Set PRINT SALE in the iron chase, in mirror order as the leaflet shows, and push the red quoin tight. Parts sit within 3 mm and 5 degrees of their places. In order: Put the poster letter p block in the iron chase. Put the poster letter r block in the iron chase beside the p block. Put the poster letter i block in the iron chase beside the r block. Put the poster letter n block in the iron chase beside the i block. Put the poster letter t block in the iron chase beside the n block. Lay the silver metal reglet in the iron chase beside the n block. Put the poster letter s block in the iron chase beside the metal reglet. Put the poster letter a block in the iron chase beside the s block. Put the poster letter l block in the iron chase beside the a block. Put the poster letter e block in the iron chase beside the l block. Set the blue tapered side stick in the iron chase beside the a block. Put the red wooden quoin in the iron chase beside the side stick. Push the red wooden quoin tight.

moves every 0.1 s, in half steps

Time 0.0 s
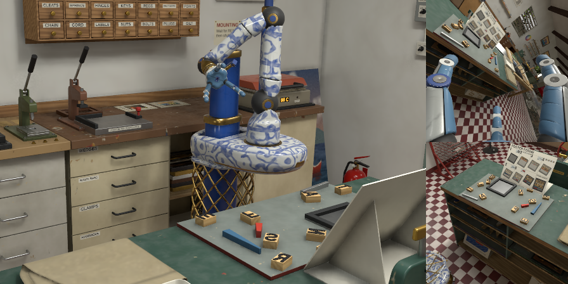C515 R513591793528518406413462467142t500418647i571541647m429541647e560531849

hold
B501498500
B503492498
B506484497
B508476496
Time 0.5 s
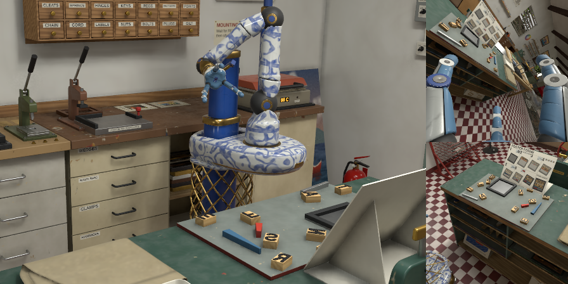C515 R511591789527518405413462468142t500418647i571541647m429541647e559531845

B511469494
B514461492
B516455491
B518449490
B520444490
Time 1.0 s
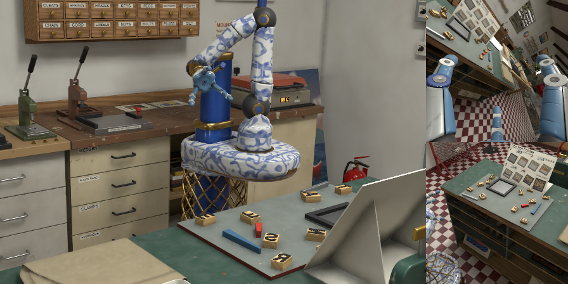C515 R499591767524518405412462471142t500418647i571541647m429541647e550531824

B521440489
B522437488
B523434487
B524433487
B524434487
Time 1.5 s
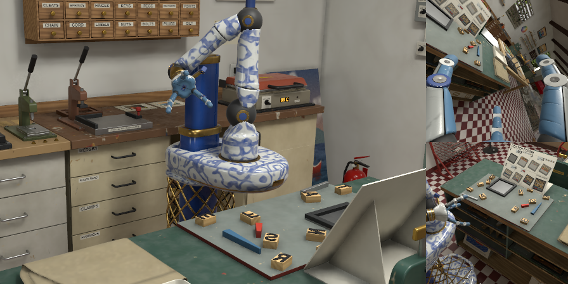C515 R481591735520518404411462475142t500418647i571541647m429541647e534531790

B523434488
B522436488
B522439488
B521442489
B519446490
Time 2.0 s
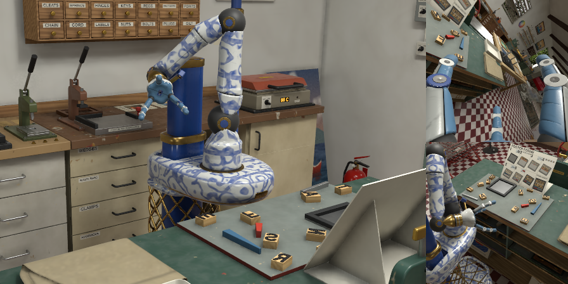C515 R464591708516518403410462478142t500418647i571541647m429541647e517531758

B517452491
B514460492
B512466493
B510473495
B507481497
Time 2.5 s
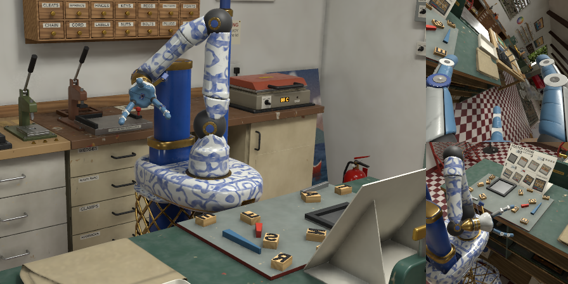C515 R450591689513518402409462481142t500418647i571541647m429541647e506531738

B504489498
hold
hold
hold
hold
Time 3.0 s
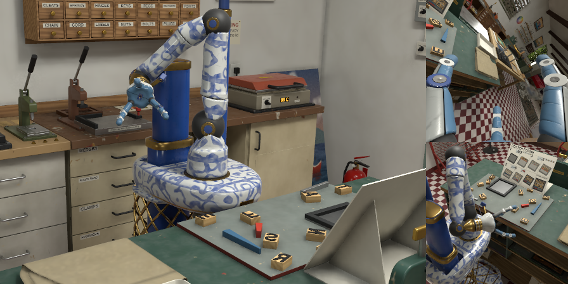C515 R449591688513518402409462481142t500418647i571541647m429541647e505531735

R500498500t500502500i499499500m501499500
R500496500t500507500i494497500m506497500
Rt500512500i490494500m510494500
Rt500511500i490495500m510495500
Rt500509499i491495499m509495499
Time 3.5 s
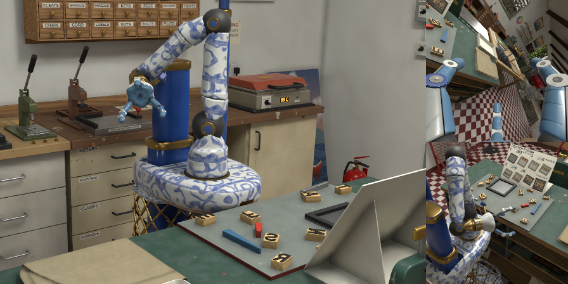C515 R449591688513518402409462481122t500431647i560535647m440535647e505531735

Rt500506500i491495500m509495500
Rt500505500i491494500m509494500
Rt500505500i490494500m510494500
R503502497501498501500t500507500i490494500m510494500
R506504492503492500500t500508500i490494500m510494500
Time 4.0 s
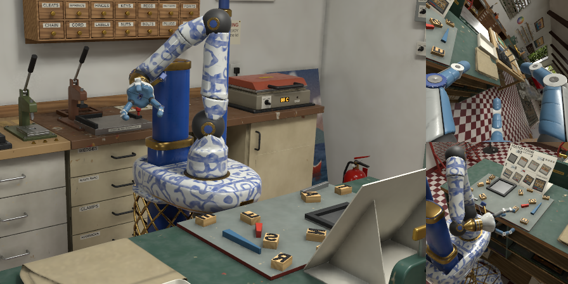C515 R450591687514518403410462480094t500440647i546526647m454526647e505531735

R509508486506486500500t500508500i490494500m510494500
R512512481507482502500t500508500i491495500m509495500
R518514478511478503500t500508500i496498500m504498500
R522518474513472505500t500508500i497498500m503498500
R526522470514468506500t500506500i499500500m501500500
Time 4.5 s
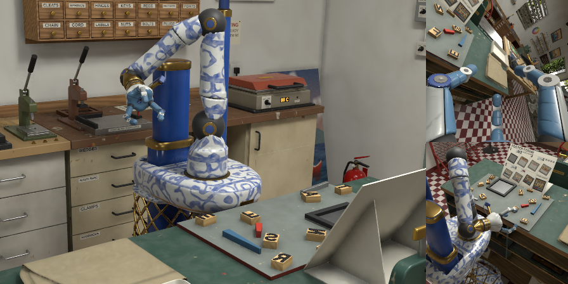C515 R454595683530526408416462461073t500452647i537521647m463521647e501530735

R529526464517462506500t500505499i490494498m510494498
R534528463517456509500t500502500i499499500m501499500
R538530462518452510500t500503500i498499500m502499500
R542532460518450513500t500503501i504502501m496502501
R548536458519446518500t500503500
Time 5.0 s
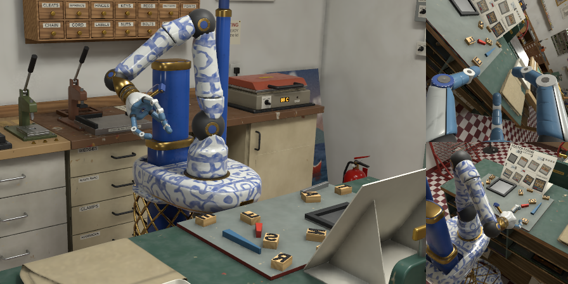C515 R465603673561543434443466425064t500458647i533519647m467519647e492531731

R551538458519442520500e474504464
R554538458518438522500e479506454
R561544454516430526500e485510443
R562544450513430529500e492512439
R564540451510430529500e502510438
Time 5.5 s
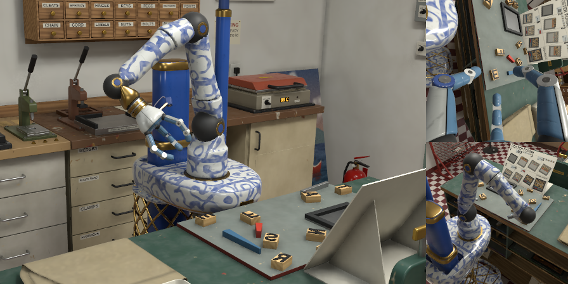C515 R481616662573568490510474404065t500459647i535520647m465520647e487533718

R571540450507428531500e513512435
R577540447503426533500e526514434
R584536446499426534500e539516436
R591536445496424534500e550518439
R602534445492424532500e561520445
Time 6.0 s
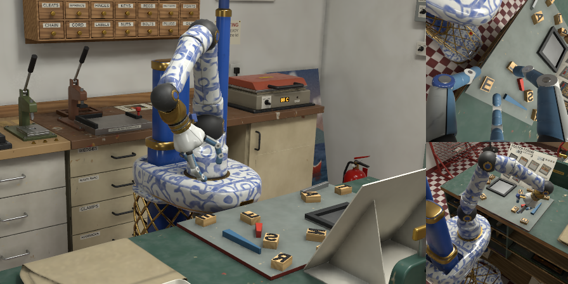C515 R499626650544584530571488430066t500459647i535520647m465520647e495537700

R613530449489424529500e574522453
R626528453485424528500e583522463
R637526459482426525500e589524475
R647524469481426523500e594524486
R655520481478428521500e595524499
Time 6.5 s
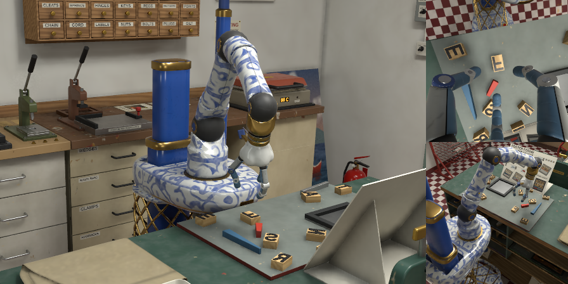C515 R532634637496594533600506495066t500459647i535520647m465520647e518544690

R660516495475430518500e593524512
R664514508475432515500e593524523
R666512522476434512500e590524531
R663510536477438508500e584524540
R655508549477442505500e575524548
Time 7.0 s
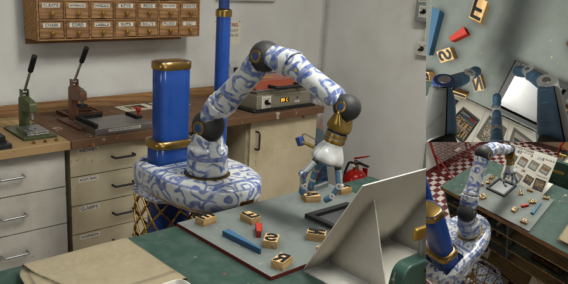C515 R575638639471596502582524551066t500459647i535520647m465520647e543551696

R647506560479446504500e568522552
R634502567480450502500e558520553
R624502571482454501500e551518554
R608502571483460499500e542516551
R594500568487464498500e534514548
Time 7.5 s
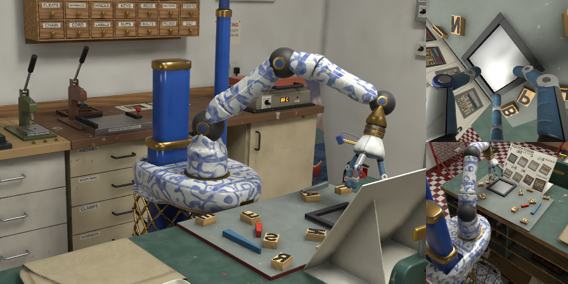C515 R614639658475592470549539578066t500459647i535520647m465520647e558557710

R579500563489470497500
R563500556490474498500
R547500547493480498500
R536500535494486497500
R521500522496492498500
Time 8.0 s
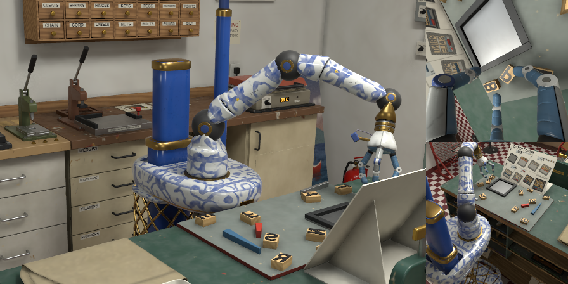C515 R628639670483590459534544583066t500459647i535520647m465520647e564560719

R508500509
hold
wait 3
R499498499
hold
hold
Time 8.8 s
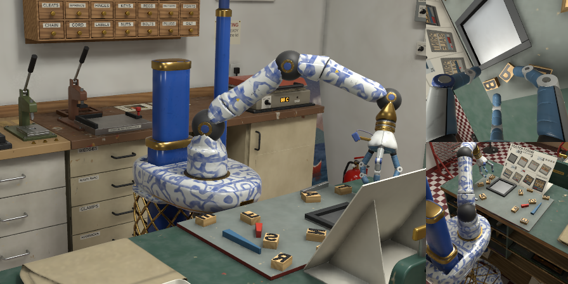C515 R629639670483589459533545583066t500459647i535520647m465520647e564561720

R500504497
R499510493
R496524487
R495538483
R496552484500502500500
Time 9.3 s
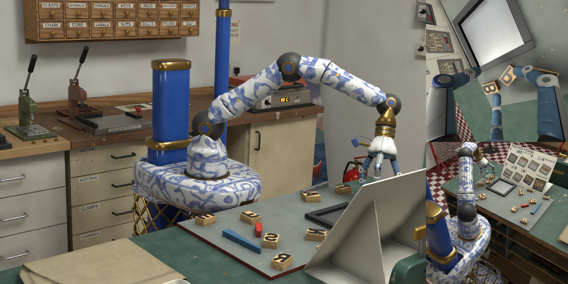C515 R628644668483589459533545583066t500459647i535520647m465520647e565562718

R496558490
R499556496
R500546500t500503500i497499500m503499500
R500530500t500508500i492496500m508496500
R500514500t500502500i497499499m503499499
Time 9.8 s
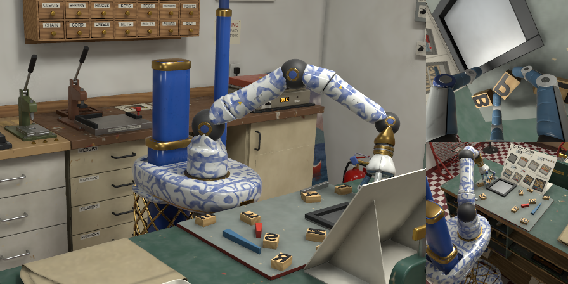C515 R628656667483589459534545583063t500461647i534520647m466520647e569567717

Rt500504499i495497498m506497498
hold
Rt500504499i495497499m506497499
Rt500502500
hold
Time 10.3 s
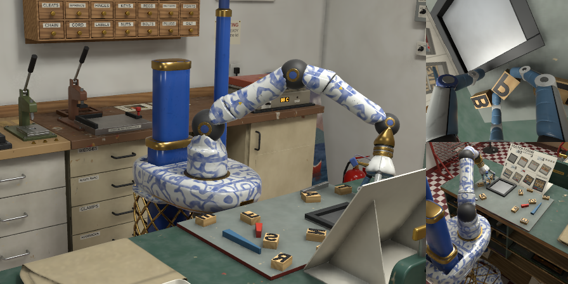C515 R628657667483589459534545583053t500467646i532516646m469516646e569567717

hold
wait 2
R500488500
R500476500
R499456499
R499442496500496500500
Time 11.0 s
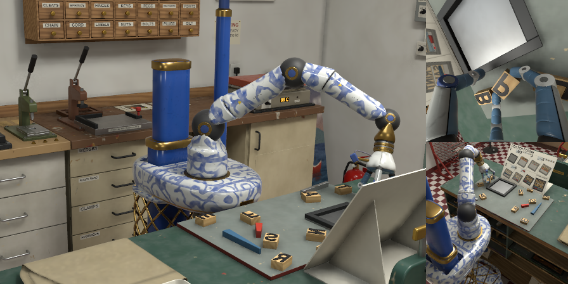C515 R628652667483589459534545583053t500467646i532516646m469516646e567565717

R496454487500486500500
R492474477500474500500
R489490459500456500500
R485496443500440500500
R482498434500430500500
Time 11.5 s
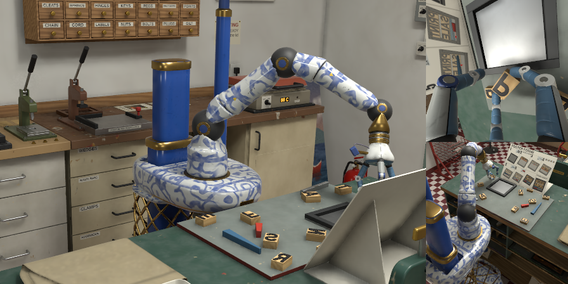C515 R626646659494590456511544589053t500467646i532516646m469516646e559557713

R481500433499426499500
R481504436499426499500
R482508440499430499500
R486508450500444497500
R490508466500462497500
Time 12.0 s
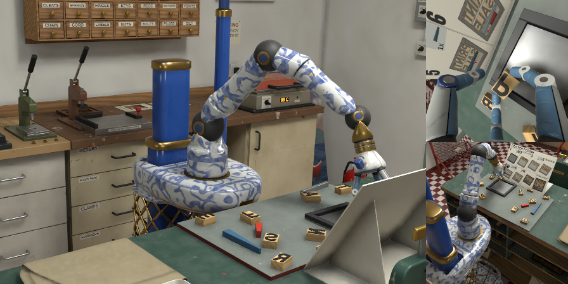C515 R622647643521590461455544577053t500467646i532516646m469516646e545551700

R495506483501480499500
R497502494
R499500499500498500500
hold
hold
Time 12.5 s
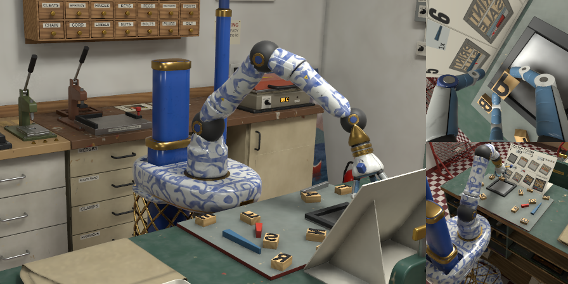C515 R622648640527590465445544571053t500467646i532516646m469516646e543552696

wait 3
R499500501
R497502500501502501500
R497510500
R497518500504500502500
R499524501
R499526501
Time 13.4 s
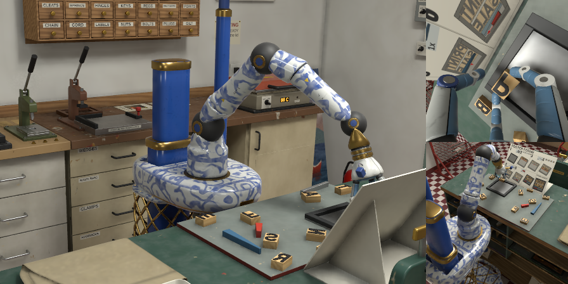C515 R621652640526591467445542572053t500467646i532516646m469516646e544553695

R500524500
R500520500
R501512499
R503506497
R502502496
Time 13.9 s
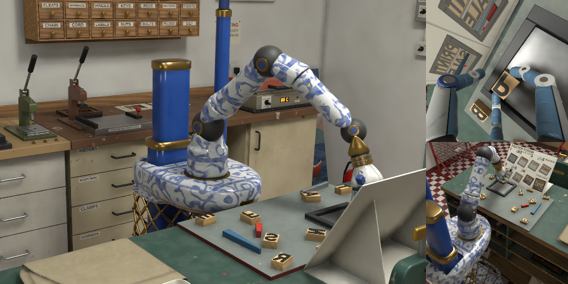C515 R621656640526591467445542572053t500467646i532516646m469516646e546555694

R500502497
Rt500499501i496500500m503500500
Rt500496500i499502500m500502500
Rt500495500i501503500m498503500
Rt500496500m498503500
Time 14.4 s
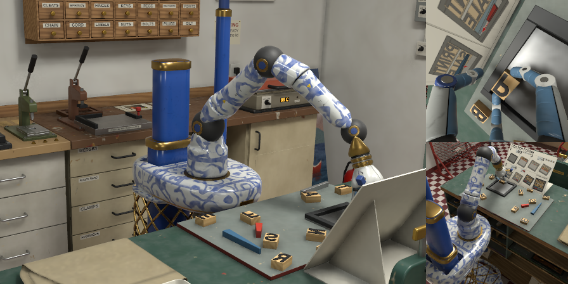C515 R621657639526591467445542572056t500464646i532517646m468517646e546555694

Ri501503500m499503500
hold
Ri500501500m500501500
hold
Rm500499500
hold
R500498500
R500488500
R500476500t500497500i503501500m498502500e495490513
R500460500500502500500e491486514
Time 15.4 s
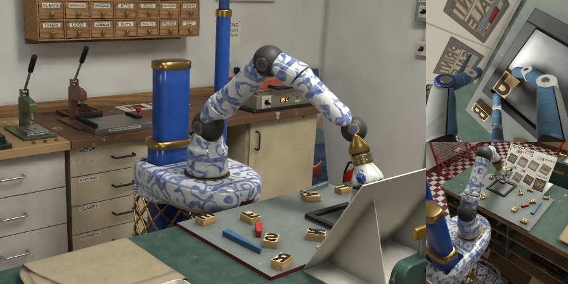C515 R621654639526591467445542572061t500462646i533520646m467519646e545554695

R497450497
R484464485502510496500
R468484472506520492500m499500500
R448496453513532485500
R429500435518544481500
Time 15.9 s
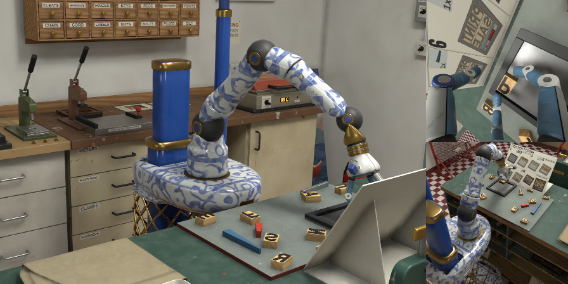C515 R617647635526590466455542579065t500460646i535520646m465521646e539551694

R418500424519552477500
R415498421519554477500
R412498421522554477500
R411500419522554477500
R411500419522556477500
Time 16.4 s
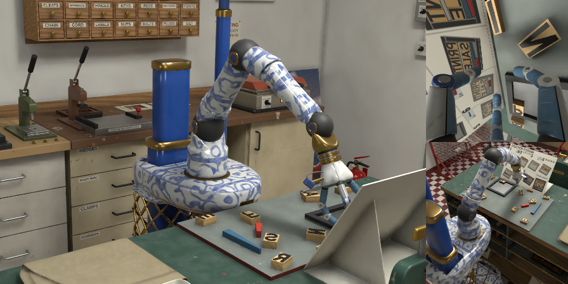C515 R592647613531590470512528595066t500459646i536520646m465520646e526550685

R411500419523556478500
R412500421523554478500
R415500421523552478500e463522463
R414500419523554478500
R414502419523554478500
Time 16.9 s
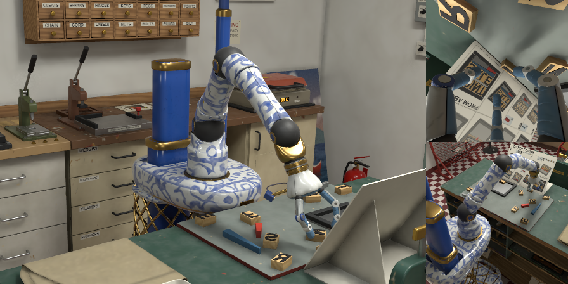C515 R568647592534590473562500579066t500459646i536520646m465520646e514555675

R418508424522552479500
R423512430522546482500
R441512446517536486500
R462510465510524490500
R482506484504512496500
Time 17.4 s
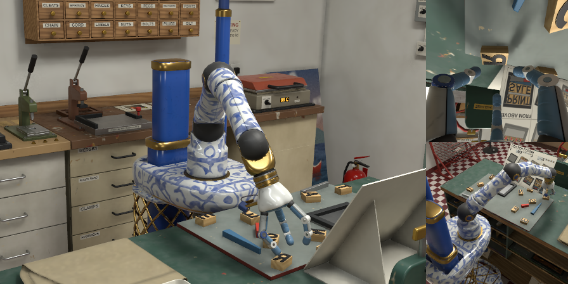C515 R551650576538589475585478549066t500459646i536520646m465520646e508565665

R493502496
hold
hold
R500500500
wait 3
R500502500
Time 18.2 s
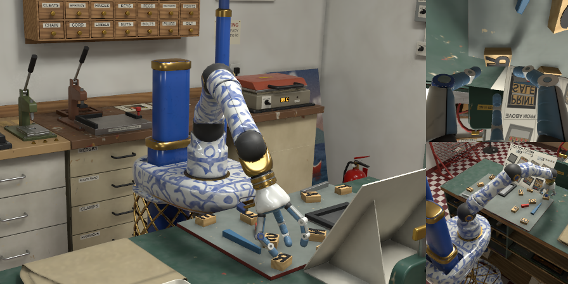C515 R550650575537589475585478547066t500459646i536520646m465520646e508566665

R500506503
R500514503500498500500
R500522503
R499528501
R499528501t500502500i498499500m502499500
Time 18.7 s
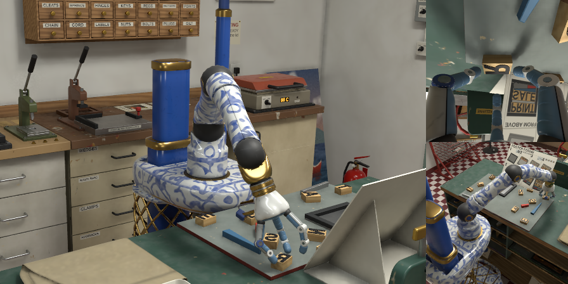C515 R550656576538589475585478548066t500459646i536520646m465520646e507567664

R500522500t500508500i493496500m507496500
R501512501t500502500i499500500m501499500
Rt500503499i496498499m505497499
Ri497497499
Rt500504499i495497499m504498499
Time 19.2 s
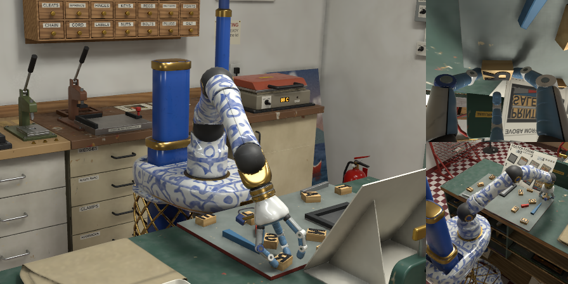C515 R550658576538589475585478548055t500464646i531519646m470517646e507568663

Rt500503500i496497500
hold
Ri498497500
R500498500
R500488500
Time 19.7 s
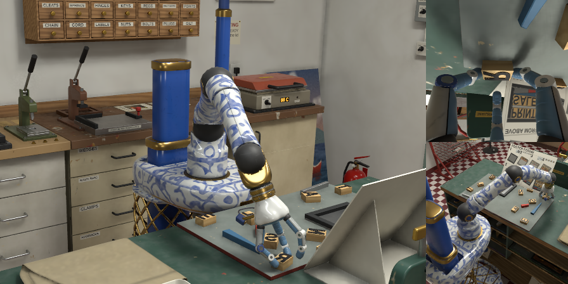C515 R550658576538589475585478548054t500464646i531519647m472516645e507568663

R500476500
R500456500
R503444503
R512454516
R527476532501504499500
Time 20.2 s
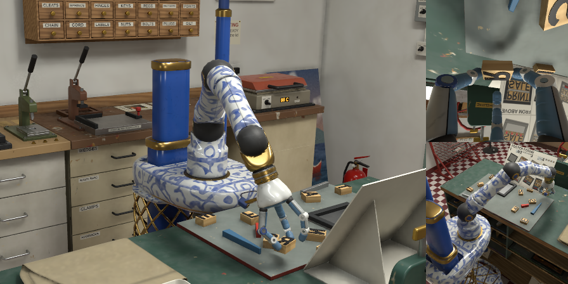C515 R551647577538589475585478548054t500464646i531519647m472516645e507563667

R549490553501508499500
R566496570500508500500
R574498582500510500500
R578500586500512500500
R579500587501510501500i498496499e553464557
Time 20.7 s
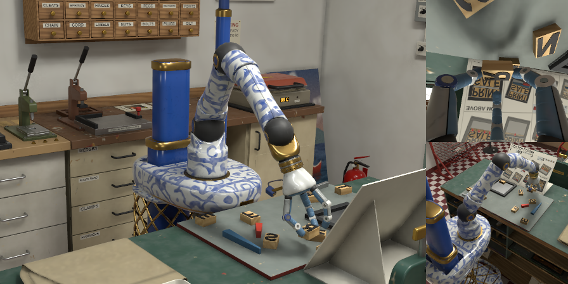C515 R571646598536589471589477539054t500464646i531519647m472516645e516552679

R579498587501510501500
R581498586501510501500
R578498586501510499500
R578500586501512499500
R579500587501512501500
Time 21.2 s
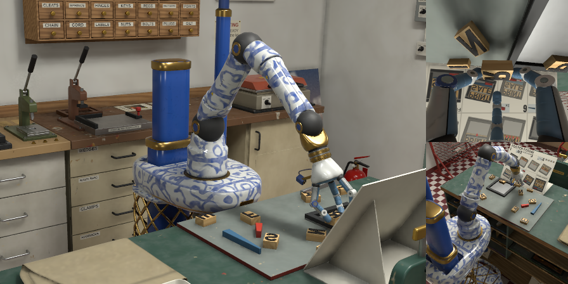C515 R590646618533589468592477531054t500464646i531518646m472516645e529546694

R581498586501510501500
R579500587501510501500
R576506585500510500500
R571510579500510500500
R556512560500508500500
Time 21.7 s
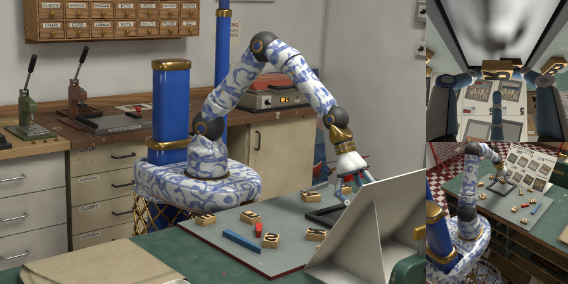C515 R612647642529589465595477521054t500464646i531518646m472516645e543546710

R538510541500506500500
R519506520
R507502507
hold
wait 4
R499500501
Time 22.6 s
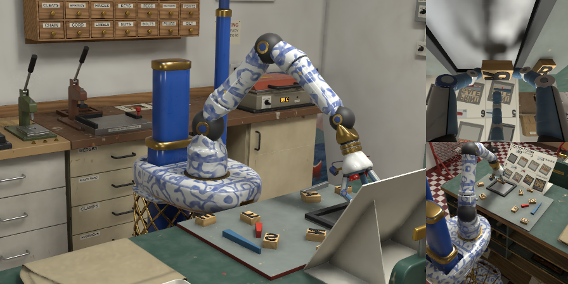C515 R616648646528589464596477519054t500464646i531518646m472516645e547547714

R500502503
R501508501
R500516500
R500522500
R500524500
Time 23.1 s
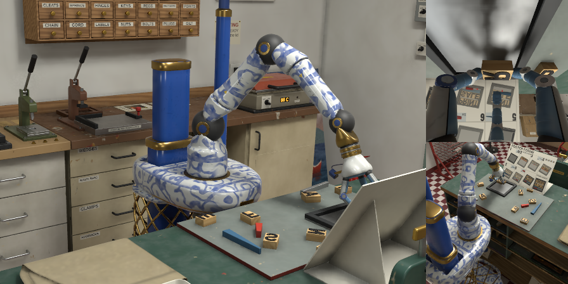C515 R616651647528589464596477519054t500464646i531518646m472516645e548548713

R500522500
R500518500
R501512499
R503508497
R502502496
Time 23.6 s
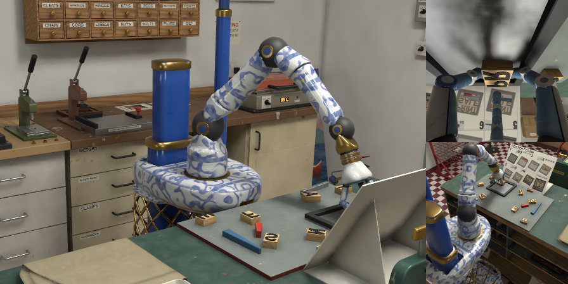C515 R616656646528589464596477519054t500464646i531518646m472516645e551550712

R502500496t500502500i498497499
R501500499t500501500i499499500
Rt500499500i501500500m499500500
Rt500499500i501501500m499501500
Rt500499500m498501500
Ri501500500m499501500
hold
R500498500
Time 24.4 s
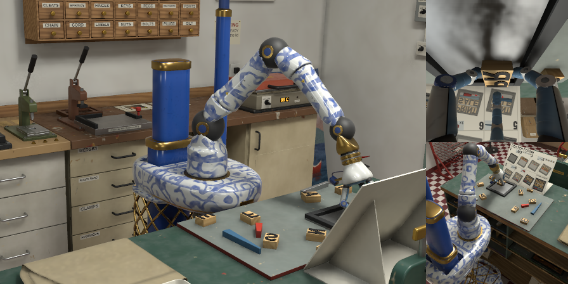C515 R617656646528589464596477519057t500462647i532519646m470517645e551550712

R500488500
R500474500t500498500i502501500m498501500
R499460499t500497500i503502500m497501500
R495456494503502500500m496502500
R482470481508510500500m496502501e487492495
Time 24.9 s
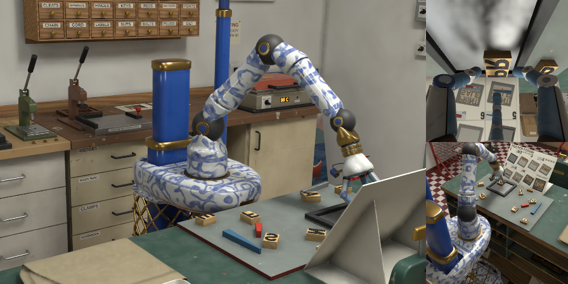C515 R616649645528589464596477518062t500460646i535520646m468518646e547547713

R467488462516520502500i501500500m497502501
R447496440524530505500
R430498423531540507500
R421500413534546507500
R418500410534550510500
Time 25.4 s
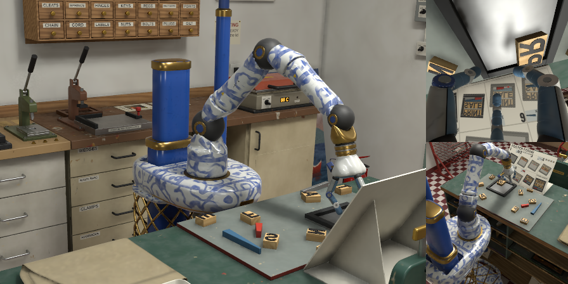C515 R603647632517596477597480488065t500460646i536520646m465520646e546551701

R417502408531550512500
R418506407528550515500
R422514411526548516500
R425520417523546519500
R441520437516536515500
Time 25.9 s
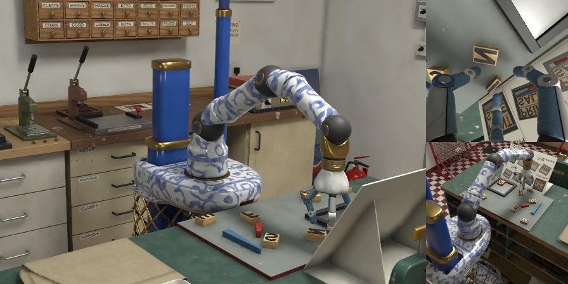C515 R578649606497600502579504439065t500460646i536520646m465520646e547571678

R462518459510524510500
R482510481
R495504494501502501500
hold
hold
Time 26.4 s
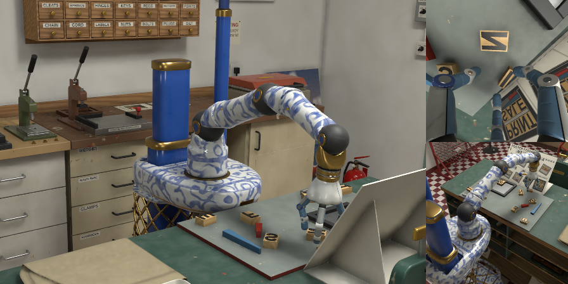C515 R573652601493599508572511431065t500460646i536520646m465520646e545579671

hold
R500502500499500501500
R500506500
R501514499
R501522499499500501500
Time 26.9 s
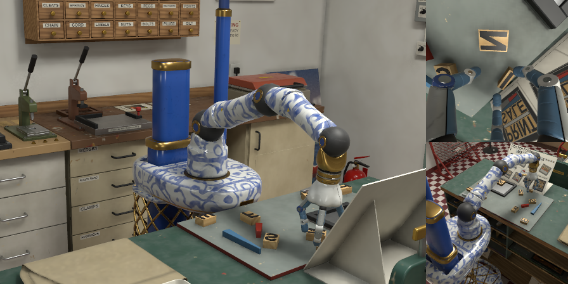C515 R573653601492599507572511431065t500460646i536520646m465520646e546580671

R500526500
R501524501t500503500i498499500m502499500
R500516500t500508500i493496500m507496500
R500510500t500501500i498499500m502499500
Rt500503499i495497499m505497499
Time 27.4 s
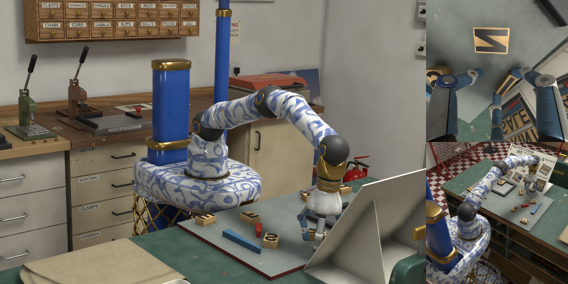C515 R573659601492599507572511431058t500464647i533518647m468518647e547581670

hold
Rt500504499i495497499m505497499
Rt500503500
hold
hold
hold
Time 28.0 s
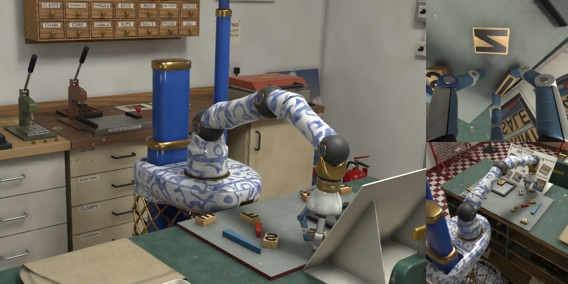C515 R573659601492599507572511431053t500468646i532516646m469516646e547581670

R500488500
R500472500
R501452501
R503442506
R513454523501502501500
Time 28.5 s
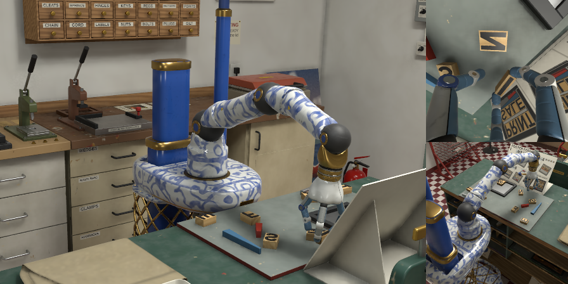C515 R574650601492599506572510431053t500468646i532516646m469516646e546578671

R527478546501504501500
R546494572500506500500e529454558
R556498592500508500500
R563498605501508501500
R563498608501508501500
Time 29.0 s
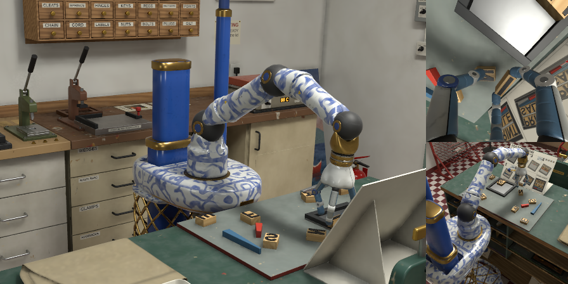C515 R586647622492599507568511427053t500468646i532516646m469516646e552566687

R563498605501508501500
R564500607503508500500
R565504604501508499500
R560508600500508500500
R547512579501508501500
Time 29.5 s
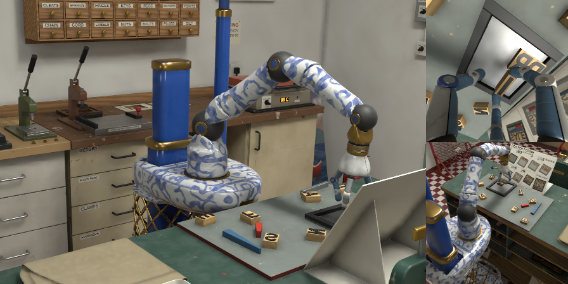C515 R603648650492599507562510422053t500468646i532516646m469516646e557559703

R532512555
R517506527501502499500
R508502512
hold
hold
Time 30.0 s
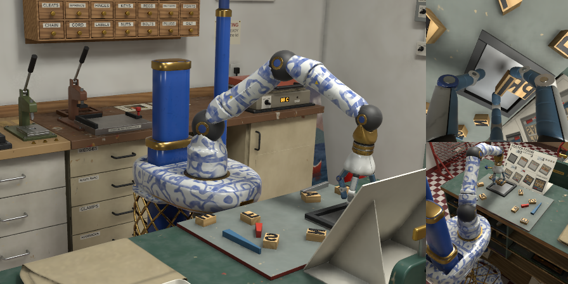C515 R608650657492599508560511421053t500468646i532516646m469516646e559559707

hold
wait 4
R499502499
R499508499
R499514501e508508503
R499520501e510508505
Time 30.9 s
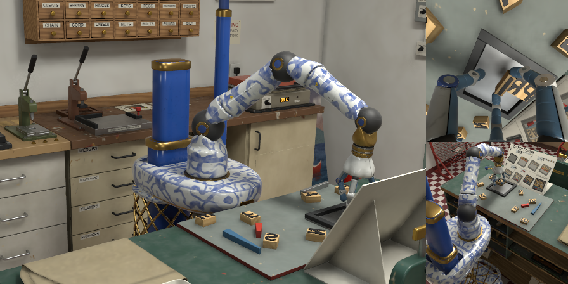C515 R608651657492599508560511421053t500468646i532516646m469516646e559560707

R500524500
R499524499
R500518500
R503510497
R503506494
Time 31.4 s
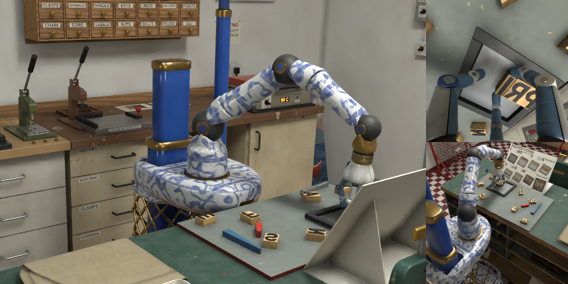C515 R608657657492599508560511421053t500468646i532516646m469516646e561562706

hold
R501502499
Rt500498501i497500500m503500500
Rt500496500i499502500m500502500
Rt500495500i501503500m498503500
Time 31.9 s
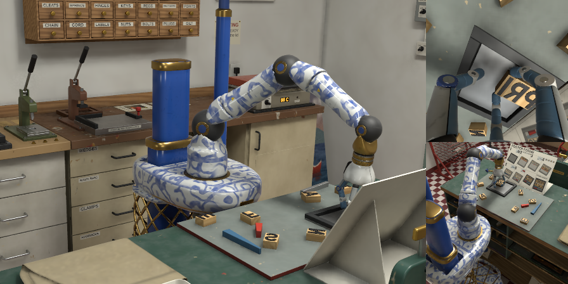C515 R608657656493599508560511421055t500465646i532517646m468516646e561563706

Rt500496500i501503500m498503500
Rm499503500
hold
Rm500501500
hold
Rm500499500
hold
R500498500
R500488500
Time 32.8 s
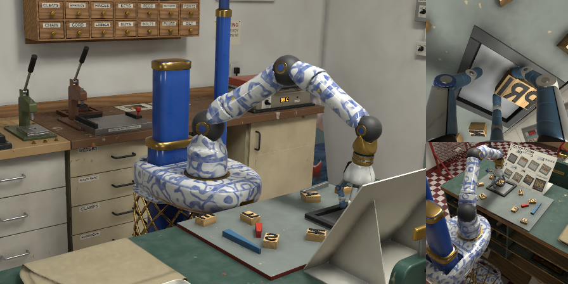C515 R609657656493599508560511421060t500462646i533519646m467519646e561563706

R500476500t500497500i503501500m498502500
R499460499
R497448497
R489458488496498501500
R477478475490496501500
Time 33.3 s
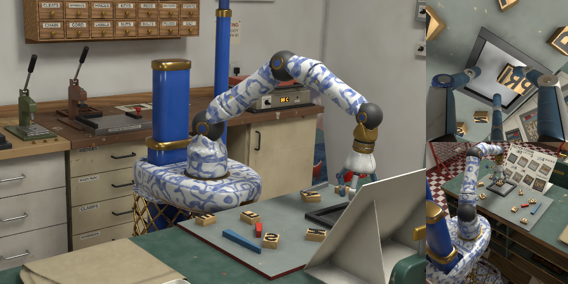C515 R608648656493599507560510421065t500459646i535520646m465521646e558559707

R462492453484494501500
R444498434477492502500
R435500421473492503500
R431500417470492503500
R429502416469492505500
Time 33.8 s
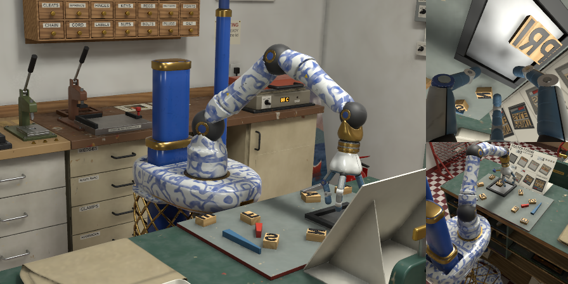C515 R595647639491599489565497424065t500459646i535520646m465521646e553554707

R429504418469490505500
R432508419469490505500
R437512427472492505500
R454514445479496504500
R470510465487496504500e508508500
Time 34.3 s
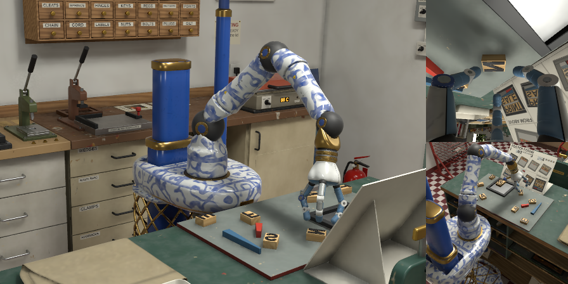C515 R577649618489592463571481432065t500459646i535520646m465521646e551553705

R485506484493498501500
hold
R499500499499500501500
hold
hold
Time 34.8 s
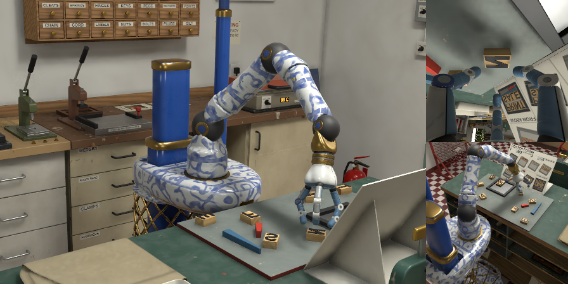C515 R574650615489590459572479434065t500459646i535520646m465521646e552554706

hold
R500502500
R500506500
R500516500
R499524501
R500528503499500501500
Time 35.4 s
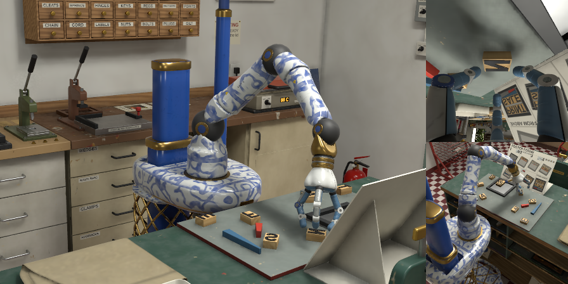C515 R574653615489590459572479434065t500459646i535520646m465521646e553555705

R500526503t500502500i498499500m502498500
R500518500t500508500i493497500m507496500
R499510499t500501500i498500500m501499500
Rt500503499i495498499m504497499
Ri497497499m503498499
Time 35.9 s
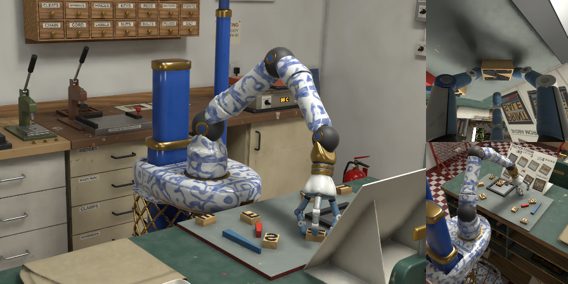C515 R574657615488590458572479434058t500463646i532519646m468518646e555557705

Rt500504499i496497499m504498499
Rt500503500
hold
hold
R500488500t500503500i497497500m501499500
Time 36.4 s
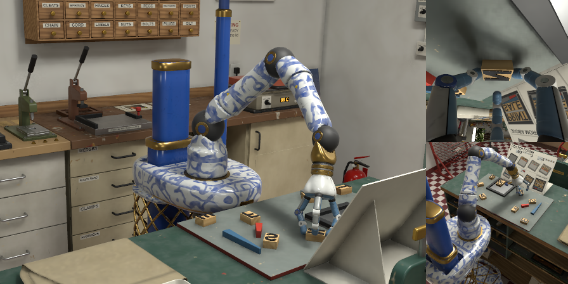C515 R574657615488590458572479434054t500464646i531519646m472516645e555557705

R500472500
R501454501
R505442506500498500500
R518454522500486500500
R533478541500474500500
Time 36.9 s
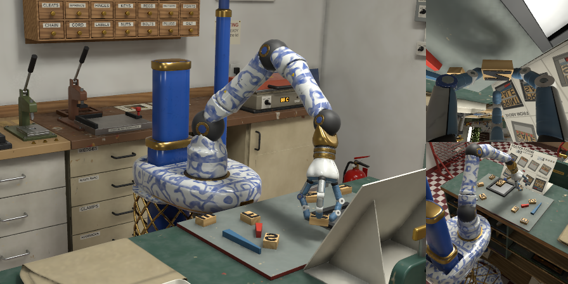C515 R577646618491590457577479440053t500464647i530519647m473516645e550551708

R553494565500458500500
R571498584500444500500
R577498597500438500500
R580500600500436500500
R579506599500436500500
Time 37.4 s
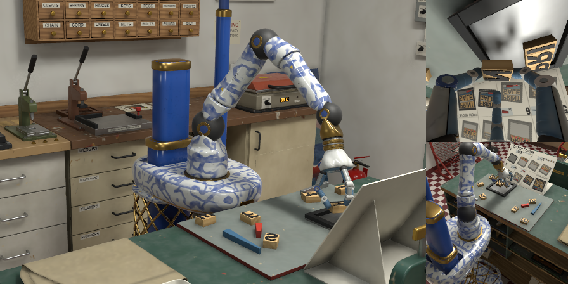C515 R595645639512590458596479481053t500464647i530519647m473515645e543544717

R573510590501440499500i497496499
R558510574501452499500
R541510552501468499500
R523506528501482499500
R510504510
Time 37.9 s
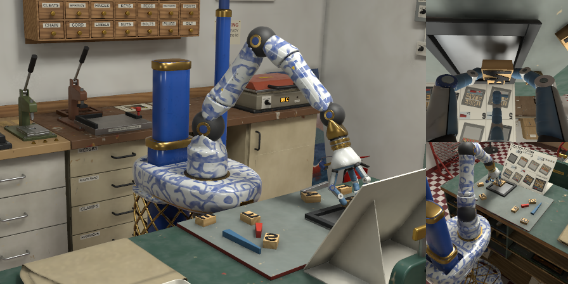C515 R609648656527590465596479519053t500464647i530519646m473515645e541542718

R501500501500498500500
hold
hold
R499500499
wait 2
R497500500
R497502500
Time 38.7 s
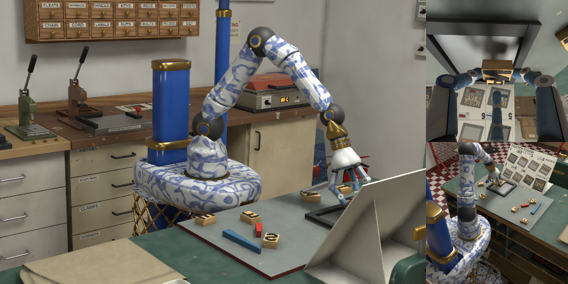C515 R609648656527590465596479519053t500464647i530519646m473515645e541542718

R496508501500498500500
R496516501
R497522500
R499524499
R500522500
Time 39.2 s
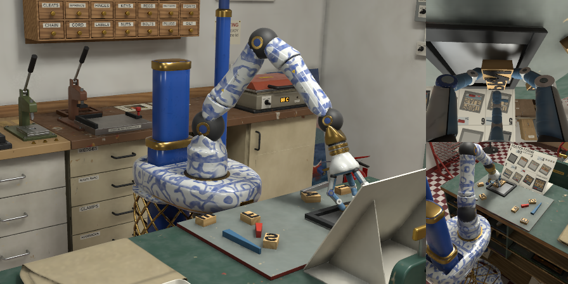C515 R609653656527590466596479520053t500464647i530519646m473515645e543544717

R500518500
R501512499
R502506496
R502502496
R503502497i498496499
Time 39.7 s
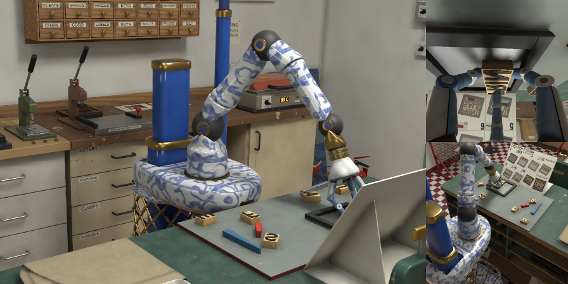C515 R609656656527590466596479520053t500464647i530519646m473515645e545545716

Rt500501500i499499500
Rt500499500i501500500
Rt500499500i501501500m499501500
Rt500498500i502501500m498501500
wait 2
Rm498501500
Rm497502501
Ri500499500m497502501
Rm497502501
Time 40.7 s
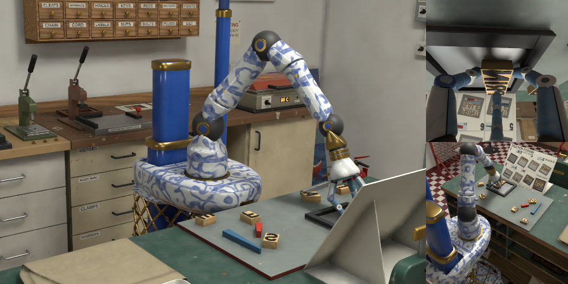C515 R609656656527590466596479520059t500461647i532520646m469518646e545545715

R499498499
R499488499
R500476500t500498500i503501500m497502500
R499462501
R500454503501502499500t500498500
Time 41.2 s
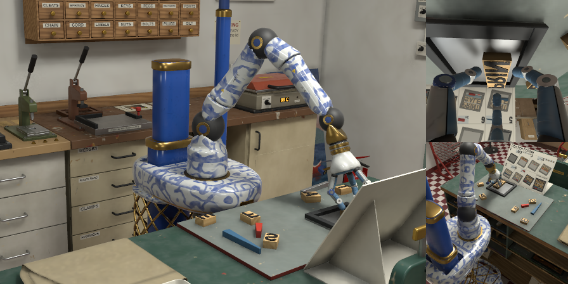C515 R609651655527590466596479520063t500460647i534520646m466520646e542543716

R501468510504512496500
R504486521509524492500
R506498541513540488500
R505500555518556481500
R508500564519566477500e509496557
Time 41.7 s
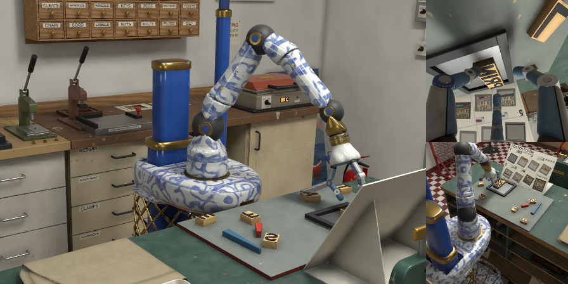C515 R610647665527590466593466483065t500459647i535520646m465521646e541541723

R508500567522568477500e509498563
R508498567522570477500e507502560
R506500565521570478500e504502557
R508500567519570477500
R509500565519570477500
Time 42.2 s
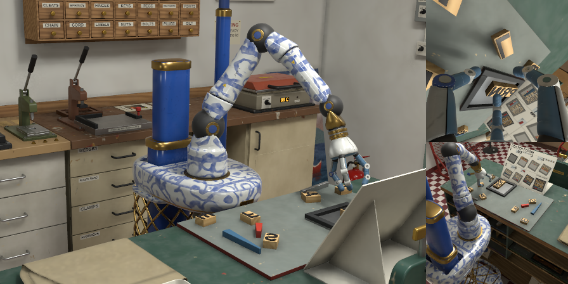C515 R613647683525591466552458426065t500459647i535520646m465521646e542541740

R508500567521572475500
R508500567521572475500
R508502567519570477500
R508504567519570477500
R506508562518566478500
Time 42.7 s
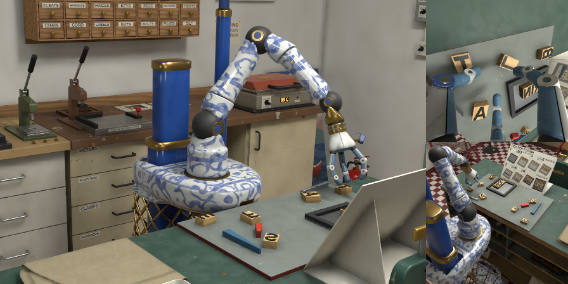C515 R615647701524591466485469406065t500459647i535520646m465521646e542544756

R507512557518562481500
R506512544513546485500
R503510530507530490500
R501506513503516494500
hold
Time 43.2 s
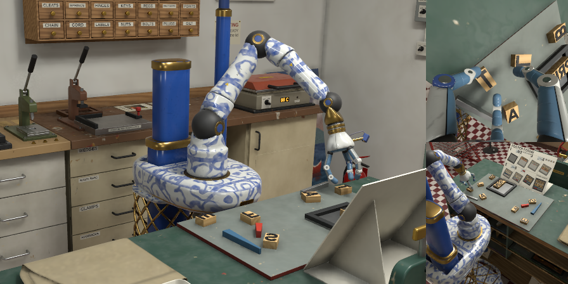C515 R616650710523591466453480414065t500459647i535520646m465521646e542549767

hold
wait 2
R500502500
R500506500
R500516500
R500524500500498503500
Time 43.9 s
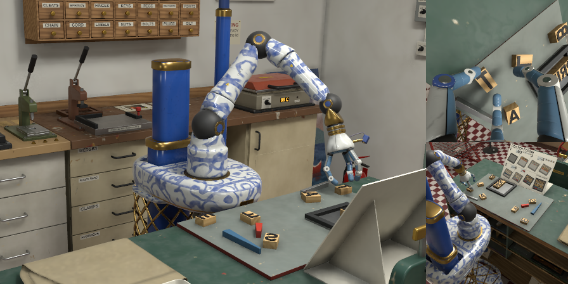C515 R616651710523591466453480414065t500459647i535520646m465521646e543550767

R500526500
R500526500500500500500t500503500i498499500m502499500
R499520499t500509500i493496500m507496500
R500510500t500502500i498499500m502499500
Rt500504499i495497499m505497499
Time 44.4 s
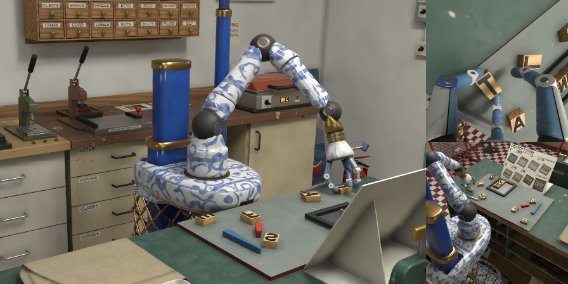C515 R616657710522591466454479414057t500464647i531518646m468519647e546552767

hold
R500500500t500504499i495498499m505496499
hold
Ri498499500
Rm503496499
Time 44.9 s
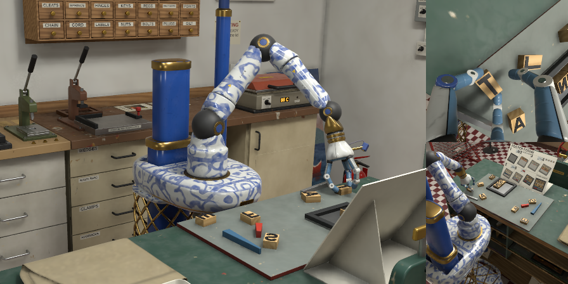C515 R616657710522591466454479414053t500464646i527516645m470519646e546552767

R500498500
R500488500
R500474500
R499454499
R497442494
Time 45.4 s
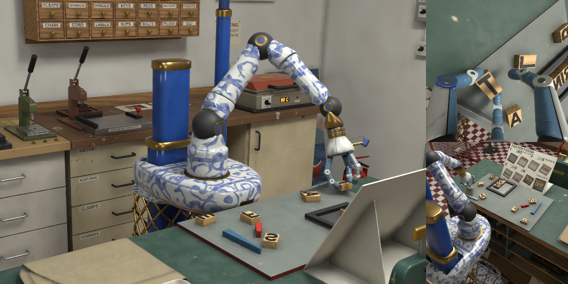C515 R616651710522591466454479414052t500464646i527516646m470519646e543550767

R494456479m502495499
R490478454500498500500
R483492423
R475498400499498501500
R473500389500496500500
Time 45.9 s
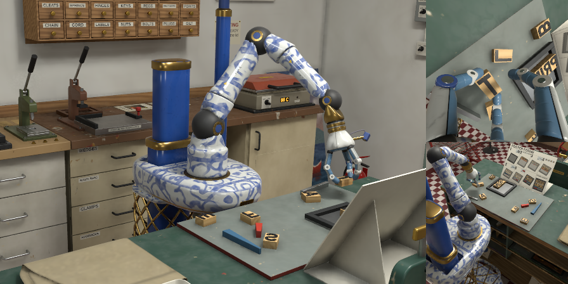C515 R613645698523591467455479413053t500464646i527516646m469518646e542545757

R473502386500496500500
R471504384499496499500
R474508393
R480510417
R486510442500498500500
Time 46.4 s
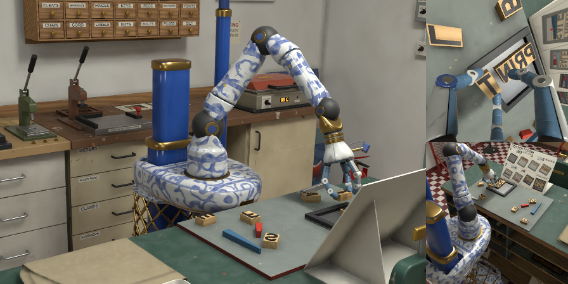C515 R605647666524591467458479412053t500464646i527516646m469518646e546543737

R491506470
hold
hold
hold
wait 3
R501500499
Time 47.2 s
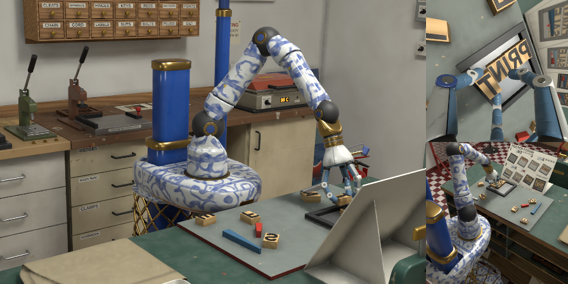C515 R604648663524591467459479411053t500464646i527516646m469518646e546544734

R501502499
R500508500
R499514499500498500500
R500516497
R500512497
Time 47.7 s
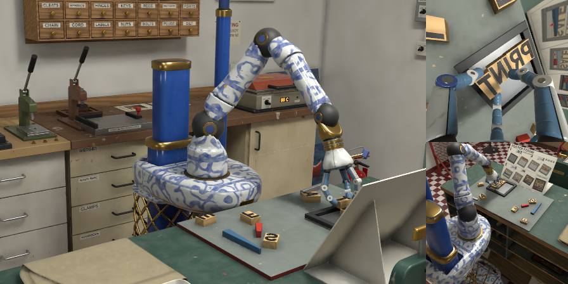C515 R604651662524591468459479411053t500464646i527516646m469518646e547544732

R503506497
R503502497
R502504496
R500508497
R500514500
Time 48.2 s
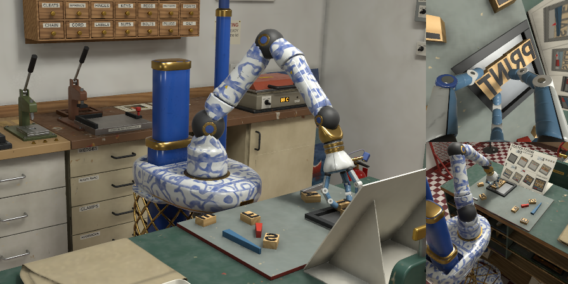C515 R605653661524592468459479411053t500464646i527516646m469518646e549545731

R499518501
R500516500
R500510500t500503500m502497500
Rt500501500m501499500
Rt500499500m499500500
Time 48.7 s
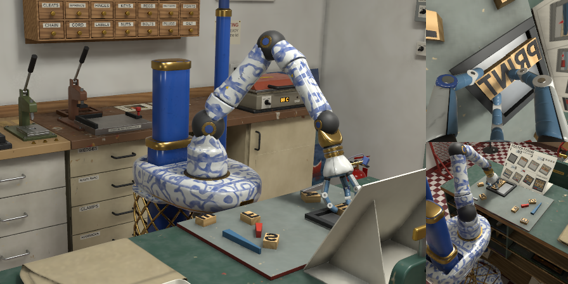C515 R605656662524592468459479411054t500463647i527516646m468519646e550546730

Rt500498500i501501500m499500500
Rt500498500i502501500m498500500
hold
Rm499500500
hold
Rt500501500
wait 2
R500488500
R499474499t500503500i499500501m502499500
R499460501t500508500i494497501m507496500
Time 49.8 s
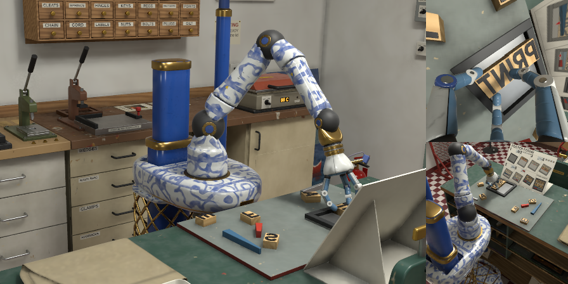C515 R605655662524591468459479411057t500463647i529517646m467519646e549545731

R498456504t500512500i492495501m510494500
R494468520503500503500t500511500i496497500m510494500
R490486539505498506500t500505500i496497500m504498500
R482498569511496512500t500503500m504498500e482492533
R477500593515494513500t500503499i496498499m503498499e476490539
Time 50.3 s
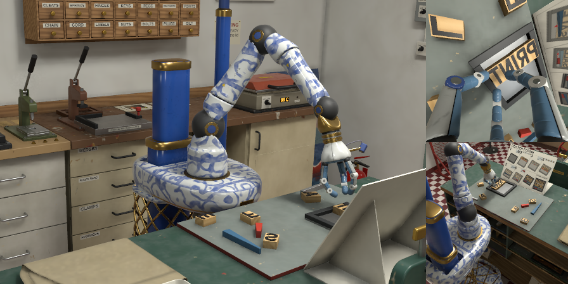C515 R602647670521594472462482410035t500476647i522512647m477513647e543542737

R472500605518494516500t500504499i495497499m504498499e469486534
R472500611519494518500t500501500i499500500m501500500e467486529
R471504612519492518500t500499501i501501501m500500501e468488524
R471508612519492518500t500498501m500500501
R472516608519492515500
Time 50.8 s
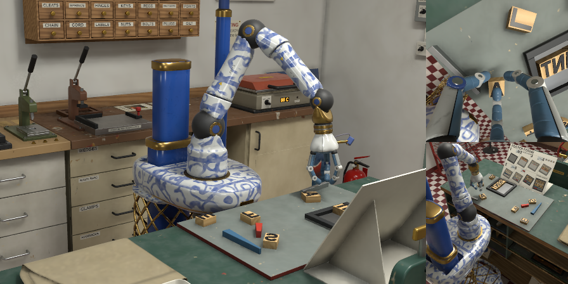C515 R595648700509599488469492405030t500477647i520512647m479512647e534538745

R474522601519494515500i501500500
R479522577514496512500
R487518551510496507500
R494510525507498504500
hold
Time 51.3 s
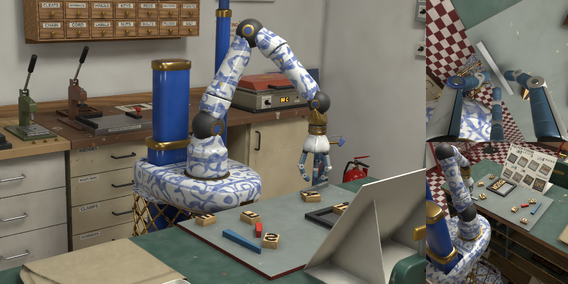C515 R590653718501600499474499404031t500477647i520512647m480512647e533538747

hold
hold
hold
R500502500
R499506499
R499516499
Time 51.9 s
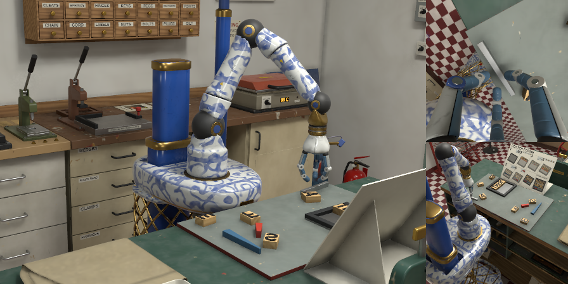C515 R590653718500600500473500404031t500477647i520512647m480512647e534539747

R499524499500498500500
R499526499
R499526499t500503500i497499500m503498500
R500518500t500506500i495497500m505497500
R500510500
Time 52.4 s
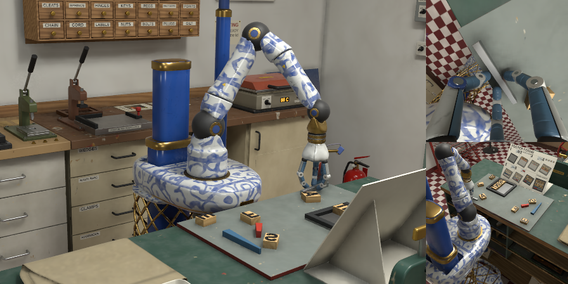C515 R590660718500600500474500403028t500478647i519511647m481511647e538541748

R500504500500500500500t500506500i495497500m505497500
Rt500505500i495497500m505497500
Rt500502499i497498499m503498499
Rt500504498i494496497m505497497
Ri494496496
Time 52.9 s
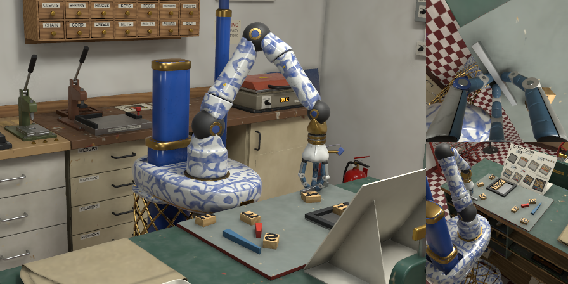C515 R590660718500600500474500403016t500485647i515509647m487507646e539541748

Rt500505498i492495496m506498498
Rm505500498
Rm505501499
R500496500i493495497m504501499
R500488500
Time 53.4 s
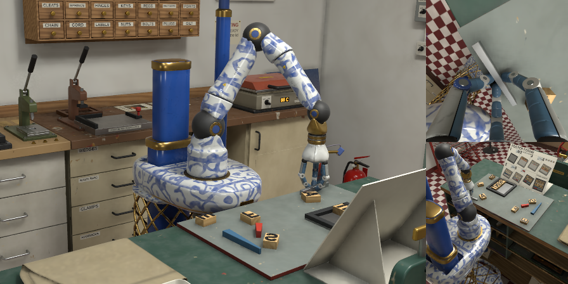C515 R590660718500600500474500403013t500486646i515508647m488506646e539541748

R500476500
R499454499
R500440494500498500500
R502454479500490500500
R506474456501482501500
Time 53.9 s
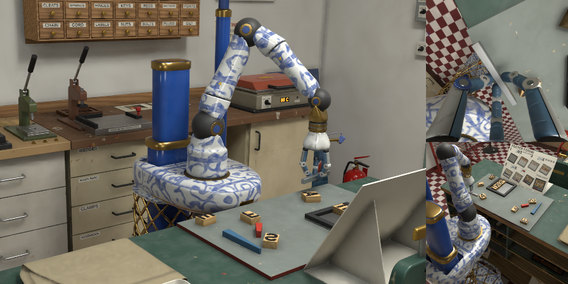C515 R590649716501600500477500403013t500486646i515508647m488506646e532537745

R508490427500468503500
R510496400499456501500i492494496m504502499
R512500387499450499500
R512500382499448499500e548522455
R514500380499448499500i492496497m504498498
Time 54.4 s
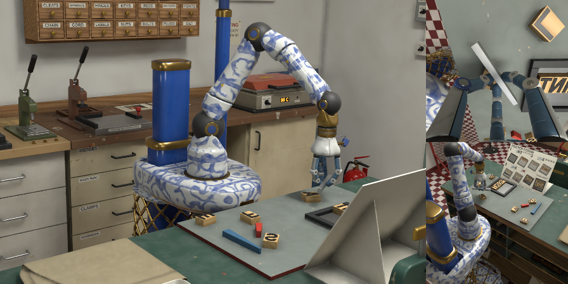C515 R593648690500600500517500401013t500487646i515508647m488507646e541541735

R514500380499446499500
R514500380499446499500
R512500382499448499500
R512506384499450499500
R512510390499452499500
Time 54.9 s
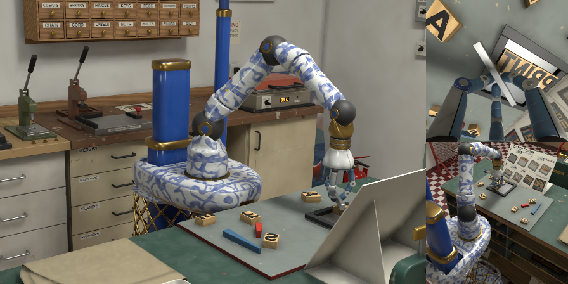C515 R596648661499600501557501418013t500487646i515509648m488505646e552550716

R510512414499462499500
R506510442497474497500i493494496m505501499
R504506472497486497500
R502500490499494499500
hold
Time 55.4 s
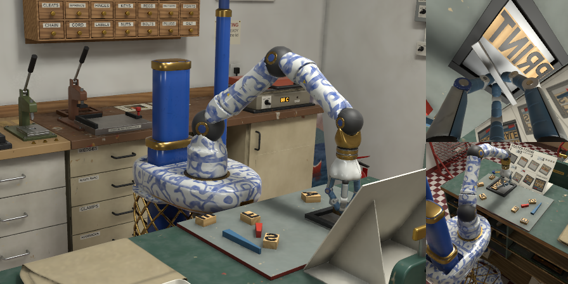C515 R598651644500600500577500436012t500487646i515508648m489505646e555556706

hold
hold
hold
R500500500
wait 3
R500500500
R500502500500502500500
R499510499
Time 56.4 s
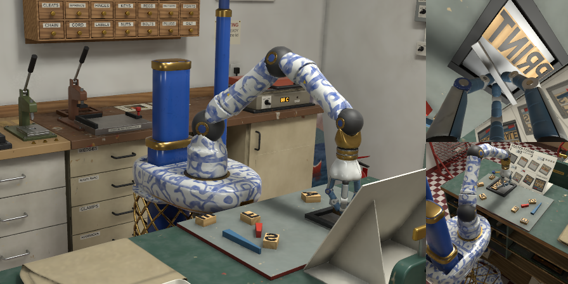C515 R598652644500600500576500435012t500487646i515508648m489505646e555556706

R499520499500502500500
R500524497
R500524500
R500518500500496500500
R500510500500490500500m504502499
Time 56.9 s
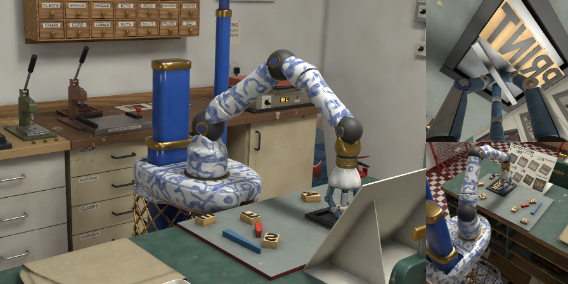C515 R598658644500600500577500437012t500487646i515508648m489505646e557559704

R500504497499476499500
R500502500499464499500e500500497
R500502500500464500500i492496496m503499498
R501502499500470500500
R499502499500482500500
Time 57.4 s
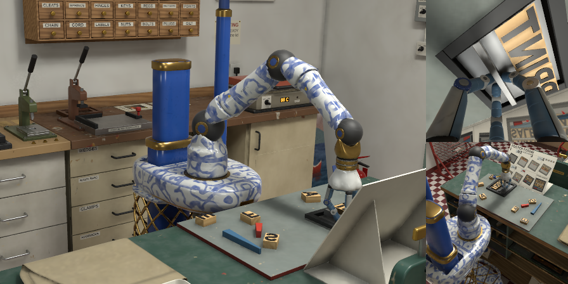C515 R598659643500600500592500460012t500487646i515509647m489505645e556559703

R500502500i494496497m503500499
Rt500501500i498499499m501500500
R500500500500500500500t500499500i501500500m500501500
Rt500498500i501501500m499501500
Rt500498500i502501500m498502500
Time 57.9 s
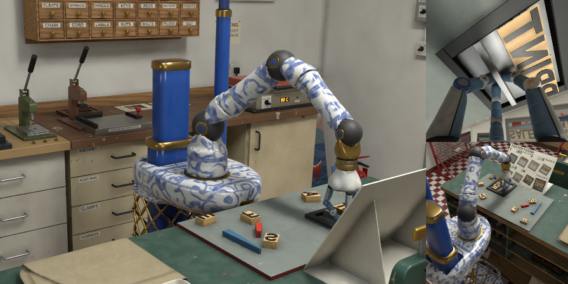C515 R598659643500600500592500462015t500485646i516510648m488505646e556559703

Rt500497500i502501500m498502500
Rt500495500i504502499m495504500
Rt500495500i503501499
Ri501500500m496504501
Ri500500499
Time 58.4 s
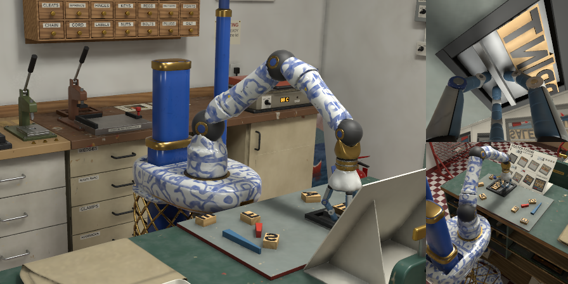C515 R598659643500600500592500461026t500480646i519511647m483510646e556559703

Rt500499501i499500500
hold
Rt500499500
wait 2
R499498499504500496500t500495500i504502500m496503500
R499498499510500488500
R494496497519500474500
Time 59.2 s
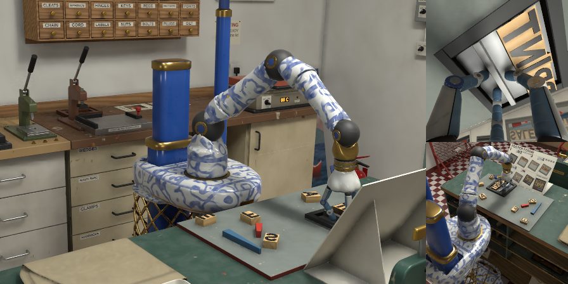C515 R598659643504600504592498461033t500475646i521512647m479512646e555558701

R492494497530500461500t500499500
R492494494535500456500m499500500
R495494494537500455500
R504496502528500463500
R515496510519500474500
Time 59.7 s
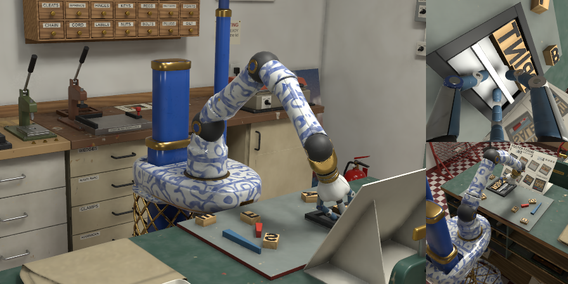C515 R599657644540586531587475457036t500474646i522513647m477513647e542558685

R525498521512500486500
R528500524
R528500524
R525500521
R519500515
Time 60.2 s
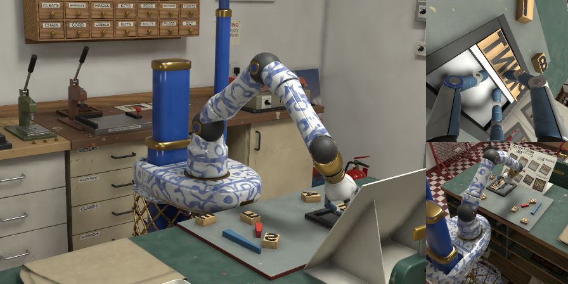C515 R606657650543583534586473456036t500474646i522513647m477513647e542559685

R515500510
R510500507
R505500506
R503500503m501501500
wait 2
R500500500m502502500
R499498499t500497500i503501500m499504500
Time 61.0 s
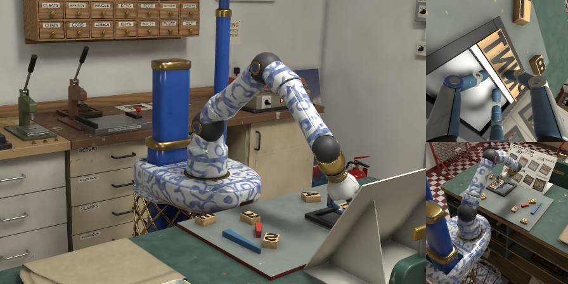C515 R607657651543583534586473456036t500474647i522513647m476512646e543559686

R497482497t500491500i508504500m494507500
R494466497t500486500i512507500m487511500
R493456496i511506500m488507500
R490454493500502500500m493503500
R475468482500510503500m498499500e491484514
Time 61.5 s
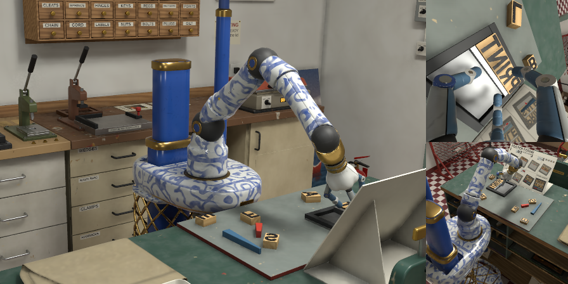C515 R606649650544583534585473455065t500460647i535520647m465522647e541555688

R456486467498518507500e487486509
R435498451498526510500e480486502
R417498438497534511500
R407498433497538511500
R406498432497538508500
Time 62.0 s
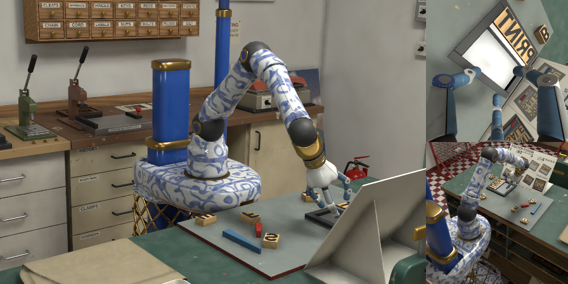C515 R587647636544588520573478435066t500459647i536520647m465520647e535551689

R406500432497538508500
R406500432497540508500
R407500433497540506500
R407502433497540503500
R409508435497538503500
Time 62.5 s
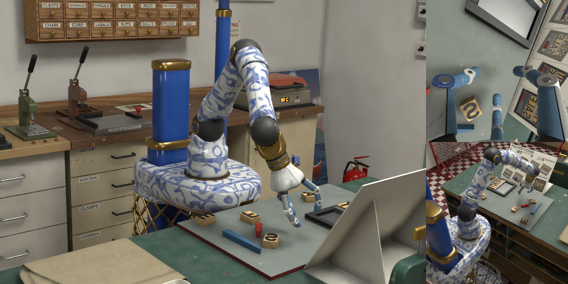C515 R565647619544590504549480415066t500459647i536520647m465520647e527550686

R417512441496536501500e486508483
R438512454497528500500
R460510472497518500500
R481506485
R493502496
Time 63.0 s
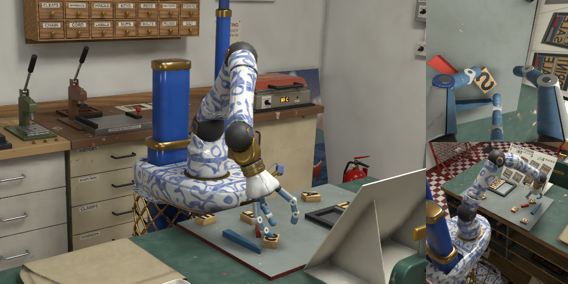C515 R547650606543590491526478406066t500459647i536520647m465520647e524552682

R500500500500500500500
hold
hold
R500502500
R500506500501502501500
R499516501
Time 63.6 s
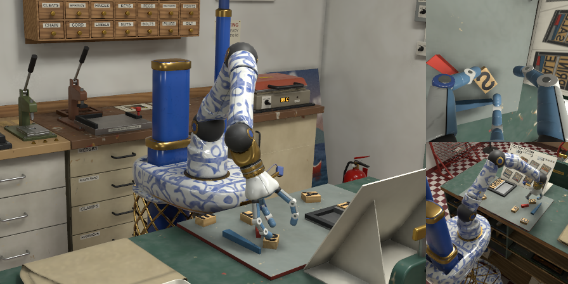C515 R547651606542590491525479406066t500459647i536520647m465520647e524552682

R500524503499502501500
R499528501
R500526500t500503500i497499500m503499500
R501518499t500508500i492496500m507496500
R500510500t500502499i497499499m502499499
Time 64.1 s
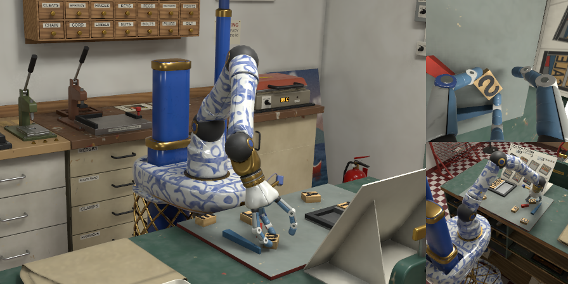C515 R547657606542590490525478406057t500464647i532518647m468519647e525554680

Rt500504500i494497499m505497499
Ri497498499
Rt500504499i496498499m505496499
Rt500504499i497498499
hold
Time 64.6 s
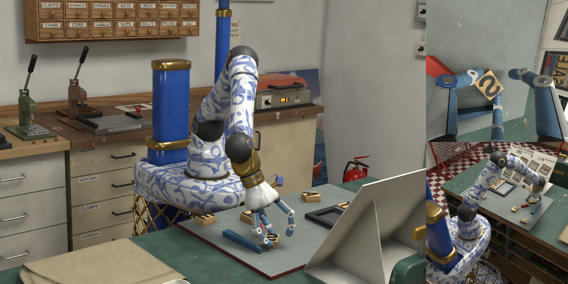C515 R547658606542590490525478406053t500464646i527516646m470519646e524554680

hold
R500490500m503495499
R500478500
R500458500
R504444502
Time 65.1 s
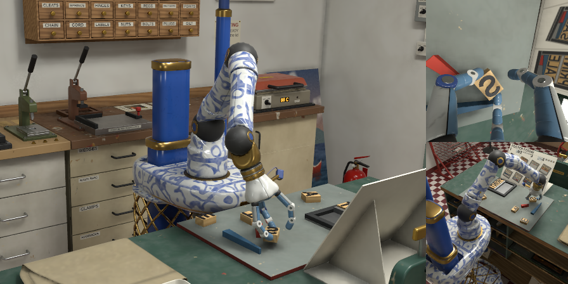C515 R547653606542590490525478406052t500464646i526515645m469519646e524552682

R517452506500504500500
R531472512501510501500
R557488523503520500500
R581496534501528499500
R595498540500530500500
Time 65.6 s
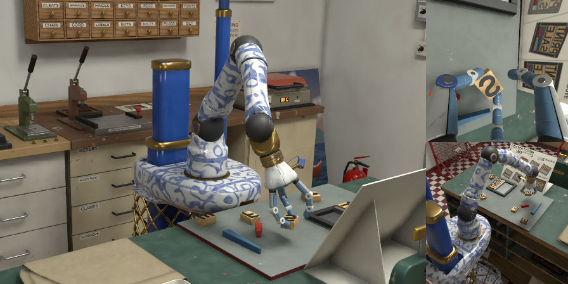C515 R559646611540590485511479403052t500464646i526515645m469519646e528547690

R600500543500532500500e548490554
R602500544500534500500
R605500544500534500500
R603500543500534500500
R602502542500534500500
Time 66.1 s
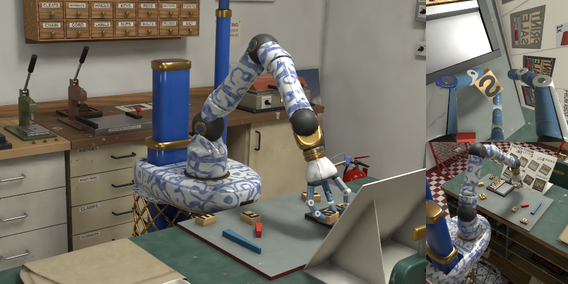C515 R589646623532591472478479405052t500464646i526515645m469519646e542547704

R598506543500532500500
R592510540500530500500
R571510529500524500500
R546508520499516499500
R522504509499508499500
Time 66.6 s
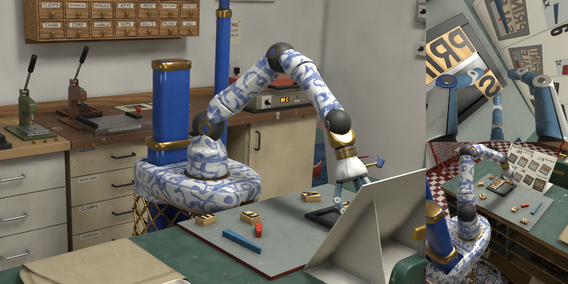C515 R608648631526590466458479412052t500464646i526515645m469519646e557554716

R507502504
hold
R500500500
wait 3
R499500499
R499502499
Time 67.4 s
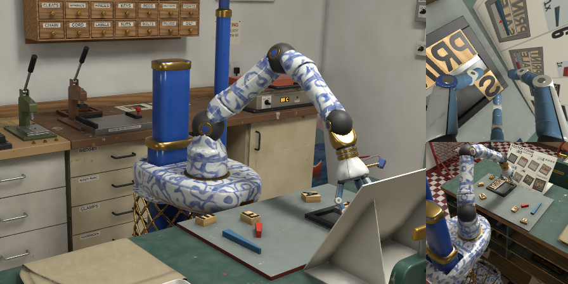C515 R608648631526590466458478412052t500464646i526515645m469519646e557555716

R499508501
R499516501
R499524501e511510498
R500526500
R500522500
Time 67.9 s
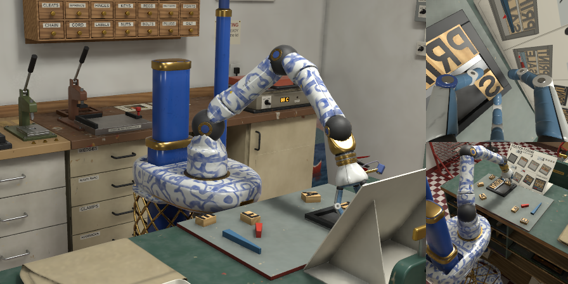C515 R608653631525590466458478412052t500464646i526515645m469519646e559556716

R499518499
R501512499
R503506497
R503502497
Rt500503499m502496499
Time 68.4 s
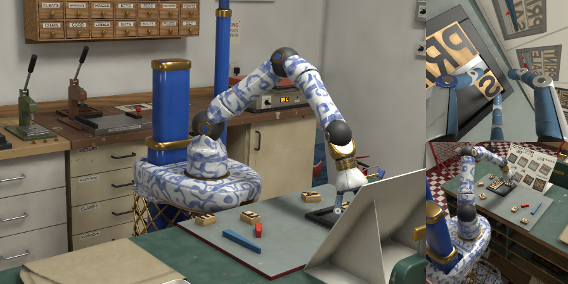C515 R608656630525590466458478412052t500464646i526515645m469519646e560558714

R500502497t500501500m501499500
Rt500499500i501500500m499500500
Rt500499500i501501500m499501500
Rt500498500i502501500m498501500
R500500500
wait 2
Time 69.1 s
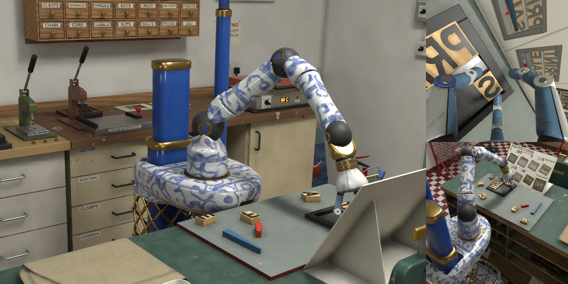C515 R608656630526590466458478412056t500462646i528516645m468520646e560558714

R500488500t500501500
R500472500t500498500i502501500m498501500
R499458501i506503500m498501500
R497454506t500497500i506504501m498501500
R491468525501506501500i505503501
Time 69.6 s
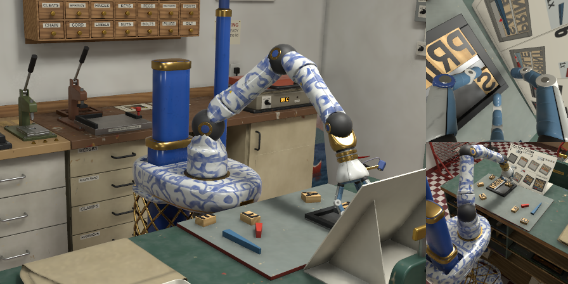C515 R608648631526590466458479412062t500460646i532518646m466521646e558555717

R480488549501510501500
R469496578501516501500
R460500601504520502500
R457500612503522503500
R454500615503524503500m499500500e470482605
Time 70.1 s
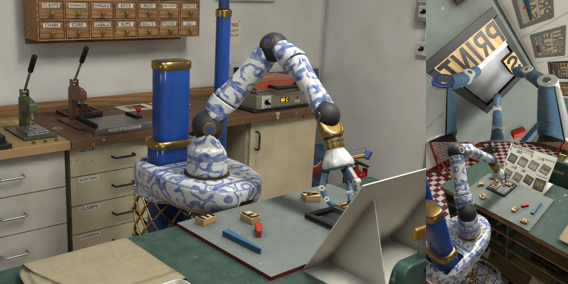C515 R600647652520591464445480419065t500459646i535520646m465521646e551547735

R454500617503524503500
R455502616503524503500
R455508610501524504500
R458514605501524504500
R468514582500518503500
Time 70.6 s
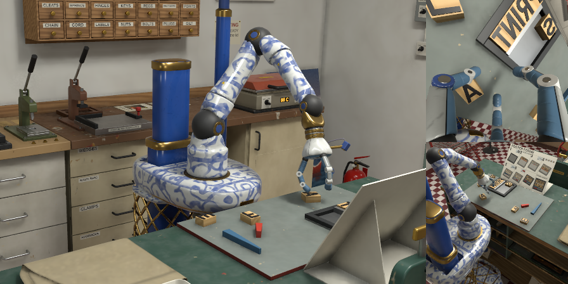C515 R588648682512592462429481432065t500459646i535520646m465521646e540546762

R478512553500512503500
R489508527
hold
R499500501
hold
hold
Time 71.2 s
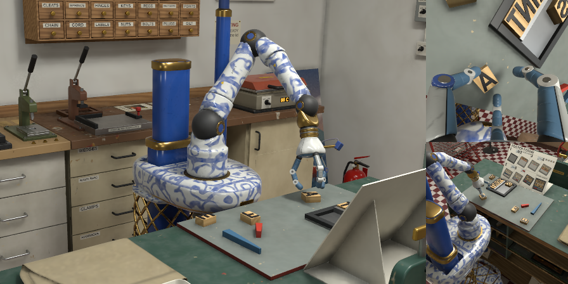C515 R585650690509592461426480436065t500459646i535520646m465521646e538548769

R500502500
R500506500
R500514500
R500522500500502500500
R499526499
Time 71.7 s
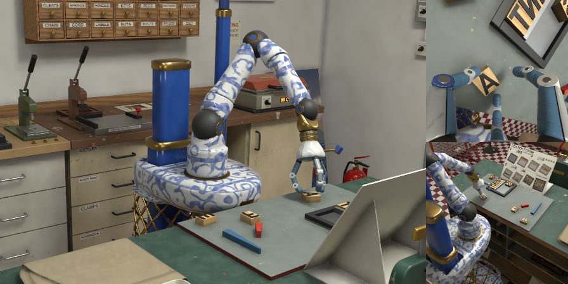C515 R585653690508592461426480436065t500459646i535520646m465521646e540549769

R500526500t500502500i498499500m502499500
R500518500t500508500i493496500m507496500
R500510500t500502500i499500500m501499500
Rt500503499i495498499m504497499
Rt500502499i497498499m503497499
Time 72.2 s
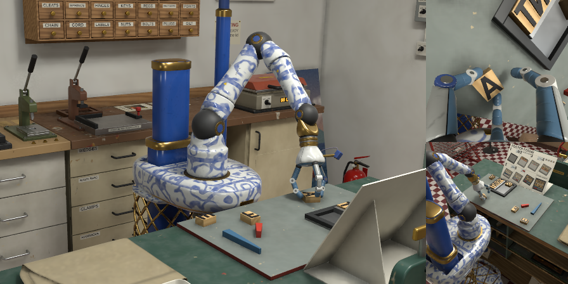C515 R585657690508592461425480437057t500463646i530518646m468519646e543550768

Rt500504499i496497499m504497499
hold
Rt500503500m503498500
Rm503497500
R500498500t500503500i499500500
R500490500m504496499
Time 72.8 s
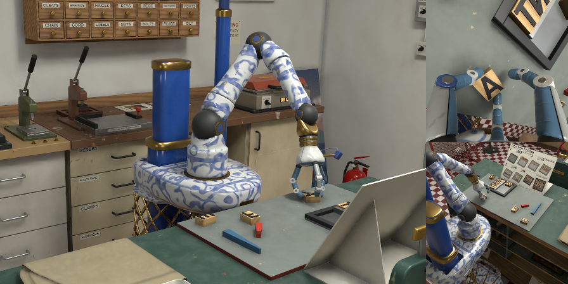C515 R585657690508592461425480437053t500464646i527516645m469519646e542550768

R500478500
R500458500
R502444496500498500500
R505454485500496500500
R511474468499492501500
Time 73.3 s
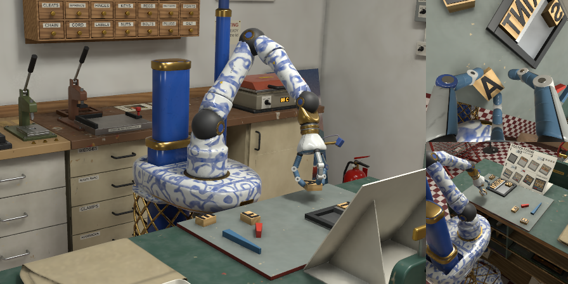C515 R585647688509592461426480435052t500464647i527516645m470519646e537547768

R522488441499486501500
R528496419500482500500
R533500403501478499500
R536500395499474499500
R536500395499474499500
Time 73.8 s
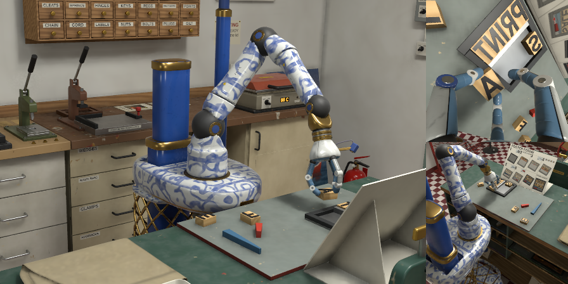C515 R594646664515592464441479422052t500464647i527516645m470519646e545545748

R536500395500474497500
R535504396500474497500t500504499i499499500m502496499
R533508406499476496500
R526510429499482496500e521522434
R517510451499488499500
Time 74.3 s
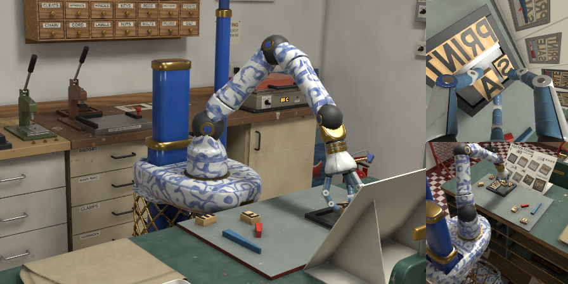C515 R602648641523592468457480412052t500464646i526515645m469519646e553549724

R509506475499492499500
R503502492
hold
hold
R500500500
hold
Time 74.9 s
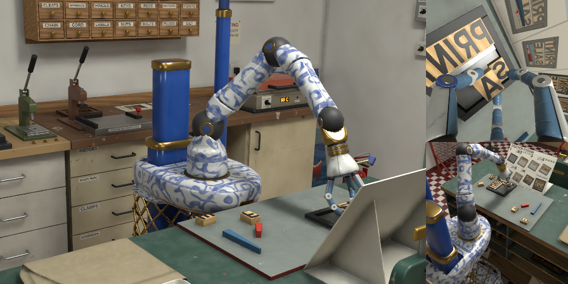C515 R603648639524592468459479411052t500464646i526515645m469519646e554550721

hold
R500500500
R500502500
R499508501
R497516500
R499522499
R500524500
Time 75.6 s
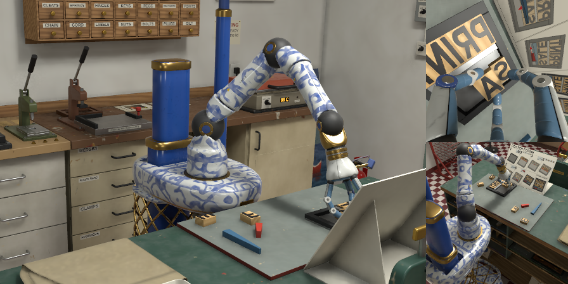C515 R602652639524592468459479411052t500464646i526515645m469519646e555551720

R500522500
R500518500
R501512499
R502506496
R502502496
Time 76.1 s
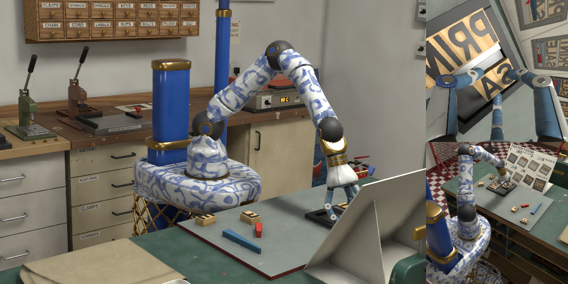C515 R603656638524592468459479411052t500464646i526515645m469519646e556553718

R502502496t500503499
Rt500501500m501499500
Rt500499500m500501500
Rt500499500i501501500m499501500
Rt500498500i502501500m498501500
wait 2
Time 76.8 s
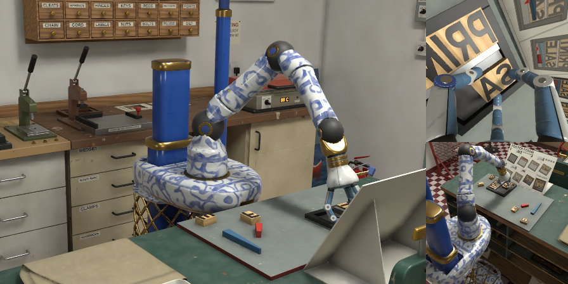C515 R603656638524592468459479411056t500462646i527516645m468520646e556553718

Rm500499500
Ri504502501
Ri505503501
hold
R500498500
R500488500
R500476500t500497500i503502500m497502500
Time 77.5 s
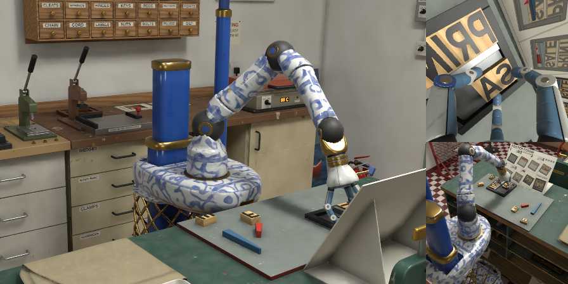C515 R603655638524592468459479411060t500462646i532518646m467519646e556553718

R500462500
R501456504501498501500t500498500
R508468517501492504500
R519486535503482506500
R532496560504468510500
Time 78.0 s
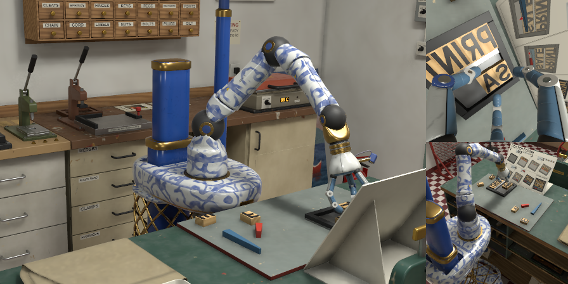C515 R605647642524592470466479408065t500459646i535520646m465521646e553550722

R541498582505456514500
R548498595505450514500
R550500601507446513500
R552502602508446512500
R552502602510444510500e509506516
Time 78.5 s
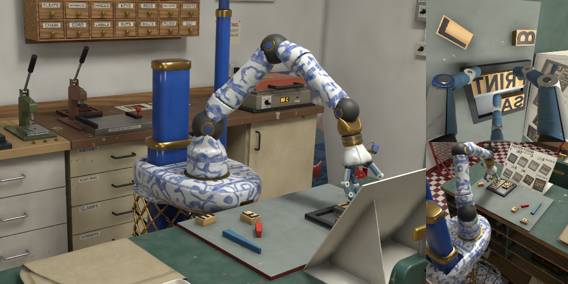C515 R618647667522596486513483402065t500459646i535520646m465521646e553549727

R549508596510446507500
R545514589507450504500
R535514569506464503500
R523512545506476500500
R512506522504488499500
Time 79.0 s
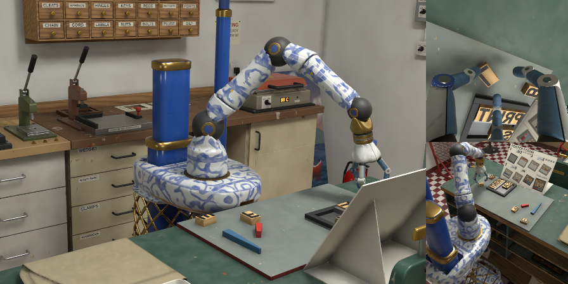C515 R628650688520598500550489414065t500459646i535520646m465521646e556551729

R503502506
R499500501500500500500
R499500499
hold
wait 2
R500502500
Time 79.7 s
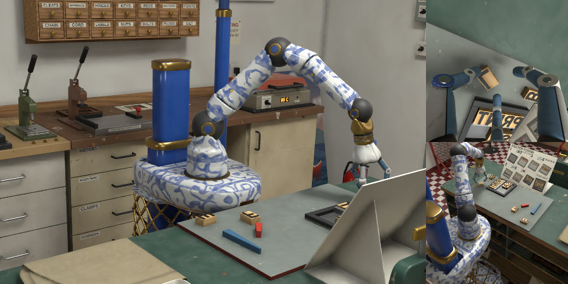C515 R629651689521598501551490415065t500459646i535520646m465521646e556551729

R499506499
R499514499
R499522499500498500500
R500528500
R500528500t500503500i498499500m502499500
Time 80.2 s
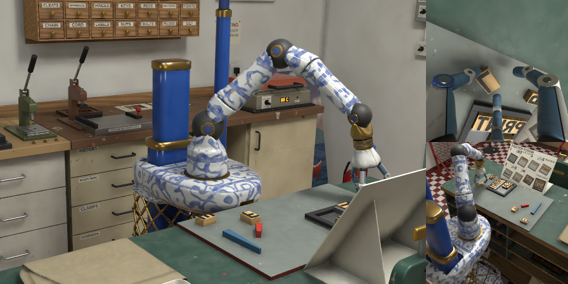C515 R628655688521598501552490415065t500459646i535520646m465521646e558553728

R500520500t500508500i493496500m507496500
R500508500t500502500i499499500m501499500
R500502500t500503499i496497499m504497499
Rt500502499i497498499m503497499
Rt500504499i496498499m505497499
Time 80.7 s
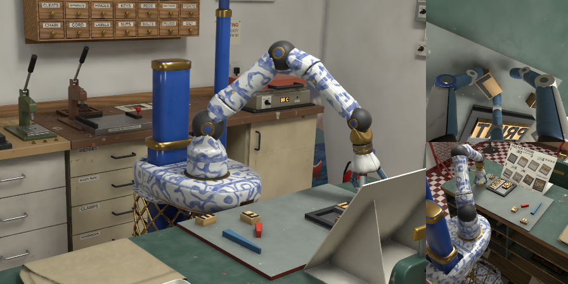C515 R629658689521598501552490415055t500464646i529517645m468519646e559554728

Rt500503500i497499500
Rm503497500
hold
R500498500
R500490500
R499476499
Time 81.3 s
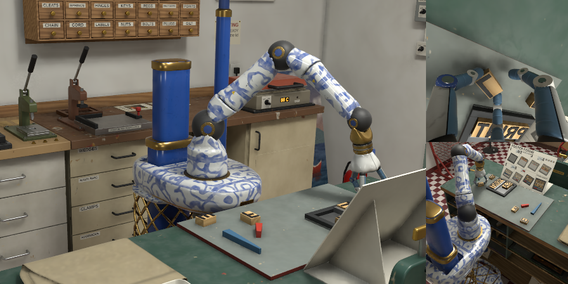C515 R629658689521598501552490415053t500464646i527516646m469519646e558553728

R499456499
R499444499500498500500
R495454494499488501500
R486474488500474503500
R478488477501454501500
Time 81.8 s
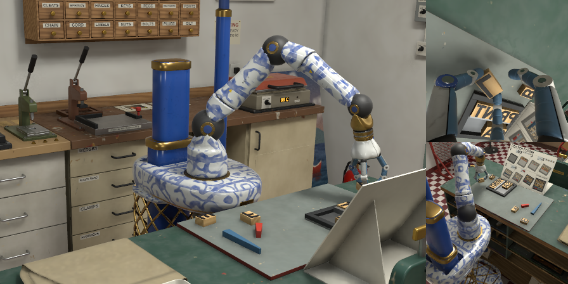C515 R627647687520598502560490421053t500464646i527516646m469519646e554550727

R470496468500440500500
R463500463500430500500
R460500460500424500500e492502456
R458498458500424500500e494506456
R458500458500424500500e494508456
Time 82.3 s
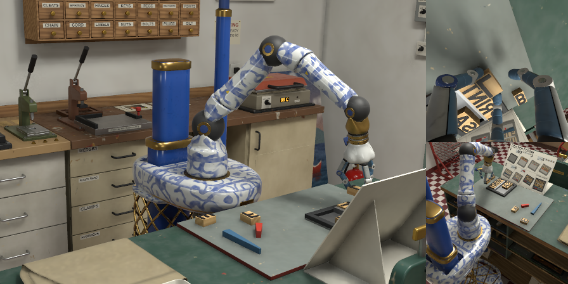C515 R617646678514598514596490472053t500464646i527516646m469519646e551549715

R456500456500422500500m502496499e496510457
R456500456500424500500
R455498455500424500500
R455500455500424500500
R456502453499424501500
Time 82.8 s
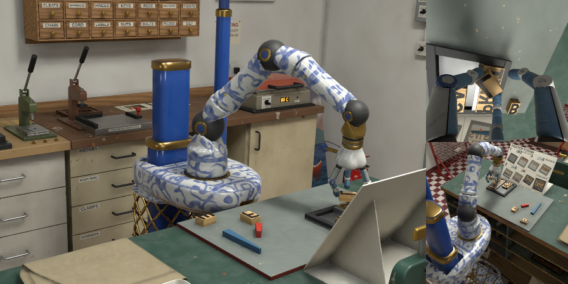C515 R605646666502598521590489542053t500464647i527516646m469518646e549552704

R456502450499424501500
R456504450499424501500
R459510453500430500500
R469512464500446500500
R480510475499464501500
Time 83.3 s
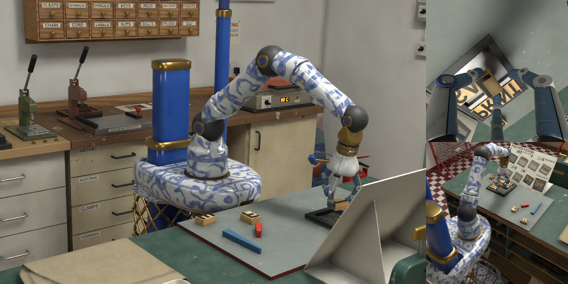C515 R594648655489598518550489586053t500464647i527516646m469518646e547555696

R489506488499482501500
R496502496500494500500
hold
hold
hold
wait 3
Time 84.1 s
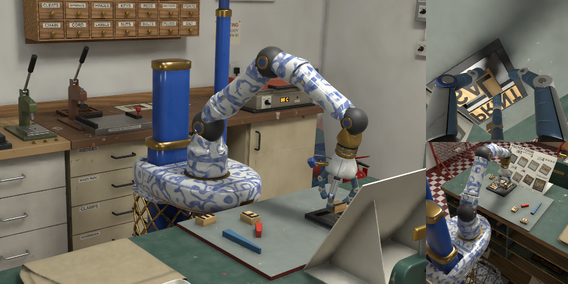C515 R592649652487598517539489591053t500464647i527516646m469518646e547556695

R501502499499500501500
R501508499
R501516499
R499522499
R499526499
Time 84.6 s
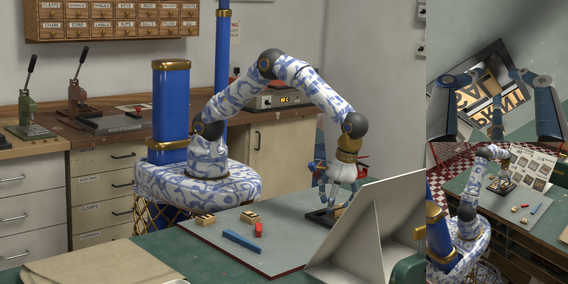C515 R592652652486598516539490591053t500464647i527516646m469518646e548557694

R500524500
R500518500
R501510499
R503506497
R503504497
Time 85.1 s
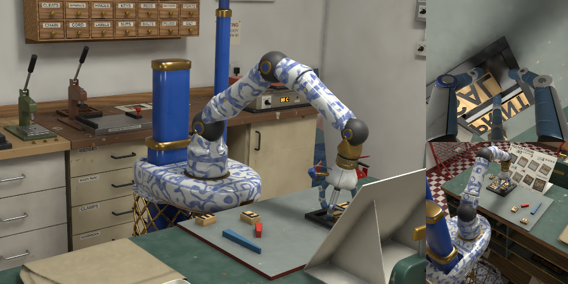C515 R593657651486598516539490591053t500464647i527516646m469518646e550559693

Rm501497499
R500500497t500501500m500499500
Rt500499500m499500500
Rt500498500i501501500m499500500
Rt500498500i502501500m498500500
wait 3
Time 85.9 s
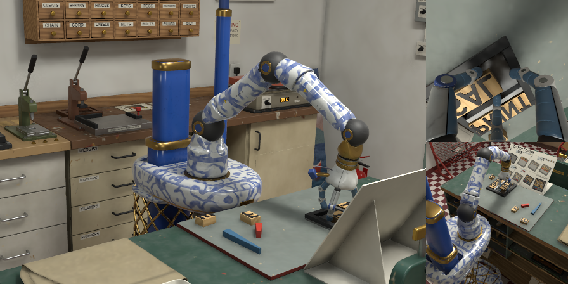C515 R593657651486598516539490591057t500462647i529517646m467519646e550559693

R500488500e501496510
R500476500t500498500i502501500m498501500
R499460501t500497500i503502500m498502500
R494452500499502501500i505503500m499501500
R480464499497510503500i504502501
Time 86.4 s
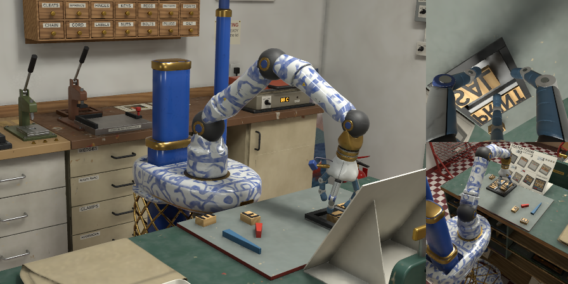C515 R592649651486598516540491591062t500460647i532519646m465521646e548556695

R461484496498522504500i503502501m499500500
R430496492497540508500i502501501
R406500490495554513500
R393500491494562514500i501500500
R386500489492566515500
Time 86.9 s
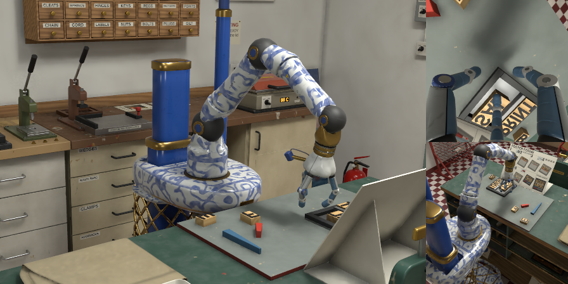C515 R575647649485597517568498573065t500459647i535520647m465520646e540549698

R383498489492566518500
R381500490492566518500
R383500489492568518500e478484509
R384500491491566520500
R386500489491566520500
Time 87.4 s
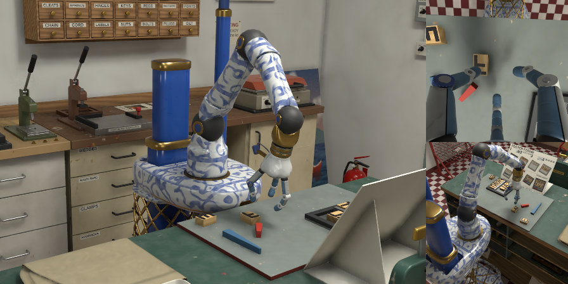C515 R541647647482596519598516513066t500459647i535520647m464520646e532543701

R383500489490566518500
R382502488488566519500
R383502489488566519500
R389508489490562518500
R398512491490556518500
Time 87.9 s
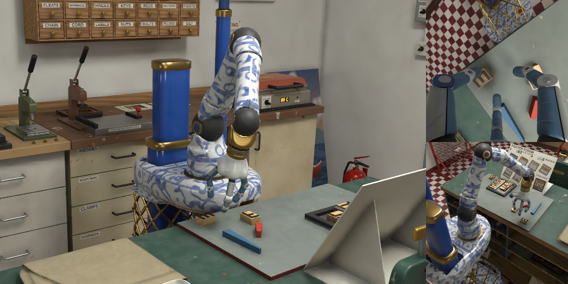C515 R510648644479595522584529453066t500459647i535520647m464520646e527542698

R422512493492542515500
R449510496495528510500
R476506498497514506500
R493502498
hold
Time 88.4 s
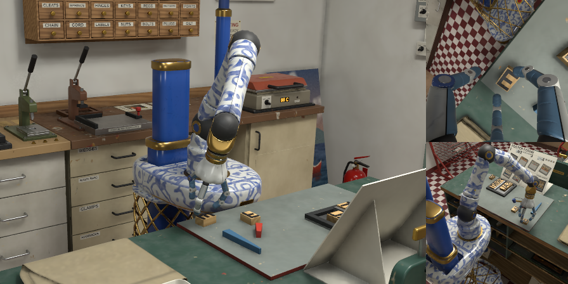C515 R498650643477595523567532434066t500459647i535520647m464520646e526544695

hold
R500500500
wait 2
R500502500
R500506500e509506497
R500514500
R499522501501502501500
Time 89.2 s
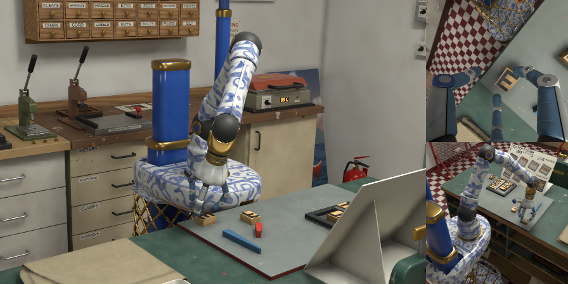C515 R498652643477595523568532434066t500459647i535520647m464520646e528545694

R499528501
R500526500t500503500i498499500m502499500
R500518500t500508500i493496500m507496500
R500510500t500502500i499499500m501499500
Rt500503499i495497499m505497499
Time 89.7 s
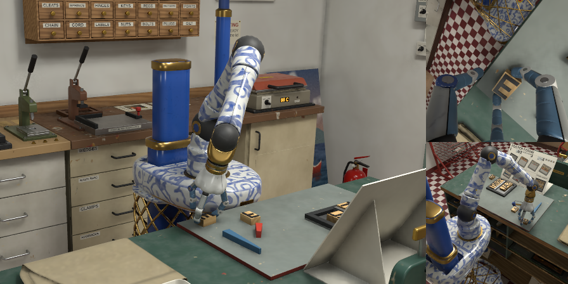C515 R498658644476594524567533434057t500465647i532518647m468518646e529548691

Rt500502499i496498499
Rt500504499i494497499m505498499
Ri495498499
Rt500501500
hold
hold
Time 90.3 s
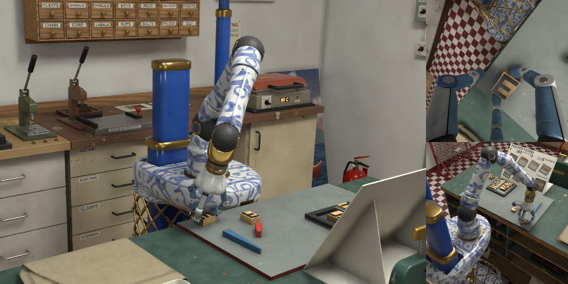C515 R498658643477594523567533434053t500467646i531516646m468517646e529548691

R500490500
R500476500
R500456500
R501444501500498500500
R510454502500488500500
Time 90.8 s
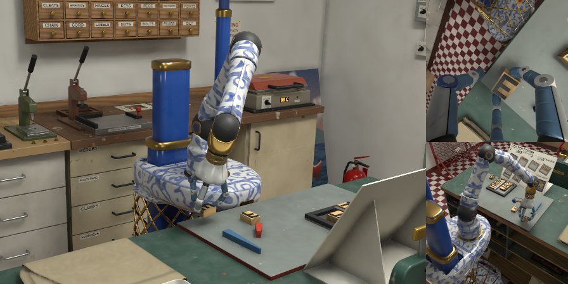C515 R498649643477594523567533434053t500467646i531516646m468517646e527544695

R524476502500476500500
R542490504500458500500
R559496508501440501500
R570498508500430500500
R575500507500428500500
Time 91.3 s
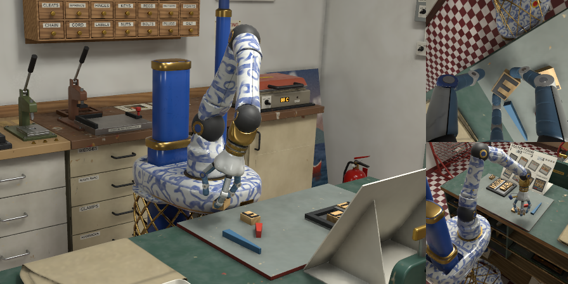C515 R510646644469594511589533469053t500467646i531516646m468517646e527540704

R578500507499424501500
R578500507499424501500
R579500508500424500500e502490531
R578500507500426500500e502492528
R580500507499426499500
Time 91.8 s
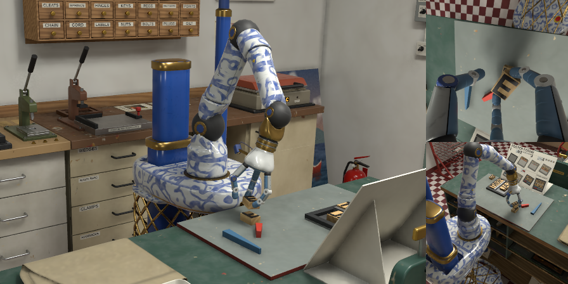C515 R531646645468594488588534534053t500467646i531516646m468517646e527537713

R580498507499426499500
R580498507500426500500
R583500510500426500500
R583500510499426499500
R583498510500424497500
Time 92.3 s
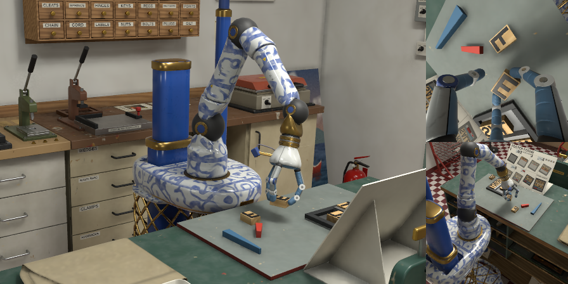C515 R554646647484594470545534583053t500467646i531516646m468517646e526536717

R585500511501424499500
R583500513499426499500
R583500513499426499500
R583500513499426499500
R580506513500428497500
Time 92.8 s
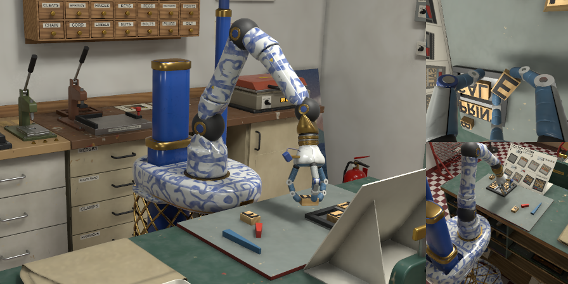C515 R577646650506594467480534592053t500467646i531516646m468517646e527537715

R576510514501432499500
R559510510501448499500
R539510507500466497500
R518506502500482497500
R506502500
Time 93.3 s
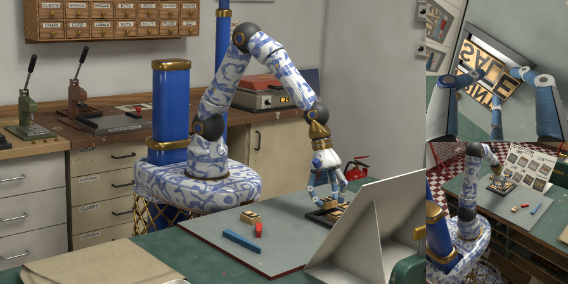C515 R591649652519594473444533576053t500467646i531516646m468517646e529539709

R500500500500498500500
hold
hold
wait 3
R501500499
R501502499503502500500
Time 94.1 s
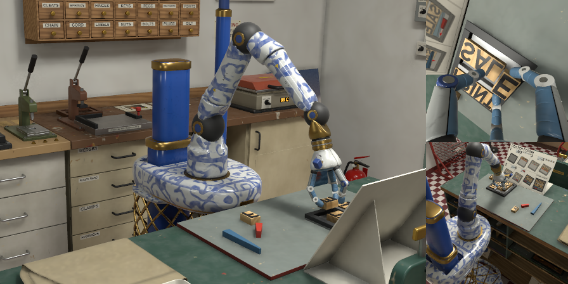C515 R592649652520594473443533575053t500467646i531516646m468517646e529539709

R501510499
R500518497501500501500
R500518497501500501500
R501512499
R501506499
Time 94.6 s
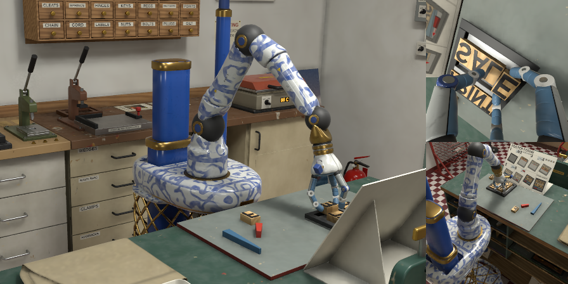C515 R592653652519595475444532576053t500467646i531516646m468517646e531541707

R503504497
R502504496
R500508497
R500514500e513504502
R500518503
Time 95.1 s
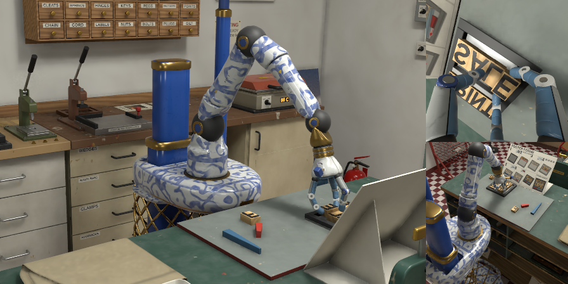C515 R592655651519595475444532576053t500467646i531517646m468517646e533542706

R501516501
R499510499
Rt500499501i497500500m503499500
Rt500497500i500502500m501501500
Rt500495501i502503501m499502501
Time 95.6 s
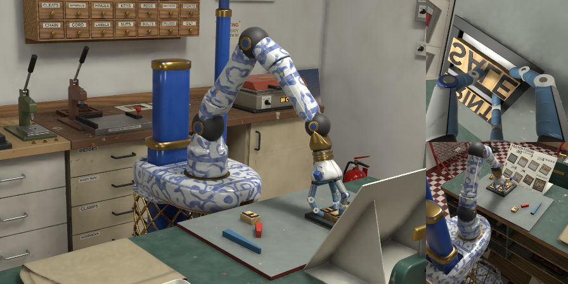C515 R592657651519595475444532576054t500466646i531516646m468517646e534542706

Ri503503500
Rm500502500
Ri501501500m500502500
hold
hold
R500488500
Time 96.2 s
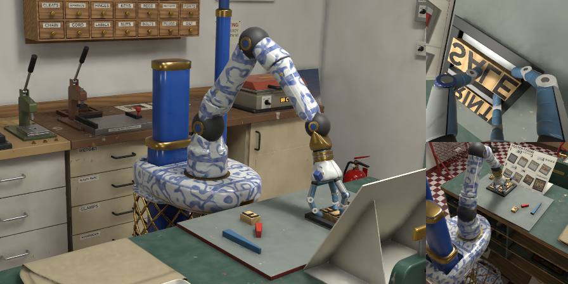C515 R592657651519595475444532576060t500462647i533519647m467519647e534542706

R500476500t500497500i503502500m497503500
R500464500t500495500i504503500m496502500
R501460499503502500500i504502500
R502474493511508498500i502501500
R503490483520518495500
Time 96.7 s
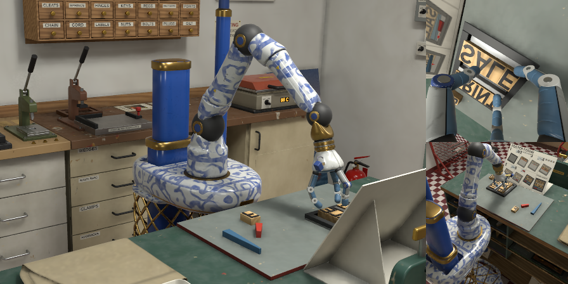C515 R592649651519596479448528580069t500457647i537521647m464521646e530540707

R505500470536530494500
R507504463548540493500
R506510459553544495500
R507518463550540497500
R505526473535528500500
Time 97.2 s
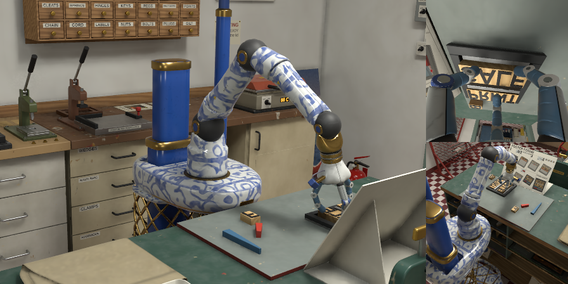C515 R594651643520597509478495597069t500457647i537521647m463521646e533550689

R502528484520516501500
R500518494508508500500
R503510500
R508506506
R514504512
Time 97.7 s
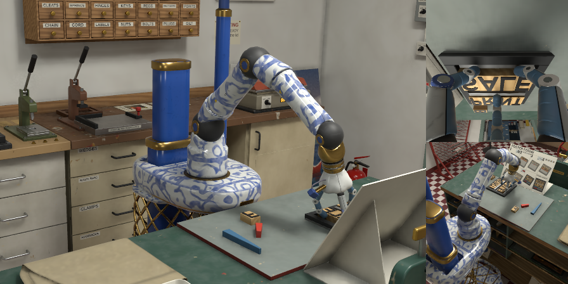C515 R595656642521596517486486598069t500457647i537521647m463521646e535555684

R516504515
R518504513
R515504510
R510502507
R507500504
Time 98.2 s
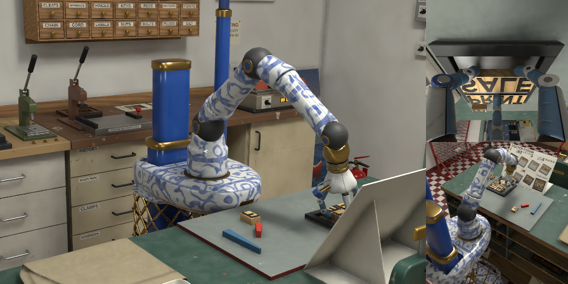C515 R599657645521596517486486598069t500457647i537521647m463521646e537556685

R504498504
Ri500501500
R501500501
hold
Rt500501499
Ri499501500
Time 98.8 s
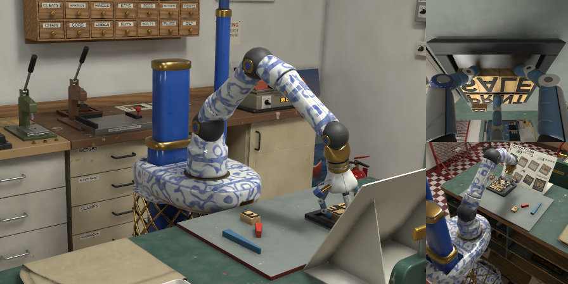C515 R600657645521596517486486598070t500457646i538521647m463521646e537556685

R499498499
R497496497t500503500i497499500m502498500
R494480497t500508500i493496500m507496500
R494464497t500511501i490494500m510494500
R494458497501502501500t500511500i490494500m510494500
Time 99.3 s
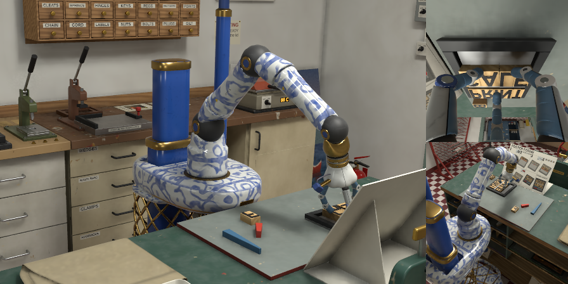C515 R599652645521596517486486598053t500466647i530518647m470517647e536554686

R492464494501506501500t500505500i496497500m504498500
R472478485503520506500t500503499i495497499m505497499
R448492474505538511500t500502500i498499500m502499500e493490510
R426498462507556516500t500504500i496498500m504498500e490488510
R410500453508568517500e486490505
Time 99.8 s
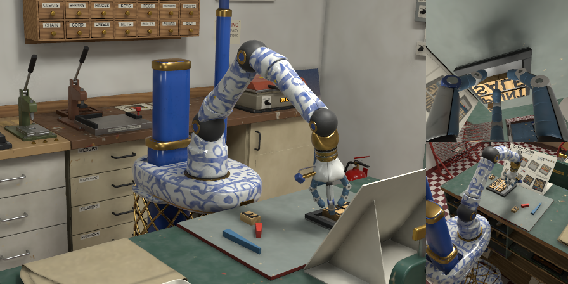C515 R588648639518597515514483598041t500471646i525514646m476514646e533551689

R401498447506574519500i497498499m503498499
R401500447506574519500t500502500i495497499m504497499
R400500449505576517500t500501500i499499500m501499500
R400500449502576517500t500503499i497498499m503498499
R400498449501578516500t500500501i502501501m498501501
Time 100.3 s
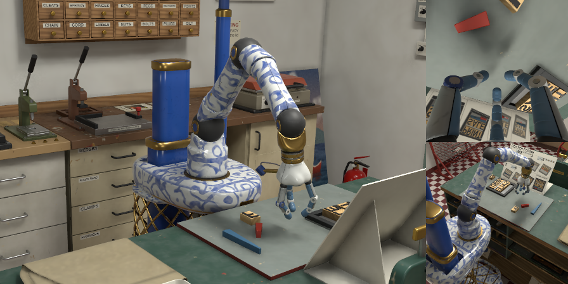C515 R561648625511599509576486563033t500475646i521512646m479512646e528549688

R403500449501576516500t500499501
R401502447500576514500
R401506447498576513500
R404514450497574511500e504518477
R412520453495568510500
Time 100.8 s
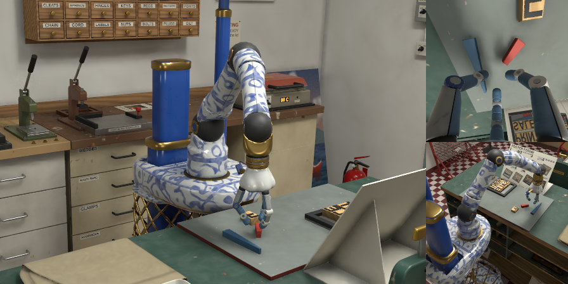C515 R532650610503600502600497491036t500474647i522513647m478512647e526552683

R435522465496554507500
R456518476497536506500
R478508488498516504500
R493502496499504501500
hold
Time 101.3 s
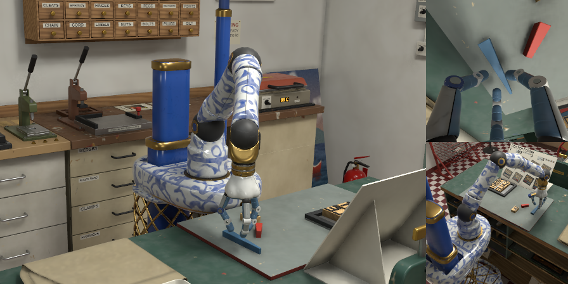C515 R523653605500600500595500469036t500474647i522513647m478512647e526555679

R501500501
hold
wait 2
R500502500
R500506500
R500516500501502501500
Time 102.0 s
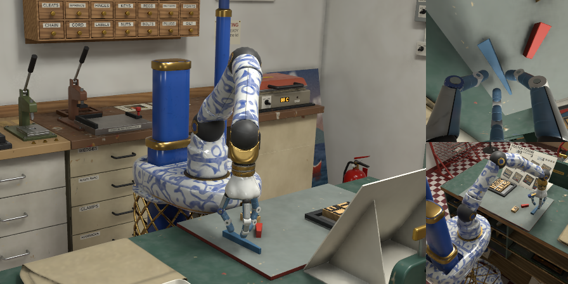C515 R524653606500600500595500469036t500474647i522513647m478512647e527555679

R500524500
R501528501
R501526501t500504500i497499500m503499500
R500518500t500509500i492496500m507496500
R499510499t500503499i498499499m502499499
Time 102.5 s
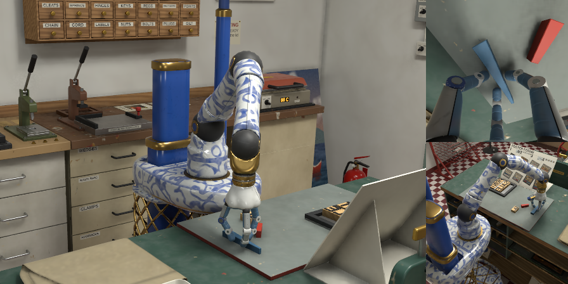C515 R524660606499600500595501468030t500478647i520512647m480511647e528558677

R499504501t500505498i493496498m507496498
Rt500505500i497498500m503498500
Rt500504501
Rt500497501i502501501m503499501
Rt500502499i497498498m502499499
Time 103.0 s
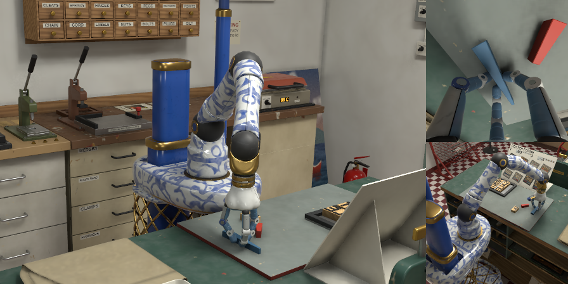C515 R524660606499600500595501468022t500481647i518510647m485508647e527558677

Rt500505497i493496496m505498497
Rt500506498i493496497
hold
R500498500t500502500m502500500
R500488500t500501500i495497498m502501500
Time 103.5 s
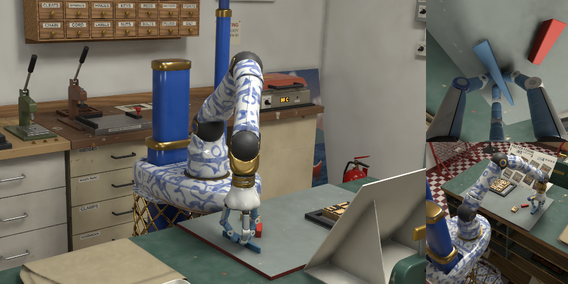C515 R524660606499600500595501468018t500484646i517510646m486507645e528558677

R500474500
R500454500i495496498
R504440502
R520452509
R540474520
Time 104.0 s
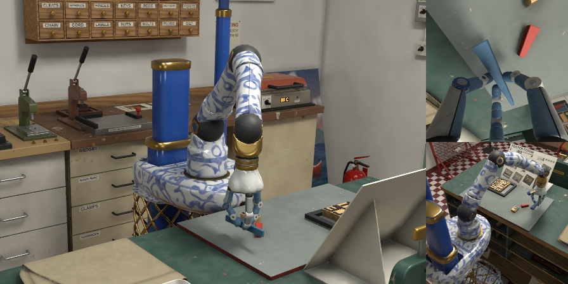C515 R527649607499600500595501468018t500484646i517510647m486507645e527554681

R570492533503502500500
R592496545503504500500
R603500551500504500500e543492540
R607500553i494496497m502502499
R609500554501502499500t500502499i493496497m503502499
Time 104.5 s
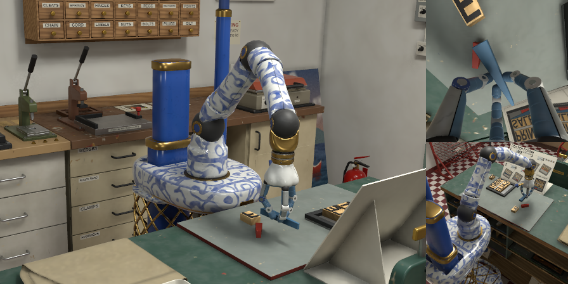C515 R549648618499600500594501466018t500484646i517510647m486507645e536551691

R607500553503504500500i494496497m502502500
R607500553t500501499
R609502554500504500500
R604504553
R597508548500502497500e542516524
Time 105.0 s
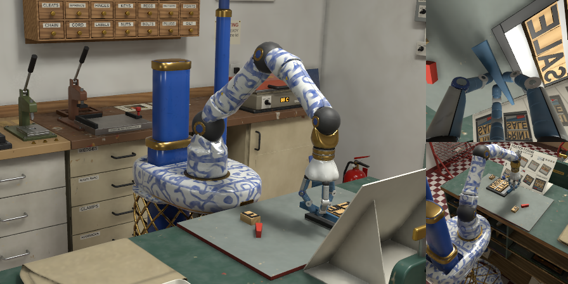C515 R581649633499600500593501462018t500484646i517510647m486507646e546552699

R577512538501502499500
R553512527
R526506514
R510502505
hold
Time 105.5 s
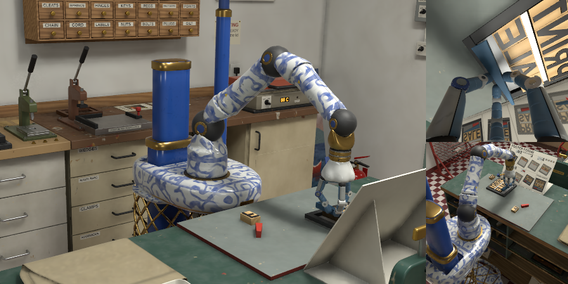C515 R591651638499600501592501462018t500484646i517510647m486507646e552556701

hold
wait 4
R497500500
R497504500
R499510501
R500516500
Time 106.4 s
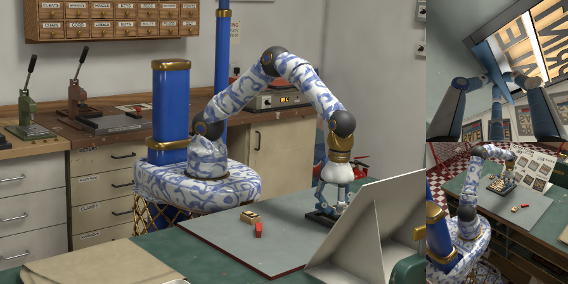C515 R591652638499600501592501462018t500484646i517510647m486507646e552556701

R500520500
R500520500
R499516501
R500510500
Rt500501500i495498498
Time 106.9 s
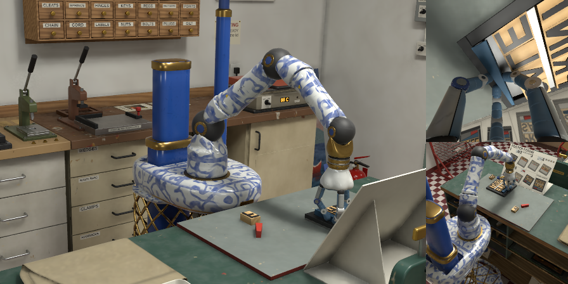C515 R591657638499600501592501462018t500484646i517510647m486507646e553557700

R499500499t500501500i498499499m501500500
Rt500499500i501500500m499500500
R499500499
R499500499t500499500i500499500m500501500
R497500500i500500499m499501500
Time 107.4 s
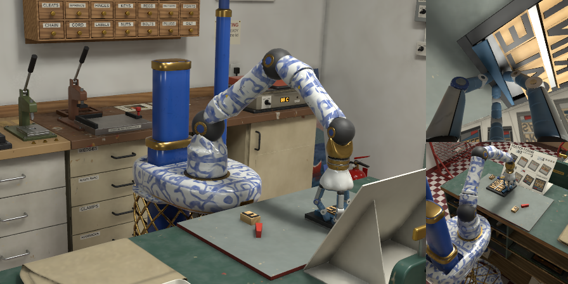C515 R590657638499600501592501462020t500483646i518510647m485507646e553557700

Rt500497500i502501500m498502500
hold
Rt500497500i501501500
Rt500499500
Ri501501500
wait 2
R499500499
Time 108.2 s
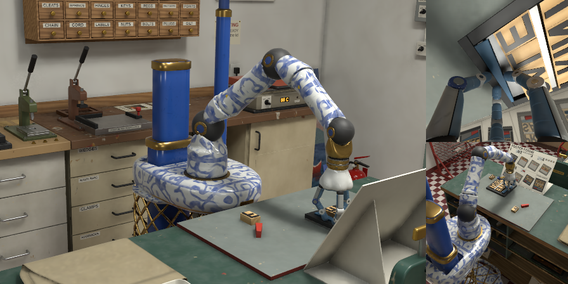C515 R590657638499600501592501462025t500480646i519511646m484509646e553557700

hold
R499500499
R499500499t500501500i499500500
hold
Ri499499500
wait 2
R499498499504502493500
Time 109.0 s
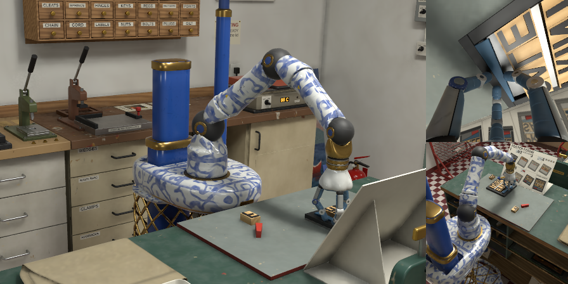C515 R590657638499600501592501462024t500481646i519511647m484509646e553557700

R496498498509504483500
R492498497518508469500t500499500m499501500
R487496498528510457500
R480496502533510453500t500497501
R477496508530510456500
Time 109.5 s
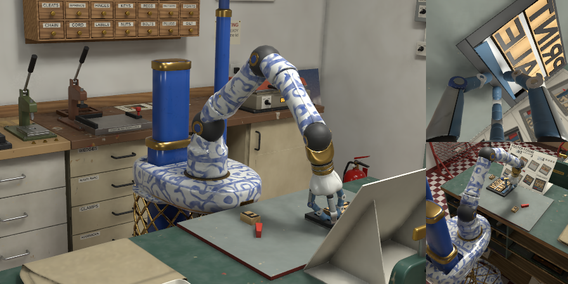C515 R588656638528594518587483453024t500481645i519511646m483510646e541554690

R484496509519506471500t500497501
R493498507510504485500t500497501
R501500507t500499500
R507500507
R511500509
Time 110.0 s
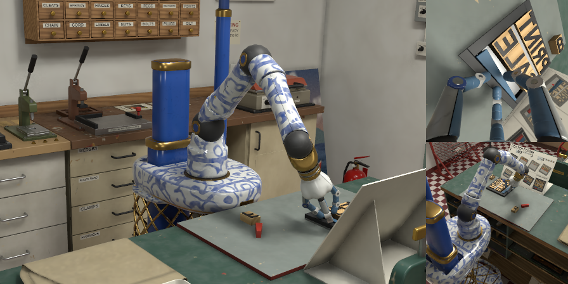C515 R587655641542587526582476448026t500479646i519511646m483510646e535554686

R514500509500498500500
R515500510500494500500
R515502510500488500500
R512500507500478500500
R510500507500470500500
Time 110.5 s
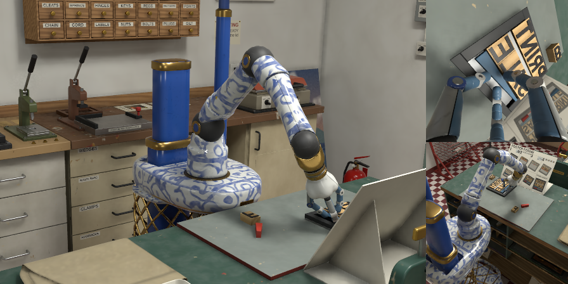C515 R590656643540587529585476454026t500479646i519511646m483510646e537555686

R507500504500474500500t500501500
R503500503500484500500e511510495
hold
R501500501501498499500m499501501
hold
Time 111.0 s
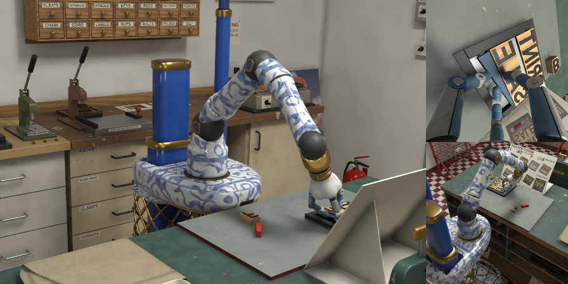C515 R591656644535587535592476469026t500479646i519511646m483510646e539558684

R501500501500500500500
hold
R500502500
R499498499t500497500i503502500m496503501
R496482498t500490500i507504500m489507501
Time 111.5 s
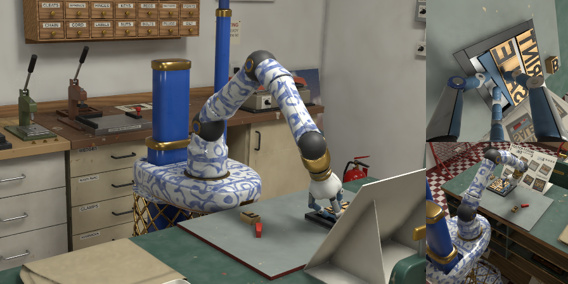C515 R591655644535587535592476469027t500479646i519511646m482510646e539557684

R494466497t500485500i512507500m484510501
R494460497t500483500i515509500m485509500
R492462497497498503500t500485500i514508500m488507499
R472474491494496508500
R448490483491494517500m496502500
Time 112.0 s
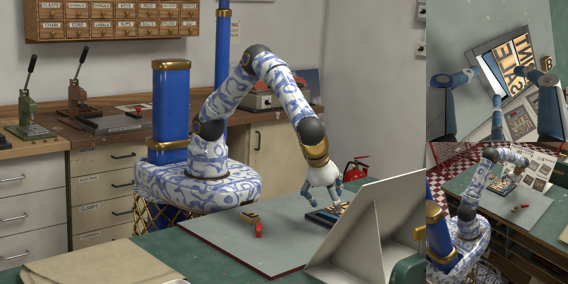C515 R586647642531589533593478471071t500456646i537521646m463522646e536553687

R422498475485490525500
R405500471481488532500
R396498468479486536500
R394500465480486538500e505490520
R394500465480486538500e508492520
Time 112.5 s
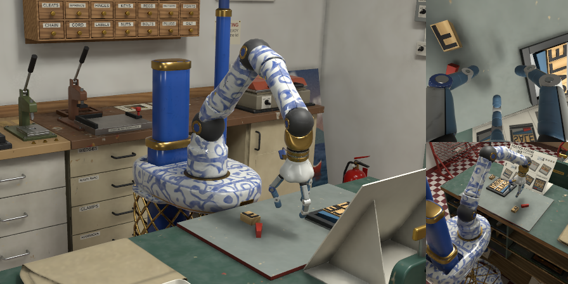C515 R559647633500598518599503484073t500455646i538522646m461522647e535550691

R392504467479484539500
R396510468482486539500
R405516471485488536500
R429516476488490528500
R452514484491492520500
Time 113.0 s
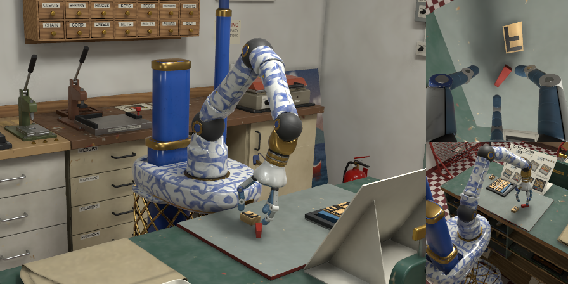C515 R534649626471596504595529492073t500455646i538522646m461522647e537550693

R476510492
R490504498
R497500500500500503500
hold
hold
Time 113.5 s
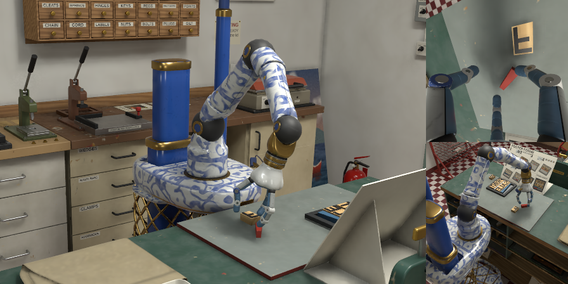C515 R532650625468595502594532493073t500455646i538522646m461522647e538550693

hold
R500502500
R500506500
R500516500501498501500
R500524500
R501526499
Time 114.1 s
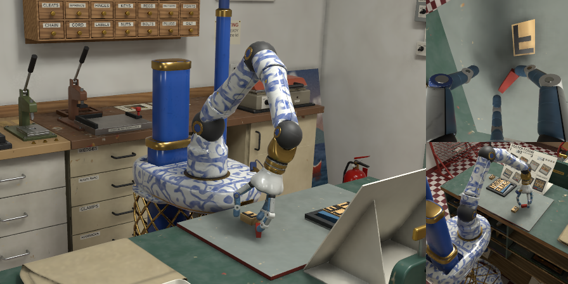C515 R532654625467594503594533494073t500455646i538522646m461522647e539552692

R500524500t500502500i498499500m503499500
R500518500t500508500i493496500m507496500
R500510500t500502500i499499500m501499500
R501504501t500503500i495497499m505497499
Rt500502500i496498499
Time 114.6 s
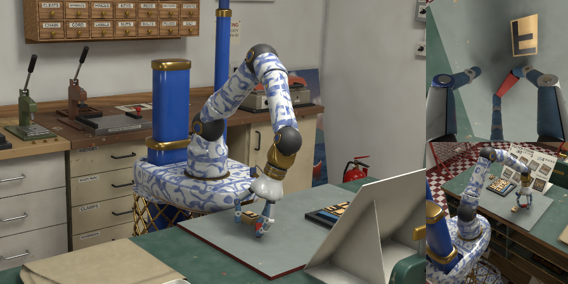C515 R532657625467594503594533494064t500460646i535519646m465520646e540553690

Rt500504499i495498499m505497499
Rt500503500
Rt500501500
hold
hold
R500488500
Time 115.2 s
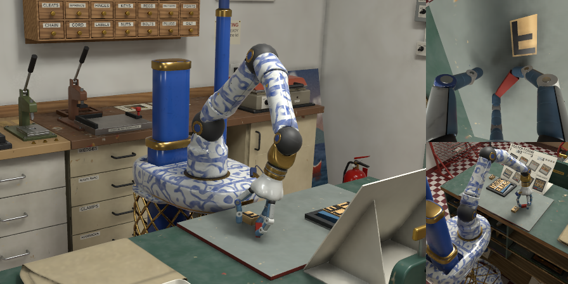C515 R533657625467594502594533494061t500463646i534519646m465518646e540553690

R500474500
R499452501
R501440501500504500500
R514454503501516501500
R528476507501532501500
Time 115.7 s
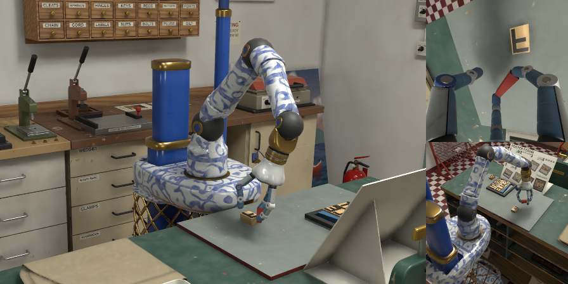C515 R534646626467594504594533489061t500463646i534519646m465518646e538550694

R548492510500552500500
R562498516500568500500e537534487
R572502518501576499500
R574502518501580499500
R574500518501582499500
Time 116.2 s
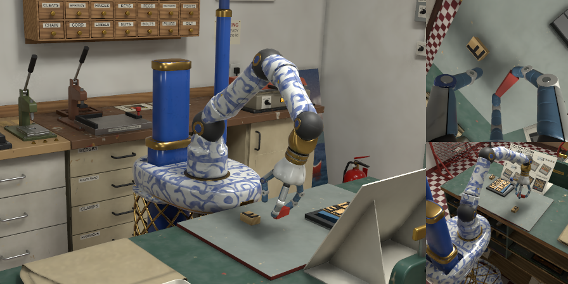C515 R550645630475594522570533437061t500463646i534519646m465518646e546558690

R577500518501582499500
R579502517501580499500
R579502514501580499500
R577502512500580497500
R577502512500580497500
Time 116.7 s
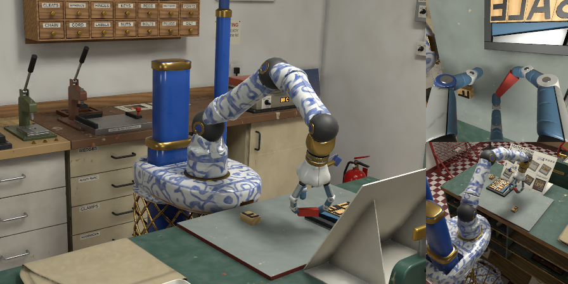C515 R572646635496594533509533406061t500463646i534519646m465518646e550563689

R579500511500582497500e518504516
R579500508500582497500e521502522
R576506508500580497500
R569510507500574497500
R555512503500560497500
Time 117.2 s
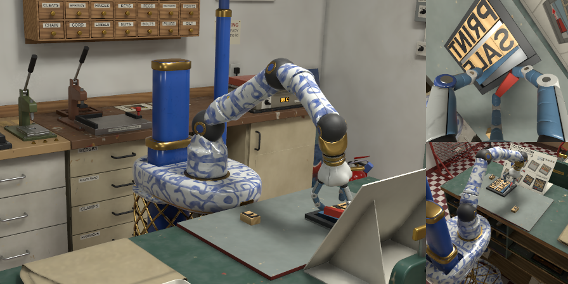C515 R593647637519594526444533424061t500463646i534519646m465518646e555564694

R540512501499542499500
R520508501499524499500
R507502502
hold
R500500500500500500500
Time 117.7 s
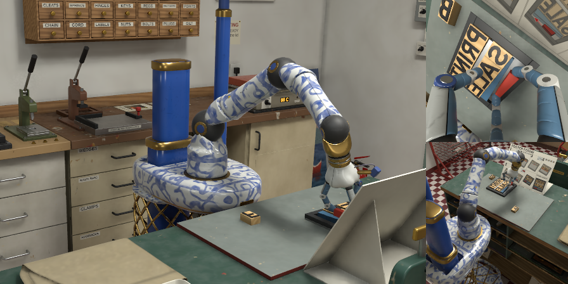C515 R599648637525594521430533437061t500463646i534519646m465518646e557564696

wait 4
R500500500
R500502500
R500506500500498500500
R500512500
R501518499
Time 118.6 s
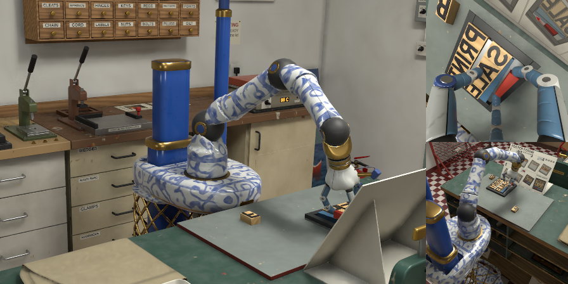C515 R599651637525594522430533436061t500463646i534519646m465518646e557564696

R499524499
R499526499
R500522500
R500514500
R500508500
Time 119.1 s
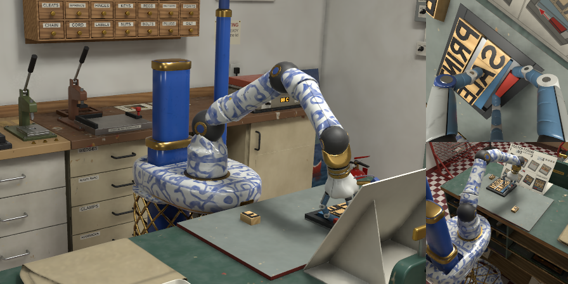C515 R599656637525594522430533436061t500463646i534519646m465518646e558567695

Rt500499500i497499500m503500500
Rt500497500i500501500m500502500
Rt500496500i501502500m499503500
Ri502502500m499503500
Ri501502500
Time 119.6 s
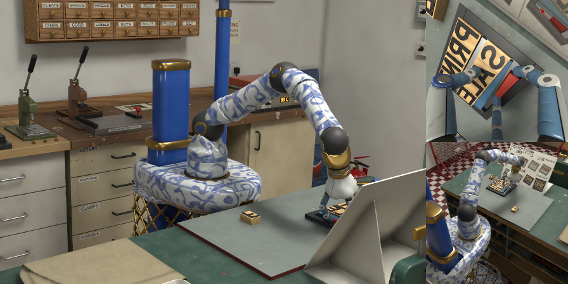C515 R599656637525594522430533436066t500459646i536520646m464520646e558567695

hold
hold
R500498500503500503500m499501500
R499496499507500504500
R502492496512500507500
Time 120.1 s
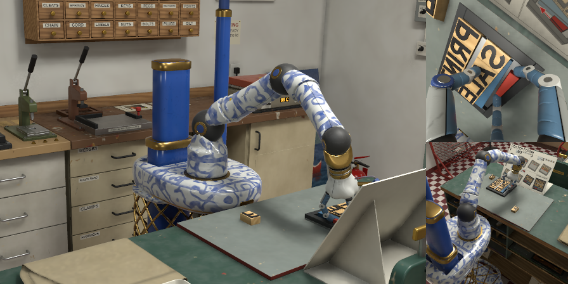C515 R599656637522594525430533437067t500459646i536521646m464521646e559568694

R503490494517500512500
R502490496515500513500
R500494500511500509500
R494498505507500504500
R488500514
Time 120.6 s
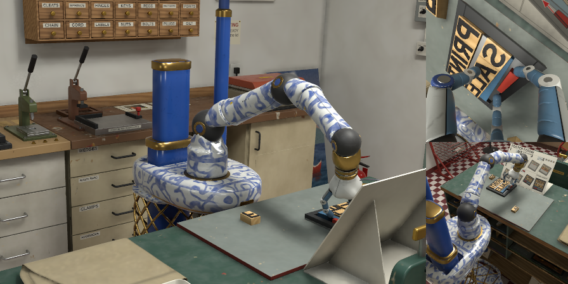C515 R599654637514593535427534441067t500459646i536521646m464521646e559574688

R484498521
R481498523
R478500523e501478524
R478500523
R479498525
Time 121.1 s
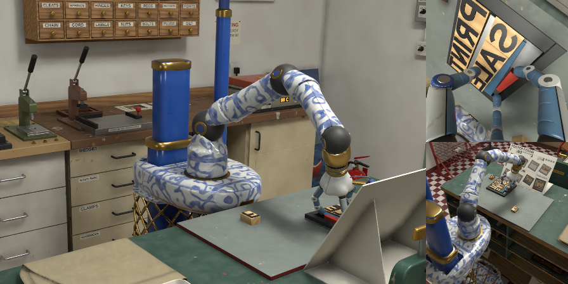C515 R593654643515593534427534441067t500459646i536521646m464521646e559568694

R479498525
R481500523
R484500521
R488498514
R491500511
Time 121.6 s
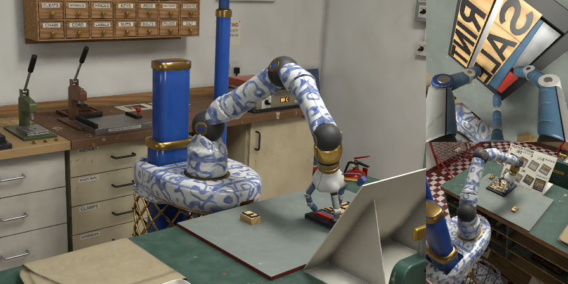C515 R589654648515593534427534441067t500459646i536521646m464521646e557563698

R494500505
R496498504
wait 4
R500500500
hold
hold
hold
R501498499t500496500i503501500m498501500
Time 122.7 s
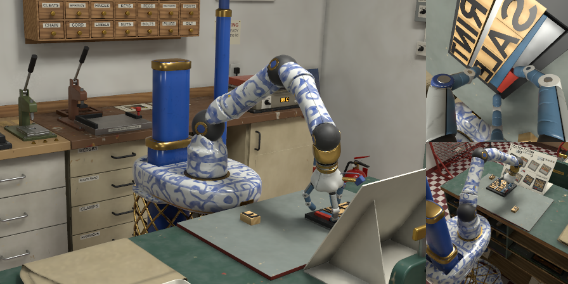C515 R588654649515593535427534441067t500459646i536521646m464521646e557562699

R502490496t500490500i508504500m493504500
R502480496t500486500i512507500m488507500
R499458501496500498500t500487500i511507500m489507500
R496436507489502497500
R487420515473502495500
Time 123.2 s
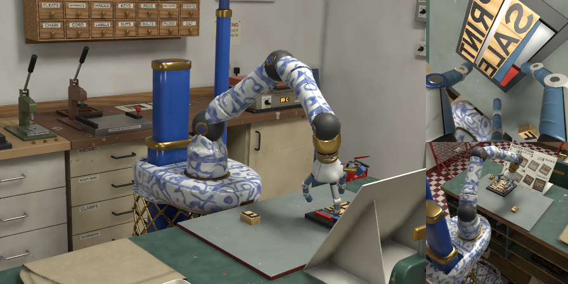C515 R588645649516594531427532440096t500443646i548528646m452528646e554557702

R479414525461504493500e440414600
R473414533449506490500m499500500e408406619
R469418537442508488500
R469436534447506490500
R475456526456504491500
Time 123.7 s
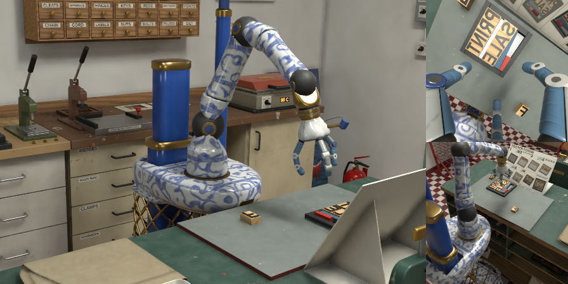C515 R582624656526596487425511434099t500442646i550529646m451529646e525534729

R488480514472502493500
R497494508486502497500
hold
hold
R500500500499500501500
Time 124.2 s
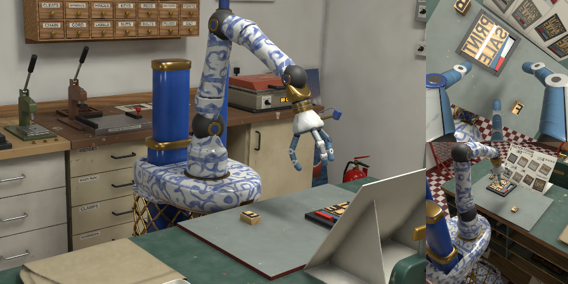C515 R580622658529592473425504434099t500442646i550529646m451529646e510531728

hold
hold
R501500499500502500500t500504500i497498500m503498500
R503504497501504499500t500509500i492495500m508496500
R504514493506514497500t500512500i489493500m511494500
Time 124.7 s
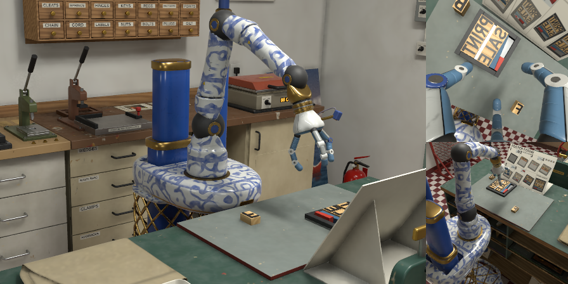C515 R580622657528592473424504435092t500446646i547527646m453527646e512531729

R509524489507524496500i489494500m511494500
R515534484509536495500t500508500i490494500m510494500
R518544478511542495500t500511500i490494500m510494500
R518556475513546493500t500510500i496498500m504497500
R516564479512544492500t500504500i496498500m504498500
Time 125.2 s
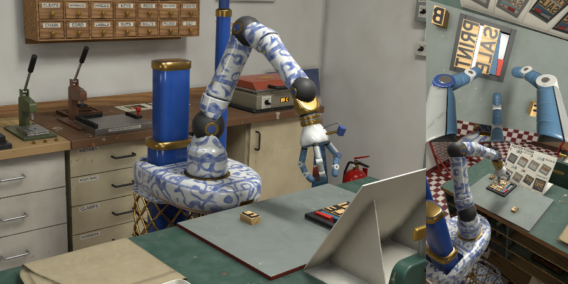C515 R584633653523593473407513465059t500462646i532519646m468519647e532536732

R512564483507534493500m502499500
R509560489504524496500t500502500i495497499m505497499
R503546494503514497500t500501500i499499500m501499500
R500530497t500504499i497498499m504498499
R500514500t500501501i501500501m499501501
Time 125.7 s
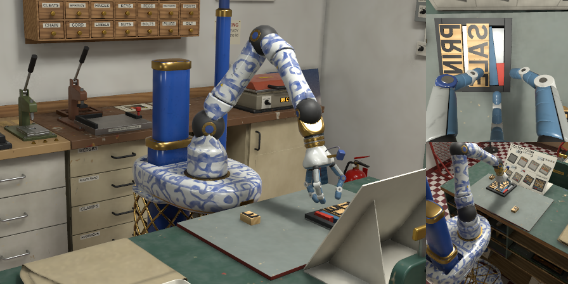C515 R586647650521594473403517485053t500465646i529517646m471517646e544542728

Rt500500501
hold
hold
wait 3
R500502500
R500506500
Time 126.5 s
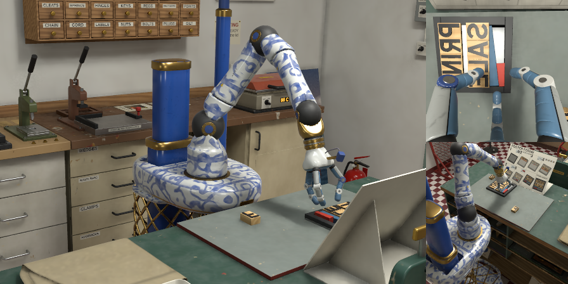C515 R586647650521594473403518484054t500465647i530517647m470517647e544542728

R500514500
R499520499
R499522499
R500520500
R500514500
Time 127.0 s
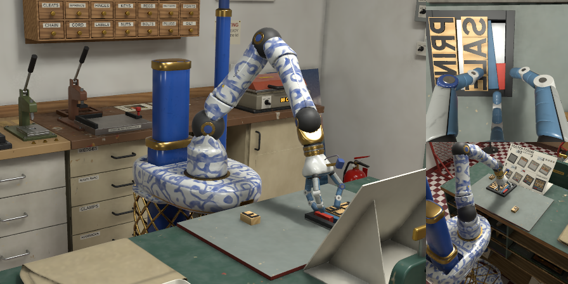C515 R586653650521594473403517484054t500465647i530517647m470517647e546544726

R501506499
R503502497
R504500496
R503500494
R502500496
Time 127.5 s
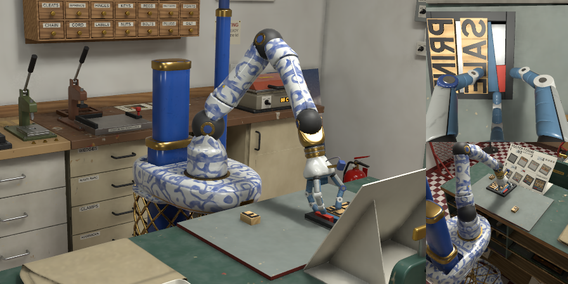C515 R587653649521594473403518484054t500465647i530517647m470518647e547545725

hold
hold
hold
Rm500500499
hold
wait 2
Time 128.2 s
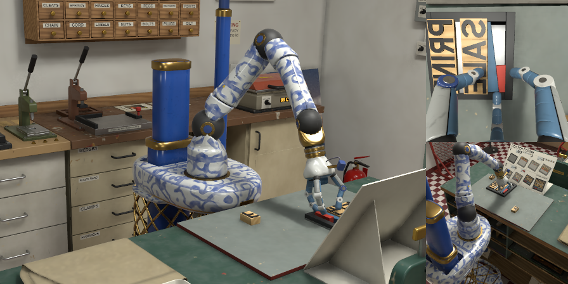C515 R587653649521594473403518484054t500465647i530517647m470518646e547545725

R499498501t500498500i502501500m498501501
R496486504t500492500i507504500m493504501
R494470505t500487500i512507500m489507501
R490448512500500497500t500487500i512507500m488507500
R482426519499500496500e445468535
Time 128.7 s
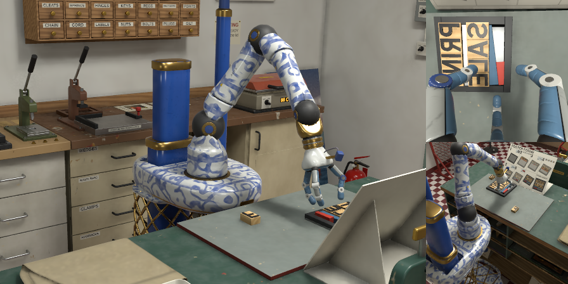C515 R585645651523593472403519484080t500451647i541524647m459524647e542542728

R469412529499498493500e415460538
R465410533500498492500e393458529
R474416525502500493500e400466517
R487428512
R496452504
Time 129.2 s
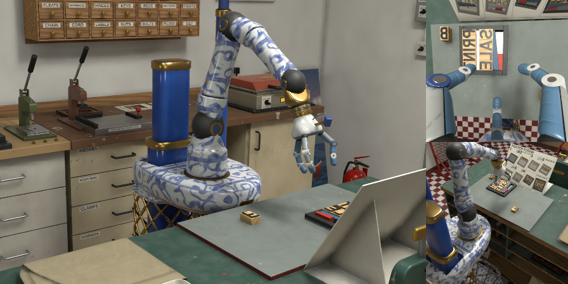C515 R579625657529592472405525483085t500449647i544525647m456526647e518532734

R497472500
hold
R500496500
hold
hold
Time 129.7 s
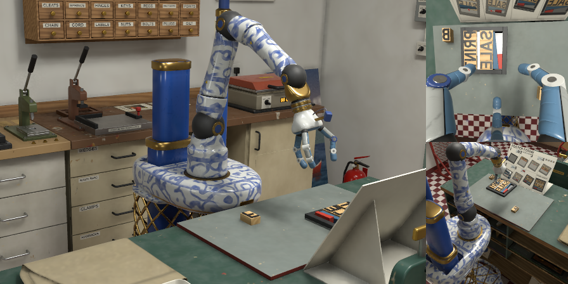C515 R579621657528592473404524484085t500449647i544525647m456526647e516532734

hold
hold
hold
hold
hold
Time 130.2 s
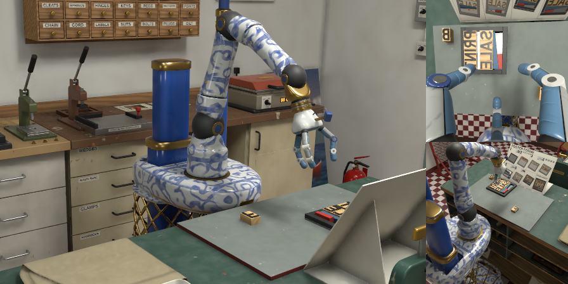C515 R579621657528592473404524484085t500449647i544525647m456526647e516532734

done
